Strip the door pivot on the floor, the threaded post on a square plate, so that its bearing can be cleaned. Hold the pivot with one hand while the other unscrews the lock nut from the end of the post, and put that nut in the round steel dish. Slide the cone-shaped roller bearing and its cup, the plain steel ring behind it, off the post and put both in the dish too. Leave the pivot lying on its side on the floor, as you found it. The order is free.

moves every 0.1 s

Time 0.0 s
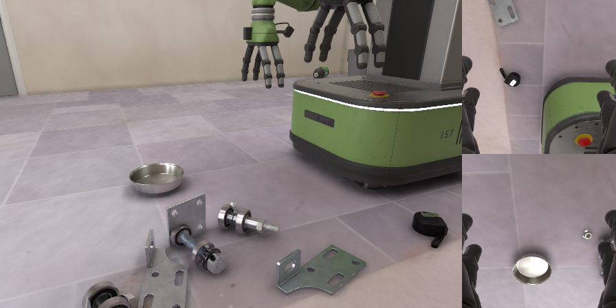C520 R521529475500600500537500407126t518426647i518574647m482574647r482426647e574471531 L550511403500600500463500593126t518574647i518426647m482426647r482574647e615462444

L500499500t500499500i500501500m500501500r500499500
R498496500500503500500t500506500i500494500m500494500r500506500 L498499499500505500500t500494500i500506500m500506500r500494500
R495491500500507500500t500512500i500489500m500489500r500511500 L494499498500513500500t500488500i500512500m500512500r500488500
R491486499500512500500t500511500i500489500m500489500r500511500 L489500496500524500500t500489500i500512500m500512500r500488500
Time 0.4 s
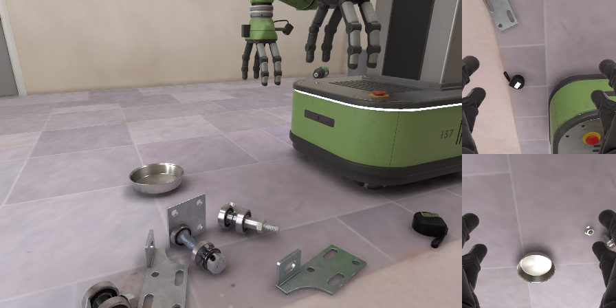C520 R520527475500600500531500405114t518435647i518565647m482565647r482435647e574470530 L549511403500600500475500597113t518565647i518435647m482435647r482565647e613462443

R488482499500517500500t500509499i500490499m500490499r500510499 L483500493500534501500t500491500i500511500m500511500r500489500
R485477498500521500500t500506500i500489500m500489500r500511500 L479500491500543501500t500494500i500511500m500511500r500489500
R482473498500525500500t500505500i500489500m500489500r500511500 L476499491499550501500t500495500i500511500m500511500r500489500
R480470497500527500500t500505500i500488500m500488500r500512500 L474499490499553501500t500495500i500511500m500511500r500489500
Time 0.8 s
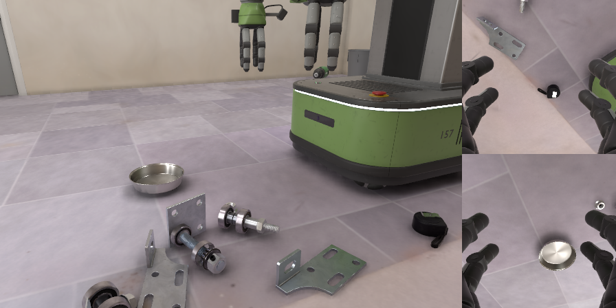C520 R513517474500600500499500400092t518444647i518552647m482552647r482448647e570467527 L540511399500600500538500593091t518556647i518449647m482449647r482551647e606463438

R479468497500529500500t500507500i500489500m500489500r500511500 L473499490499554501500t500493500i500511500m500511500r500489500e475505486
R478466497500530500500t500508500i500489500m500489500r500511500 L473499490500555501500t500492500i500511500m500511500r500489500e475504486
R478466498500530500500t500508500i500488500m500488500r500512500 L474499490499554501500t500491500i500511500m500511500r500489500e475502486
R478466497500530500500t500509500i500488500m500488500r500512500 L474499489499554501500t500491500i500505500m500505500r500495500e476500487
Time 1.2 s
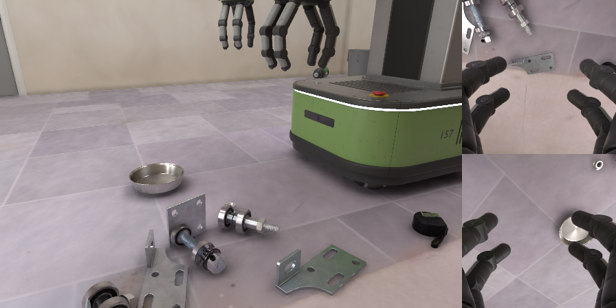C520 R504504473500600500457500410069t518453647i518538647m482538647r482462647e562461522 L528511395499600500592501539069t518546647i518461647m482461647r482539647e596464433

R478467497500531500500t500509500i500488500m500488500r500512500 L474499489499554501500t500491500i500504500m500504500r500496500e477499487
R478467497500531500500t500509500i500495500m500495500r500505500 L474499490499554501500t500492500e477498487
R478467498500530500500t500511500i500495500m500495500r500505500 L473499490499555501500t500498500i500508499m500508499r500492499e477497488
R479467498500530500500t500505500i500498500m500498500r500502500e483469491 L474499490498555501500t500490498i500519496m500519496r500481496e477496488
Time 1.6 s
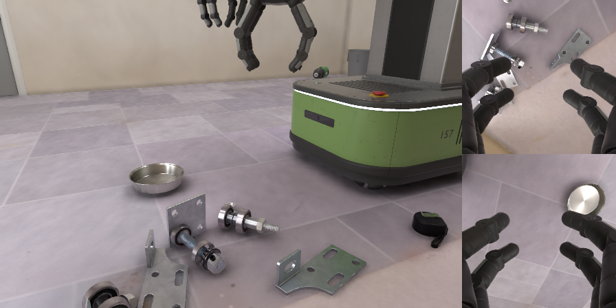C520 R495490472500600500423500436048t518466647i518530647m482530647r482470647e554451517 L517511390498600501593502463055t518538647i518467646m482467646r482533646e585464427

R478466497500530501500t500507499i500485497m500485497r500515497e483464491 L474498490498554501500t500497499i500503499m500503499r500497499e477494488
R479468498500529501500t500503500i500499500m500499500r500501500e484464492 L474499490499554501500t500499500i500494501m500494501r500506501
R481470498500527500500t500504499i500496499m500496499r500504499e484471492 L474499489499554501500e486494493
R483473498500525500500t500502500i500506501m500506501r500494501 L474499489498555502500e479488489
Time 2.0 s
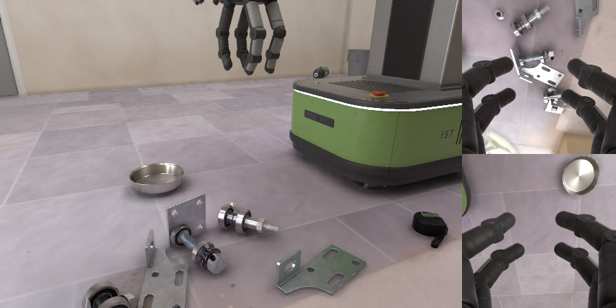C520 R486477471500600500404500472038t518470646i518524646m482524646r482476646e548437514 L506511386497600501540502409054t518536647i518466647m482466647r482534647e576460423

R485477498500521500500t500502500 L474499490498555501500e478485489
R489481499500516500500 L473499490498555501500e477483489
R492486500500512500500 L474500490498554501500
R495491500500508501500 L476499490498550502500
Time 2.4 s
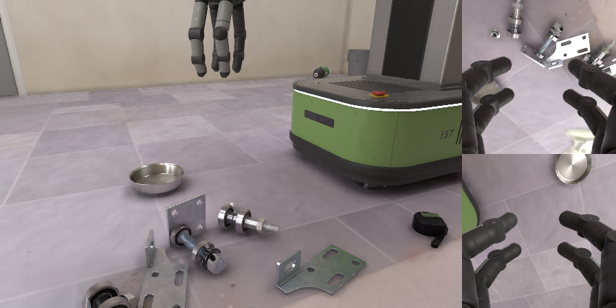C520 R482471471500600500400500494040t518472646i518528647m482528647r482472647e543430512 L495512382497600501465500406055t518536647i518465647m482465647r482535647e566453418

R498496500 L479498492498544502500
L484499494498535501500
L488499496498525501500
L493499498499515501500
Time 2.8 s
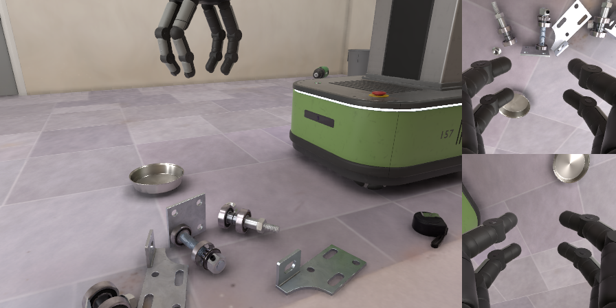C520 R481470471500600500400500496040t518472646i518528647m482528647r482472647e543429512 L488512379496600501427498432055t518536647i518465647m482465647r482535647e559447415

hold
hold
hold
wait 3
L501498501
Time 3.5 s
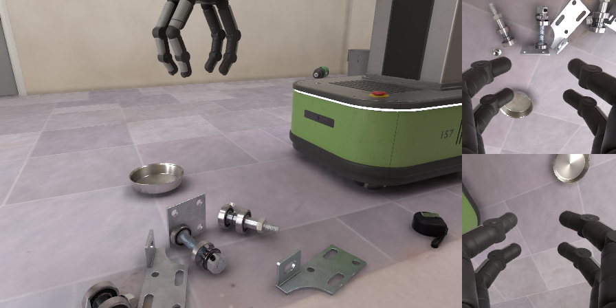C520 R481470471500600500400500496040t518472646i518528647m482528647r482472647e543429512 L488512379496600501425497433055t518536647i518465647m482465647r482535647e559447415

hold
hold
hold
R501501500 L501501500
R501504500 L501504500e500503500
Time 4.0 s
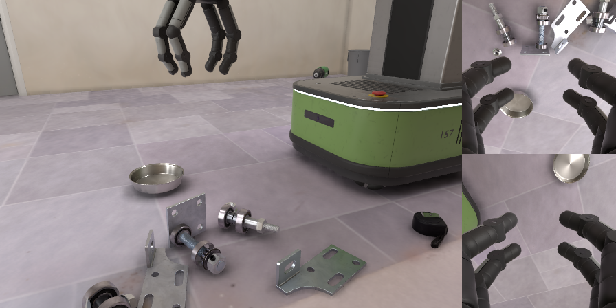C520 R481470471500600500400500496040t518472646i518528647m482528647r482472647e543429512 L488512379496600501426497433055t518536647i518465647m482465647r482535647e559447415

R500510501e499510500 L501509500e499510500
R500515501e498516500 L500515500e499517500
R500519501e499521500 L500520500e499521500
R501523500e499525500 L500523501e499524500
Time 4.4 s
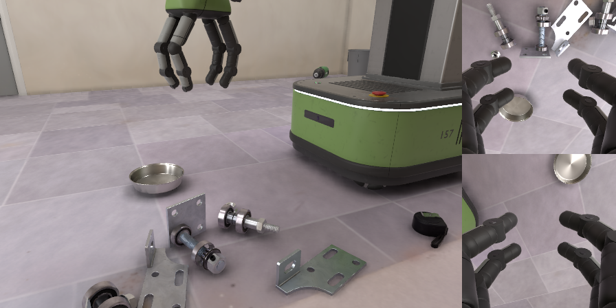C520 R481477471500600500400500496040t518472646i518528647m482528647r482472647e543435512 L488518379496600501426497433055t518536647i518465647m482465647r482535647e559453415

R501528500e499528500 L501527501e499525500
R501530500e499529500 L501529501e499524500
R500526501e499526500 L500526500e499523500
R500524501e499524500 L500523500e499522500
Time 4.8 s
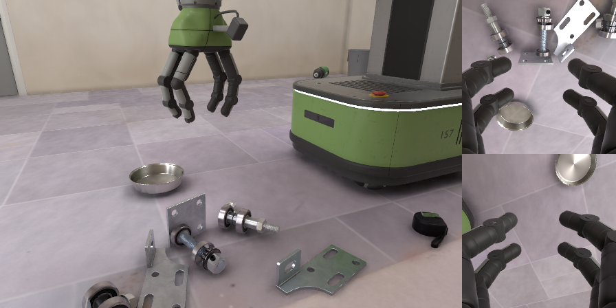C520 R481488471500600500400500496040t518472646i518528647m482528647r482472647e543447512 L488530379496600501425498433055t518536647i518465647m482465647r482535647e559464415

R500522501e499522500 L500521500e499521500
R501522500e499522500 L501521500e499521500
R501521500e499522500 L501521500e499521500
R501520500e499522500 L501520500e499521500
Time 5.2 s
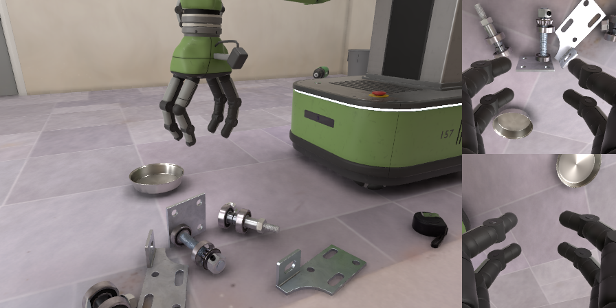C520 R481498471500600500400500496040t518472646i518528647m482528647r482472647e543456512 L488539379496600501426497433055t518536647i518465647m482465647r482535647e559473415

R500520501e499522500 L500520501e499521500
R500520501e499521500 L500519501e499521500
R500521500e499521500 L500520501e499521500
R500521500e499521500 L500520500e499521500
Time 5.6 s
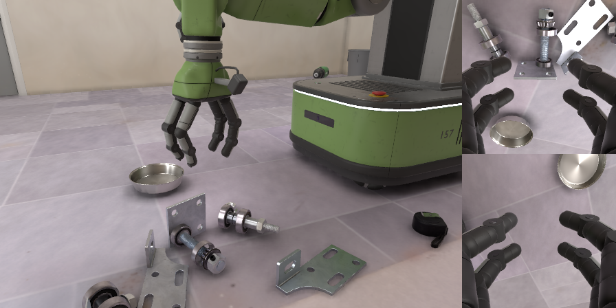C520 R481507471500600500400500496040t518472646i518528647m482528647r482472647e543465512 L488548379496600501426497433055t518536647i518465647m482465647r482535647e559482415

R500522500e499523500 L500522500e499521500
R501521500e499523500 L501521500e499522500
R501520500e499522500 L501520500e500522500
R500520501e499522500 L501520500e499522500
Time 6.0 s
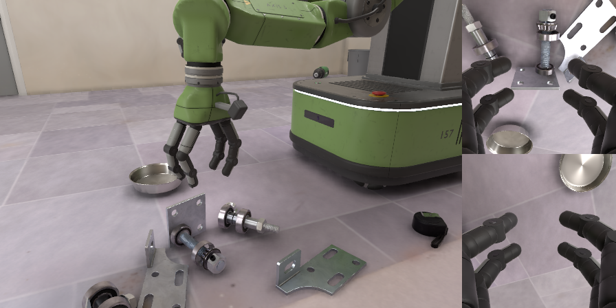C520 R481516471500600500400500496040t518472646i518528647m482528647r482472647e543474512 L488557379496600501425497433055t518536647i518465647m482465647r482535647e559491415

R500522501e499522500 L500521500e499521500
R500521500e499522500 L500520500e499521500
R501518500e499520500 L500517500e499521500
R501513500e499516500 L500513501e500519500
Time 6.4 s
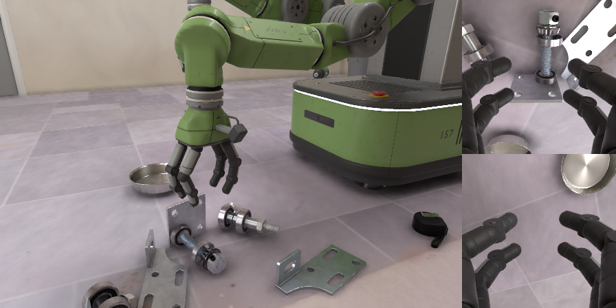C520 R481525471500600500400500496040t518472646i518528647m482528647r482472647e543483512 L488566379496600501426497433055t518536647i518465647m482465647r482535647e559500415

R500507501e499510500 L500507501e499512500
R500502500
L500500500
hold
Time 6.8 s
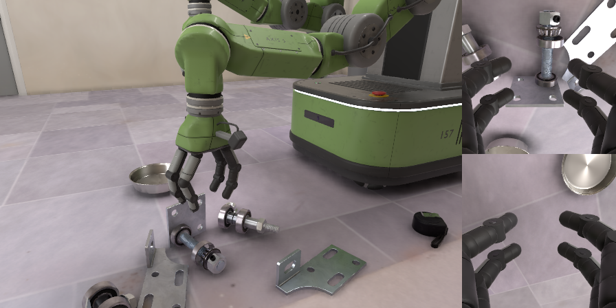C520 R481526471500600500400500496040t518472646i518528647m482528647r482472647e543485512 L488568379496600501426497433055t518536647i518465647m482465647r482535647e559503415

L501500500
hold
L500501501499500501500t500496500i500504500m500504500r500496500
L498508503497500503500t500490500i500510500m500510500r500490500
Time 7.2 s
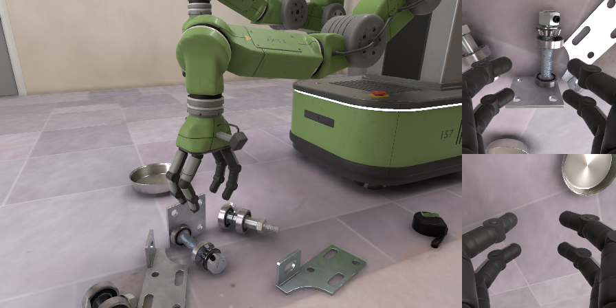C520 R481527471500600500400500496040t518472646i518528647m482528647r482472647e543485512 L488568380495600500426496433051t518534647i518466647m482466647r482534647e559504415

L496516505494499506500t500488500i500512500m500512500r500488500
L494524508492499509500t500495499i500507499m500507499r500493499
L493528508491499510500t500499500i500501500m500501500r500499500
L493531506492499508500t500498499i500503499m500503499r500497499
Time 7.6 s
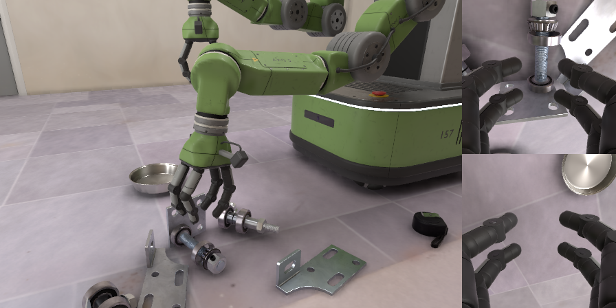C520 R481527471500600500400500496040t518472646i518528647m482528647r482472647e543486512 L485578382484598489428481434035t518526646i518475646m482475646r482525646e564511420

L493531502495499506500t500488497i500516495m500516495r500484495
L494528499497500504500t500498500i500502500m500502500r500498500
L495523498t500496500i500507499m500507499r500493499
L497517498t500504502i500494503m500494503r500506503
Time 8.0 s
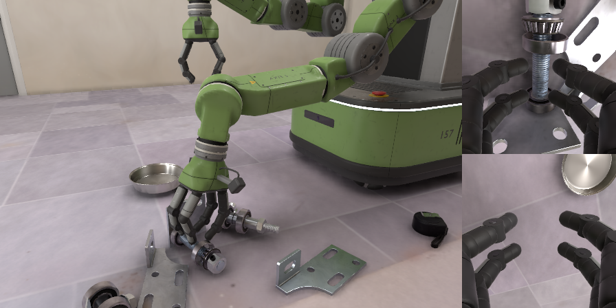C520 R481527471500600500400500496040t518472646i518528647m482528647r482472647e543486512 L482590382480597486429475434021t518520646i518483645m482483645r482517645e564512421

L497512498
L498509498
L498507499
Li500499500m500499500r500501500
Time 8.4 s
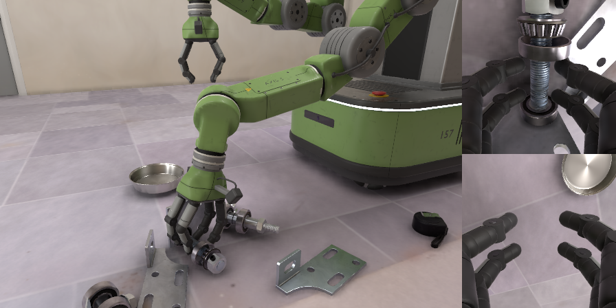C520 R481527471500600500400500496040t518472646i518528647m482528647r482472647e543486512 L481594381480597486429475434028t518522647i518478647m482478647r482522647e561509420

L500501500
L500499500
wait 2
L499499500
Lt500496500i500505500m500505500r500495500
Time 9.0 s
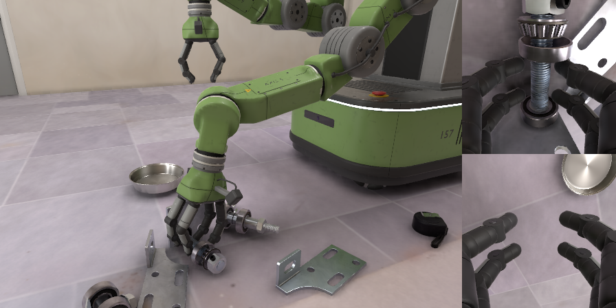C520 R481527471500600500400500496040t518472646i518528647m482528647r482472647e543486512 L481594381479597486429475434028t518522647i518478647m482478647r482522647e561509420

Lt500495500i500506500m500506500r500494500
Lt500495500
Lt500495500i500506500m500506500r500494500
Lt500495500i500506500m500506500r500494500
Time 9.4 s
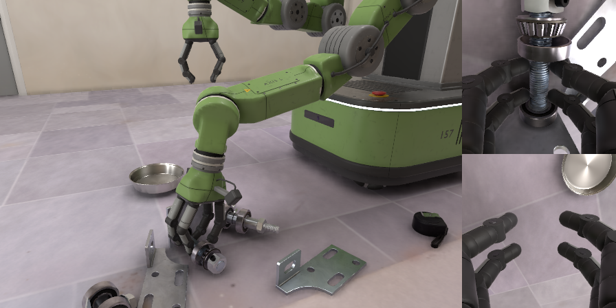C520 R481527471500600500400500496040t518472646i518528647m482528647r482472647e543486512 L481594381479597486429475434018t518517647i518483647m482483647r482517647e561508420

Lt500498499i500504498m500504498r500496498
Lt500487494i500520491m500520491r500480491
Lt500477488i500533481m500534481r500467481
Lt500472484i500539475m500539475r500460475
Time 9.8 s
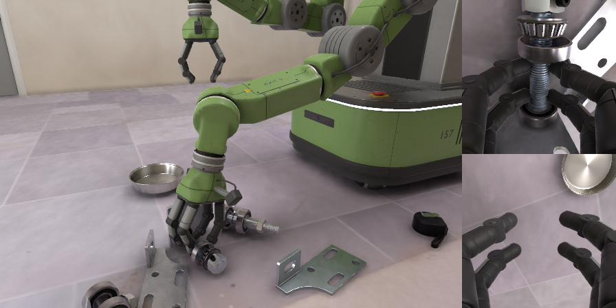C520 R481527471500600500400500496040t518472646i518528647m482528647r482472647e543486512 L481594381479597486429475434014t518515646i518486646m482485646r482515646e561508420

Li500538476
Lt500473485
Lr500462476
hold
hold
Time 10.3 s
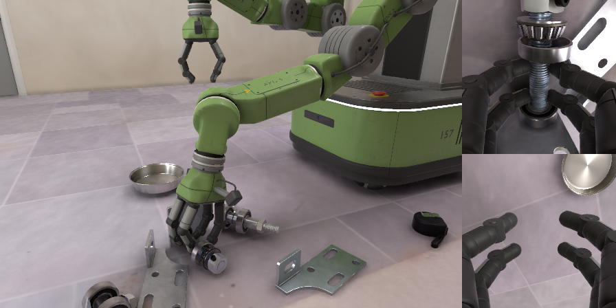C520 R481527471500600500400500496040t518472646i518528647m482528647r482472647e543486512 L481594381479597486429475434013t518515646i518486646m482486646r482515646e561508420

L499492501
L499485501
L499475499501500499500
L499468499502500498500
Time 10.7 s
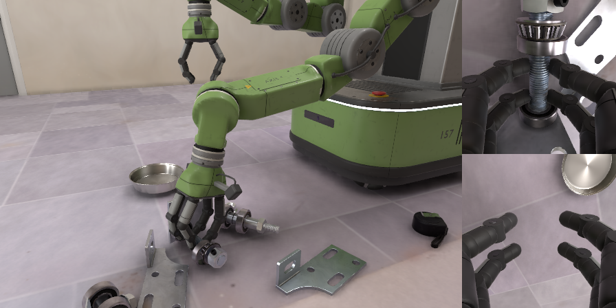C520 R481527471500600500400500496040t518472646i518528647m482528647r482472647e543486512 L481590381480597486429476434013t518514646i518486646m482486646r482514646e562510420

L499457499504499496500
L499452500506498496500
L499452501508495497500
L501459503511491498500
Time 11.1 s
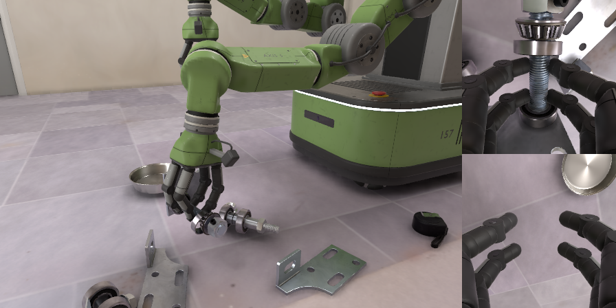C520 R481527471500600500400500496040t518472646i518528647m482528647r482472647e543485512 L481574382485599493430485430013t518514646i518486646m482486646r482514646e560507419

L502467505514485500500
L503475508516479502500
L505484512518474504500
L506488513520471505500
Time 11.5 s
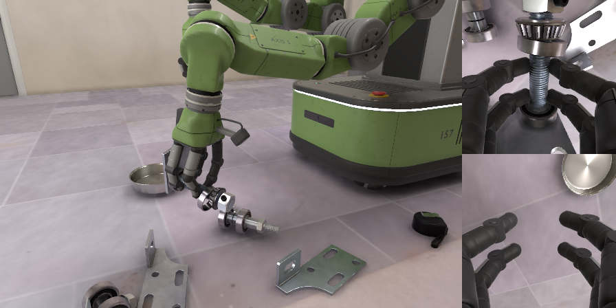C520 R481527471500600500400500496040t518472646i518528647m482528647r482472647e543486512 L483565386482598510452501412013t518514646i518486646m482486646r482514646e562506416

L507491513521470504500
L506491513522470502500
L506492513524470501500
L506492513525471500500
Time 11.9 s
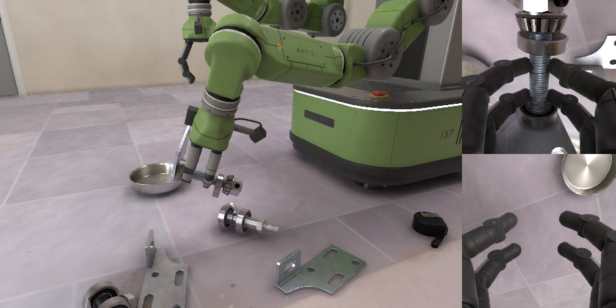C520 R481527471500600500400500496040t518472646i518528647m482528647r482472647e543486512 L485563392471591530492529404013t518514646i518486646m482486646r482514646e568510415

L506492514525472498500
L506492514526474496500
L506493513527475495500
L506493514528476494500e512509499
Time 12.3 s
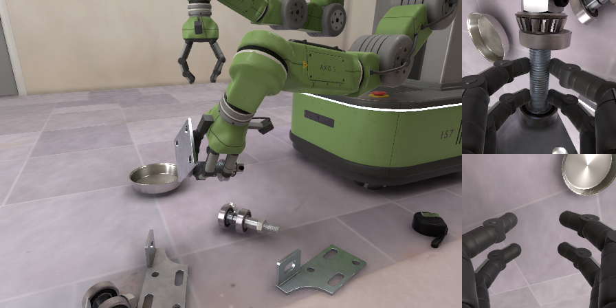C520 R481527471500600500400500496040t518472646i518528647m482528647r482472647e543486512 L487561398460578548529560425013t518515646i518486646m482486646r482515646e574513414

L506493514528477493500
L506493514528479491500
R502496495 L506493514529481490500
R503494488 L506493514530482489500
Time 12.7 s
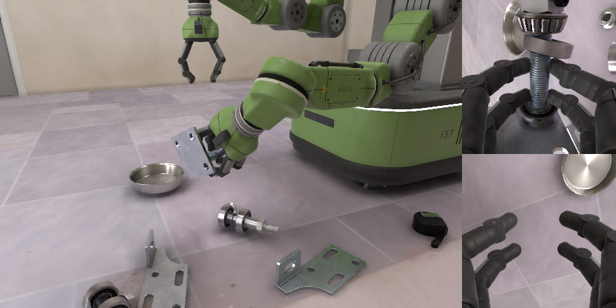C520 R481526470500600500400500496040t518472646i518528647m482528647r482472647e543485511 L489559405452562562555577467013t518515646i518486646m482486646r482515646e579516414

R505492482 L506495514531483488500
R506492478 L506494514531485487500
R507491474 L506494515531487486500
R508491471e498485485 L506494515531489485500e503500500
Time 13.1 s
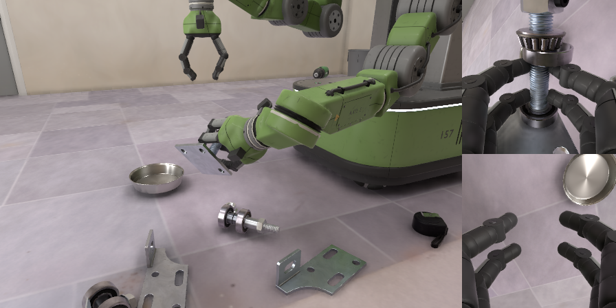C520 R484523461500600501400500496040t518472646i518528647m482528647r482472647e542482506 L492557411447541574572568515013t518515646i518486646m482486646r482515646e582518415

R509492470e498486484 L505494514531491485500e502502500
R509493469499500500500e497490483 L505494514531492485500e501503500
R509496468 L505495515531494484500e501503501
R510497467 L505494514529496485500e499501501
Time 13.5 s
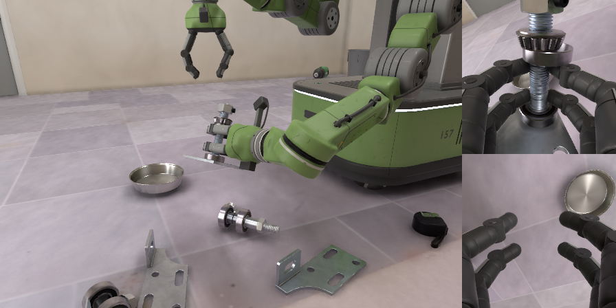C520 R487521448500600501400500496040t518472646i518528647m482528647r482472647e541477499 L494555417444518581581535548013t518514646i518486646m482486646r482515646e583519415

R511500468 L504495512524498487500e499501500
R510501469 L503496510520498490500
R510503470e498499481 L503496508515499492500
R510503472e499500481 L502496505510499495500
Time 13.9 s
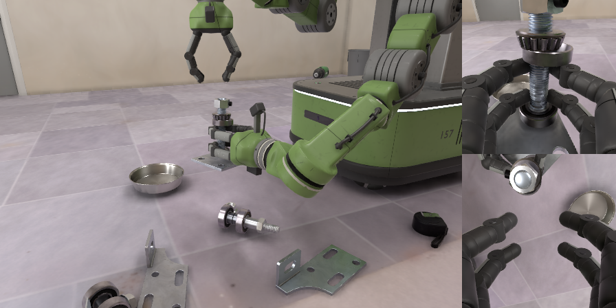C520 R491522434500600501400500496040t518472646i518528647m482528647r482472647e540475491 L495554422444503583583505556013t518514645i518486646m482486646r482514646e583520416

R509504475499501500500e500501484 L501496502505500498500e501501501
R508504479 Le498498499
R507505484
R505504488
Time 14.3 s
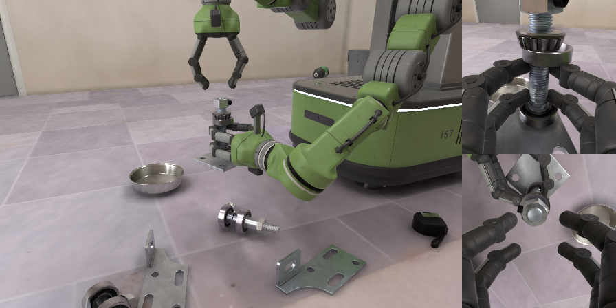C520 R494524425500600500400500497040t518472646i518528647m482528647r482472647e540474485 L495553422444500583583500556013t518514645i518486646m482486646r482514646e583520416

R503503494
hold
hold
hold
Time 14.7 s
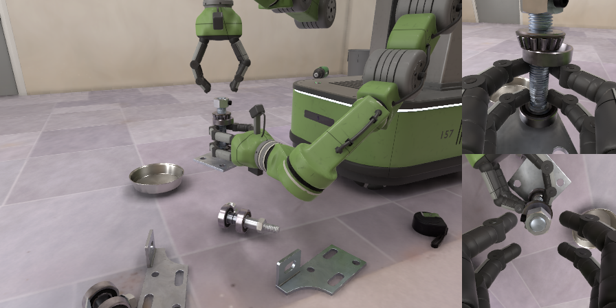C520 R495525423500600500400500497040t518472646i518528647m482528647r482472647e540475484 L495553422444500583583500556013t518514645i518486646m482486646r482514646e583520416

hold
hold
R500498501 Lt500475487i500538476
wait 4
Le498495498
Le497489498
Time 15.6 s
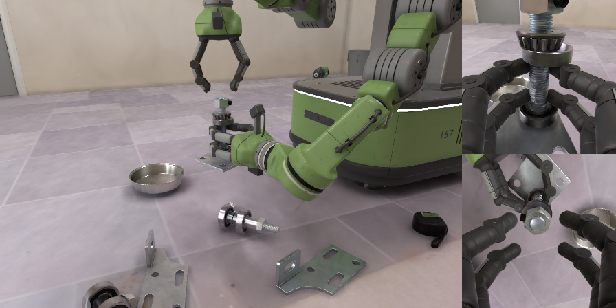C520 R495525423500600500400500497040t518472646i518528647m482528647r482472647e540475484 L495553422444500583583500556013t518514645i518486646m482486646r482514646e583519416

hold
R501499501
hold
hold
hold
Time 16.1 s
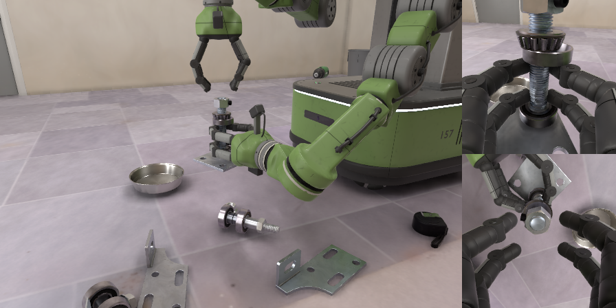C520 R495525423500600500400500497040t518472646i518528647m482528647r482472647e540474484 L495553422444500583583500556013t518514645i518486646m482486646r482514646e582518415

R501504500500508500500
R501510500500517500500
R502513500500519500500
R501513500500516501500t500502500i500497500m500497500r500503500
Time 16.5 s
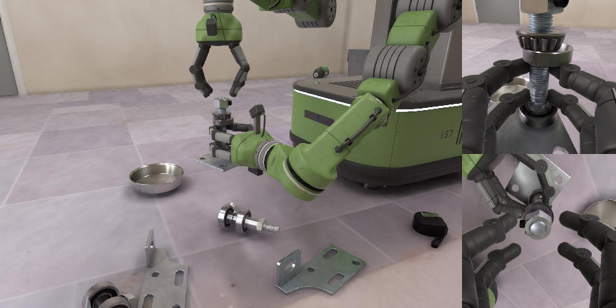C520 R495528423500600500401500515040t518472646i518528647m482528647r482472647e540475484 L495553422444500583583500556013t518514645i518486646m482486646r482514646e582518415

R501512500500511501500t500508500i500492500m500492500r500508500
R501511500500506500500t500511500i500488500m500488500r500512500
R501506500t500511500i500489500m500489500r500511500
Rt500503500i500495499m500495499r500505499
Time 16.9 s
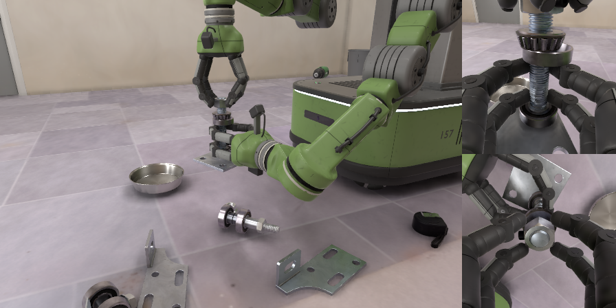C520 R495533423500600501403500525019t518482646i518518647m482518647r482482647e541477484 L495553422444500583583500556013t518514645i518486646m482486646r482514646e582518415

Rt500501500i500498500m500498500r500502500
R500498501499497500500t500501500i500499500m500499500r500501500
R500498501499478500500t500505499i500494498m500494498r500506498
R500499501500457500500t500501500i500498500m500498500r500502500
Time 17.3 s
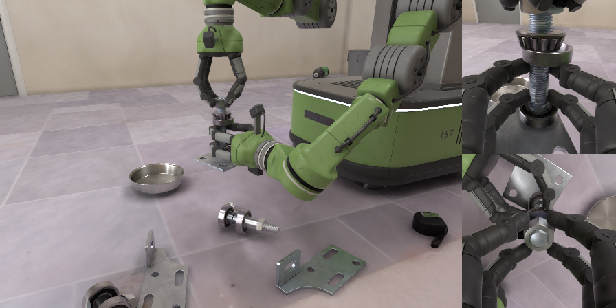C520 R495533423500600500401500513014t518485646i518515646m482515646r482485646e541478485 L495553422444500583583500556013t518514646i518486646m482486646r482514646e582518415

R500499500500445501500t500501499i500497499m500497499r500503499e499512498 Le500499500
R501499500500443500500t500503499i500495499m500495499r500505499
R501499501500442500500
R500499501500442500500
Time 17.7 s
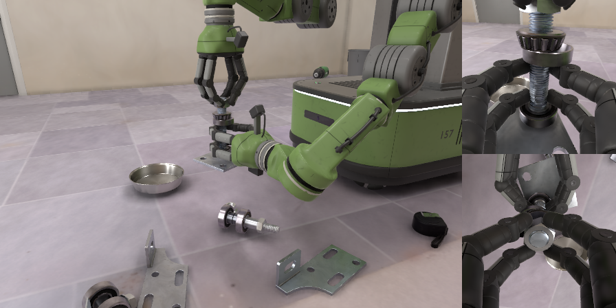C520 R495533423500600500422500438008t519487645i518512646m482511645r482489645e540482484 L495553422444500583583500556013t518514646i518486646m482486646r482514646e582518415

R500499501499443500500
R500498500500443500500e498511498 Le499499500
R500498501500443500500t500501500i500498499m500498499r500502499
R501499501500443500500m500499499r500501499
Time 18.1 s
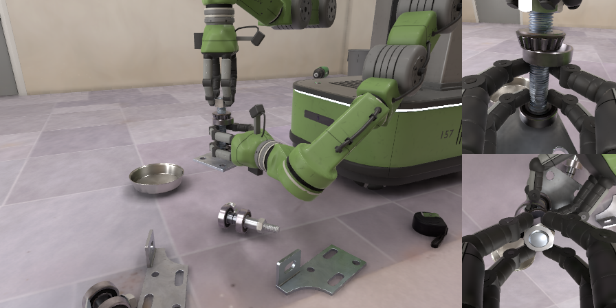C520 R495533423500600500492500400008t519487645i518511646m482511645r482489645e540486483 L495553422444500583583500556013t518514646i518486646m482486646r482514646e582517415

R501499501500443500500t499500500i500499500r500501500
R500499500500443500500t500499500m500499500r500500501
R500498500499443500500i500499500m500500501
R500498501499443500500
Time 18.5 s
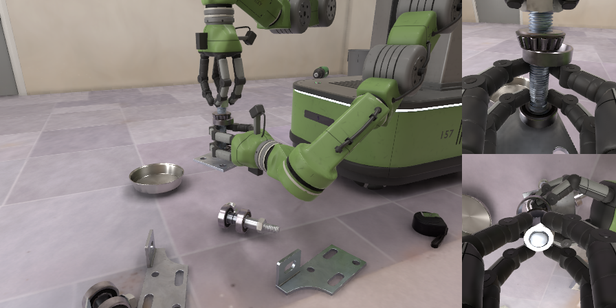C520 R495533423500600500567500426009t519487646i518512646m482512646r482488646e539488483 L495553422444500583583500556013t518514646i518486646m482486646r482514646e582517415

R501499501500443500500i500500499r500500499
R500499501500443501500
R501499500500443501500t500499501i500501500m500501500r500499500e498510497 Le500499500
R500498501500443500500t499500500i500499500m500499499r500501500
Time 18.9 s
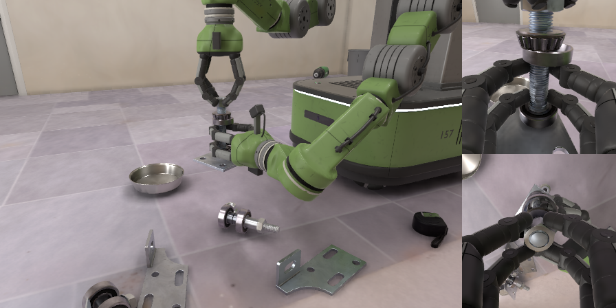C520 R495533423500600500600500498010t519486646i518512645m482512646r482488646e539492482 L495553422444500583583500556013t518514646i518486646m482486646r482514646e582517415

R501499501500443500500t500502499i500497499m500497498r500503499
R500498501499443500500t500502499i500497499m500498499r500503499 L500497501500500500500
R500498501499443500500t500498500i500502500m500503500r500498500
R500498500500447500500t500490501i500511501m500511501r500490501
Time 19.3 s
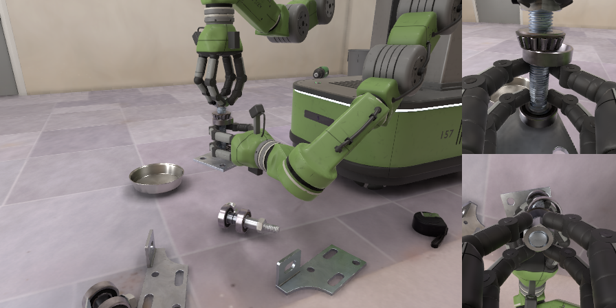C520 R495533423500600500569500572009t519486646i518512645m482512646r482488646e539494482 L495553423444500583583500556013t518514646i518486646m482486646r482514646e582517415

R501498500500466500500t500486501i500516501m500516501r500484501
R501499501500486500500t500488501i500514501m500514501
hold
Rr500496500
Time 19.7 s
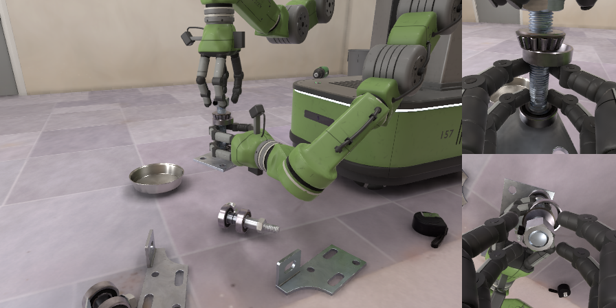C520 R495533423500600500544500590039t519472647i518527647m482527647r482473647e538494481 L495553423444500583583500556013t518514645i518486646m482486646r482514646e582517415

R500499500500505501500
R500499500500524501500
R501498501500545500500
R501498501499556500500
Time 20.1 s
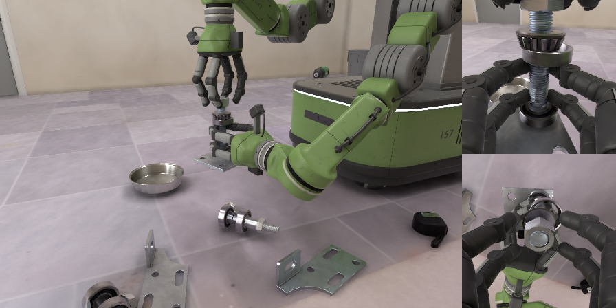C520 R495532423500600500571500571040t519472647i518528647m482528647r482471647e539493482 L495553423444500583583500556013t518514645i518486646m482486646r482514646e582517415

R500499501500558500500
R500499501500559500500
R501499500500559500500
R501499501500558500500
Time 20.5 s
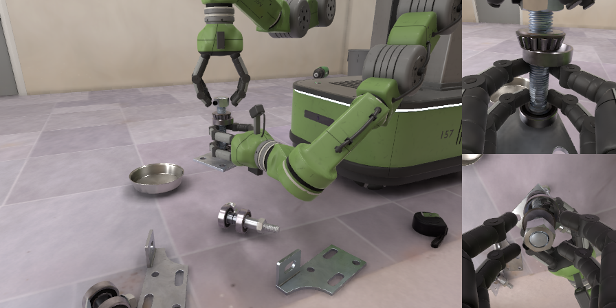C520 R495532423500600500600500495040t519472647i518528647m482528647r482471647e539490482 L495553423444500583583500556013t518514645i518486646m482486646r482514646e582517415

R500499501500558500500
R500499501500559500500e500493502
R501499500500559500500
R500498500500558500500
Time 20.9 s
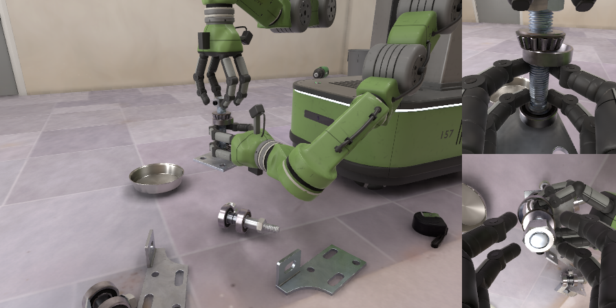C520 R495533423500600500563500422040t519472647i518528647m482528647r482471647e540487483 L495553422444500583583500556013t518514645i518486646m482486646r482514646e582517415

R500498501500558500500
R500499501500558500500e501494503
R501499501500559500500
R501499501500558500500
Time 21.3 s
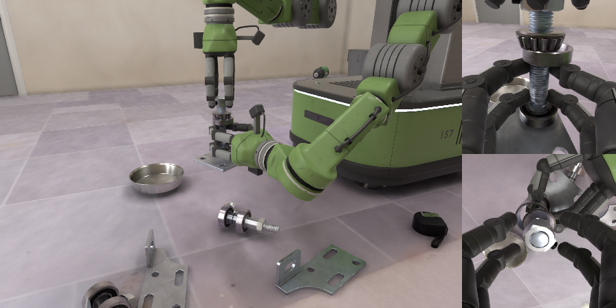C520 R495533423500600500484500401040t519472647i518528647m482528647r482471647e540483484 L495553423444500583583500556013t518514645i518486646m482486646r482514646e582517415

R500498501500558500500
R500499501500559501500e501493501
R500499500500559501500 Le501502501
R501499500500559500500
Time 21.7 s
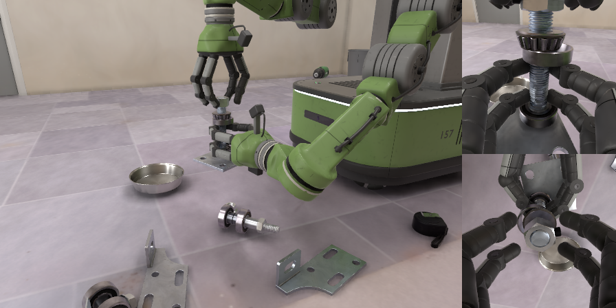C520 R495533423500600501416500446040t519472647i518528647m482528647r482471647e541480484 L495553423444500583583500556013t518514645i518486646m482486646r482514646e582517415

R501498501499558500500
R500498501500558500500e500497501 Le500499500
R500499501500559500500t500504500i500497500m500497500r500503500
R500499501500559500500t500509500i500492500m500491500r500509500e499501500 Lm499539475e500499500
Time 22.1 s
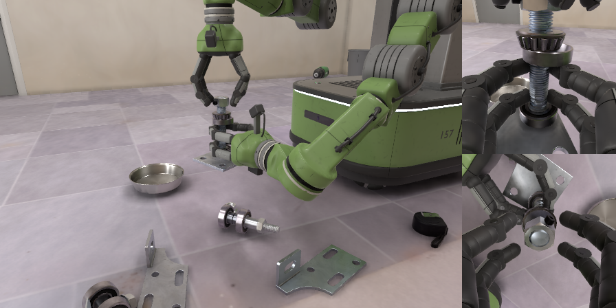C520 R495533423500600500404500527039t519472647i518528647m482528647r482472647e541477485 L495553423444500583583500556013t518514645i518486646m482486646r482514646e582517415

R500498501500555501500t500513500i500488500m500488500r500512500e500502500
R500499500500535500500t500505500i500491500m500492500r500509500
R501499500500514500500t500505498i500494498m500494498r500507498
Rt500503500i500498500m500498500r500502500
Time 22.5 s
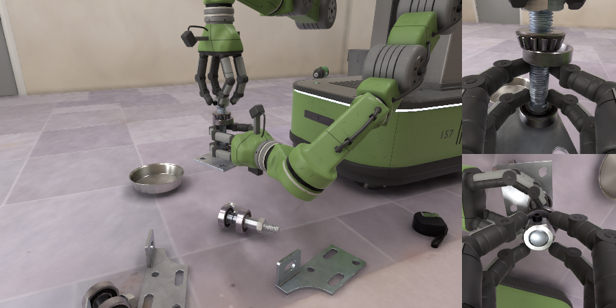C520 R495532423500600500430500572018t519483647i518517646m482517646r482483647e541477485 L495553423444500583583500556013t518514646i518486646m482486646r482514646e582517415

R501499501500496500500t500502500i500499500m500498500r500502500
R500499501500476500500t500504499i500494499m500494499r500506499
R500499501499455500500t500502499i500496499m500496499r500504499
R500499500499443500500t500503499i500495499m500496499r500505499
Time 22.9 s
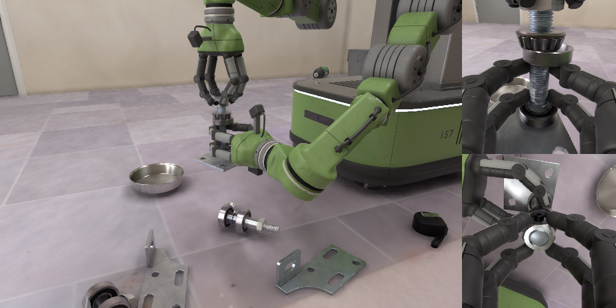C520 R495532423500600500411500546014t519485646i518515646m482514646r482486646e541478485 L495553423444500583583500556013t518514646i518486646m482486646r482514646e582517415

R500498500500441500500r500503499
R501498501500441501500t500503499
R501499501499441500500t500504499i500495499m500496499r500504499
R500499500499441500500i500494497m500495498r500505498
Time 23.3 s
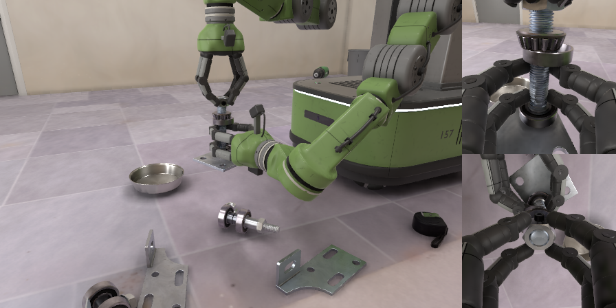C520 R495532423500600500407500464013t519486646i518515647m482514646r482487646e541482484 L495553423444500583583500556013t518514646i518486646m482486646r482514646e582517415

R500499500500442500500i500493497e498511497 Le500499500
R501498501500442500500
R501498501500442500500i500494498r500504499
R500498500500442500500
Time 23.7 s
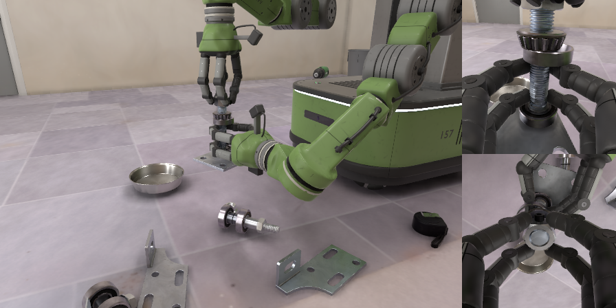C520 R495532423500600500464500407013t519486646i518515646m482513646r482487646e540486484 L495553423444500583583500556013t518515646i518486646m482486646r482514646e582517415

R500499500500442500500
R501499501500441500500
R501498501499441500500
R501498501499442500500
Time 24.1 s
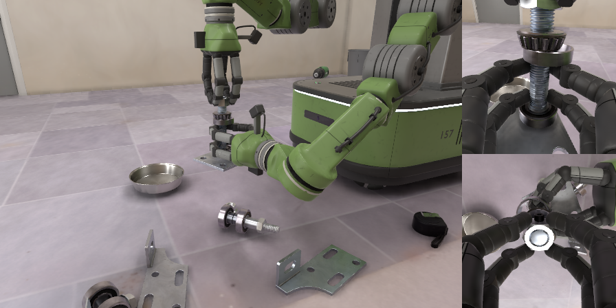C520 R495532423500600500546500411013t519486646i518515646m482513646r482487646e540489483 L495553423444500583583500556013t518515646i518486646m482486646r482514646e582517415

R500498501500442500500
R500499500500441500500
R500499500500441500500
R501498501500442500500
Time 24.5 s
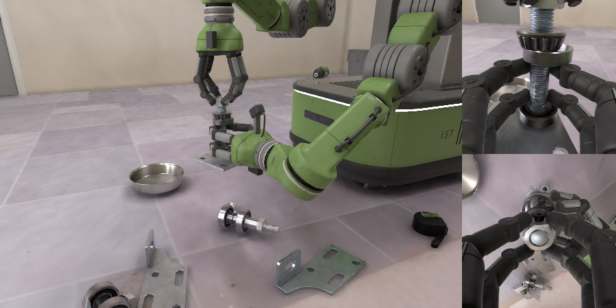C520 R495532423500600500597500475013t519486646i518515646m482513646r482487646e539491482 L495553423444500583583500556013t518515646i518486646m482486646r482514646e582517415

R501498501499442500500
R501498501499441500500
R500498501500441501500t500502499i500495499m500497499r500503499
R500498501500442501500t500501500i500498500m500499500r500501500e500500500
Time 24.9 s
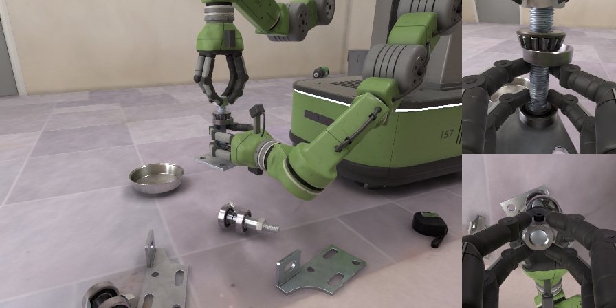C520 R495532423500600500583500555013t519486646i518515646m482513646r482487646e539493482 L495553423444500583583500556013t518515646i518486646m482486646r482514646e582517415

R500499501500446500500t500499500i500501500m500501500r500499500e500497501 Le500502500
R500499501500465500500t500499500i500502500m500502500r500499500
R501500501500486500500t500498500i500502500m500502500r500498500
Rt500497500i500503500m500503500r500498500
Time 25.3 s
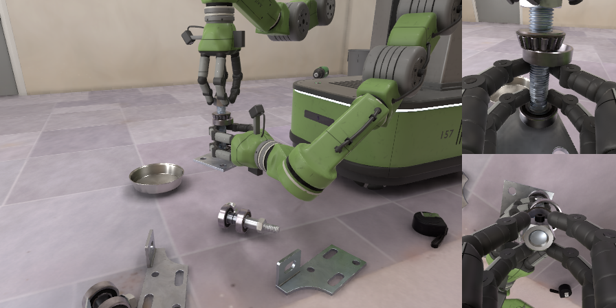C520 R495532423500600500545500589016t519484647i518517647m482515646r482484647e539493482 L495553423444500583583500556013t518515646i518486646m482486646r482515646e583518416

Rt500494500i500506500m500506500r500494500
Rt500489500i500511500m500512500r500487499
Rt500490500
Rm500508501r500492500
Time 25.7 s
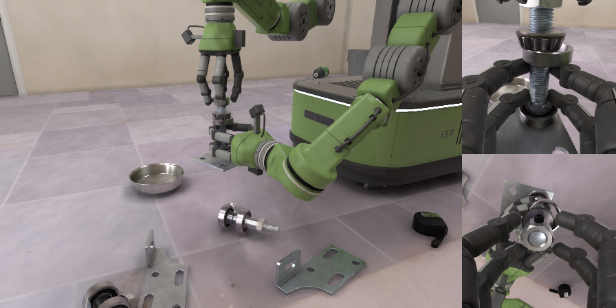C520 R495532423500600500545500589036t519474647i518526647m482524646r482474646e539493482 L495553422444500583583500556013t518515646i518486646m482486646r482515646e583518416

R500499501499505500500
R500499501500526500500r500500501
R500499500500548500500m500501500
R501498500500559500500
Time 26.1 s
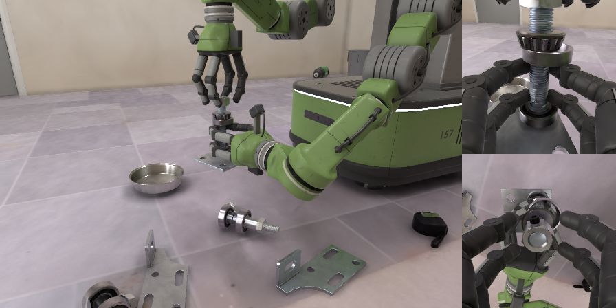C520 R495532423500600500573500569040t519472647i518528647m482528647r482471647e539491482 L495553423444500583583500556013t518515646i518486646m482486646r482515646e582518416

R501499501500561500500e501494502
R500499501500561500500
R500499500500561500500
R501499500500561500500
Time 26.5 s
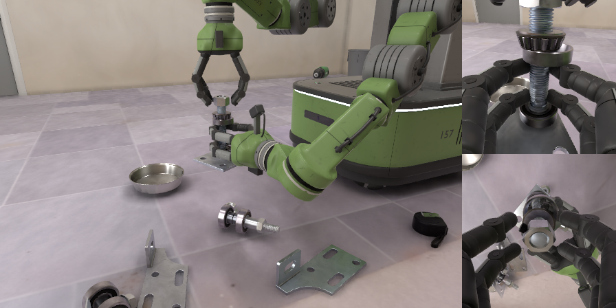C520 R495532423500600500599500488040t519472647i518528647m482528647r482472647e540488483 L495553423444500583583500556013t518515646i518486646m482486646r482515646e582518415

R500498501500561500500e501493502
R500498501500561500500 Lt501475487i499538476m499539474r499462476
R500499501500561500500
R501500501500561500500
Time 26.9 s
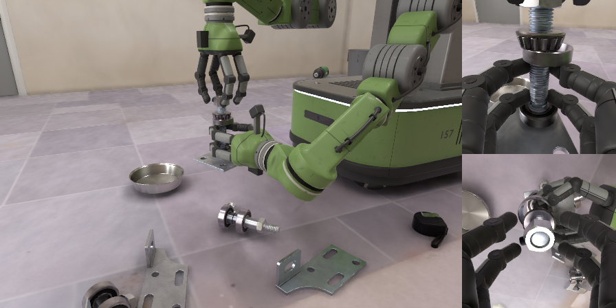C520 R495532423500600500555500416040t519472647i518528647m482528647r482472647e540484484 L495553423444500583583500556013t519514646i518486646m482486646r482515646e582517415

R501499500500561500500e501492501
R500499500500561500500
R500498500500561500500
R500499501500561500500
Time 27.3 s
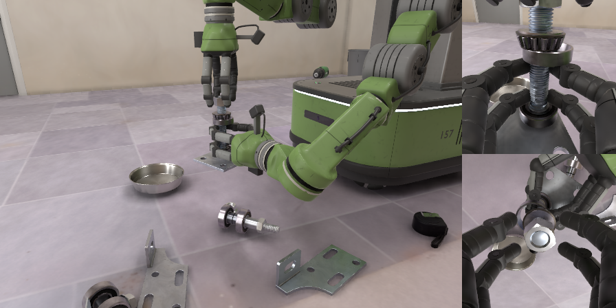C520 R495532423500600500471500404040t519472647i518528647m482528647r482472647e540480484 L495553423444500583583500556013t519514646i518486646m482486646r482515646e582517415

R500499501500561500500
R500499501500561500500e500493501
R500498501500561501500e500498500
R501499500500561501500e500501500
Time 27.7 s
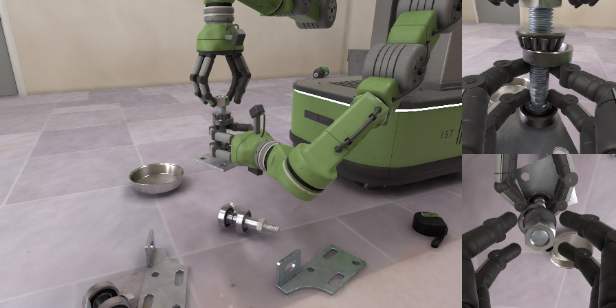C520 R495532423500600500408500462040t519472647i518528647m482528647r482472647e541477485 L495553423444500583583500556013t519514646i518486646m482486646r482515646e582517415

R501499500500561500500t500503500i500497500m500496500r500504500e500501500
R501499501500561500500t500509500i500491500m500491500r500510500e499502500
R500498501500555500500t500512500i500488500m500488500r500513500
R500499500500535500500t500506500i500494500m500495500r500505500
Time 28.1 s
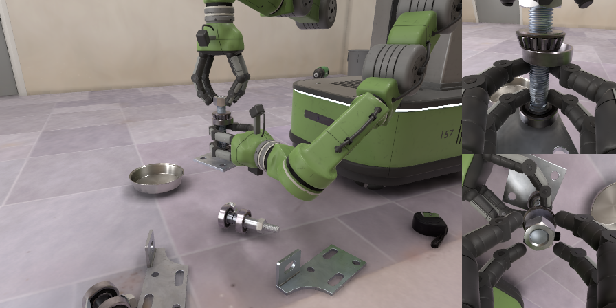C520 R495532423500600500410500544025t519480647i518521647m482521647r482480647e541477485 L495553423444500583583500556013t519514646i518486646m482486646r482515646e582517415

Rt500504499i500493498m500493498r500508498
Rt500503500i500497500m500497500r500504500
R501498501499494501500t500502499i500497499m500497499r500504499
R501499501499473500500t500504499i500495499m500495499r500506498e500510500 Le500499500
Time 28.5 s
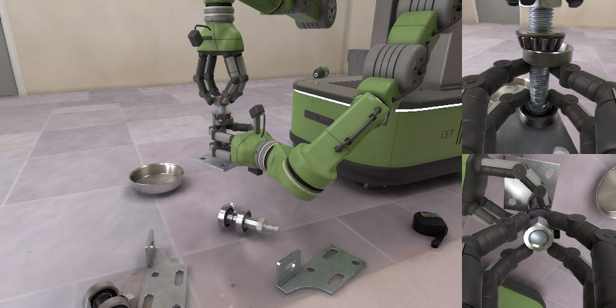C520 R495532423500600500414500551015t519484646i518516646m482516646r482486647e541476485 L495553423444500583583500556013t519514646i518486646m482486646r482515646e582517415

R501499501500452500500t499500500i500500501m500500501r500501500
R500499501500441500500t500503500i500496499m500496499r500505499
R500499500500439500500t500503499i500496498m500496498
R500499501500439500500t500504499i500494498m500495498r500505498
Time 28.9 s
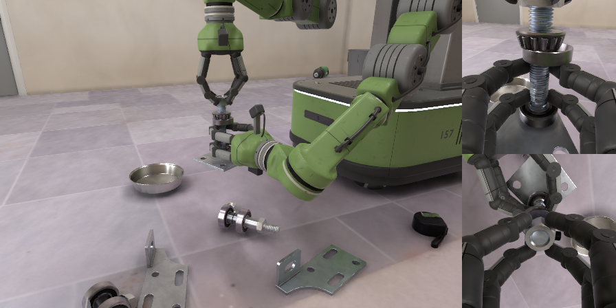C520 R495532423500600500402500478010t519487646i518513646m482512645r482490646e541480484 L495553423444500583583500556013t519515646i518486646m482486646r482515646e582517415

R500499501499439500500m500496499r500504499
R501498501499439500500
R500498500500439500500
R500498500500439500500t500501500i500497499m500498500r500502499
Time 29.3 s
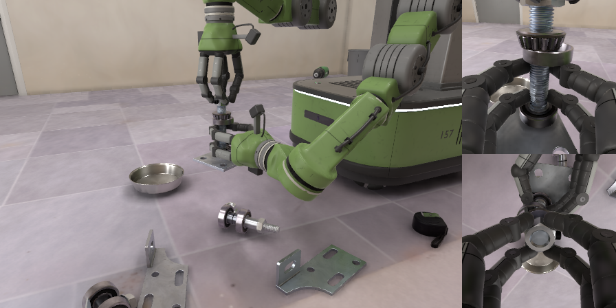C520 R495532423500600500454500411008t519488645i518512646m482511645r482491645e540484484 L495553423444500583583500556013t519515646i518486646m482486646r482515646e582517415

R500499500500439500500t499500500i500498499m500499500r500501499e498512497 Le500499500
R501499501499439500500t500499500i500499500m500501500r500500499
R501499501500438500500i500501500r500499500
R500498501500439501500m500502500
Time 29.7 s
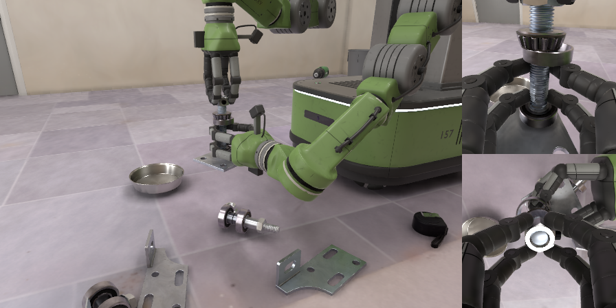C520 R495532423500600500539500408010t518487646i518513646m482512645r482490645e540488483 L495553423444500583583500556013t519515646i518486646m482486646r482515646e582517415

R501498500500439501500i500499499m500501500r500501500
R501499501500439500500t500502500i500496499m500497499r500504499
R501499501500439500500i500495499m500496499
R500498501500439500500
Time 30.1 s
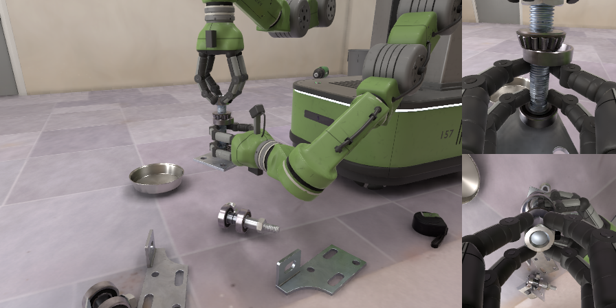C520 R495532423500600500596500471008t519488646i518512645m482512645r482490646e539491483 L495553423444500583583500556013t519515646i518486646m482486646r482515646e582517415

R500498500500439500500i500497499
R500499501500439500500t500500499i500499500m500499500r500502500
R500499501500439500500t500499500i500501500m500501500r500501500e499501501
R501499501499439500500t500495500i500505500m500505500r500496500e500497500 Le501503500
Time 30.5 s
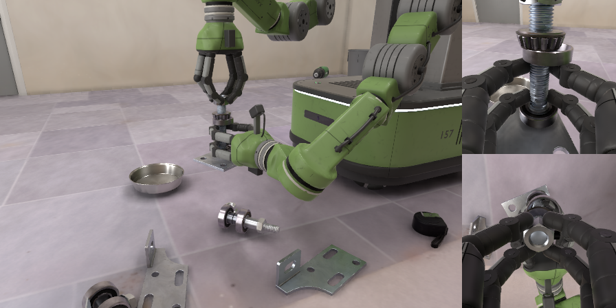C520 R495532423500600500583500555008t519487646i518512646m482512645r482489646e539492482 L495553423444500583583500556013t519515646i518486646m482486646r482515646e582517415

R501498501499445500500t500489501i500512501m500512501r500488500
R501499501500465500500t500486501i500515501m500516501r500484500
Rt500489501i500512501r500485501
Rt500494500r500491500
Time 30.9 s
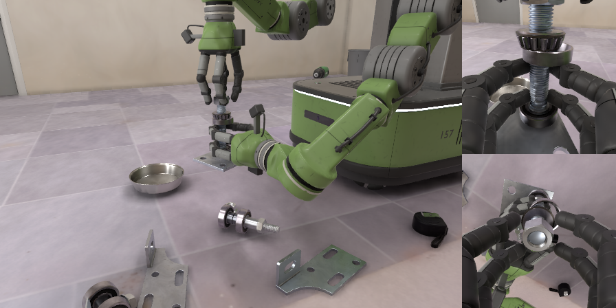C520 R495531423500600500544500590036t519474647i518525647m482526646r482475646e539492482 L495553422444500583583500556013t519514646i518486646m482486646r482515646e583518416

R500499501i500503500r500496500
R500499501500505500500r500499500
R500499501500525500500
R501499500500546501500
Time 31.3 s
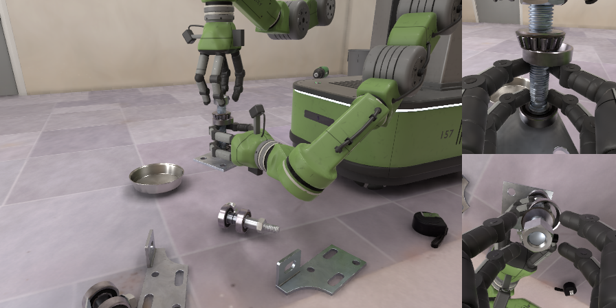C520 R495532423500600500556499583041t519471647i518528647m482528646r482471646e539491482 L495553423444500583583500556013t519514646i518486646m482486646r482515646e582518416

R500499500500557501500
R501499500500558500500e500495502
R500498501499557500500
R500498501500557500500
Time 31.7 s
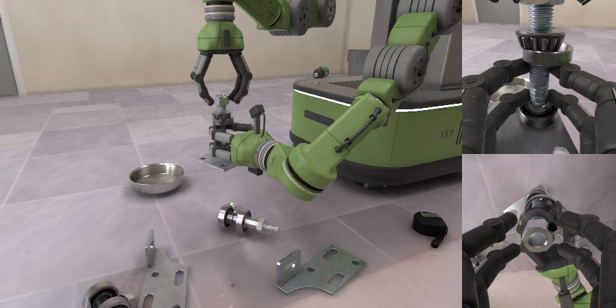C520 R495531423500600500599500515041t519471647i518528647m482528646r482471647e539489483 L495553423444500583583500556013t519514646i518486646m482486646r482515646e582518416

R500499501500558500500
R501499500500558500500
R501499500500558500500e501493502
R501499500500558500500
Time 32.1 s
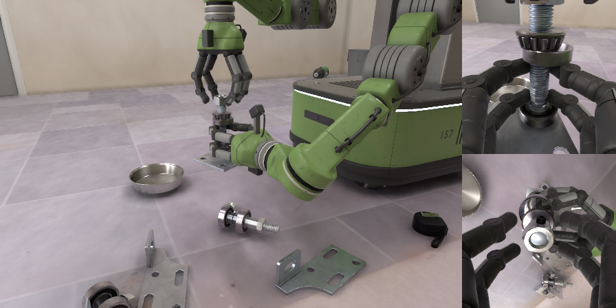C520 R495532423500600500578500437041t519471647i518528647m482528646r482471647e540485484 L495553423444500583583500556013t519514646i518486646m482486646r482515646e582518415

R500499501500557500500
R500499501500557500500
R500498500500558500500e500492501
R501498500500558500500
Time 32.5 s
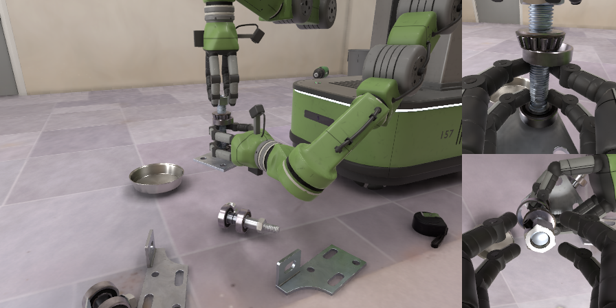C520 R495532423500600500506500400041t519471647i518528647m482528646r482471647e540481484 L495553423444500583583500556013t519514646i518486646m482486646r482515646e582517415

R501499500500557500500
R500499501499558500500
R500499501500558501500
R500499501500558500500e500497500 Le500499500
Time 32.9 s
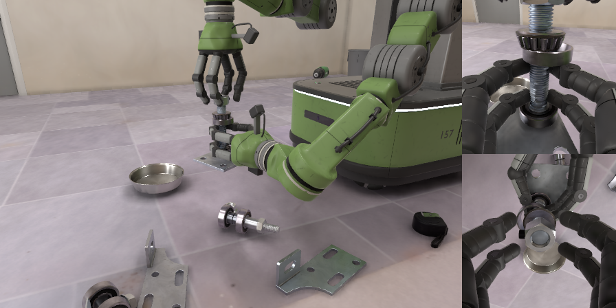C520 R495532423500600500431500428041t519471647i518528647m482528646r482471647e541477485 L495553423444500583583500556013t519514646i518486646m482486646r482515646e582517415

R501498500500558500500e499499499
R500499500500558500500e499503500 Le501501500
R501498500500557500500
R501499501500558500500t500503500i500496500m500497500r500503500e500501500 Le501501500
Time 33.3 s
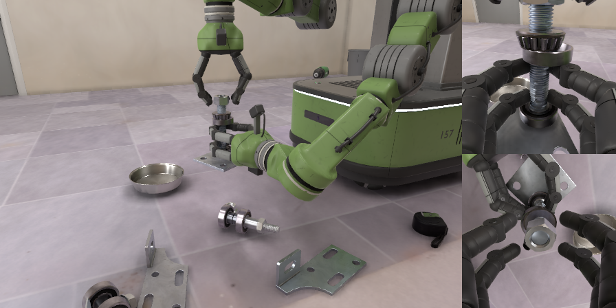C520 R495532423500600500400500503041t519471647i518528647m482528646r482471647e541477484 L495553423444500583583500556013t519514646i518486646m482486646r482515646e582518415

R500498500500558501500t500509500i500491500m500492500r500509500e500500500
R500500500500552500500t500512500i500488500m500489500r500512500e500502500
R500499500500532500500t500511500i500489500m500489500r500512500
R500499501500512500500t500503499i500495499m500496499r500504499
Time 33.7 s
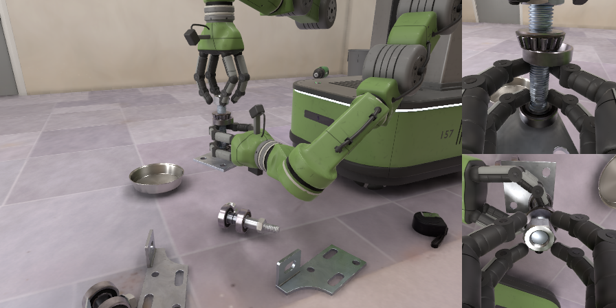C520 R495532423500600500424500565018t519483647i518518647m482519646r482482647e541477484 L495553423444500583583500556013t519514646i518486646m482486646r482515646e582517415

Rt500505498i500492497m500493498r500507498
R501499501499495500500t500502500i500498500m500497500r500502500
R501498501499475500500t500503500i500496499m500497500r500504499
R500498501500454501500i500495499
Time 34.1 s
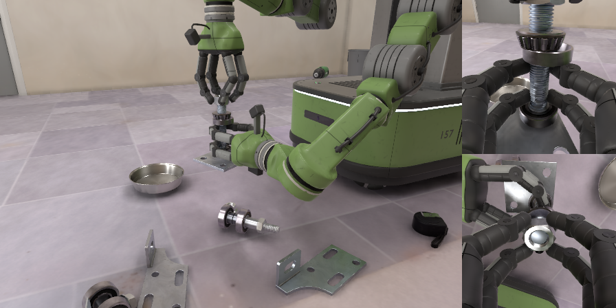C520 R495531423500600500417500556014t519485646i518515647m482515646r482486646e541477485 L495553423444500583583500556013t519515646i518486646m482486646r482515646e582517415

R500499500500444501500t500503499i500493498m500497499r500504499
R501499500500442500500m500496499
R501499501500442500500t500504499i500493498r500504499
R500498501500442500500m500496498
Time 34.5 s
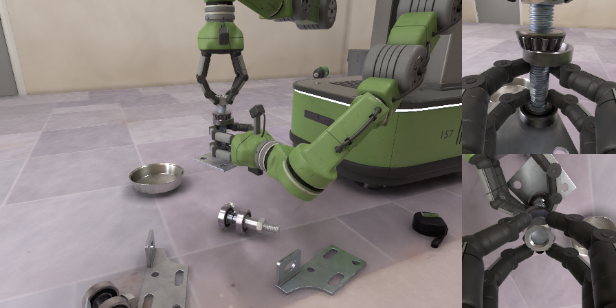C520 R495532423500600500402500478012t519486646i518514647m482514646r482487646e541481484 L495553423444500583583500556013t519515646i518486646m482486646r482515646e582517415

R500498501500442500500i500493497
R500499500500442500500
R501499500499442500500m500496499
R501498500499442500500r500504499
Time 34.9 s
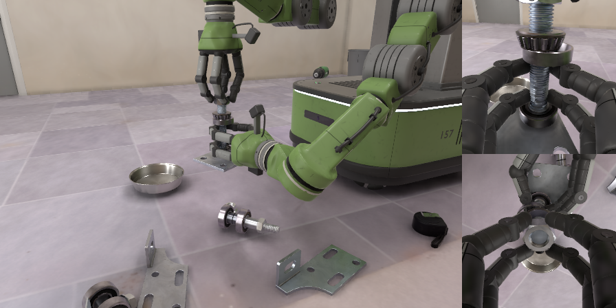C520 R495531423500600500451500413012t519486646i518514646m482514645r482487646e540484484 L495553423444500583583500556013t519515646i518486646m482486646r482515646e582517415

R500498501500442500500
R500498501500442500500
R501499501500443500500
R501499500500443500500
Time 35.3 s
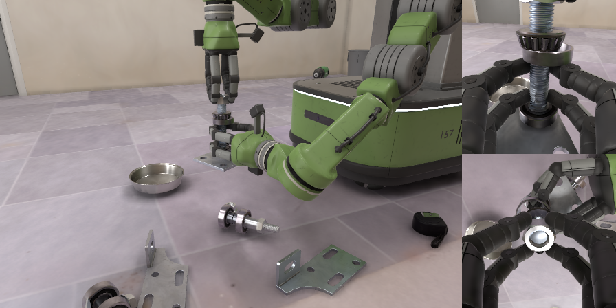C520 R495531423500600500531500405012t519486646i518514646m482514646r482487646e540487483 L495553423444500583583500556013t519515646i518486646m482486646r482515646e582517415

R501498500500442500500
R500498500499442500500
R500498501499442500500
R501499501500442500500
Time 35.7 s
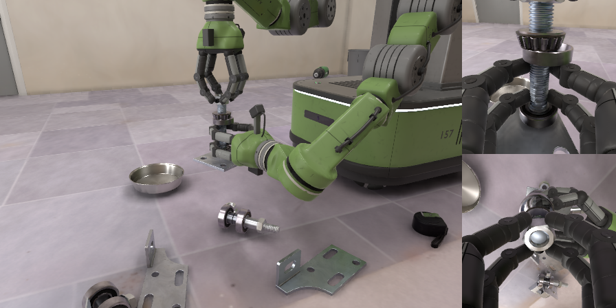C520 R495531423500600500591500459011t519486646i518514646m482514646r482486646e539489483 L495553423444500583583500556013t519515646i518486646m482486646r482515646e582517415

R501499501500442501500
R501498501500443500500i500495498
R500498501500442500500
R500498501500442500500t500502499i500496499m500498499r500503499e500500499
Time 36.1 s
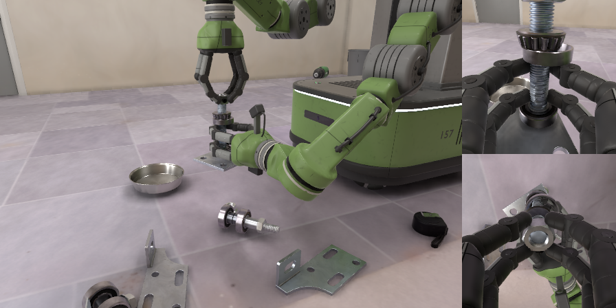C520 R495531423500600500592500539012t519486646i518514646m482514646r482486646e539492482 L495553423444500583583500556013t519515646i518486646m482486646r482515646e582517415

R501499500499442500500t500501500i500499500m500499500r500501500e500497500 Le500501500
R501499501499448500500t500499500i500501500m500501500r500499500
R500499501500468500500t500499500i500501500m500502500r500499500
R500498501500487500500t500498500i500502500m500502500r500498500
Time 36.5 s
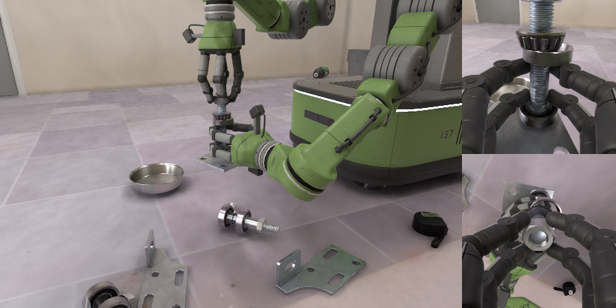C520 R495531423500600500546500589014t519485647i518515646m482515646r482485647e539491482 L495553423444500583583500556013t519515646i518486646m482486646r482515646e582518416

Rt500497500i500503500m500503500r500498500 Lt499475487r501461475
Rt500494500i500506500m500507500r500494500
Rt500489500i500512500m500512501r500488500
hold
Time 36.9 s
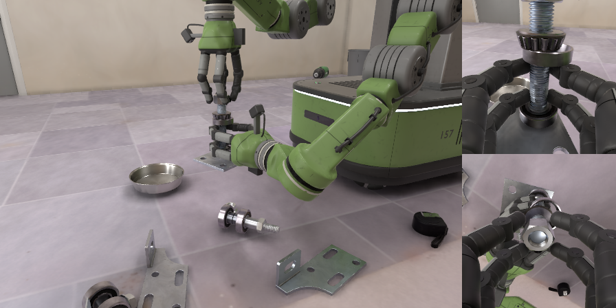C520 R495531423500600500544500590027t519478647i518521646m482522646r482479647e539491482 L495553423444500583583500556013t518515646i518486646m482486646r482514646e582518415

hold
R500499500500508501500m500503500
R500499500500529501500
R501498501500549500500
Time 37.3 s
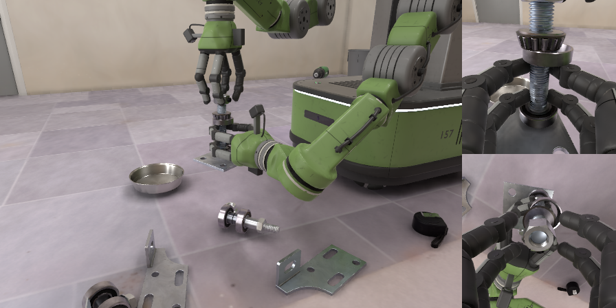C520 R495531423500600500559500581040t519472647i518528646m482528647r482472647e539491482 L495553423444500583583500556013t518515646i518486646m482486646r482514646e582518415

R501498501500559500500
R500499501500560500500
R500499500500561500500e500494502
R500499501500561500500
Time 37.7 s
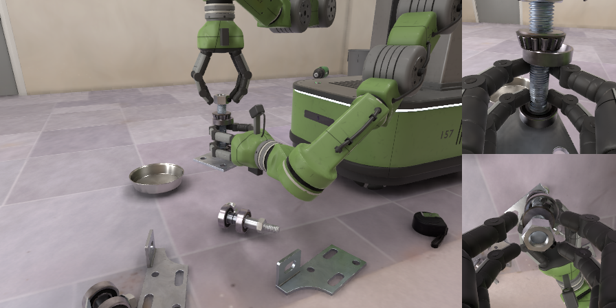C520 R495531423500600500600500509040t519472647i518528646m482528647r482472647e540487483 L495553423444500583583500556013t518515646i518486646m482486646r482514646e582518415

R500499501500561500500
R501499500500560500500
R501499500500560500500
R500499501500560500500e501492501
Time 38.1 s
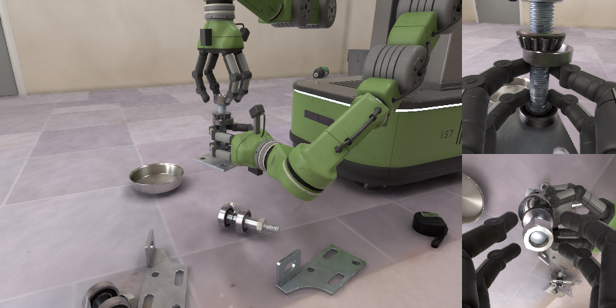C520 R495531423500600500571500430040t519472647i518528646m482528647r482472647e540483484 L495553423444500583583500556013t518515646i518486646m482486646r482514646e582518415

R500499501500560500500
R500498501500560500500
R501498500500560500500
R501498500500560500500e501492501
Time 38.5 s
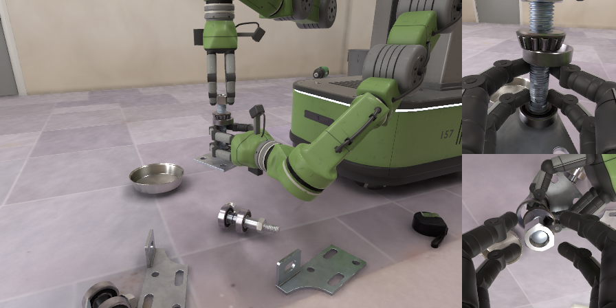C520 R495531423500600500493500400040t519472647i518528646m482528647r482472647e541479484 L495553423444500583583500556013t518515646i518486646m482486646r482514646e582517415

R500499500500561500500
R500499501500561500500e500495501
R500498501500561501500
R500499501500560501500e500500500
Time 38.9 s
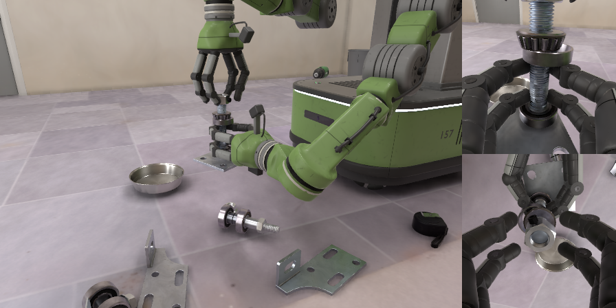C520 R495531423500600501419500442040t519472647i518528646m482528647r482472647e541476485 L495553423444500583583500556013t518515646i518486646m482486646r482514646e582517415

R501499500499560500500e500501500
R501499501500560500500t500504500i500496500m500496500r500504500e499502500
R500498500500560500500t500510500i500491500m500490500r500510500e499499499
R500499500500553500500t500512500i500488500m500488500r500512500e499501499
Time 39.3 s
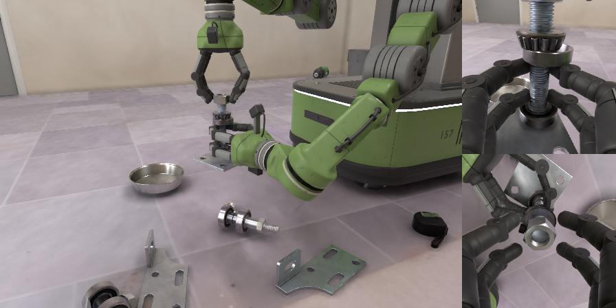C520 R495531423500600500403500524032t519477647i518525647m482525647r482475647e541476485 L495553423444500583583500556013t518515646i518486646m482486646r482514646e582518416

R500499500500531500500t500502500i500495500m500495500r500505500
R501499501500512500500t499505498i500493498m500493498r500507498
Rt499503500i500497500m500497500r500503500
R501499501500492500500t500502499i500498499m500497499r500503499
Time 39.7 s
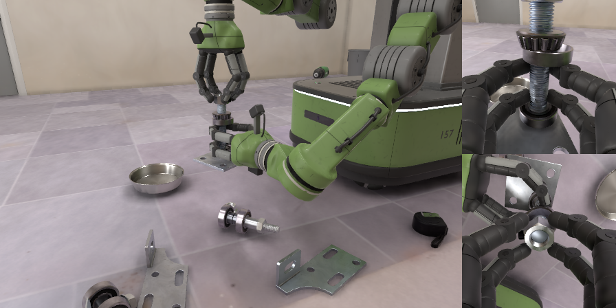C520 R495531423500600500414500550016t518484646i518516646m482516646r482484646e541476485 L495553423444500583583500556013t518515646i518486646m482486646r482514646e583518416

R500499500499470500500t500503499i500495498m500494498r500506498
R500498500499451500500t500501500i500498500m500499500r500502500
R500499501500441501500t500502500i500498500m500498500r500502500
R500498501500440501500t500503499i500497499m500496499r500503499
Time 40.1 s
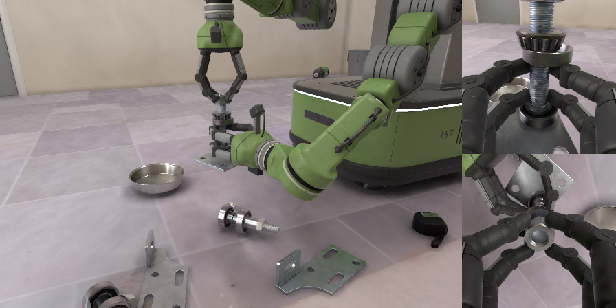C520 R495531423500600500400500494012t518486646i518514645m482514646r482487646e541479484 L495553422444500583583500556013t518515646i518486646m482486646r482515646e583518416

R500499501500439500500t500504499i500496499r500504499
R500499501500439500500m500495499r500504499e498512498 Le500499500
R501498500500439500500
R501498500500440500500i500497499m500496499r500503499
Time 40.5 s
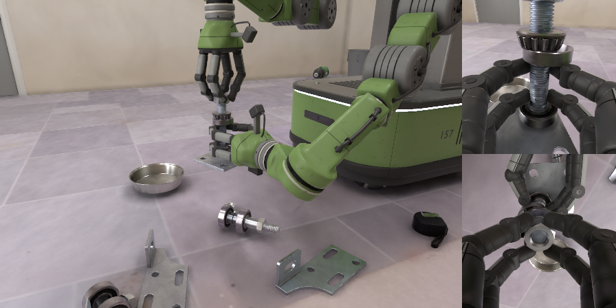C520 R495531423500600500441500420008t518488645i518512645m482511646r482489645e540483484 L495553423444500583583500556013t518515646i518486646m482486646r482514646e582518416

R500498500500440500500
R500499501500440500500i500498500m500497499r500502500
R500499501500439500500t500501500m500498499r500501500
R501499501500439500500i500499500
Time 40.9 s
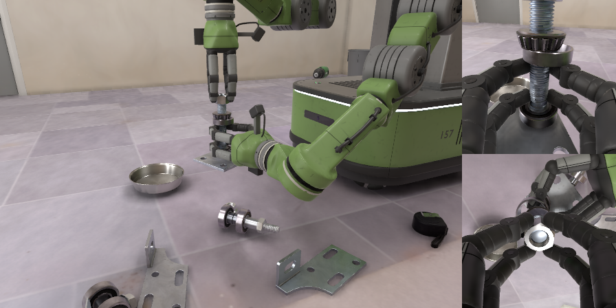C520 R495531423500600500523500403008t519488646i518512646m482511646r482489646e540486483 L495553423444500583583500556013t518515646i518486646m482486646r482514646e582518416

R501499501500440500500t500500501m500499500r500501500
R501499500500440500500i500501500m500501500r500499500
R500498500500439500500t500499500
R500499501500439500500r500499500
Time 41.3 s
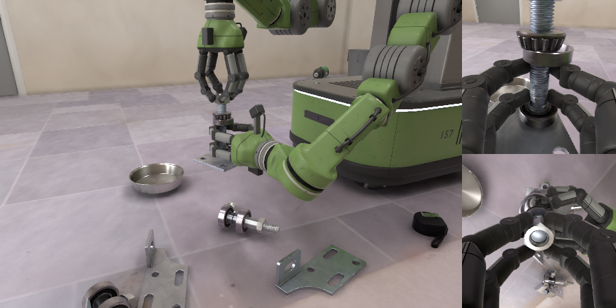C520 R495531423500600500589500454009t519487646i518513646m482512646r482488646e539489482 L495553423444500583583500556013t518515646i518486646m482486646r482514646e582518416

R500499501500440500500i500501500
R501499501500440500500
R501498501499440500500t500501500i500499500m500499500r500501500e499501500
R500498501499439500500i500499500e500498501 Le500500500
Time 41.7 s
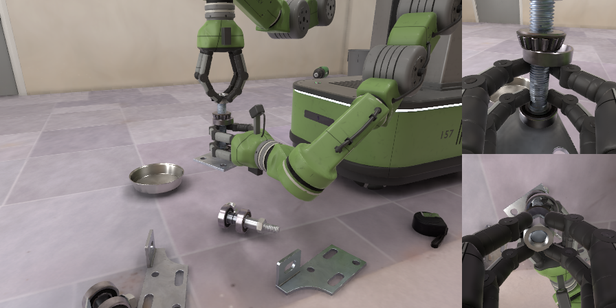C520 R495531423500600500593500538011t519487646i518513646m482512646r482487646e539491482 L495553423444500583583500556013t518515646i518486646m482486646r482514646e582517415

R500498500500439500500t500496500i500504500m500504500r500496500
R501500501500447500500t500489501i500511501m500512501r500488501
R500498501500469500500t500485501i500515501m500515501r500485501 Lt501475488m499539474r499461475
R500498501499489501500t500489500
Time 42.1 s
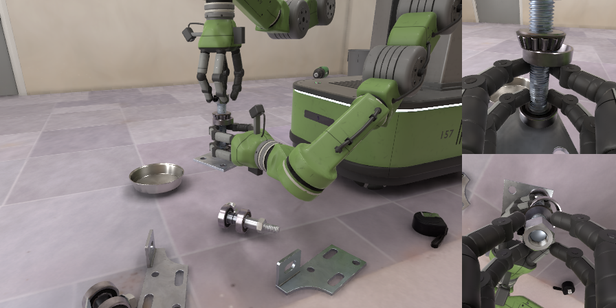C520 R495530423500600500546500589029t519477647i518522647m482522647r482478647e539491482 L495553423444500583583500556013t518515646i518486646m482486646r482515646e583518416

Rm500507500r500493500
R501499500500500500500
hold
hold
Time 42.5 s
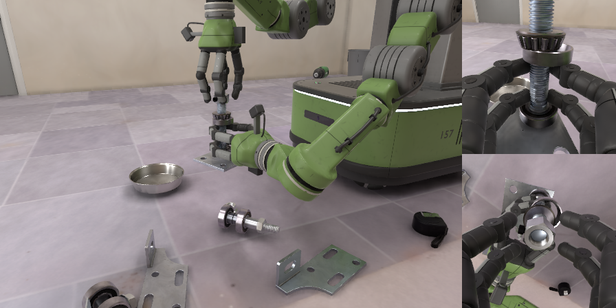C520 R495530423500600500544500590041t519472647i518528647m482528647r482472647e539491482 L495553423444500583583500556013t519515646i518486646m482486646r482515646e582518416

R500500501500523500500
R500499501500547500500
R501499501500557500500
R501499501500558500500
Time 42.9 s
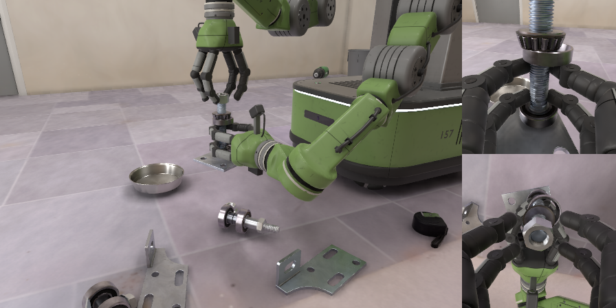C520 R495530423500600500583500555041t519472647i518529647m482529647r482471647e539489482 L495553423444500583583500556013t519515646i518486646m482486646r482515646e582518416

R500499501500558500500
R500499500500558500500
R501499500500558500500
R501499501500558500500
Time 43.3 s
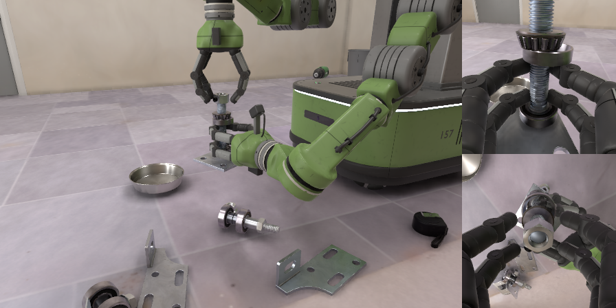C520 R495531423500600500597500476041t519472647i518529647m482529647r482471647e540485483 L495553423444500583583500556013t519515646i518486646m482486646r482515646e582518416

R500498501500558500500
R500499501500558500500
R500499500500558500500e500492501
R500499500500558500500
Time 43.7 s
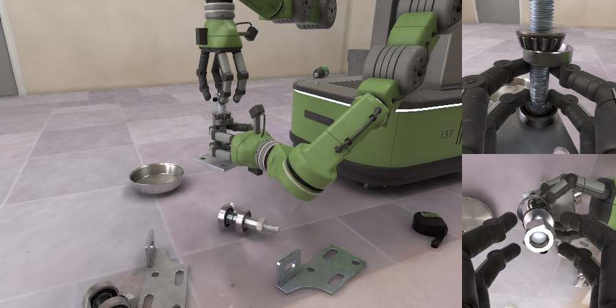C520 R495531423500600500547500412041t519472647i518529647m482529647r482471647e540481484 L495553423444500583583500556013t519515646i518486646m482486646r482515646e582518415

R500498500500558500500
R501499501500558500500
R501499501500558500500e501492501
R500499501500557500500e500497500
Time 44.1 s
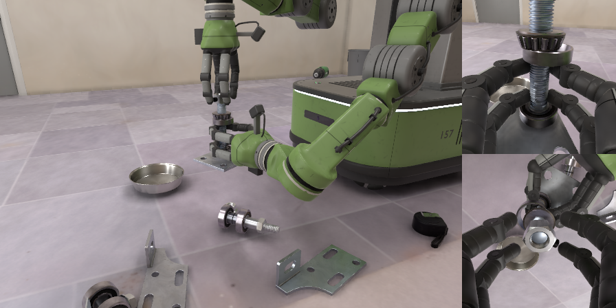C520 R495531423500600500466500406041t519472647i518529647m482529647r482471647e541477484 L495553423444500583583500556013t519515646i518486646m482486646r482515646e582517415

R500498501500558500500e500499500
R500499501500558500500e500500500
R500499500500558500500
R500499500500558500500e500500499
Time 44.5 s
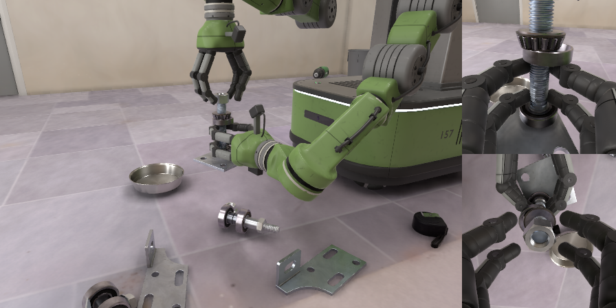C520 R495531423500600500408500462041t519472647i518529647m482529647r482471647e541476485 L495553423444500583583500556013t519515646i518486646m482486646r482515646e582517415

R501498500500558501500e500502500
R501499501500558500500t500503500i500497500m500497500r500503500e500503500
R500499501500559500500t500508500i500491500m500491500r500509500e499500500
R500500501500554500500t500512500i500488500m500488500r500512500e499500500
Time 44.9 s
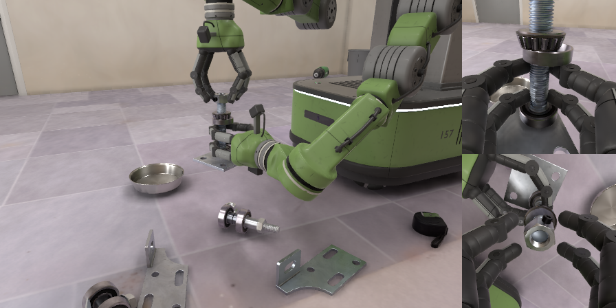C520 R495531423500600500410500543035t519475647i518526647m482526647r482474647e541476485 L495553422444500583583500556013t519515646i518486646m482486646r482515646e583518416

R500499500500535500500t500509500i500491500m500491500r500509500
R501498500t500504499i500493498m500494498r500507498
Rt500501500i500498500m500498500r500502500
R501499501500496501500t500501499i500498499m500498499r500502499
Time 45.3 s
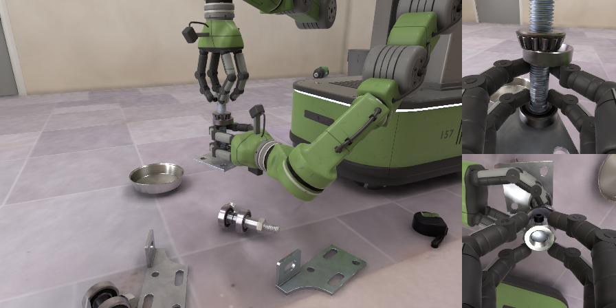C520 R495531423500600500427500568017t519483646i518516646m482516646r482484646e541476485 L495553423444500583583500556013t519515646i518486646m482486646r482515646e582518416

R500499501500477501500t500504499i500494498m500494498r500506498
R500499500500456500500t500504499m500494498r500506498
R500499500499444500500
R501498501499442500500
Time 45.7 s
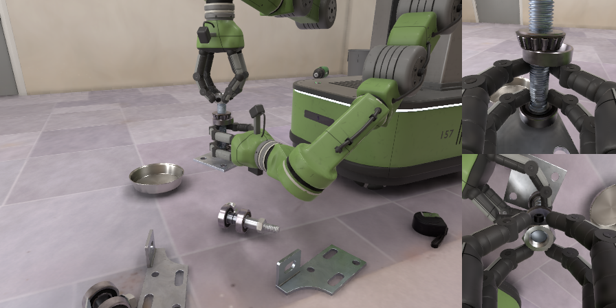C520 R495531423500600500403500523013t519485646i518515646m482513645r482486645e541478484 L495553422444499583583500556013t519515646i518486646m482486646r482515646e582518415

R501498501500442500500
R500499500500442500500e498511497 Le500499500
R500499500500442500500
R500498501500441500500 L500498500
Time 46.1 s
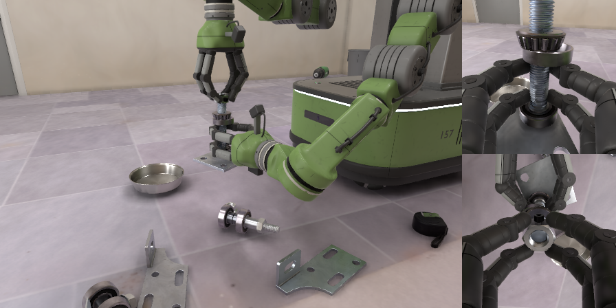C520 R495531423500600500417500444013t519485646i518515646m482513645r482486645e540482484 L495553422444499583583500556013t519515646i518486646m482486646r482515646e582518415

R501498501500441500500
R501498500500442500500
R501499500499442500500
R500498501499442500500
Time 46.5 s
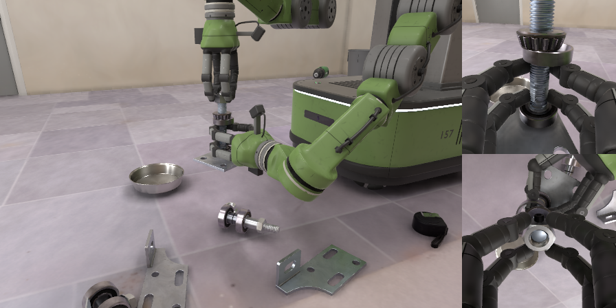C520 R495531423500600500487500401013t519486646i518515646m482514645r482486645e540485483 L495553422444499583583500556013t519515646i518486646m482486646r482515646e582518415

R500498501500442500500
R500498501500442500500
R501498500500442500500
R501498501500442500500 Lt500475487i499537477
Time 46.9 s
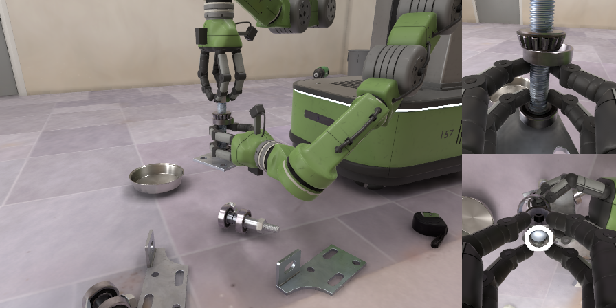C520 R495530423500600500565500424013t519486646i518515646m482513645r482486645e539488483 L495553422444500583583500556013t519515646i518486646m482486646r482515646e582518415

R501498501500442501500
R500498501499442500500
R500498500500442500500
R500498500500442500500e499500499
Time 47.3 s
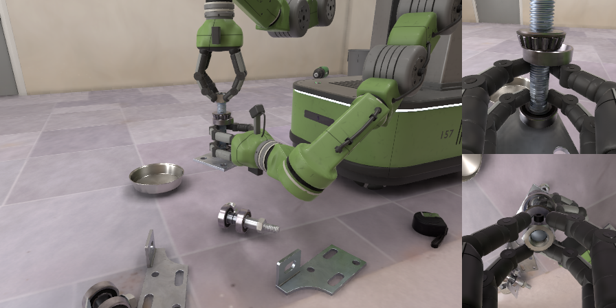C520 R495530423500600500600500496013t519485646i518515646m482513645r482486645e539491482 L495553422444500583583500556013t518515646i518486646m482486646r482515646e582518415

R501498501500442500500
R501498501499442500500i500497499m500498499r500503499e500500500
R500499501499442500500t500501500i500499500m500499500r500501500e500498501 Le501503501
R500498501499445500500t500499500i500501500m500501500r500499500
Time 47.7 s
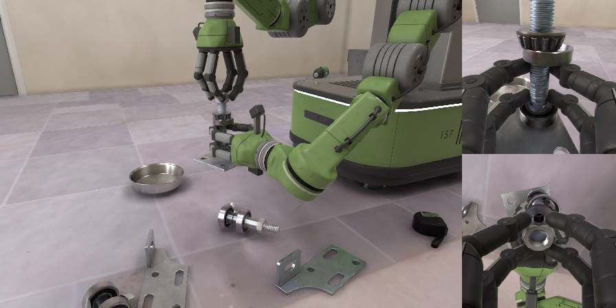C520 R495530423500600500570500571013t519485646i518515646m482513645r482486646e539490482 L495553422444500583583500556013t518515646i518486646m482486646r482515646e582517415

R500498501500465501500t500498500i500501500m500502500r500499500
R500498500500486501500t500498500i500502500m500502500r500498500
Rt500497500i500503500m500503500r500498500
Rt500494500i500506500m500506500r500494500
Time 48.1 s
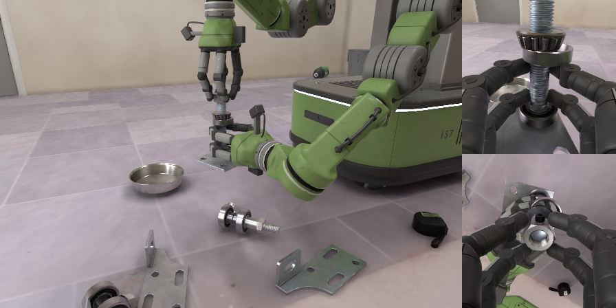C520 R495530423500600500544500590018t519483646i518517646m482516645r482484646e539491482 L495553422444500583583500556013t518515646i518486646m482486646r482515646e582518415

Rt500490500i500510500m500511501r500489500
Rt500491500i500509500m500510501
Rm500508501r500493501
R501499501500506500500i500503501
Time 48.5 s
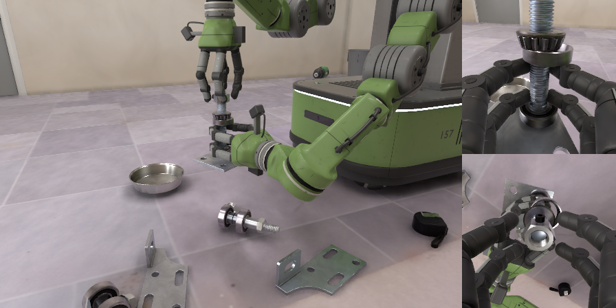C520 R495530423500600500545500590038t519473646i518527646m482526646r482473646e539491482 L495553422444500583583500556013t518515646i518486646m482486646r482515646e582518415

R501499501500527500500
R500499501500548500500r500499500
R500499501500558500500t500499501
R500499501500560500500
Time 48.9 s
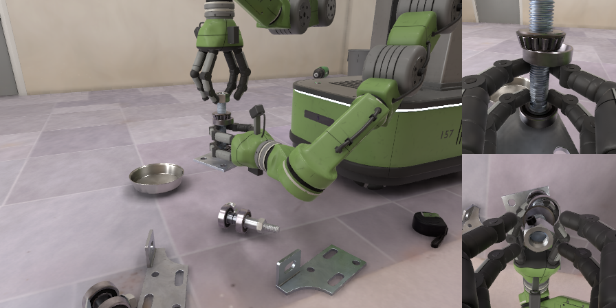C520 R495530423500600500586500552040t519472646i518528647m482528646r482472647e539488482 L495553422444500583583500556013t518515646i518486646m482486646r482515646e582518415

R501499500500561500500
R501499500500561500500
R500498501500561500500
R500498501500561500500e501492503
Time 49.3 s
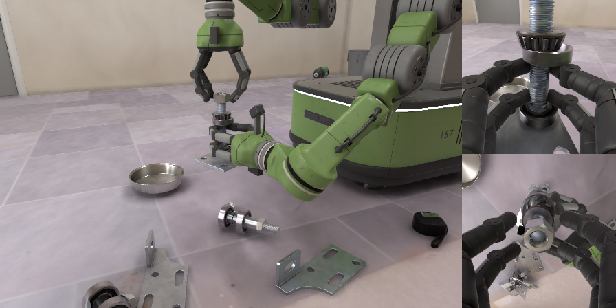C520 R495530423500600500595500467041t519471647i518528647m482528646r482472647e540483483 L495553422444500583583500556013t518515646i518486646m482486646r482515646e582518415

R500499501500561500500
R501499500500561500500
R500499500500560500500
R500499500500561500500e501492501
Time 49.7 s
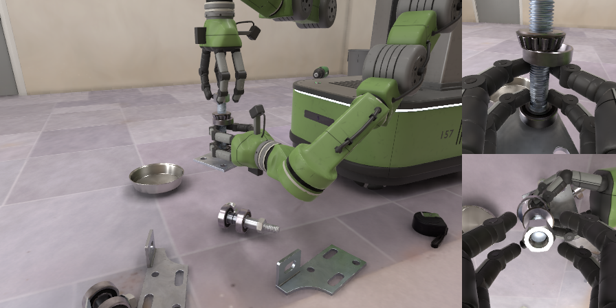C520 R495530423500600500536500407041t519471647i518528647m482528646r482472647e540479484 L495553422444500583583500556013t518515646i518486646m482486646r482515646e582517415

R500499501500561500500
R501499501500561500500
R501498501500560500500e500494501
R500498501500561500500e500499500
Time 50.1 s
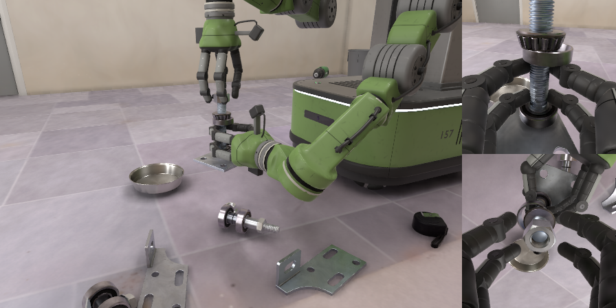C520 R495530423500600500452500413041t519471647i518528647m482528646r482472647e541476485 L495553422444500583583500556013t518515646i518486646m482486646r482515646e582517415

R500499501500561500500e500502500
R500499500500561500500e500501499
R501499500500561500500e500500499
R501499501500561500500t500504500i500496500m500497500r500504500e500501500
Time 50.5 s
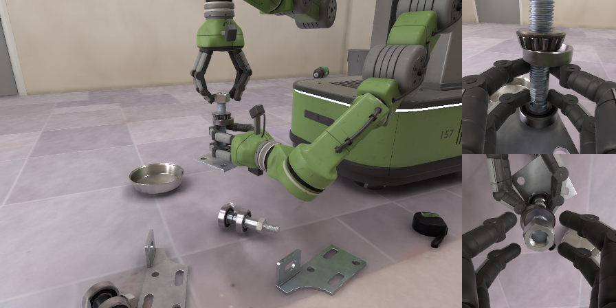C520 R495530423500600500402500481041t519471647i518528647m482528646r482472647e541476484 L495553422444500583583500556013t518515646i518486646m482486646r482515646e582517415

R500499501500561500500t500510500i500490500m500491500r500509500e500501500
R500499501500555500500t500513500i500487500m500488500r500512500e499500499
R500498500500534500500t500506500i500496500m500492500r500508500
R501499501500513501500t500505498i500493498m500494498r500507498
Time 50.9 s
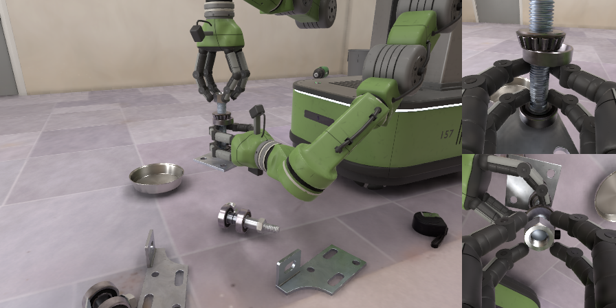C520 R495530423500600500414500551019t519483647i518518647m482518647r482482647e541476485 L495553422444500583583500556013t518515646i518486646m482486646r482515646e582517415

Rt500503500i500496500m500498500r500503500
R500499500500494500500t500502499i500497499m500498499r500502499
R500498500500473500500t500504499i500495498m500495499r500506498
R500498501500452500500i500495498m500494499r500506498
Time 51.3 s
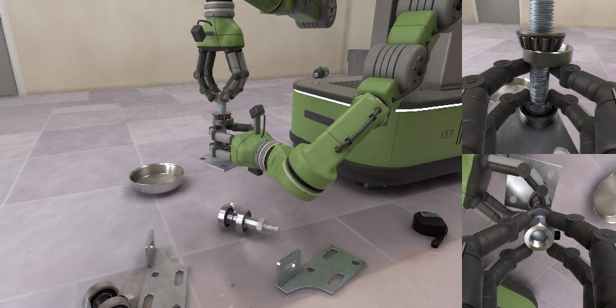C520 R495530423500600500408500539012t519486646i518514646m482515645r482486646e541476484 L495553422444500583583500556013t518515646i518486646m482486646r482515646e582517415

R501499501500441500500t500504499i500495499m500495499r500505499
R501499500500439500500
R501499500499439500500i500496499m500497499r500503499
R500499501499439500500e498513498 Le500499500
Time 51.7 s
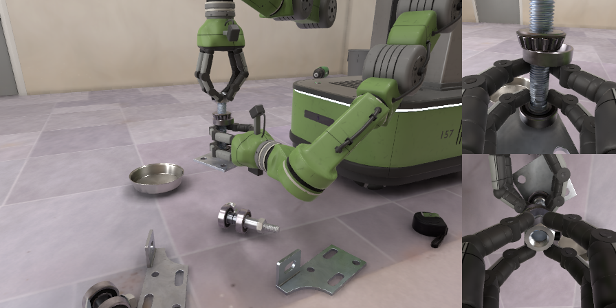C520 R495530423500600500410500456007t519488645i518512646m482512645r482489645e541480484 L495553422444500583583500556013t518515646i518486646m482486646r482515646e582517415

R500498501500440500500i500497499
R500498501500439500500r500502500
R500498500500439500500i500498499m500498500r500501500
R500499500500439500500m500499500
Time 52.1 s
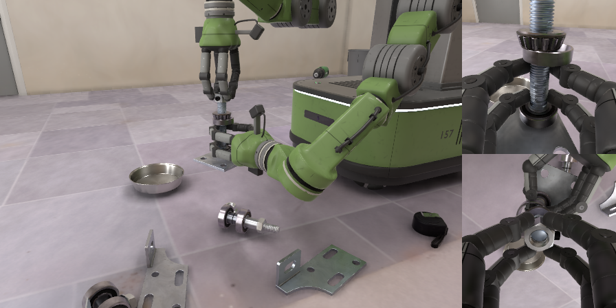C520 R495530423500600500476500403007t519489645i518512646m482512645r482489645e540484483 L495553422444500583583500556013t518515646i518486646m482486646r482515646e582517415

R501499500500439500500t500500501r500501500e498512497 Le500499500
R501499501500439500500i500499500
R501499501500439500500m500501500r500499500
R500498501499439500500t500499500i500501500
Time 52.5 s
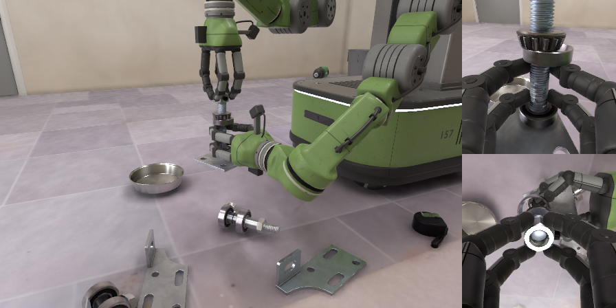C520 R495530423500600500559500419008t519488646i518512646m482512646r482489645e539488482 L495553422444500583583500556013t518515646i518486646m482486646r482515646e582517415

R500498501499439500500m500502500r500499500
R500499501500440500500i500501500r500499500e499501500
R501499500500440501500t499499500 Le502502502
R501499501500439501500t499500500e500500499
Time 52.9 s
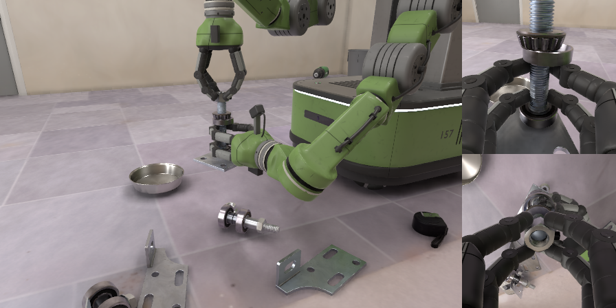C520 R495530423500600500600500493010t519487646i518513646m482514646r482487645e539490482 L495553422444500583583500556013t518515646i518486646m482486646r482515646e582517415

R501499501500439500500t500501499i500498499m500498499r500502499 Le501503501
R500498501500439500500t500502499i500497499m500497499r500503499e499499499
R500499501500439500500t500497500i500502500m500502500r500498500e500497501 Le501503501
R500497500499444500500t500489501i500511501m500510501r500489501
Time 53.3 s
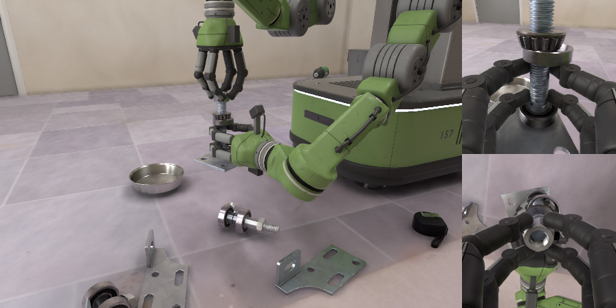C520 R495529423500600500570500572009t519487646i518512645m482513645r482487645e539489482 L495553422444500583583500556013t518515646i518486646m482486646r482515646e582517415

R501499501500465500500t500485501i500516501m500515501r500485501
Rm500513501r500487501
Rt500494500
R500499500499500500500
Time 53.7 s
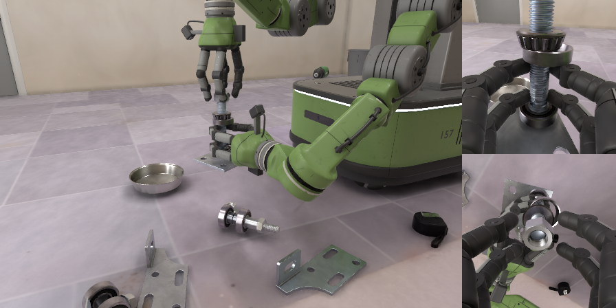C520 R495530423500600501545499589039t519472647i518527646m482527646r482473646e539490482 L495553422444500583583500556013t518515646i518486646m482486646r482515646e582518415

hold
hold
R501499501500523500500
R501499501500546500500
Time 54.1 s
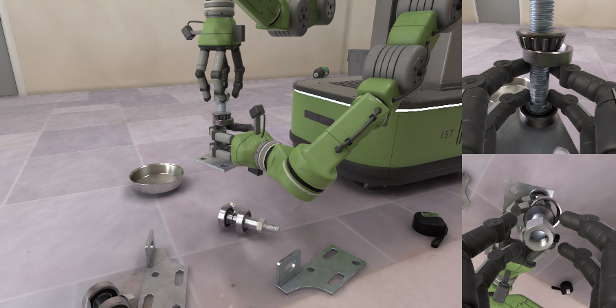C520 R495530423500600500554500584040t519472647i518528646m482528646r482472646e539490482 L495553422444500583583500556013t518515646i518486646m482486646r482515646e582518415

R500499501500558500500
R500499501500558500500
R500499501500558500500
R501498500500558500500
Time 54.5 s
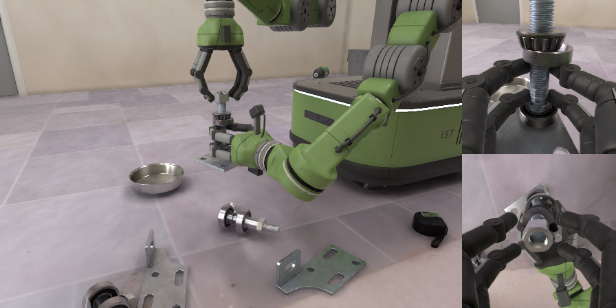C520 R495530423500600500598500517040t519472647i518528646m482528646r482472646e540486483 L495553422444500583583500556013t518515646i518486646m482486646r482515646e582518415

R500498500500558500500
R500499501500558500500
R500499501500558500500e500493501
R501498500500558500500
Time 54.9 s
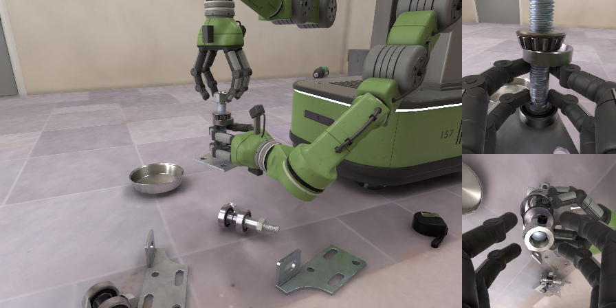C520 R495530423500600500579500438040t519472647i518528646m482528646r482472646e540482484 L495553422444500583583500556013t518515646i518486646m482486646r482515646e582518415

R501498500500558500500
R500499501500558500500
R500499501500558500500
R500499501500557500500
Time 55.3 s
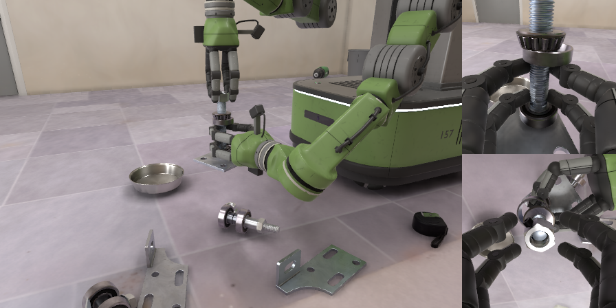C520 R495530423500600500507500400040t519472647i518528646m482528646r482472646e541477484 L495553422444500583583500556013t518515646i518486646m482486646r482515646e582517415

R501499500500557500500e500495500
R500499501500558500500e499499500
R500498500499558500500e499502500
R500498501500558500500e499500500
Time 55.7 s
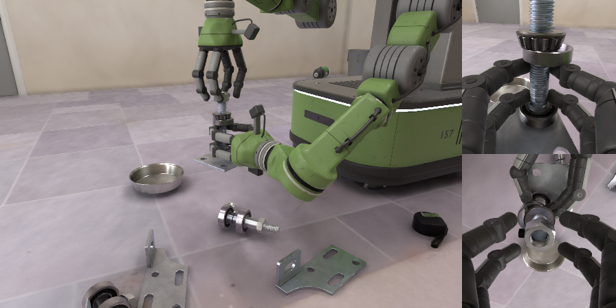C520 R495529423500600500432500427040t519472647i518528646m482528646r482472646e541476485 L495553422444500583583500556013t518515646i518486646m482486646r482515646e582518415

R501499501500558500500e499501500
R500499501500558500500e500501500
R500499500500558500500e500500500
R500499500500558500500t500503500i500498500m500498500r500502500e499501499
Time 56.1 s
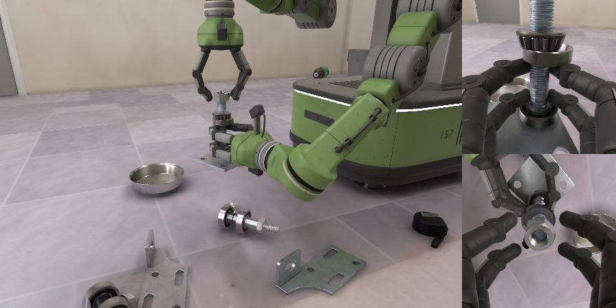C520 R495530423500600500400500501040t519472647i518528646m482528646r482472646e541476484 L495553422444500583583500556013t518515646i518486646m482486646r482515646e582518415

R501499501500558500500t500508500i500492500m500492500r500508500e500500500
R501499501500554500500t500512500i500489500m500488500r500512500e500501500
R500498501500535501500t500511500i500489500m500488500r500512500
Rt500503499i500496499m500496499r500504499 Lt501474486i499537478m499539475r499461475
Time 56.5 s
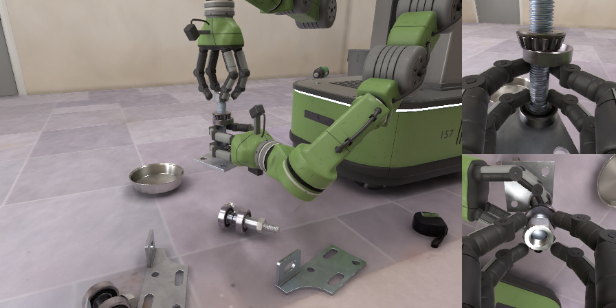C520 R495530423500600500425500566019t519483647i518519646m482518647r482482647e541476485 L495553422444500583583500556013t518515646i518486646m482486646r482515646e582518415

R501499500500502500500t500505498i500493498m500493498r500507498
R501499500500496500500t500502500i500497500m500498500r500502500
R500499501500477500500t500503499i500497499m500496499r500504499
R500499501500456500500i500497499
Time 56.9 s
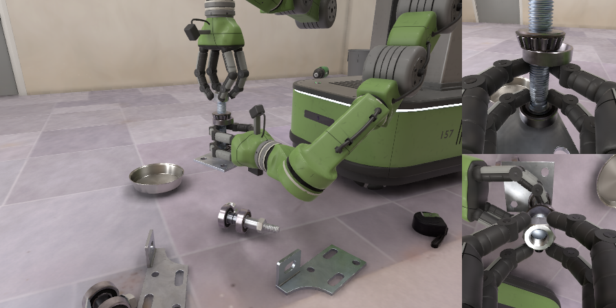C520 R495530423500600500418500558014t519485646i518516646m482514646r482486646e541476484 L495553422444500583583500556013t519514646i518486646m482486646r482515646e583518415

R500499501500444500500t500503499i500496499m500497499r500504499
R501498500499442500500i500495499m500497499
R501498500499442500500t500504499i500494498m500496499r500504499
R500499501500442500500e498512498 Le500499500
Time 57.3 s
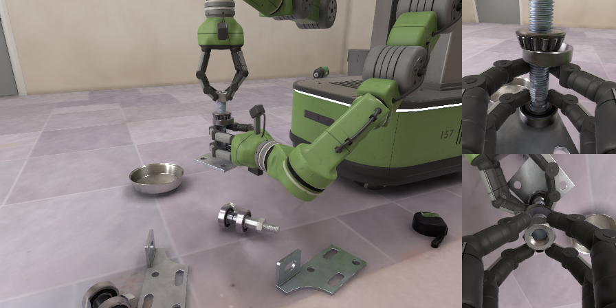C520 R495529423500600500402500480013t519486646i518515646m482514645r482487646e541480484 L495553422444500583583500556013t519514646i518486646m482486646r482515646e583518415

R500499501500442500500
R501499500500442500500
R501498500500443500500
R501498500500442500500
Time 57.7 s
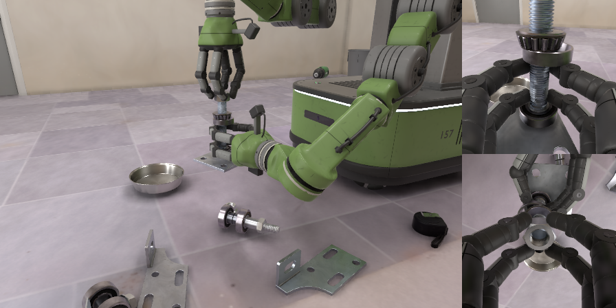C520 R495529423500600500448500415013t519486646i518515646m482513646r482487646e540484483 L495553422444500583583500556013t519515646i518486646m482486646r482515646e582518415

R500499501500442500500e498511498 Le500499500
R500499501500442500500
R501498501500442500500
R501498501500442500500
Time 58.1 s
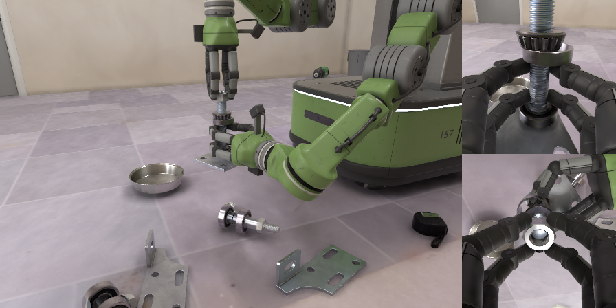C520 R495529423500600500528500404013t519486646i518515646m482513646r482487646e539487483 L495553422444500583583501556013t519515646i518486646m482486646r482514646e582518415

R501499501500442500500
R500499500500442500500
R500498501500442500500e499500499
R501498501500442500500e500496501 Le500499500
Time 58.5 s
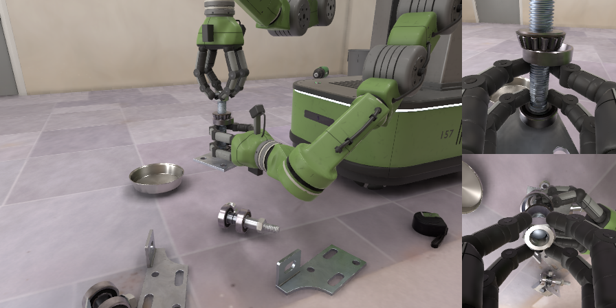C520 R495529423500600500590500456013t519486646i518515646m482513646r482487646e539489482 L495553422444500583583501556013t519515646i518486646m482486646r482514646e582517415

R501499501500442500500
R501499501500442500500e500500500
R500498501499442500500 Le500499500
R500498501499442500500t500502499i500496499m500497499r500503499e500500499
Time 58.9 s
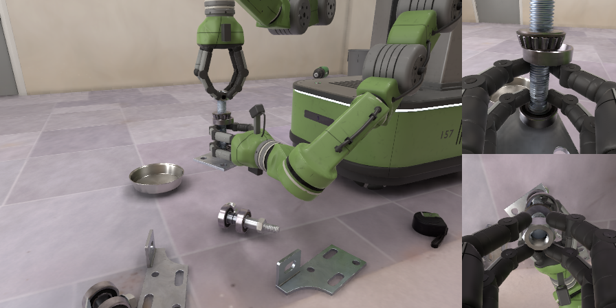C520 R495529423500600500593500537013t519486646i518515646m482513646r482487646e539489482 L495553422444500583583501556013t519515646i518486646m482486646r482514646e582517415

R500499501500442500500t500501500i500499500m500499500r500501500 Le500501500
R501498501500446500500t500499500i500501500m500501500r500499500e500498499
R501499501500465500500t500499500i500501500m500502500r500499500 Le501502501
Rt500498500i500502500m500502500r500498500
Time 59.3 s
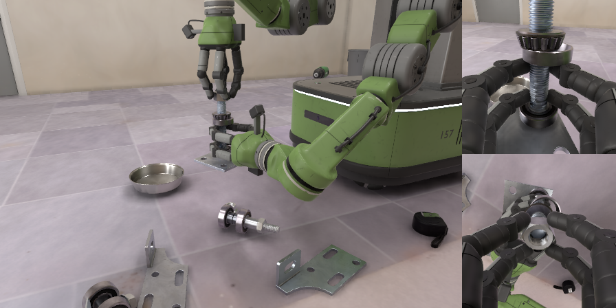C520 R495529423500600500546500589015t519485646i518516646m482514646r482485646e539489482 L495553422444500583583500556013t519514646i518486646m482486646r482515646e582517415

Rt500498500i500503500m500503500r500498500
Rt500494500i500506500m500506500r500494500
Rt500489500i500511500m500512500r500487499
Rm500511501r500488500
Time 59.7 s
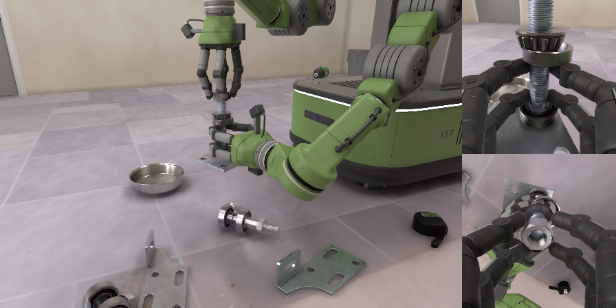C520 R495529423500600500545500589028t519478646i518522646m482520646r482479646e539489482 L495553422444500583583500556013t519514646i518486646m482486646r482515646e582518415

Rt500494500r500493500
R500499501500507500500
R500499501500529500500m500502500
R500499500500550500500
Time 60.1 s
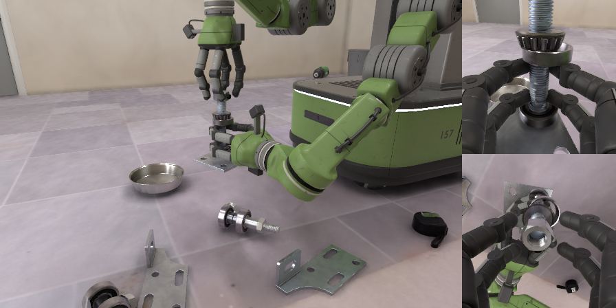C520 R495529423500600500559500581040t519472646i518528646m482528647r482472646e539489482 L495553422444500583583500556013t519514646i518486646m482486646r482515646e582518415

R500499500500559501500
R501499501500561501500
R501499501500561500500
R500499500500561500500
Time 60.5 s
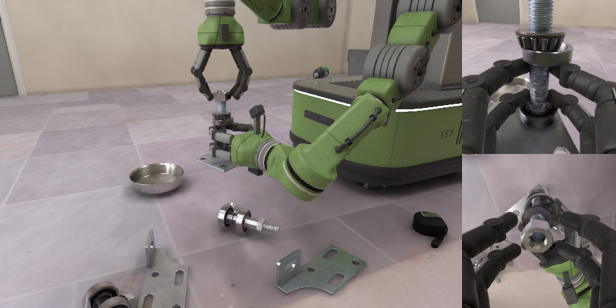C520 R495529423500600500600500508040t519472646i518528646m482528647r482472646e540485483 L495553422444500583583500556013t519514646i518486646m482486646r482515646e582518415

R500498500500561500500
R501499501500561500500
R501499501499560500500
R500499501500560500500
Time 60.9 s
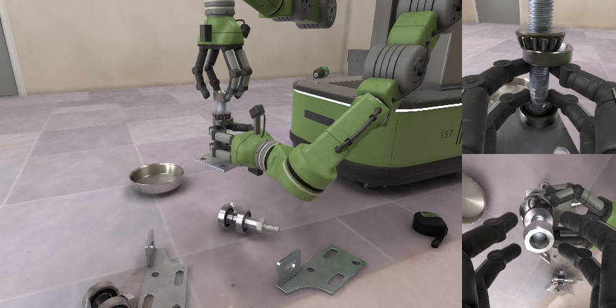C520 R495529423500600500570500429040t519472646i518528646m482528647r482472646e541480484 L495553422444500583583500556013t519514646i518486646m482486646r482515646e582518415

R500498500500561500500e500490500
R500499500500561500500
R500499500500561500500e500495501
R500499501500561500500e500498500
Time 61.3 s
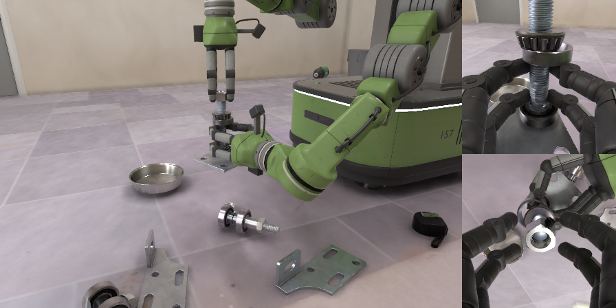C520 R495529423500600500490500400040t519472646i518528646m482528647r482472646e541476484 L495553422444500583583500556013t519514646i518486646m482486646r482515646e582517415

R501499501500561500500e500501500
R501499501500561500500e500501500
R500499500500561500500e500500500
R500499500500561500500e499500500
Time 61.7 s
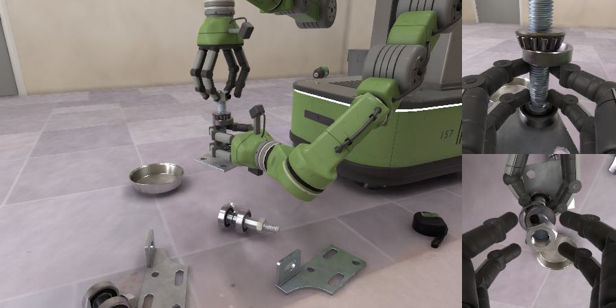C520 R495529423500600500418500443040t519472646i518528646m482528647r482472646e541476484 L495553422444500583583500556013t519514646i518486646m482486646r482515646e582517415

R500499501500561500500e500500500
R501499501500561500500t500503500i500497500m500496500r500503500e500501500
R501499501500561500500t500509500i500491500m500491500r500509500e500501500 Lt499475487
R500499500500554501500t500511500i500489500m500488500r500511500e500501500
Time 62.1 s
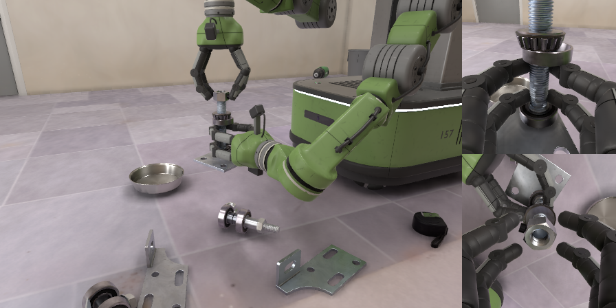C520 R495529423500600500404500527033t519476646i518525646m482525647r482475646e541476484 L495553422444500583583500556013t519514646i518486646m482486646r482515646e582517415

R500498500500532501500t500510500i500489500m500489500r500511500
Rt500502499i500496499m500495498r500504499
Rt499500500i500500501m500499500r500500501
R500499501500493500500i500500501r500499500
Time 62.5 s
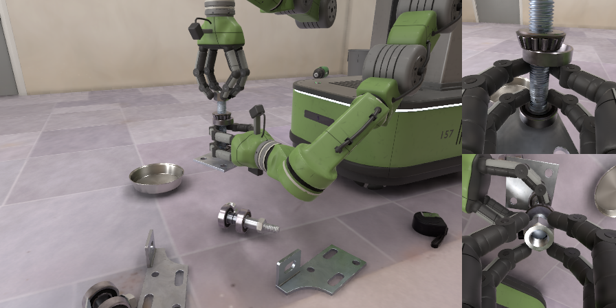C520 R495529423500600500415500553018t519483646i518517646m482516646r482483646e541476484 L495553422444500583583500556013t518515646i518486646m482486646r482514646e582517415

R500499501500471500500t500504500i500495499m500495499r500505499
R500499501500450500500t500505499i500493498m500493498r500507498
R501499501499441500500t500502500i500498500m500498500r500502500
R501498501499439500500t500501500i500498500m500498500r500501500
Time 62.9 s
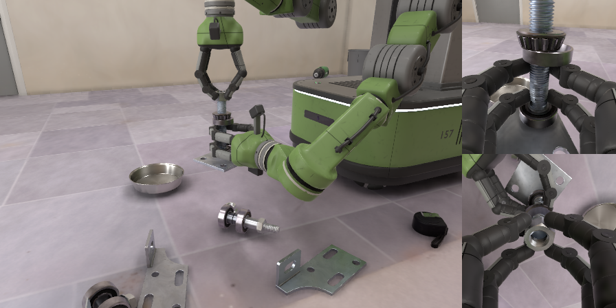C520 R495529423500600500400500497011t518486646i518513646m482513645r482487645e541478484 L495553422444500583583500556013t518515646i518486646m482486646r482514646e582517415

R500499501500439500500t500503499i500495499m500496499r500503499
R500499500500439500500 L500497500
R500499500500439500500t500504499i500495498m500495498r500504499e498512497 Le500499500
R501498501500439500500
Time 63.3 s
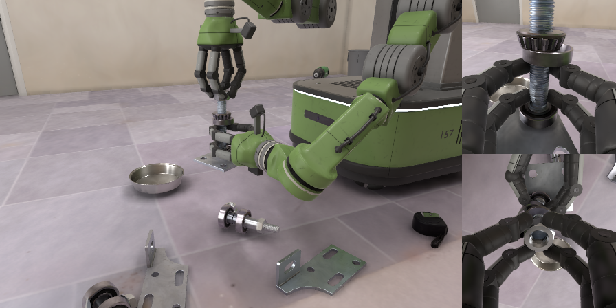C520 R495529423500600500438500421008t518487646i518511646m482511645r482488645e540482484 L495553422444500583583500556013t518515646i518486646m482486646r482514646e582517415

R501499501500439500500
R500498500500439500500t500501500i500498500m500498500r500501500
R500499501500439500500t500499500i500499500m500499500r500500501
R501498501500439500500m500500501r500499500
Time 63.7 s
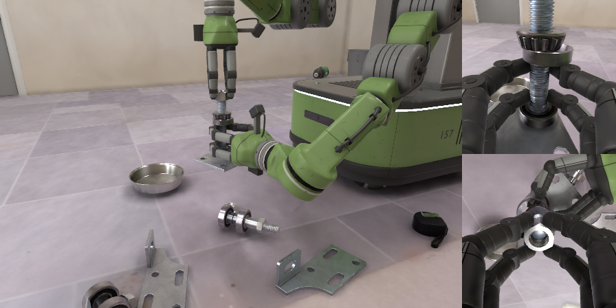C520 R495529423500600500520500402007t519488646i518511646m482511646r482488646e540486483 L495553422444500583583500556013t518515646i518486646m482486646r482514646e582517415

R500499501500439500500t500499500i500500499r500499500
R500499500499439500500i500501500m500501500r500499500
R500499501499439500500r500499500
R501498501500439500500i500499500e500502499
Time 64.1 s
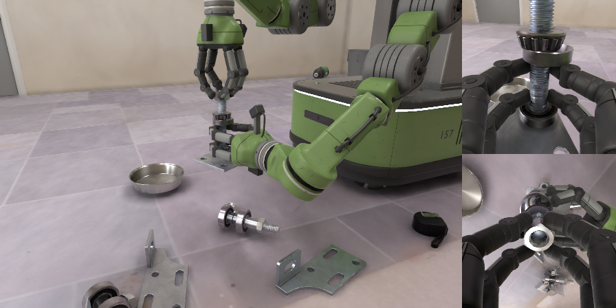C520 R495529423500600500588500453009t519487646i518512646m482512646r482487646e539489482 L495553422444500583583500556013t518515646i518486646m482486646r482514646e582517415

R501498501500439501500t500501500i500498500m500498500r500501500e500497499 Le501501500
R501499500500440501500i500497499m500497499r500503499
R500499500500439500500e499500500
R500498501500439500500m500498499r500502499
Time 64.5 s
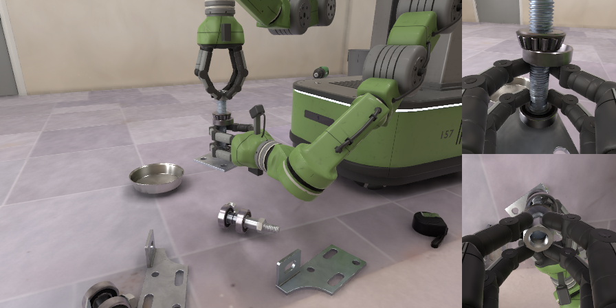C520 R495529423500600500593500537008t519487646i518511646m482512646r482487646e539488482 L495553422444500583583500556013t518514646i518486646m482486646r482515646e582517415

R500498501499439500500t500496500i500504500m500504500r500496500e500500500
R501499501499446500500t500489501i500513501m500512501r500489501 Le501502501
R500499501500468500500t500485501i500517501m500516501r500485501e500500499
R500499501500489500500m500513501
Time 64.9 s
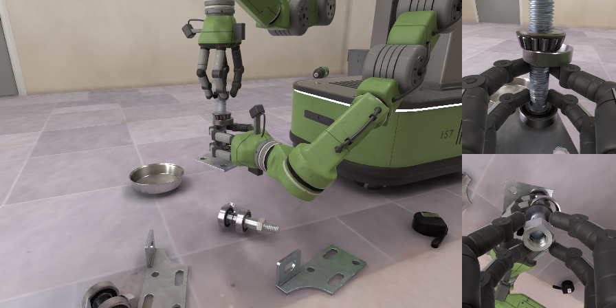C520 R495529423500600500546500589028t519477647i518521646m482521646r482479646e539489482 L495554422444500583583500556013t518515646i518486646m482486646r482515646e582518415

hold
hold
R501499500500523500500
R501499500500546500500
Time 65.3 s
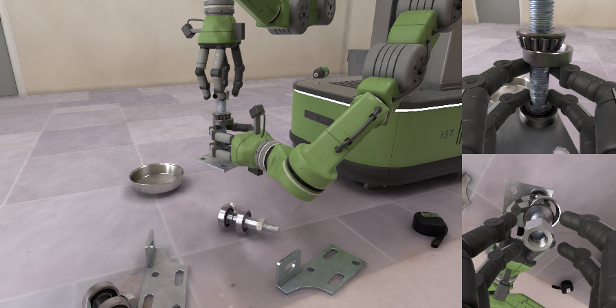C520 R495529423500600500554500584040t519472647i518528646m482528647r482472647e539488482 L495553422444500583583500556013t518515646i518486646m482486646r482514646e582517415

R501499500500557500500
R500499501500558500500
R500499501500558500500
R500499501500559500500
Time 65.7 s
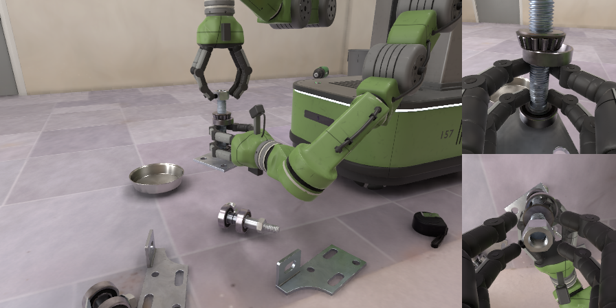C520 R495529423500600500599500517040t519472647i518528646m482528647r482472647e540484483 L495553422444500583583500556013t518515646i518486646m482486646r482514646e582517415

R501499500500559500500
R501499500500558500500
R501498500500558500500
R500498501500558500500
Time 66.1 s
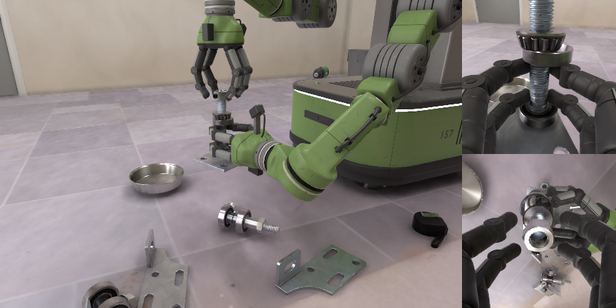C520 R495529423500600500578500438040t519472647i518528646m482528647r482472647e540480484 L495553422444500583583500556013t518515646i518486646m482486646r482514646e582517415

R500499501500558500500e500492500
R500499500500558500500 Le501502501
R500498500500558500500
R501498500500558500500e500495500
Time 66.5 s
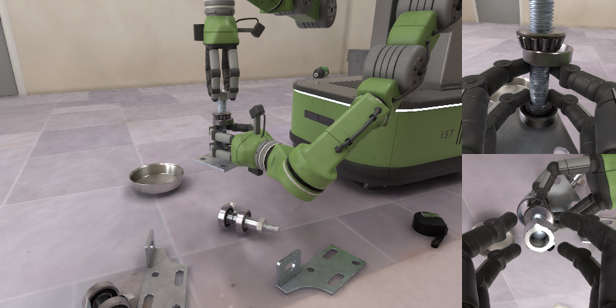C520 R495529423500600500507500400040t519472647i518528646m482528647r482472647e541476484 L495553422444500583583500556013t518515646i518486646m482486646r482515646e582518415

R501498501500558500500e500500500
R501499501500558500500e500501500
R500499501500558500500e499500500
R500499500500559500500e499500500
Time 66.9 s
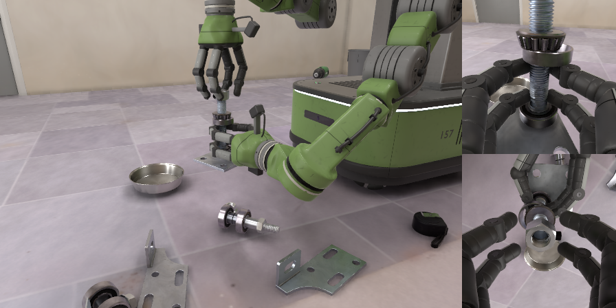C520 R495529423500600500431500428040t519472647i518528646m482528647r482472647e541475484 L495553422444500583583500556013t518515646i518486646m482486646r482514646e583518415

R500499500500558500500e500500500
R500499500500558500500e500501500
R501499501500558501500e500500500
R501499501500558501500t500504500i500497500m500497500r500503500e500501500
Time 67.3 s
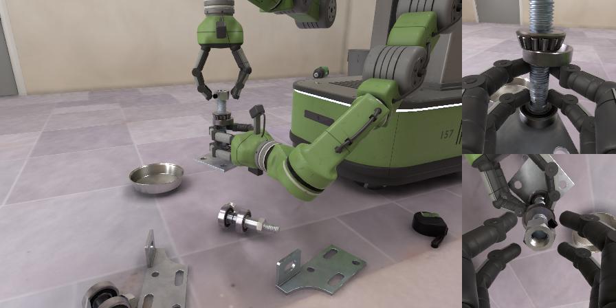C520 R495529423500600500400500503040t519472647i518528646m482528647r482472647e541475484 L495553422444500583583500556013t518515646i518486646m482486646r482514646e583518415

R501499501500558500500t500509500i500492500m500491500r500508500e500500500
R500499500500555500500t500513500i500488500m500487500r500512500e499501500
R500498500500536500500t500506500i500489500m500489500r500511500
Rt500506500i500495500m500494500r500505500
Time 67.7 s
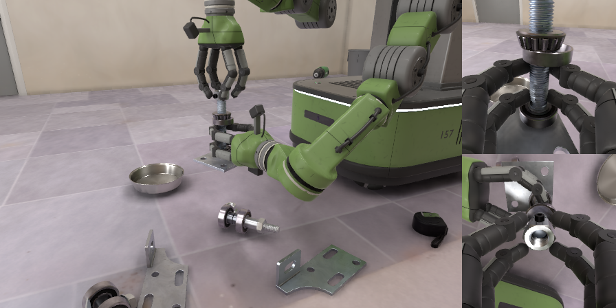C520 R495529423500600500427500568019t519483647i518518647m482517647r482482647e541475484 L495553422444500583583500556013t518515646i518486646m482486646r482514646e583518416

Rt500502499m500498499
R500499501499496500500t500506498i500495498m500494498r500506498
R500499501499477500500t500506498i500493498m500492497r500507498
R500499501500456501500t500505499i500495498m500494498r500505498
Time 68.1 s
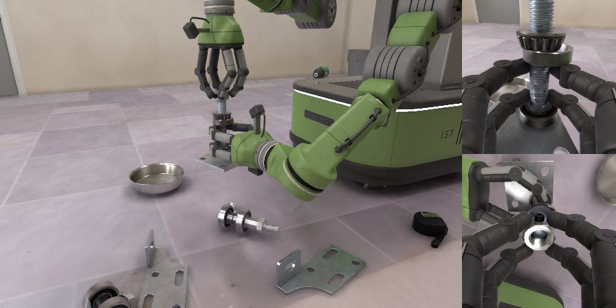C520 R495529423500600500420500560013t519486646i518515646m482513646r482486646e541476485 L495553422444500583583500556013t518515646i518486646m482486646r482515646e583518416

R501498500500444501500i500495499
R501498500500441500500i500494498r500504498
R500498501500441500500r500503499
R500498501499442500500i500495499m500497499e498512498 Le500499500
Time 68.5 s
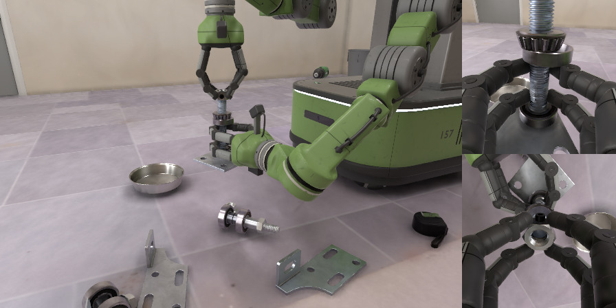C520 R495529423500600500402500482013t519487647i518515646m482513646r482487646e540479484 L495553422444499583583500556013t518515646i518486646m482486646r482514646e583518415

R500499501500442500500t499503499i500496499r500502500
R500499500500442500500t499502499m500498500r500501500
R501498500500441500500i500497499
R501498501500441500500m500499500r500501500
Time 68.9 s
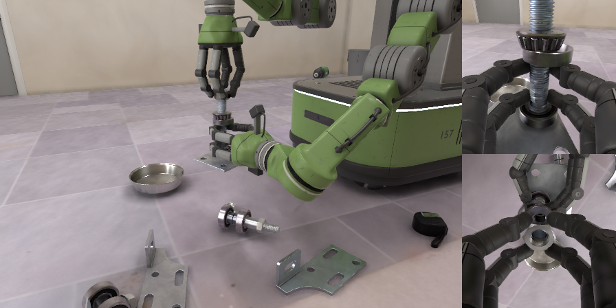C520 R495528423500600500447500415013t518486647i518516647m482513647r482486646e540483483 L495553422444500583583500556013t518515646i518486646m482486646r482514646e582518415

R501499501500442500500t500501499i500498499r500499500e498511497 Le500499500
R500499500500442500500
R500499500500442500500
R501498501500442500500t500503499i500495498m500496498r500504499 Lt501474487i499537478m499539475r499461475
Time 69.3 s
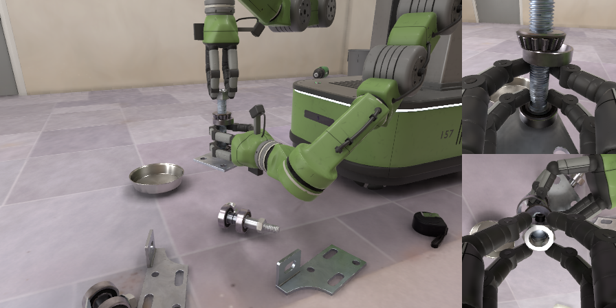C520 R495529423500600500527500404013t518486646i518516646m482513647r482485646e539487482 L495553422444500583583500556013t518515646i518486646m482486646r482514646e582518415

R501498501500442500500t500504499i500494498m500495498r500506498e499500501 Li499537478m499539475r499461475
R500498501500442500500 Li499537478m499539475r499461475e500499500
R500498501500442500500e499499500 Li499537478m499539475r499461475
R501499501500441500500e500498500 Li499537478m499539475r499461475e501503501
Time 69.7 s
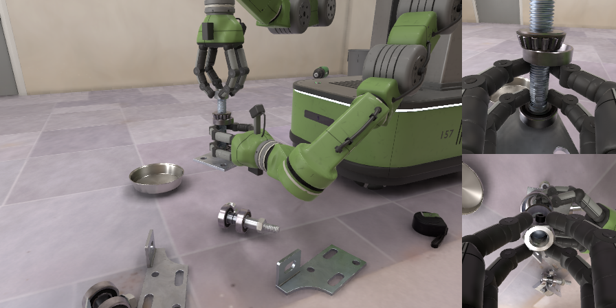C520 R495529423500600500590500456012t519487646i518515646m482513646r482486646e539488482 L495553422444500583583500556013t519515646i518486646m482486646r482514646e582517415

R501498500499442500500 Li499537478m499539475r499461475
R501499501500441500500r500504498e500500500 Li499537478m499539475r499461475
R500498501500442500500i500496499m500497499r500504499 Li499537478m499539475r499461475
R501498500499442500500t500502499i500497499r500503499e500501499 Li499537478m499539475r499461475
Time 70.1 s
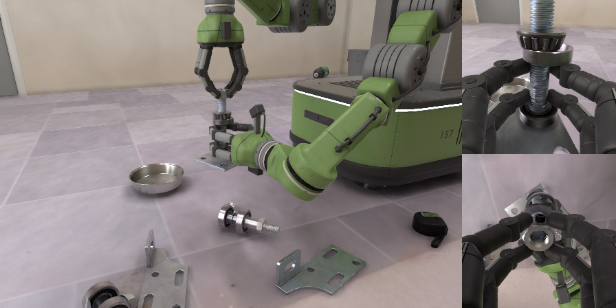C520 R495528423500600501593500537012t519487646i518515646m482513646r482485646e539487482 L495553422444500583583500556013t519515646i518486646m482486646r482514646e582517415

R500499500499442500500t500501500i500499500m500499500r500501500e500501499
R500498501499446500500t500499500i500501500m500501500r500500499 Le501502501
R500498501500464500500t500499500i500501500m500502500r500499500e500500499
Rt500498500i500502500m500502500r500498500 Le501501501
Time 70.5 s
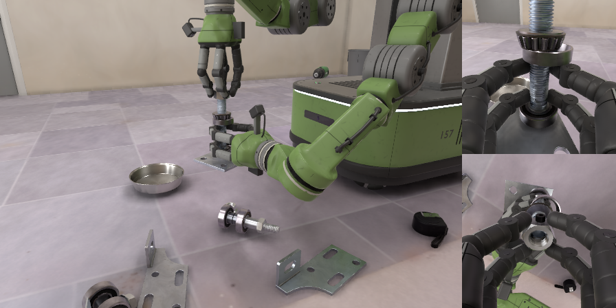C520 R495528423500600500546500589014t519486646i518516646m482514646r482484646e539488482 L495553422444500583583500556013t519515646i518486646m482486646r482515646e582517415

Rt500497500i500503500m500503500r500498500
Rt500494500i500506500m500507500r500494500
Rt500489500i500511500m500512500r500489500
Rt500489500m500512500
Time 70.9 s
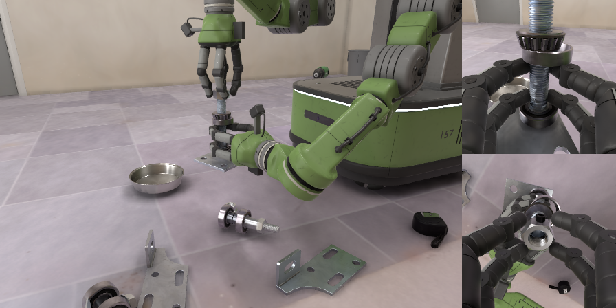C520 R495528423500600500545500589027t519479646i518522646m482520646r482478646e539488482 L495553422443500583583500557013t519514646i518486646m482486646r482515646e582518415

Rm500508500
R501499501499505500500
R501499501500527500500
R500499501500549500500
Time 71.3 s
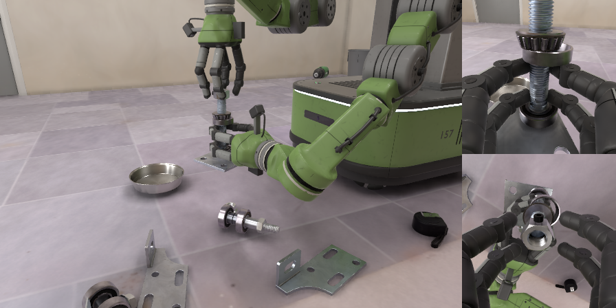C520 R495528423500600500558500582040t519472646i518528646m482528646r482472646e539487482 L495553422444500583583500556013t519514646i518486646m482486646r482515646e582518415

R500499500500560500500
R501499500500562500500
R501499500500562500500
R500498501500561500500
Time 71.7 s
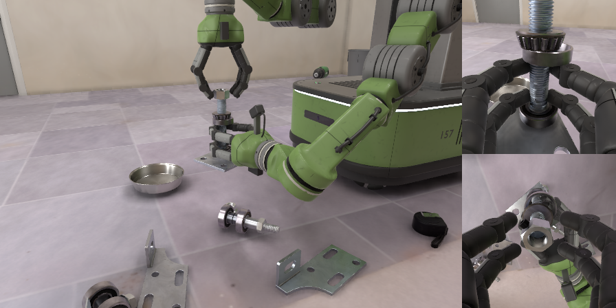C520 R496528423500600500600500508041t519472646i518528646m482528646r482472646e540483483 L495553422444500583583500556013t519514646i518486646m482486646r482515646e582518415

R500499501500562500500
R500499501500562500500
R501499500500561500500
R501498500500562500500
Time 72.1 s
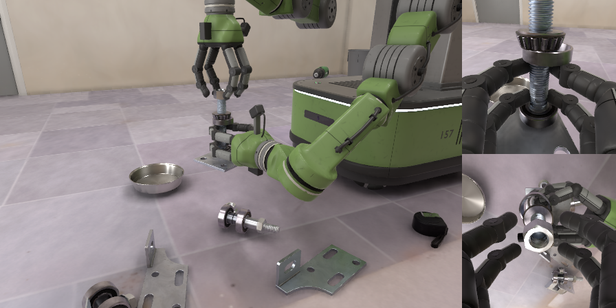C520 R495528423500600500569500428041t519472646i518528646m482528646r482472646e541478484 L495553422444500583583500556013t519514646i518486646m482486646r482515646e582518415

R501499500500562500500e500490500
R500499501500562500500e499496500
R500499501500561500500e499499500
R500499501500562500500e499500500
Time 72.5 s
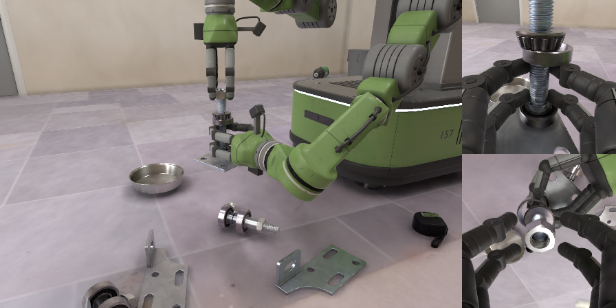C520 R495528423500600500488500401041t519472646i518528646m482528646r482472646e541475484 L495553422444500583583500556013t519514646i518486646m482486646r482515646e582517415

R500499500500562500500e499501499
R500499500500562500500e499500500
R501499501500562500500e500501500
R501499501500562500500e500501500
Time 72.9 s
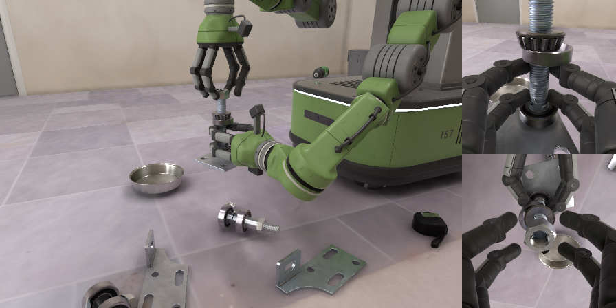C520 R495528423500600500415500447041t519472646i518528646m482528646r482472646e541475484 L495553422444500583583500556013t519514646i518486646m482486646r482515646e582517415

R501499501500562500500e500501500
R500498500500562500500t500503500i500497500m500497500r500503500e500500500
R500499501500562500500t500509500i500491500m500491500r500508500e500501500
R500499501500557500500t500512500i500488500m500488500r500512500e500501500
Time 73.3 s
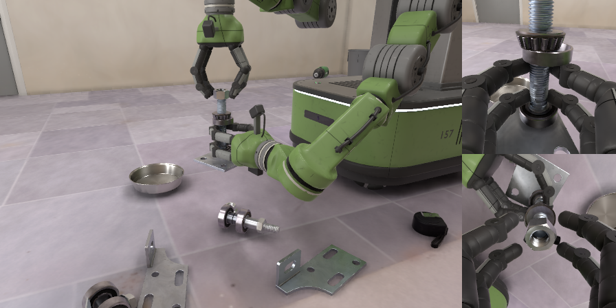C520 R495528423500600500405500532034t519475646i518525646m482525646r482475646e541475484 L495553422444500583583500556013t519514646i518486646m482486646r482515646e582517415

R501499501500535501500t500511500i500489500m500489500r500511500
R500499500500513501500t500503499i500495499m500495499r500505499
Rt500501500i500499500m500498500r500501500
R500498500500495500500t500501500i500498500m500498500r500501500
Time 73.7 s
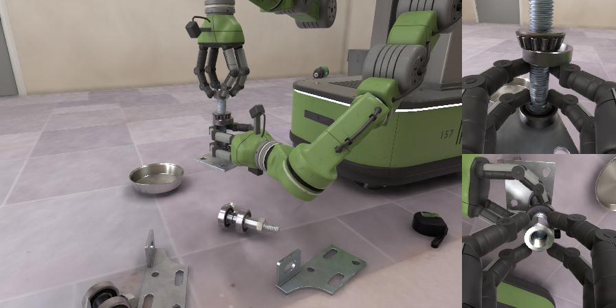C520 R495528423500600500420500560016t519484646i518516646m482516646r482484646e541475484 L495553422444500583583500556013t519514646i518486646m482486646r482515646e582517415

R501498501500475500500t500505499i500493498m500494498r500506498
R501498501499455500500t500501500i500498500m500498500r500502500
R501499501499444500500t500501499i500497499m500497499r500503499
R500499500500443500500t500504499i500494498m500494498r500506499
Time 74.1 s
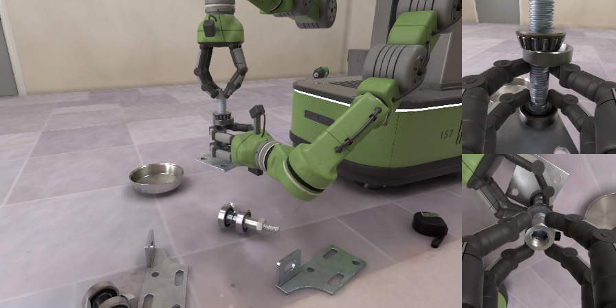C520 R495528423500600500401500511011t519486646i518514646m482513646r482487646e541478484 L495553422444500583583500556013t519515646i518486646m482486646r482515646e582517415

R500499501500443500500t500506498i500492497m500492497r500507497
R500498501500443500500i500492497
R501498501500444500500m500494498r500505498
R501498500500444500500t499502500i500496499m500496499r500503500e498511497 Le500499500
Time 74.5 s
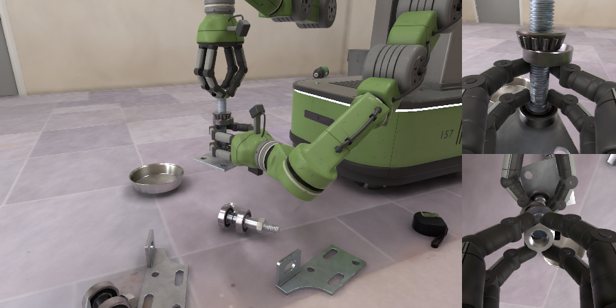C520 R495528423500600500424500435005t519489645i518511645m482510645r482490644e540481484 L495553422444500583583500556013t519515646i518486646m482486646r482514646e582517415

R500498500500443500500t499501500i500497499m500498500r500501500
R500499501500443500500t499500500i500498500m500499500
R500498501500443500500t500499500i500499500m500499500r500499500
R501498501499443500500i500501500m500501500
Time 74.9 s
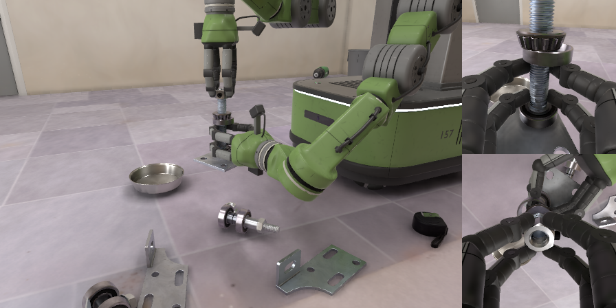C520 R495528423500600500495500400007t518488646i518512646m482511645r482489645e540485483 L495553422444500583583500556013t519515646i518486646m482486646r482515646e582517415

R501498501499443500500t500499500r500498500
R501499501500443500500t500501500i500498499m500499499r500501500
R500499500500444500500t500504499i500493498m500493498r500506498
R500499500500444500500t500505498i500492497m500492497e499500499
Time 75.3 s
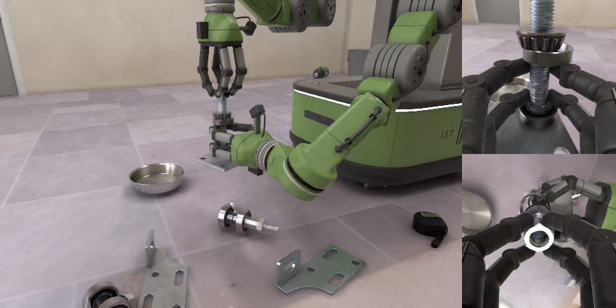C520 R495528423500600500569500428006t519489646i518511645m482511645r482489645e539488482 L495553422444500583583500556013t519515646i518486646m482486646r482515646e582517415

R500498501500443500500t500505498m500492497r500507497 Le500501500
R501498501500443501500i500493497e501499500
R501499501499443500500 Le501503501
R500497500499448500500i500494498r500507498e500498500
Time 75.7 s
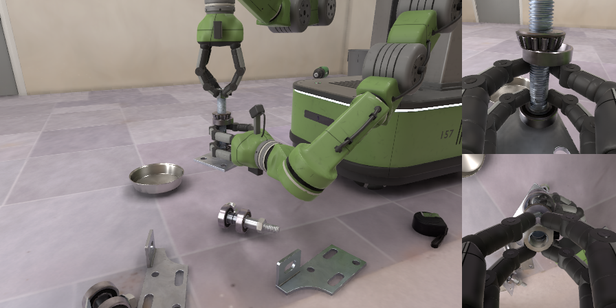C520 R495528423500600500600500501004t519490645i518509645m482509645r482489645e539488482 L495553422444500583583500556013t519515646i518486646m482486646r482515646e582517415

R500499501500468500500 Le501503501
hold
Rt499503499i500495498m500495498r500505498
Rt499502500i500497499m500497499r500504499
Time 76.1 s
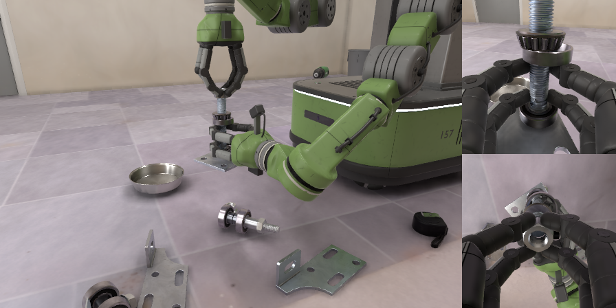C520 R495528423500600500596500529004t519490645i518509645m482509645r482489645e539488482 L495553422444500583583500556013t519515646i518486646m482486646r482515646e583518415

R500497500
R500492500t500502499e500491500
R500486501e500484501 Le500500500
R499481502499501501500e500482501
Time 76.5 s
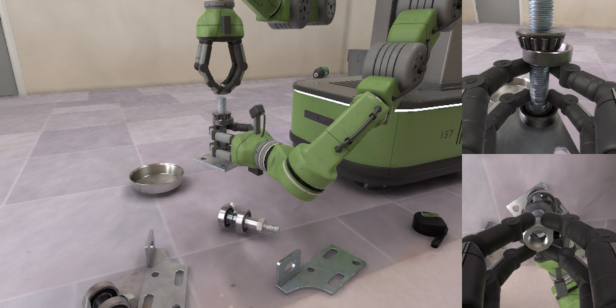C520 R495525423500600500596500529004t519489646i518510645m482510645r482489646e539484482 L495553422444499583583500556013t519514646i518486646m482486646r482515646e582517415

R495481504500503501500e498482502 Le501504501
R487483509499507501500t500503499i500495498m500495498r500506498e494483505 Le500502500
R479491515499512501500t500504498m500494497r500507497e491490507
R468502521498517502500i500494497m500493497e487501511
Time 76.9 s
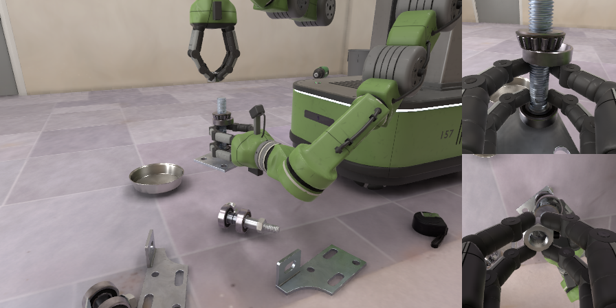C520 R490519426499600499598501519004t519490645i518510645m482510645r482489646e537478484 L495553422444500583583500556013t519514646i518486646m482486646r482515646e582518415

R460511525497521502500e483508514
R456516529497523502500
R456515529497523503500i500494498
R457516528497523503500
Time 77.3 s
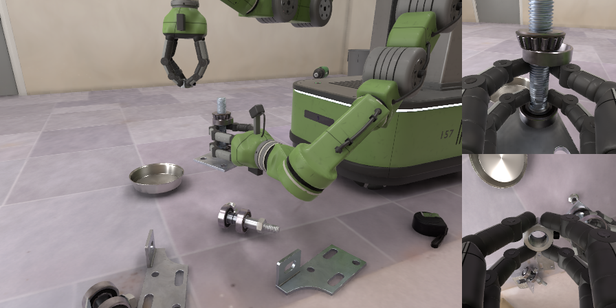C520 R473525437495600496599504488003t519490645i518509645m482509645r482490645e530481491 L495553422444500583583500556013t519514646i518486646m482486646r482515646e583519416

R461520526496524503500
R468529520496524503500
R476538515496523502500
R483546511495523502500
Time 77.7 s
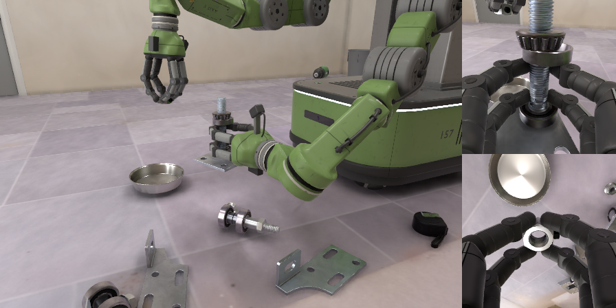C520 R459537446491599494589505455003t519490645i518509645m482509645r482490645e525486496 L495553422444500583583500556013t519514646i518486646m482486646r482515646e583518416

R488550509495523502500
R491551508495522502500
R491547506495521502500
R492542506495519502500
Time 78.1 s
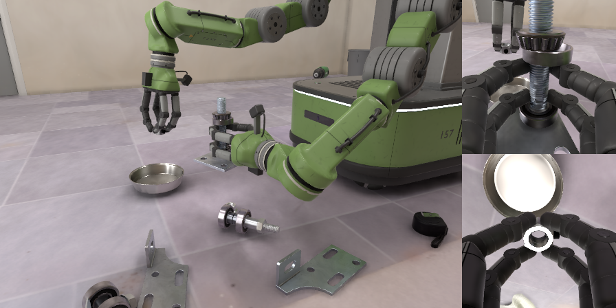C520 R454558449487599491571503429003t519490645i518509645m482509645r482490645e525494499 L495553422444500583583500556013t519514646i518486646m482486646r482515646e583518416

R494535504496515502500
R496525503497511501500
R497516502498508501500
R499507501
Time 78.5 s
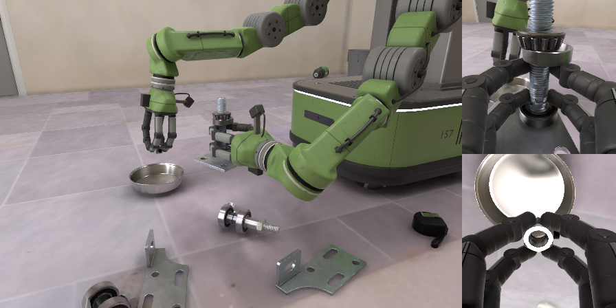C520 R451569451484598489557501418003t519490645i518509645m482509645r482490645e525497500 L495553422444500583583500556013t519514646i518486646m482486646r482515646e583518416

hold
hold
R500498500499500500500
R500499500
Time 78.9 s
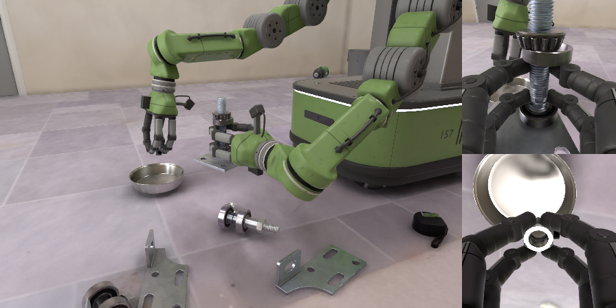C520 R451570451483598489556500417003t519490645i518509645m482509645r482490645e525498500 L495553422444500583583500556013t519514646i518486646m482486646r482515646e583518416

R499500500499500501500
R497506501498500504500
R493514502495500508500
R488522502493500512500
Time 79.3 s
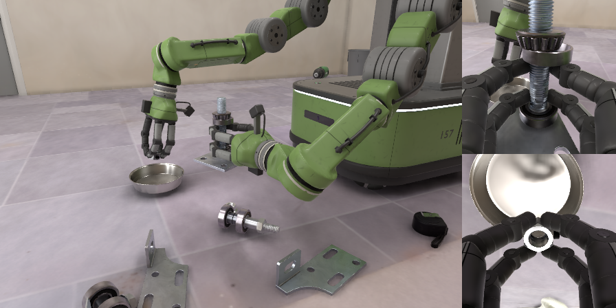C520 R449575451476596485556501417003t519490645i518509645m482509645r482490645e527501502 L495553422444500583583500556013t519514646i518486646m482486646r482515646e583518416

R485527503491500514500
R487529502492500513500
R490528501494500510500
R494522499497500506500
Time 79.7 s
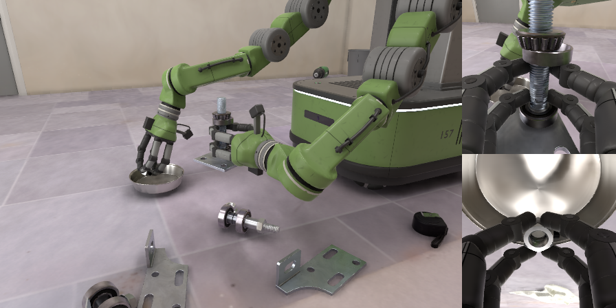C520 R443587452462589476556502417003t519490645i518509645m482509645r482490645e530508505 L495553422444500583583500556013t519514646i518486646m482486646r482515646e583518416

R497516499
R498511499
R499508500
hold
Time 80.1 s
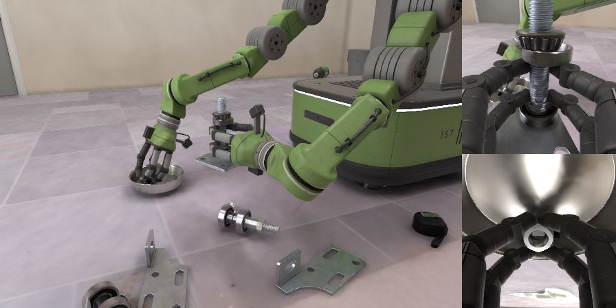C520 R442591451461589476556502417003t519490645i518509645m482509645r482490645e527506504 L495553422444500583583500556013t519514646i518486646m482486646r482515646e583518416

R500500500t499503499m500494498
Rt499499500i500499499m500499499r500501499
Rt499492501i500508501m500507501r500493500
Rt500489501i500512501m500512501r500489501
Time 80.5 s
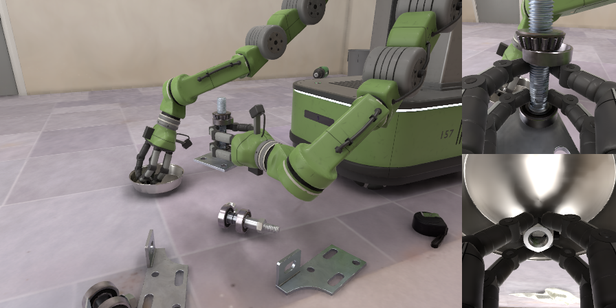C520 R442591451461589476556502417010t518486645i518512645m482513645r482486645e527506504 L495553422444500583583500556013t519514646i518486646m482486646r482515646e583518416

Rt500489502i500513502m500513502r500489502
Ri500512502m500508501r500493501
Ri500510502
Rt500498500r500499500
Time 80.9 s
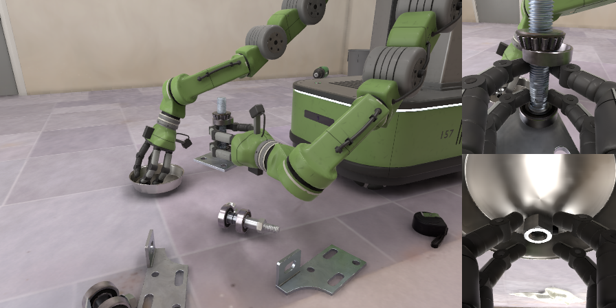C520 R442591451461589476556502417029t519477647i518522646m482523647r482478647e527506504 L495553422444500583583500556013t519514646i518486646m482486646r482515646e583518416

Ri500507502
Rt500501500
hold
Rt500501500
hold
R501499501i500505502
R503492501
R504481502501500499500
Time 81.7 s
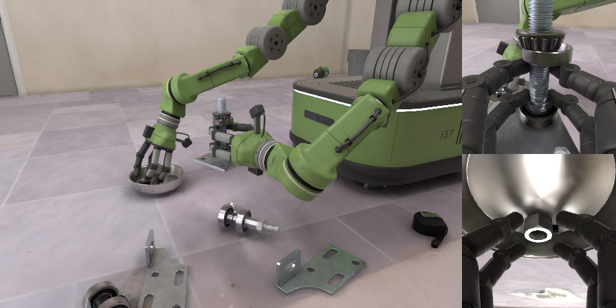C520 R442590451461589476556502417032t519478647i518526648m482523647r482478647e528507505 L495553422444500583583500556013t519514646i518486646m482486646r482515646e583518416

R503468502503500494500i500498500
R502458501506500490500t500497500i500499499m500503500r500497500
R504449499508500487500t500491500i500504499m500508500r500491500
R508443497509500486500t500490500i500507499m500510500r500490500
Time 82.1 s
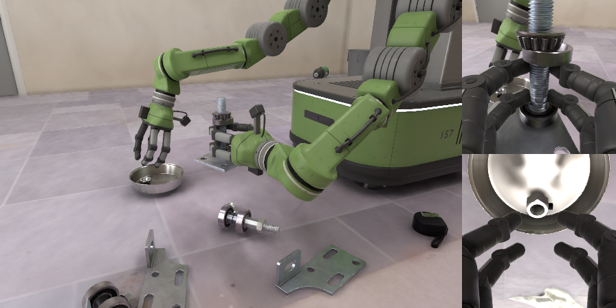C520 R444575452472594482556501417036t519474647i518527647m482525647r482475647e526502503 L495553422444500583583500556013t519514646i518486646m482486646r482515646e583518416

R512438494507500488500
R516438492505500491500
R518439490504500494500
R519440489503500495500
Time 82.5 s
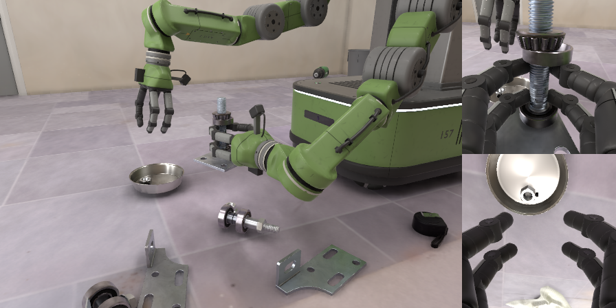C520 R450551449484598490556501417049t519467647i518532647m482533647r482467647e524491499 L495553422444500583583500556013t519514646i518486646m482486646r482515646e583518416

R522444488503499495500e501477489
R526450486503499495500
R535461480503500495500
R543473475503500495500
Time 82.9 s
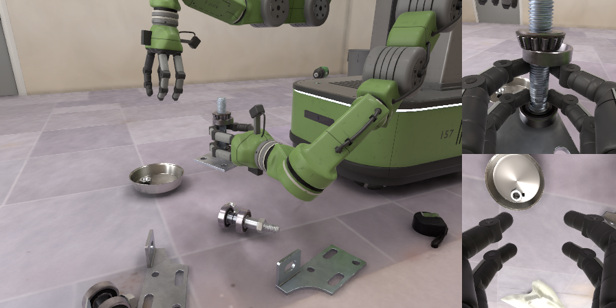C520 R461531443490599493556500417049t519467647i518533647m482533647r482467647e527483494 L495553422444500583583500556013t519514646i518486646m482486646r482515646e583518416

R550483472503500496500
R553488470502500496500
R553492471502500495500
R548493473503500495500
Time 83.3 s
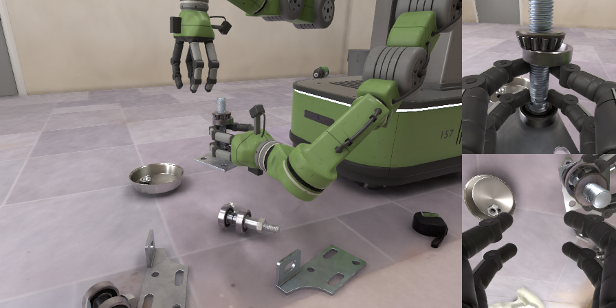C520 R482525431495600497556500417049t519467647i518533647m482533647r482467647e536479489 L495553422444500583583500556013t519514646i518486646m482486646r482515646e583518416

R541496477 Lt500474486m500538475
R532498482501500497500
R519504490
R509508496501500498500
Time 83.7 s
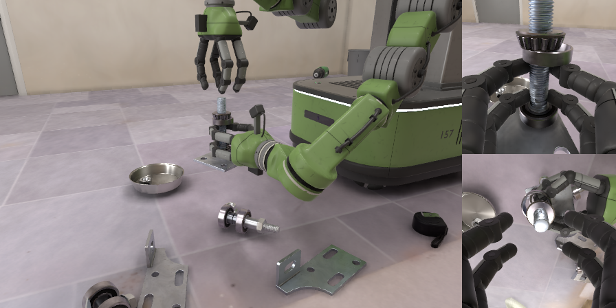C520 R495525423499600499556500417049t519467647i518533647m482533647r482467647e541477485 L495553422444500583583500556013t519514646i518486646m482486646r482515646e583518416

hold
R501501500
hold
hold
R499505500
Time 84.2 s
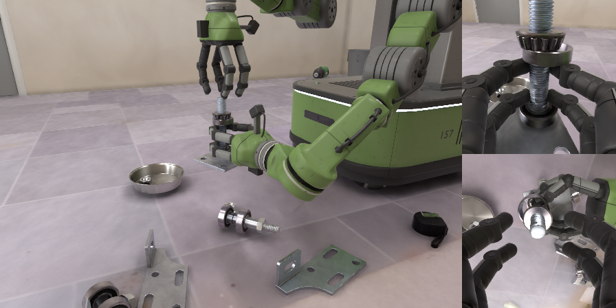C520 R496527423500600500556500417049t519467647i518533647m482533647r482467647e541477484 L495553422444500583583500556013t519514646i518486646m482486646r482515646e583518416

R498512500
R498518500
R499519500499499500500
R500518501
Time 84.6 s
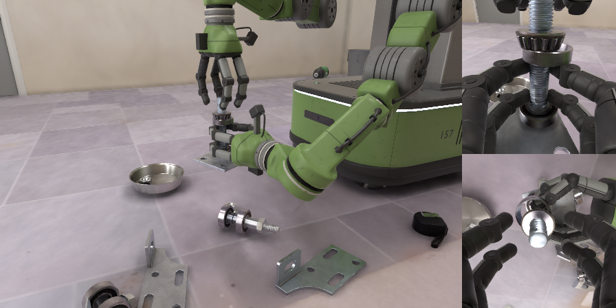C520 R495534423500600500557500418049t519467647i518533647m482533647r482467647e541481484 L495553422444500583583500556013t519514646i518486646m482486646r482515646e583518416

R500514501t500503500i500497500m500497500r500503500
R500511501t500509500i500491500m500491500r500509500
R500508501t500513500i500488500m500488500r500512500
R500504500t500513500i500488500m500487500r500512500
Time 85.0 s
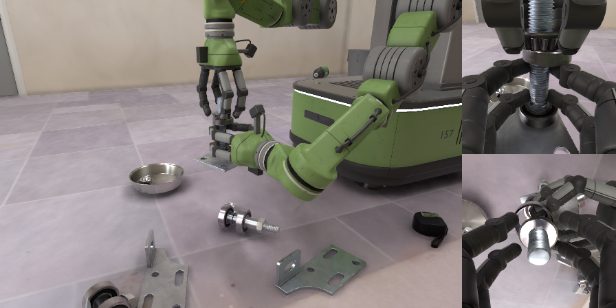C520 R495540423500600500557500418034t519475647i518526647m482526647r482474647e541484485 L495553422444500583583500556013t519514646i518486646m482486646r482515646e583518416

Rt500511500i500488500m500487500r500512500
Rt500503499i500496499m500496499r500504499
Rt500505497i500493497m500494497r500507497
Rt500505497i500492496m500493496r500508496
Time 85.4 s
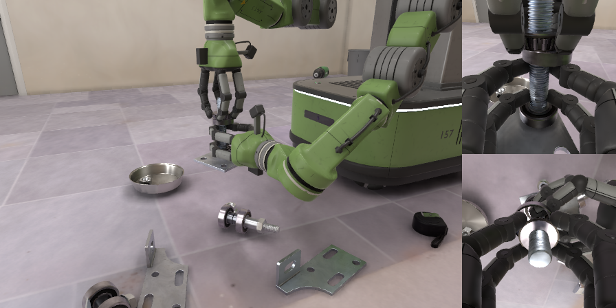C520 R495540423500600499557500418021t519482647i518518647m482518647r482481647e541484485 L495553422444499583583500556013t519514646i518486646m482486646r482515646e583518416

Ri500493497r500507497
hold
Rm500495498
hold
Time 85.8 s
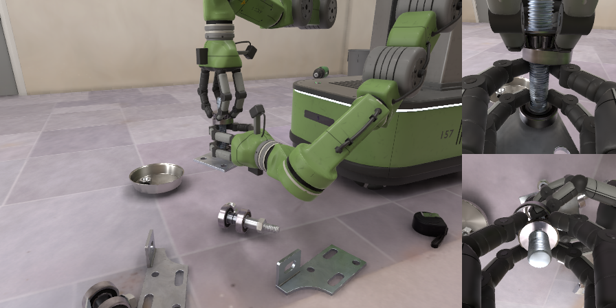C520 R495540423500600499557500418019t519482646i518517646m482517646r482482646e541484485 L495553422444500583583500556013t519514646i518486646m482486646r482515646e583518416

hold
R500492501
R500485501
R500482500
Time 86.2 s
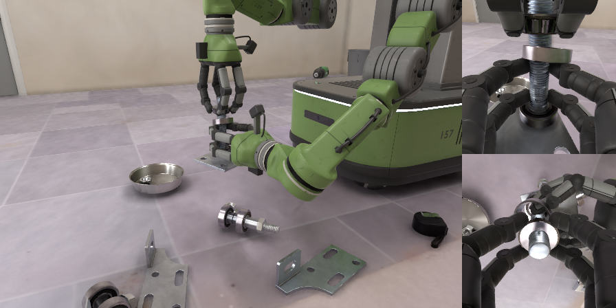C520 R495536423500600499557499418019t519483646i518518646m482517646r482482646e541483485 L495553422444500583583500556013t519514646i518486646m482486646r482515646e583518416

R501482500e498493497
R501482500t499505497i500493497m500493497r500508497e498494497
R500482501t499506497i500491497m500492497r500509497
R499480502t500507497i500490496m500490496r500511496
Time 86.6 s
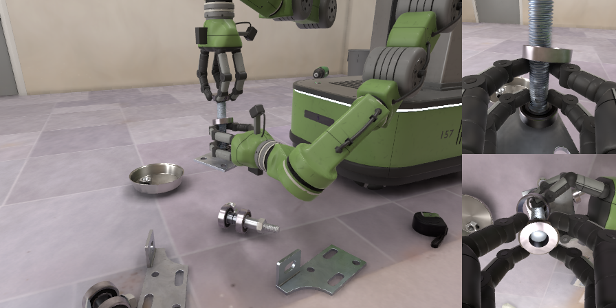C520 R495530423500600499557499418018t519483645i518517645m482517645r482483645e540480484 L495553422444500583583500556013t519514646i518486646m482486646r482515646e583518416

R497478503500499500500t500507498
R491480508500496501500
R483485515500493501500m500491497
R472496524499489501500
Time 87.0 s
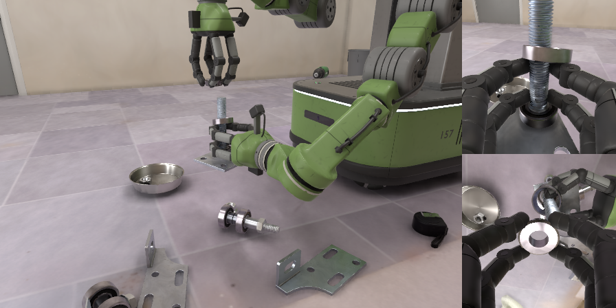C520 R490523427499600499563500422017t519483645i518517645m482517645r482483645e539476485 L495553422444500583583500556013t519514646i518486646m482486646r482515646e583518416

R462506532499486502500
R457513536499484503500
R456513537499483504500
R456513537499483504500
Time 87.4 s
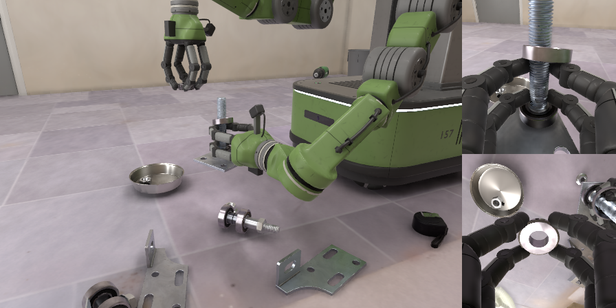C520 R472528442496600497579501439017t519483645i518517645m482517645r482483645e532482492 L495553422444500583583500556013t519514646i518486646m482486646r482515646e583518416

R457514536500484503500
R460519533500484503500
R465525529500483504500
R474537523499483505500
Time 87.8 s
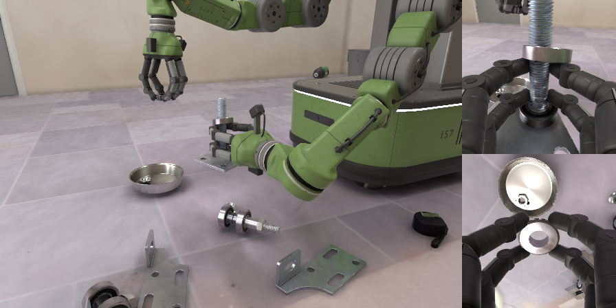C520 R456537455493600496591505459017t519483645i518517645m482517645r482483645e524487499 L495553422444500583583500556013t519514646i518486646m482486646r482515646e583519416

R480546517499483505500
R485553513500484504500
R487551511500484504500
R489546509500486504500
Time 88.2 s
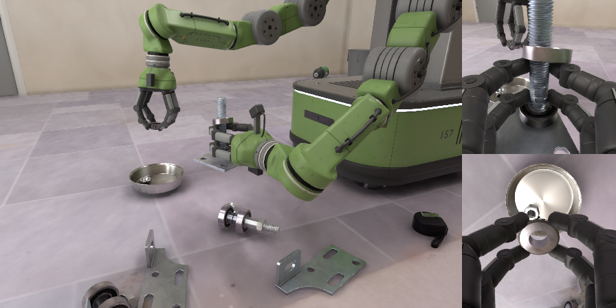C520 R450559460490599494598509481017t519484645i518517645m482517645r482483645e523496503 L495553422444500583583500556013t519514646i518486646m482486646r482515646e583519416

R491538507500488504500
R493528506500491503500
R495519504500494503500
R498510501
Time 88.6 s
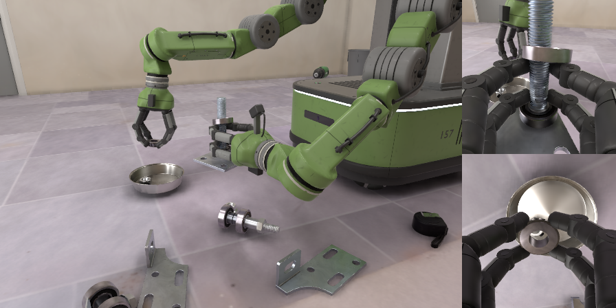C520 R447570463487599493599512493017t519484645i518517645m482517645r482483645e522498504 L495553422444500583583500556013t519514646i518486646m482486646r482515646e583519416

hold
hold
hold
hold
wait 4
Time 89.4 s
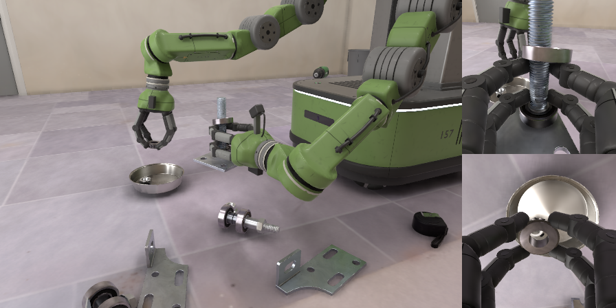C520 R447570462487599493599513493017t519484645i518517645m482517645r482483645e522499504 L495553422444500583583500556013t519514646i518486646m482486646r482515646e583518416

R500506499500500504500
R499514498501500508500
R500524497501500511500
R498528497501501514500
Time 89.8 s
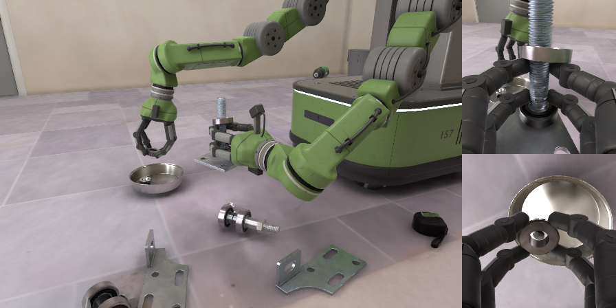C520 R446577461475597494597524493017t519484645i518517645m482517645r482483645e525503504 L495553422444500583583500556013t519514646i518486646m482486646r482515646e583518416

R499531498501501512500
R498527498501500508500
R498520499500500504500
R499514500
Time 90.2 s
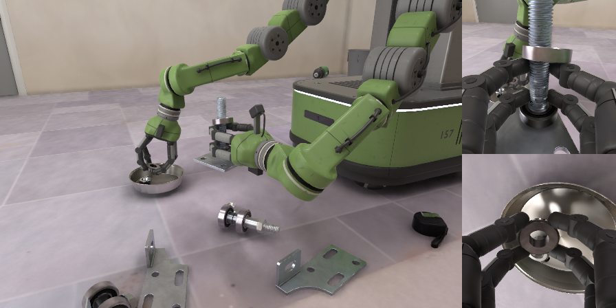C520 R444588461466594495594534493017t519484645i518517645m482517645r482483645e528506504 L495553422444500583583500556013t519514646i518486646m482486646r482515646e583518416

R499510500
R500507500
R500504500
Rt499505498i501493498m501493498r501508497
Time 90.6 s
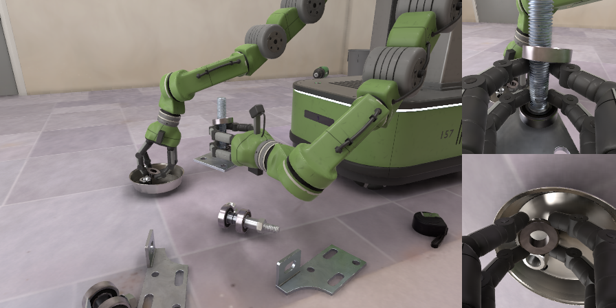C520 R444591461466594495594534493017t519484645i518517645m482517645r482483645e527505503 L495553422444500583583500556013t519514646i518486646m482486646r482515646e583519416

R500499500t500502499i500497499m500498499r500503499
Rt500499500i500501500m500501500r500499500
Rt500499500i500501500m500501500r500499500
Rt500498500i500502500m500501500r500498500
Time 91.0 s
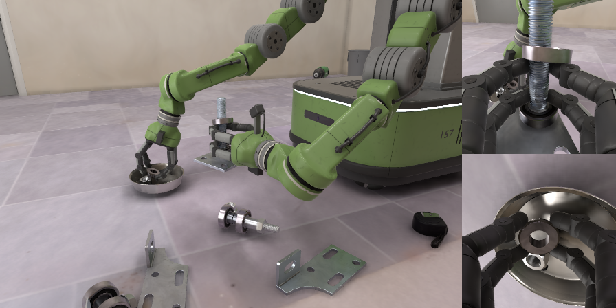C520 R444591461466594495594534493021t519482645i518519645m482519645r482481645e526505503 L495553422444500583583500556013t519514646i518486646m482486646r482515646e583518416

Rt500497500i500502500m500502500r500498500
Rt500495500i500505500m500505500r500495500
Rt500494501i500506501m500506501r500495501
Ri500505501m500506501
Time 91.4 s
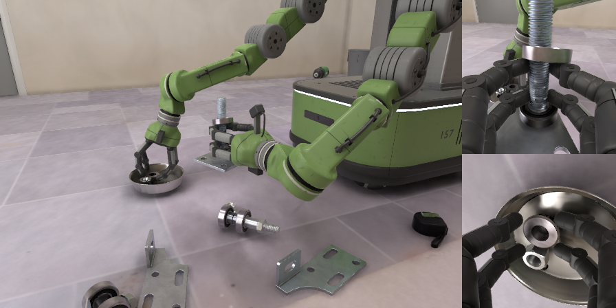C520 R444591461466594495594534493032t519476646i518524646m482524646r482476646e526505503 L495553422444500583583500556013t519514646i518486646m482486646r482515646e583518416

Rm500503501r500497501
Rt499499500i500501500
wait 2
Ri500501501
R501497500
R502490500i500502501
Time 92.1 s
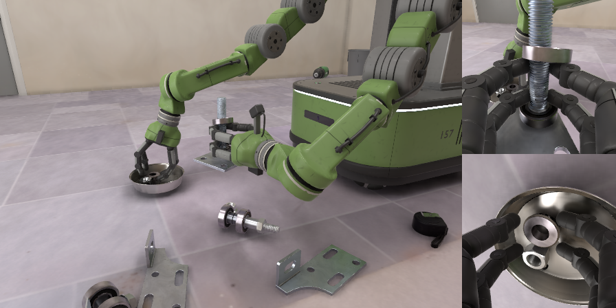C520 R444591461466594495594534493035t518475646i518526647m482526647r482475647e527505503 L495553422444500583583500556013t519514646i518486646m482486646r482515646e583518416

R502481501500500499500i500501500
R502468501499500494500
R502459500499500489500t500497500i500502500m500502500r500497500
R504448498498502486500t500491500i500508500m500508500r500491500
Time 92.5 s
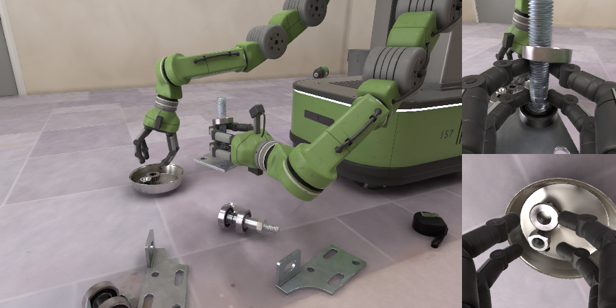C520 R446580461473596494596527492037t518474646i518527647m482526647r482474647e527505504 L495553422444500583583500556013t519514646i518486646m482486646r482515646e583518416

R506442496498505486500t500488500i500512500m500512500r500488500
R511439493498510488500r500490500
R515438489499513491500e496480492
R517438487499516494500e498483490
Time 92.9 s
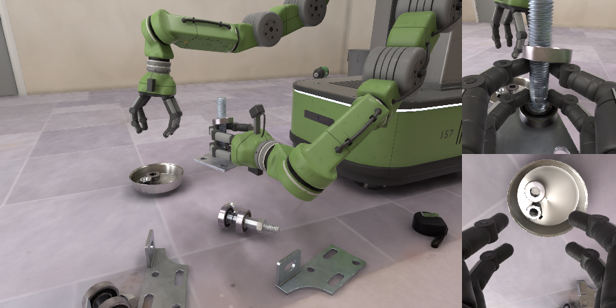C520 R450556458488599494597511480059t518462646i518538647m482537647r482463647e524496502 L495553422444500583583500556013t519514646i518486646m482486646r482515646e583518416

R518439486500517495500e500477489 Le499499499
R521443484500518495500
R526450481500518495500
R533462475500518496500
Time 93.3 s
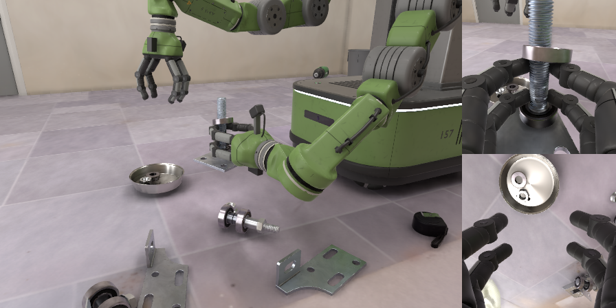C520 R459533451492600495590505456060t518462646i518538647m482538647r482462647e525487498 L495553422444500583583500556013t519514646i518486646m482486646r482515646e583518416

R541475469501517496500
R547485464501518496500
R550489462501518496500
R549491463501517496500
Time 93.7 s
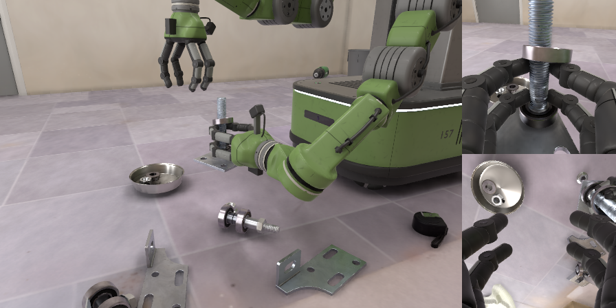C520 R477526437495600498576502435060t518462646i518538647m482538647r482462647e533481491 L495553422444500583583500556013t519514646i518486646m482486646r482515646e583518416

R546493466501516496500
R538495471500514497500
R530498477500511498500
R518503486500508498500
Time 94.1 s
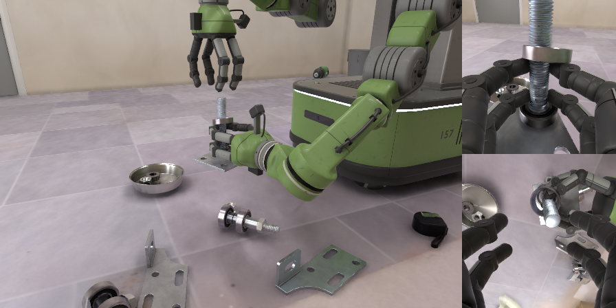C520 R493524424499600500561500421060t518462646i518538647m482538647r482462647e540477485 L495553422444500583583500556013t519514646i518486646m482486646r482515646e583518416

R509508494500506499500
R503506499
hold
R500499501
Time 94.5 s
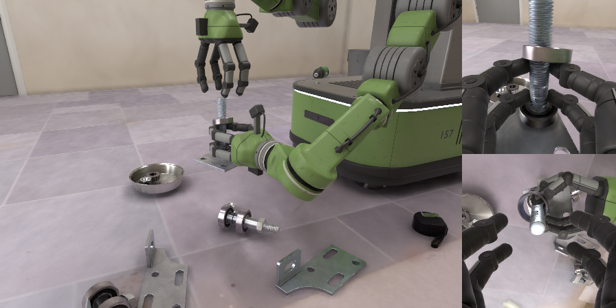C520 R495526422500600500557500418060t518462646i518538647m482538647r482462647e540477484 L495553422444500583583500556013t519514646i518486646m482486646r482515646e583518416

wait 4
R500499501
hold
hold
R500508503495500499500
R500517506489500498500
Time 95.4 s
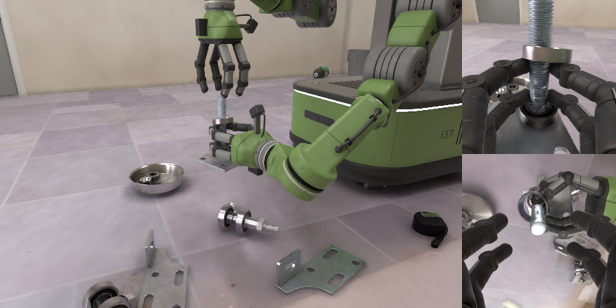C520 R495528423500600497557498418060t518462646i518538647m482538647r482462647e541479485 L495553422444500583583500556013t519514646i518486646m482486646r482515646e583518416

R500525509486500497500
R500526508485500497500
R500525505489500498500
R500522502493500499500t500503500i500497500m500497500r500503500
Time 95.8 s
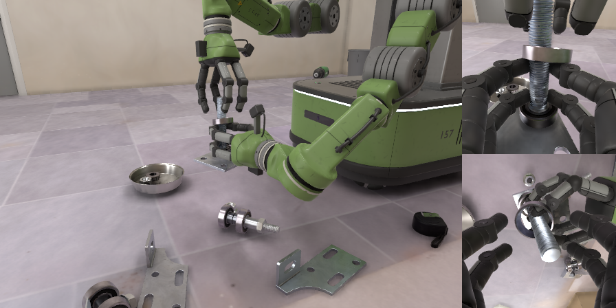C520 R495538425504598479557481420060t518462646i518538647m482538647r482462647e543492495 L495553422444500583583500556013t519514646i518486646m482486646r482515646e583518416

R500517500t500508500i500492500m500492500r500508500e501514504
R500512500t500512500i500488500m500488500r500512500e500510501 Le499499499
Rt500512500i500488500m500488500r500512500
R501500500t500512500i500487500m500488500r500512500
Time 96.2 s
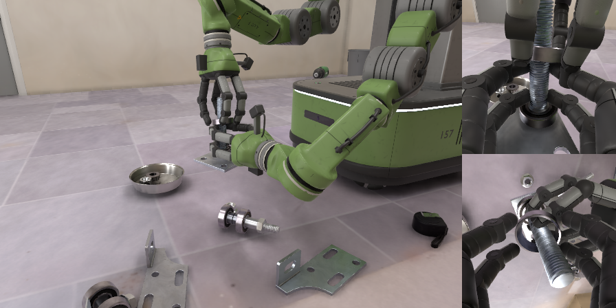C520 R495544425504597476557478420039t518473646i518529647m482528647r482472647e543496496 L495553422444500583583500556013t519514646i518486646m482486646r482515646e583518416

Rt500501500i500496499m500497499r500503499
Rt500503499i500491497m500494498r500506498
Rt500507497i500487495m500489496r500510496
R500499500t500510496i500485495m500487496r500513496
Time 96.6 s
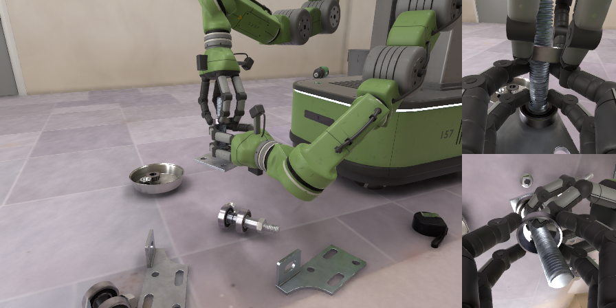C520 R495544425504597476556478420032t518476646i518525646m482523646r482478646e543496496 L495553423443500582582500557013t518514646i518486646m482486646r482515646e583518416

Ri500486496
Rr500511497
Rt500507498i500489497m500491497r500508497
Rt500508498i500487497m500489497r500509497
Rt500507498i500489497m500491497r500508497
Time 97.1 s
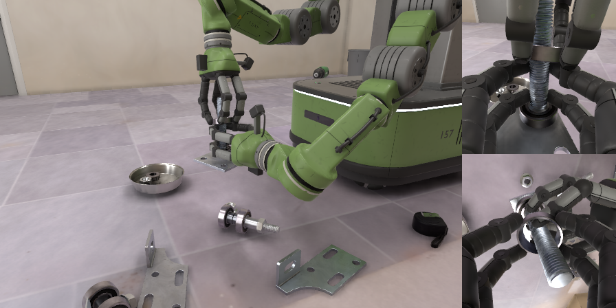C520 R495544425504597476556478420031t519477646i518524646m482522646r482479645e543496496 L495553422443500582582500557013t518514646i518486646m482486646r482515646e583518416

R500497498504500501500t500505499i500491498m500493498r500506499
R500495496510500502500
R500491494515500503500
R500488494517500503500i500492498m500494498r500507498
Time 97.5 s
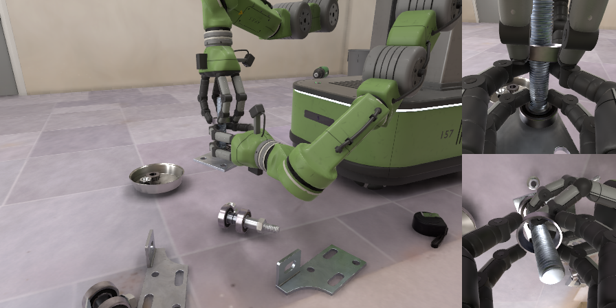C520 R495543424502599489557489418031t519477646i518524646m482522646r482478646e542490490 L495553422443500583583500557013t519514646i518486646m482486646r482515646e583518416

R501484496512500503500
R501482499t500508498i500490498m500491498r500509497
R500482501t500507498i500491498m500493498r500508497
R500482500500500500500t500506498i500492498r500507498
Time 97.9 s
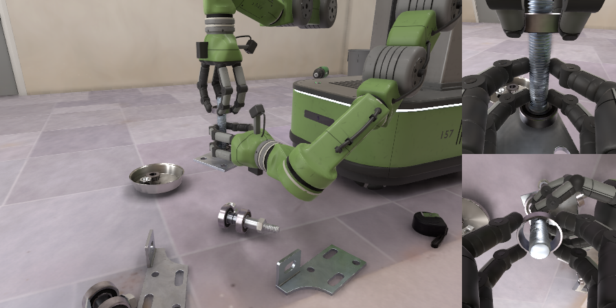C520 R495536423500600499557500418031t519477646i518524646m482522646r482479645e541483485 L495553422444500583583500556013t519514646i518486646m482486646r482515646e583518416

R500482501r500506498
R500482501
R499480502
R497479503498501499500
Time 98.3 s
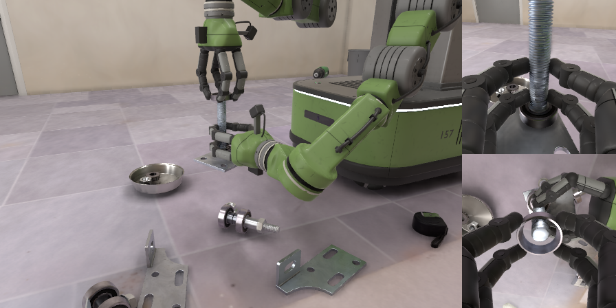C520 R495529423500600500557500418031t519477646i518524646m482522646r482479645e540479484 L495553422444500583583500556013t519514646i518486646m482486646r482515646e583518416

R491481508494504499500
R482487515490508498500
R470499524488513498500
R460509531489517498500
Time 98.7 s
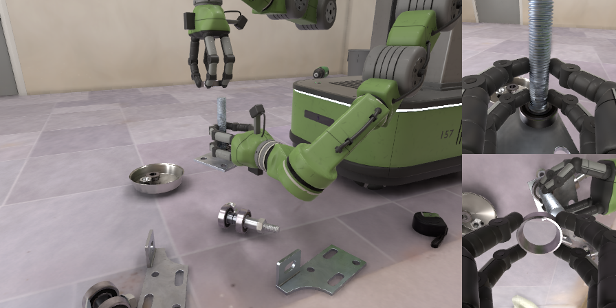C520 R488524428501599487547488413031t519477646i518524646m482522646r482479645e538480491 L495553422444500583583500556013t519514646i518486646m482486646r482515646e583518416

R456516534494519498500
R456517533499519499500
R458521531503519500500i501491497m501493498r501507498
R463526528504519500500t499507498i501489497m501491498r501509498e483508506
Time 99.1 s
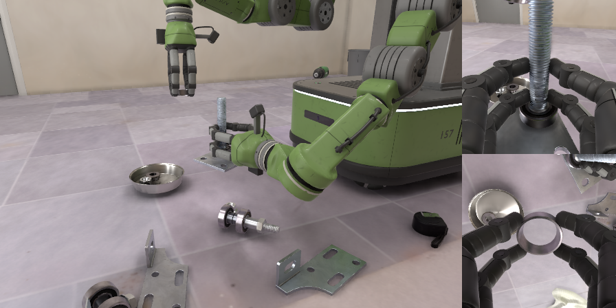C520 R469532442499599484522484404031t519477646i518524646m482522646r482479645e530483499 L495553422444500583583500556013t519514646i518486646m482486646r482515646e583518416

R472536521503520501500t499508497i501488496m501490497r501510497 Le499500499
R480547515503520501500t499509497i501487496m501489497r501511497
R486552510503519501500t500509497i501487496r501511496
R489553508503518501500i501487497m501489497r501511497
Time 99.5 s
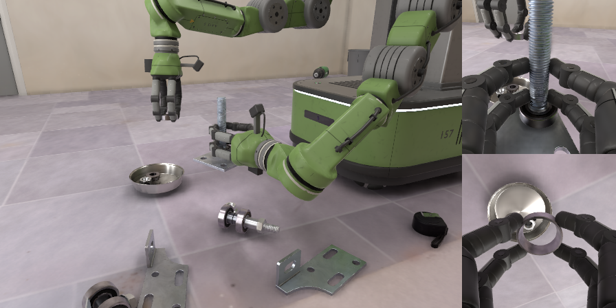C520 R460550449496599489494489401030t518478646i518524646m482522646r482479645e526488500 L495553422444500583583500556013t519514646i518486646m482486646r482515646e583518416

R491548507503517502500
R493540506502514502500
R495529504501510502500
R497520502501507502500
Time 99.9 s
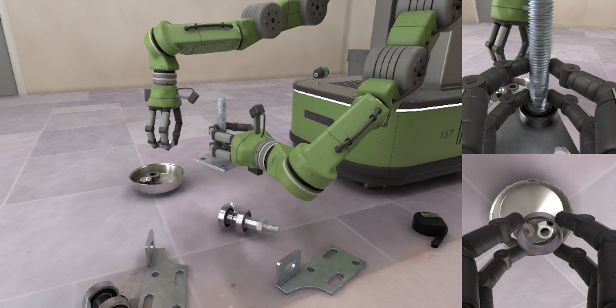C520 R456568452493600493474492404030t519478646i518524646m482522646r482479646e523491499 L495553422444500583583500556013t519514646i518486646m482486646r482515646e583518416

R498510501
R500502500500501501500
Rt499505498i501492497m501494498r501506498
Ri501492497m501494498r501506498
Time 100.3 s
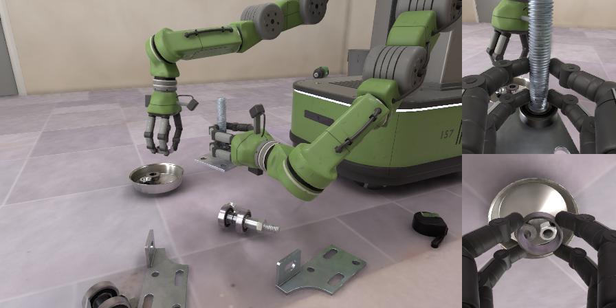C520 R456570452492599494471492405030t518477646i518524646m482522646r482479646e523492498 L495553422444500583583500556013t519514646i518486646m482486646r482515646e583518416

Ri501492497m501494498r501506498
Ri501492498m501493498r501506498
hold
R500499499
hold
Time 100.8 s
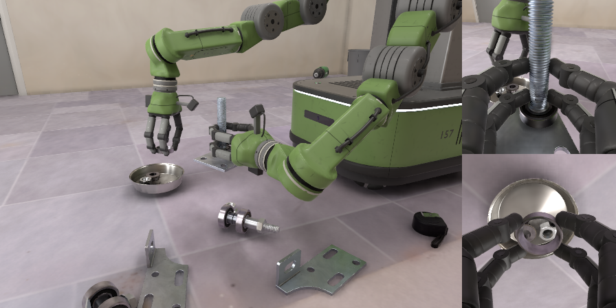C520 R456570452492599494471492404031t518477646i518524646m482523646r482479645e523492498 L495553422444500583583500556013t519514646i518486646m482486646r482515646e583518416

hold
hold
R501506500498500502500
R500515499497500504500
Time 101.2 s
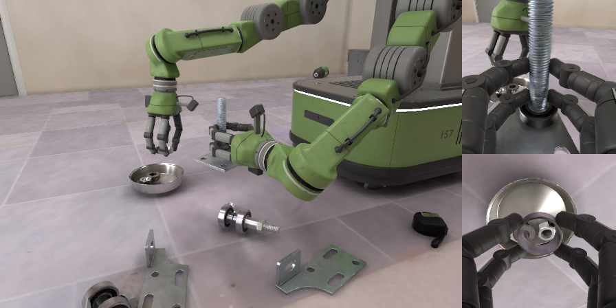C520 R456571452491599493472491405031t518477646i518524646m482523646r482479645e524493498 L495553422444500583583500556013t519514646i518486646m482486646r482515646e583518416

R500525499496501507500t500506498i501491498m501493498r501507498
R499529498495500508500
R500532499496500506500t500508498i501490497m501491497r501509497
R498527498497500505500i501488497m501489497r501510497
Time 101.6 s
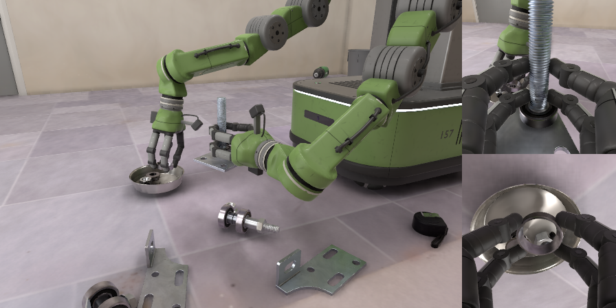C520 R455583451482598488472484405031t518477645i518524646m482522646r482479645e527500500 L495553422444500583583500556013t519514646i518486646m482486646r482515646e583518416

R499520499t500509498i501487497m501489497r501511497
R500514500i501487497m501489497r501511497
R499509500t500509497i501488496m501489497r501511497
R500507500t500505498i501492498m501494498r501506498
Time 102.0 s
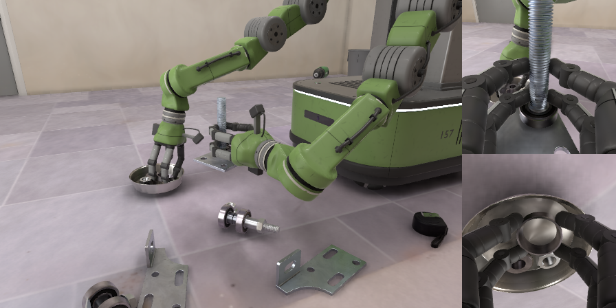C520 R454590451480597487473482405030t519478646i518524646m482522646r482479645e526500499 L495553422444500583583500556013t519514646i518486646m482486646r482515646e583518416

R500503500i501492498m501494498r501506498
R500501500t500504499i501494499m501495499r501505499
Rt500502500i500498500m500498500r500502500
Rt499500500i500501500m500501500r500501500 Li501537478m501538476r501461474
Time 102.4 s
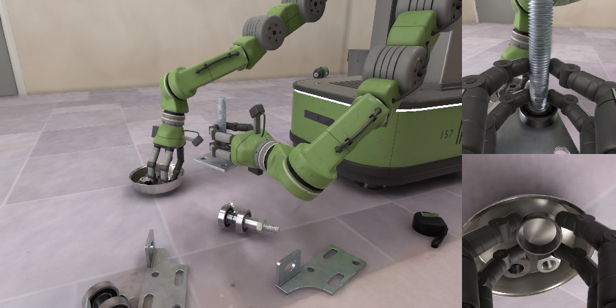C520 R454592451480597487473482406031t519477646i518524647m482523646r482478646e525499499 L495553422444500583583500556013t519514646i518486646m482486646r482515646e583518416

Rt500499500i500501500m500501500r500499500
Rt500498500i500502500m500502500r500498500
Rt500497500i500503500m500502500r500498500
Rt500496500i500504500m500503500r500497500
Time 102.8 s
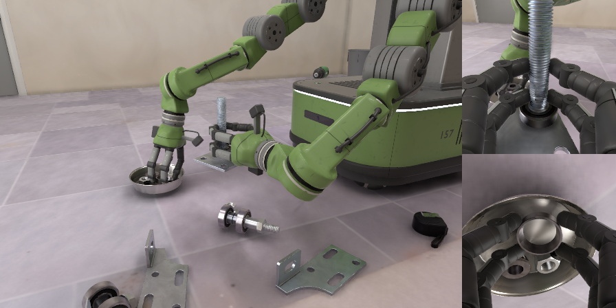C520 R454592451480597487473482406034t519476646i518526647m482525646r482476646e525499499 L495553422444500583583500556013t519514646i518486646m482486646r482514646e583518416

Rt500496500
Ri500504500
Rt500497501i500504500
hold
Ri500504500
hold
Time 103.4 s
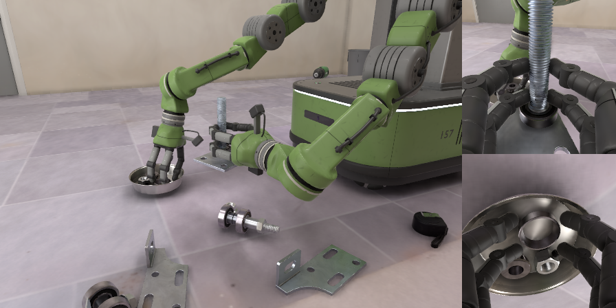C520 R454591450480597487473482406040t519473646i518529646m482527646r482474646e525499499 L495553422444500583583500556013t519514646i518486646m482486646r482514646e583518416

Rt500498500
hold
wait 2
Ri500501500
R501495500 L500498499497500501500
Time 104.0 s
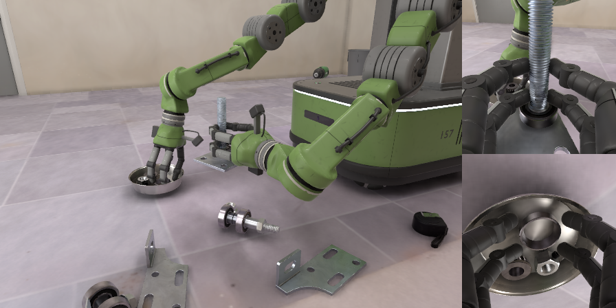C520 R454591451480597487473482406042t519472646i518530646m482527646r482474646e525499499 L495553422444500583583500556013t519514646i518486646m482486646r482515646e583518416

R502488501 L499498497492500504500
R501478501501500499500t500501500i500499500 L498499494486501507500
R501470501502500496500t500501500m500501500r500498500 L497499491481502510500
R501463503504500494500t500494500i500504500m500507500r500492500 L496499488477502512500
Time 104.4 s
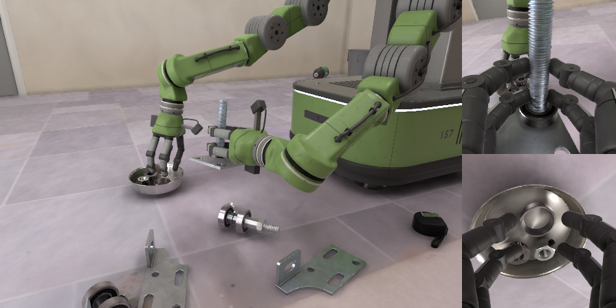C520 R455582451483598489472485405042t519472646i518530646m482528646r482473646e526499500 L494554419444511582582521553013t519514646i518486646m482486646r482515646e583518415

R503460506505500492500t500488500i500511500m500513500r500486500e492484497 L496500487472503515500
R504458511505500491500t500483500i500516500m500517500r500482500 L496501486469505516500
R505459516505500492500t500487500i500514500m500514500r500485500 L495501486468507516500
R506463519504500493500m500509500 L494500485467509516500
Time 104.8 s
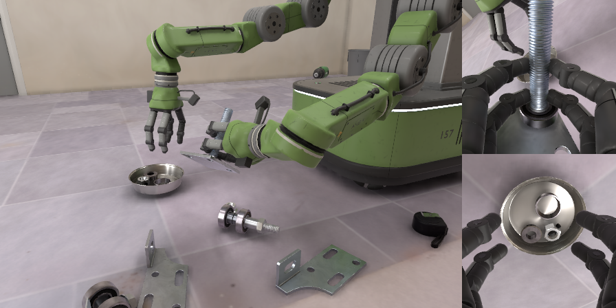C520 R457566456494600496471494404075t519454646i518546646m482545647r482455646e525493500 L492556414446533577576558529013t519514646i518486646m482486646r482515646e583517415

R507470520504500494500r500496500 L494500485468510516500
R506477517503500495500i500501500 L495500485468512515500
R504483513502500497500 L495501485468514514500
R503489509501500498500 L495500485468516513500
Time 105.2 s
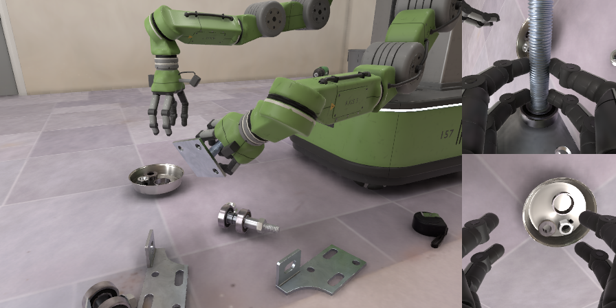C520 R459557462499600499471499404078t519453646i518547646m482547647r482453646e525490503 L490558407450554567562577484013t519514646i518486646m482486646r482515646e580516414

L495500486469517512500
L495500486470519511500
L494500485471521510500
R500498500 L494500485471522509500
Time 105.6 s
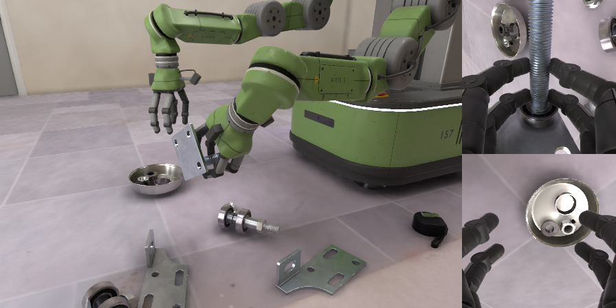C520 R460557463500600499471499404078t519453646i518547646m482547647r482453646e525490504 L488560401457573554539568439013t519514646i518486646m482486646r482515646e576514414

L495501486472523508500
L495501486473525506500
L494500486473526505500
L494500486474527504500
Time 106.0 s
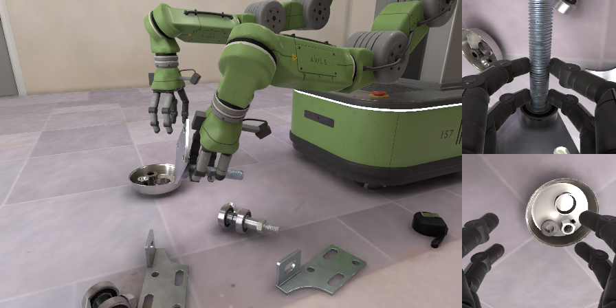C520 R460557463500600499471499404078t519453646i518547646m482547647r482453646e525490503 L486562394467587537506541409013t519514646i518486646m482486646r482515646e571511414

L494500486475528502500
L494500486476528500500
L494501486478529499500
L495501486479530498500
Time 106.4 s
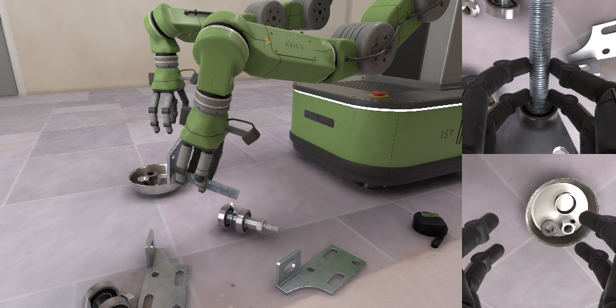C520 R459557463500600499471499404078t519453646i518547646m482547647r482453646e525490503 L483564388479596518466510407013t519514646i518486646m482486646r482515646e564507415

L495501486480530496500
L495506488481528496500
L496512490484523498500
L498522492487517501500
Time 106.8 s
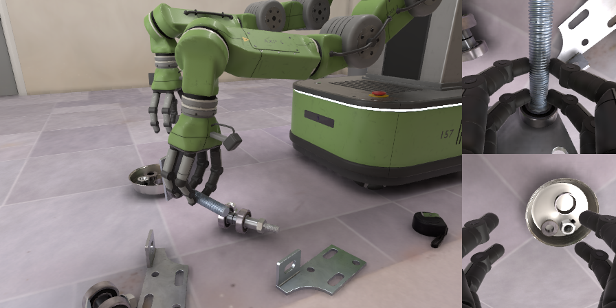C520 R459557463500600499471499404078t519453646i518547646m482547647r482453646e525490503 L481569382486599499434490426013t519514646i518486646m482486646r482514646e559504416

L500531494490511504500
L501537497493507507500
L502537499496502508500
L502532500498500507500t499475487i501538477m501539475r501461474
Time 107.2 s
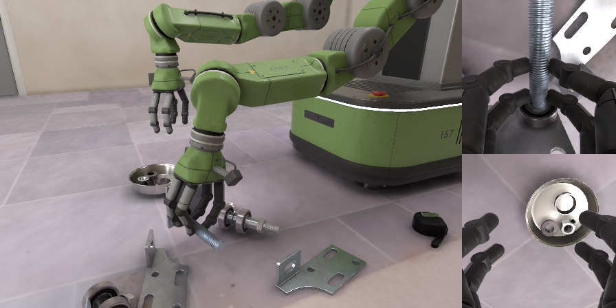C520 R459557463500600499471499404078t519453646i518547646m482547647r482453646e525490503 L481585381478597492429478433013t519514646i518485646m482485646r482514646e563509419

L501525500499499505500
L501518501500499504500
L501511500
L501507501
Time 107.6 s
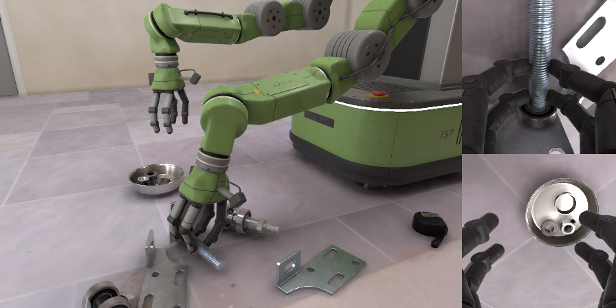C520 R459557463500600499471499404078t519453646i518547646m482547647r482453646e525490503 L481593381474596491430475433013t518514646i518486646m482485646r482514646e564510419

L500504500
L501503501
hold
hold
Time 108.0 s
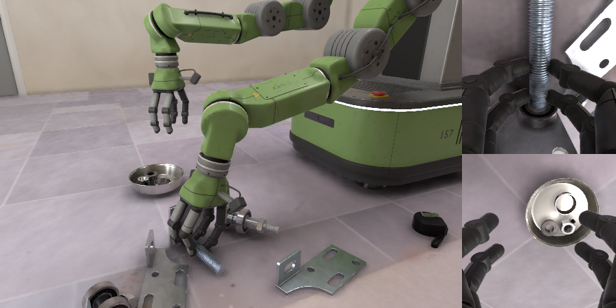C520 R460557463500600499471499404078t519453646i518547646m482547647r482453646e525490503 L481595381474596491431475432013t518514646i518486646m482485646r482514646e563510418

hold
hold
L500500500t500479490i501531483m501533481r501468481
Lt500492497i500513495m500514495r500486495
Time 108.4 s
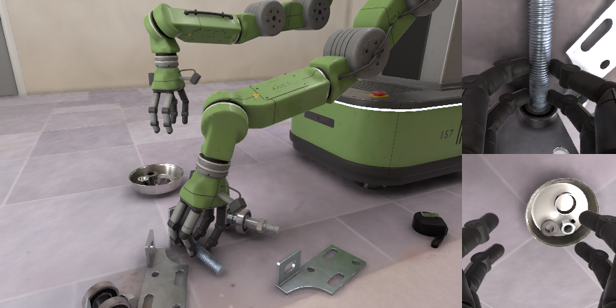C520 R460557463500600499471499404078t519453646i518547646m482547647r482453646e525490503 L481595381474596491431475432013t518515646i518485646m482485646r482514646e563509418

Lt500501500i500500501m500500501r500500501
Lt500501500i500499500m500499500r500501500
Lt500501499i500498499m500498499r500501499
Lt500501499i500498499m500498499r500501499
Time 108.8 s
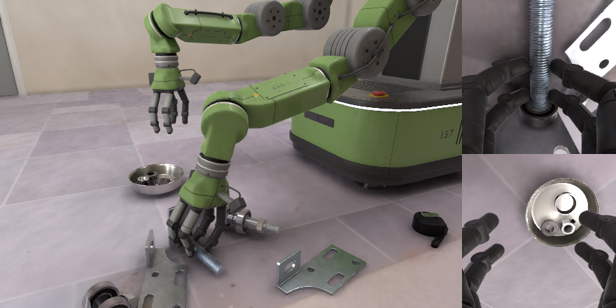C520 R460557463500600499471499404078t519453646i518547646m482547647r482453646e525490503 L481595381474596491431475432018t518518646i518483646m482483646r482517647e563509418

Lt500504500i500494500m500494500r500504500
Lt500510500i500491500m500491500r500510499
Lt500508501r500508500
Li500495500
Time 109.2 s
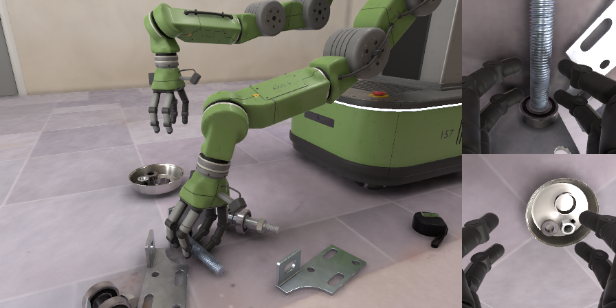C520 R460557463500600499471499404078t519453646i518547646m482547647r482453646e525490503 L481595381474596491431475433035t518526646i518475646m482475646r482525646e563509418

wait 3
Li500498501
L500498500
L502494500
L503488501i500498500
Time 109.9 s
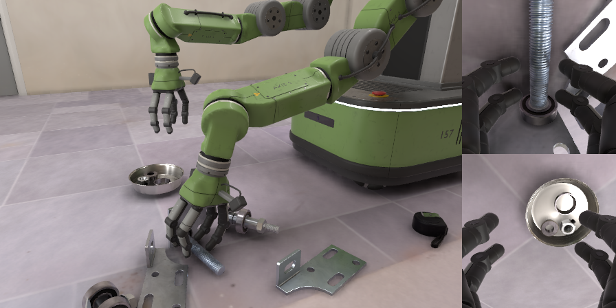C520 R460557463500600499471499404078t519453646i518547646m482547647r482453646e525490503 L481594381474596491430475433037t518527647i518473647m482474646r482526646e563510419

L505479502i500499500
L507471503501500499500t500502500i500498500m500497500r500503500
L507462503501500496500t500508500i500493500m500492500r500508500
L506454502501500494500t500513500i500488500m500487500r500513500
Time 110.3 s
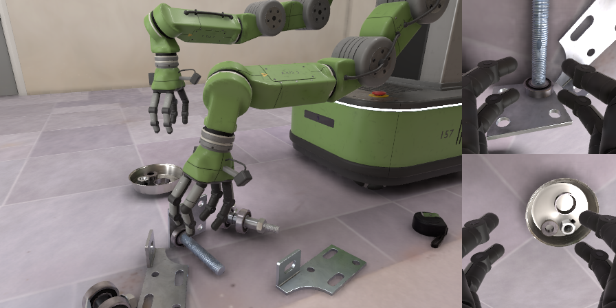C520 R460557463500600499471499404078t519453646i518547646m482547647r482453646e525490503 L484581382477597492430477432046t518532647i518469647m482469646r482531646e568514421

L503453501502501492500t500516500i500484500m500483500r500517500
L501458501503501491500t500514500i500485500m500485500r500515500
L499466500503500491500
L500476500502500493500
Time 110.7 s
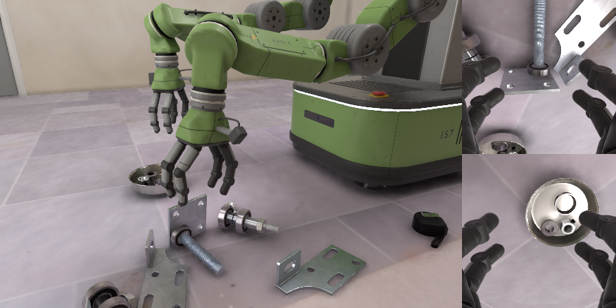C520 R460557463500600499471499404078t519453646i518547646m482547647r482453646e525490503 L485565382488599495428488432078t518547647i518453647m482453647r482547647e563508419

L500486500
hold
L500499500500500499500
hold
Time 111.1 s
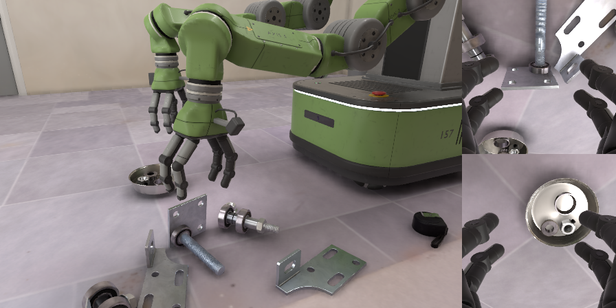C520 R460557463500600499471499404078t519453646i518547646m482547647r482453646e525490503 L485563382490599495427490432079t518548647i518452647m482452646r482547646e561505418

hold
hold
hold
hold
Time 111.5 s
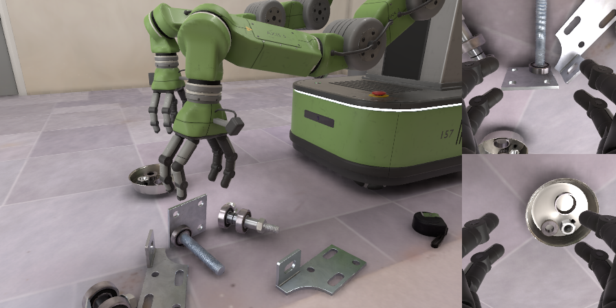C520 R460557463500600499471499404078t519453646i518547646m482547647r482453646e525490503 L485563382490599495427490432079t518548647i518452647m482452646r482547646e560505418

hold
hold
hold
hold
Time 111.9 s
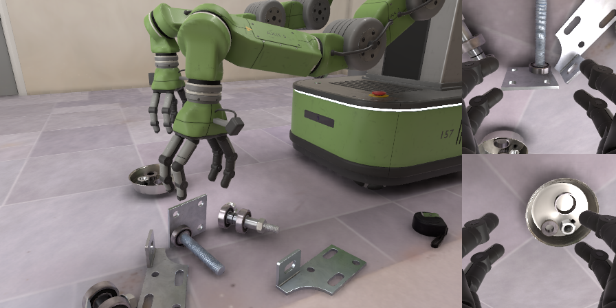C520 R460557463500600499471499404078t519453646i518547646m482547647r482453646e525490503 L485563382490599495427490432079t518548647i518452647m482452646r482547646e560505418

done
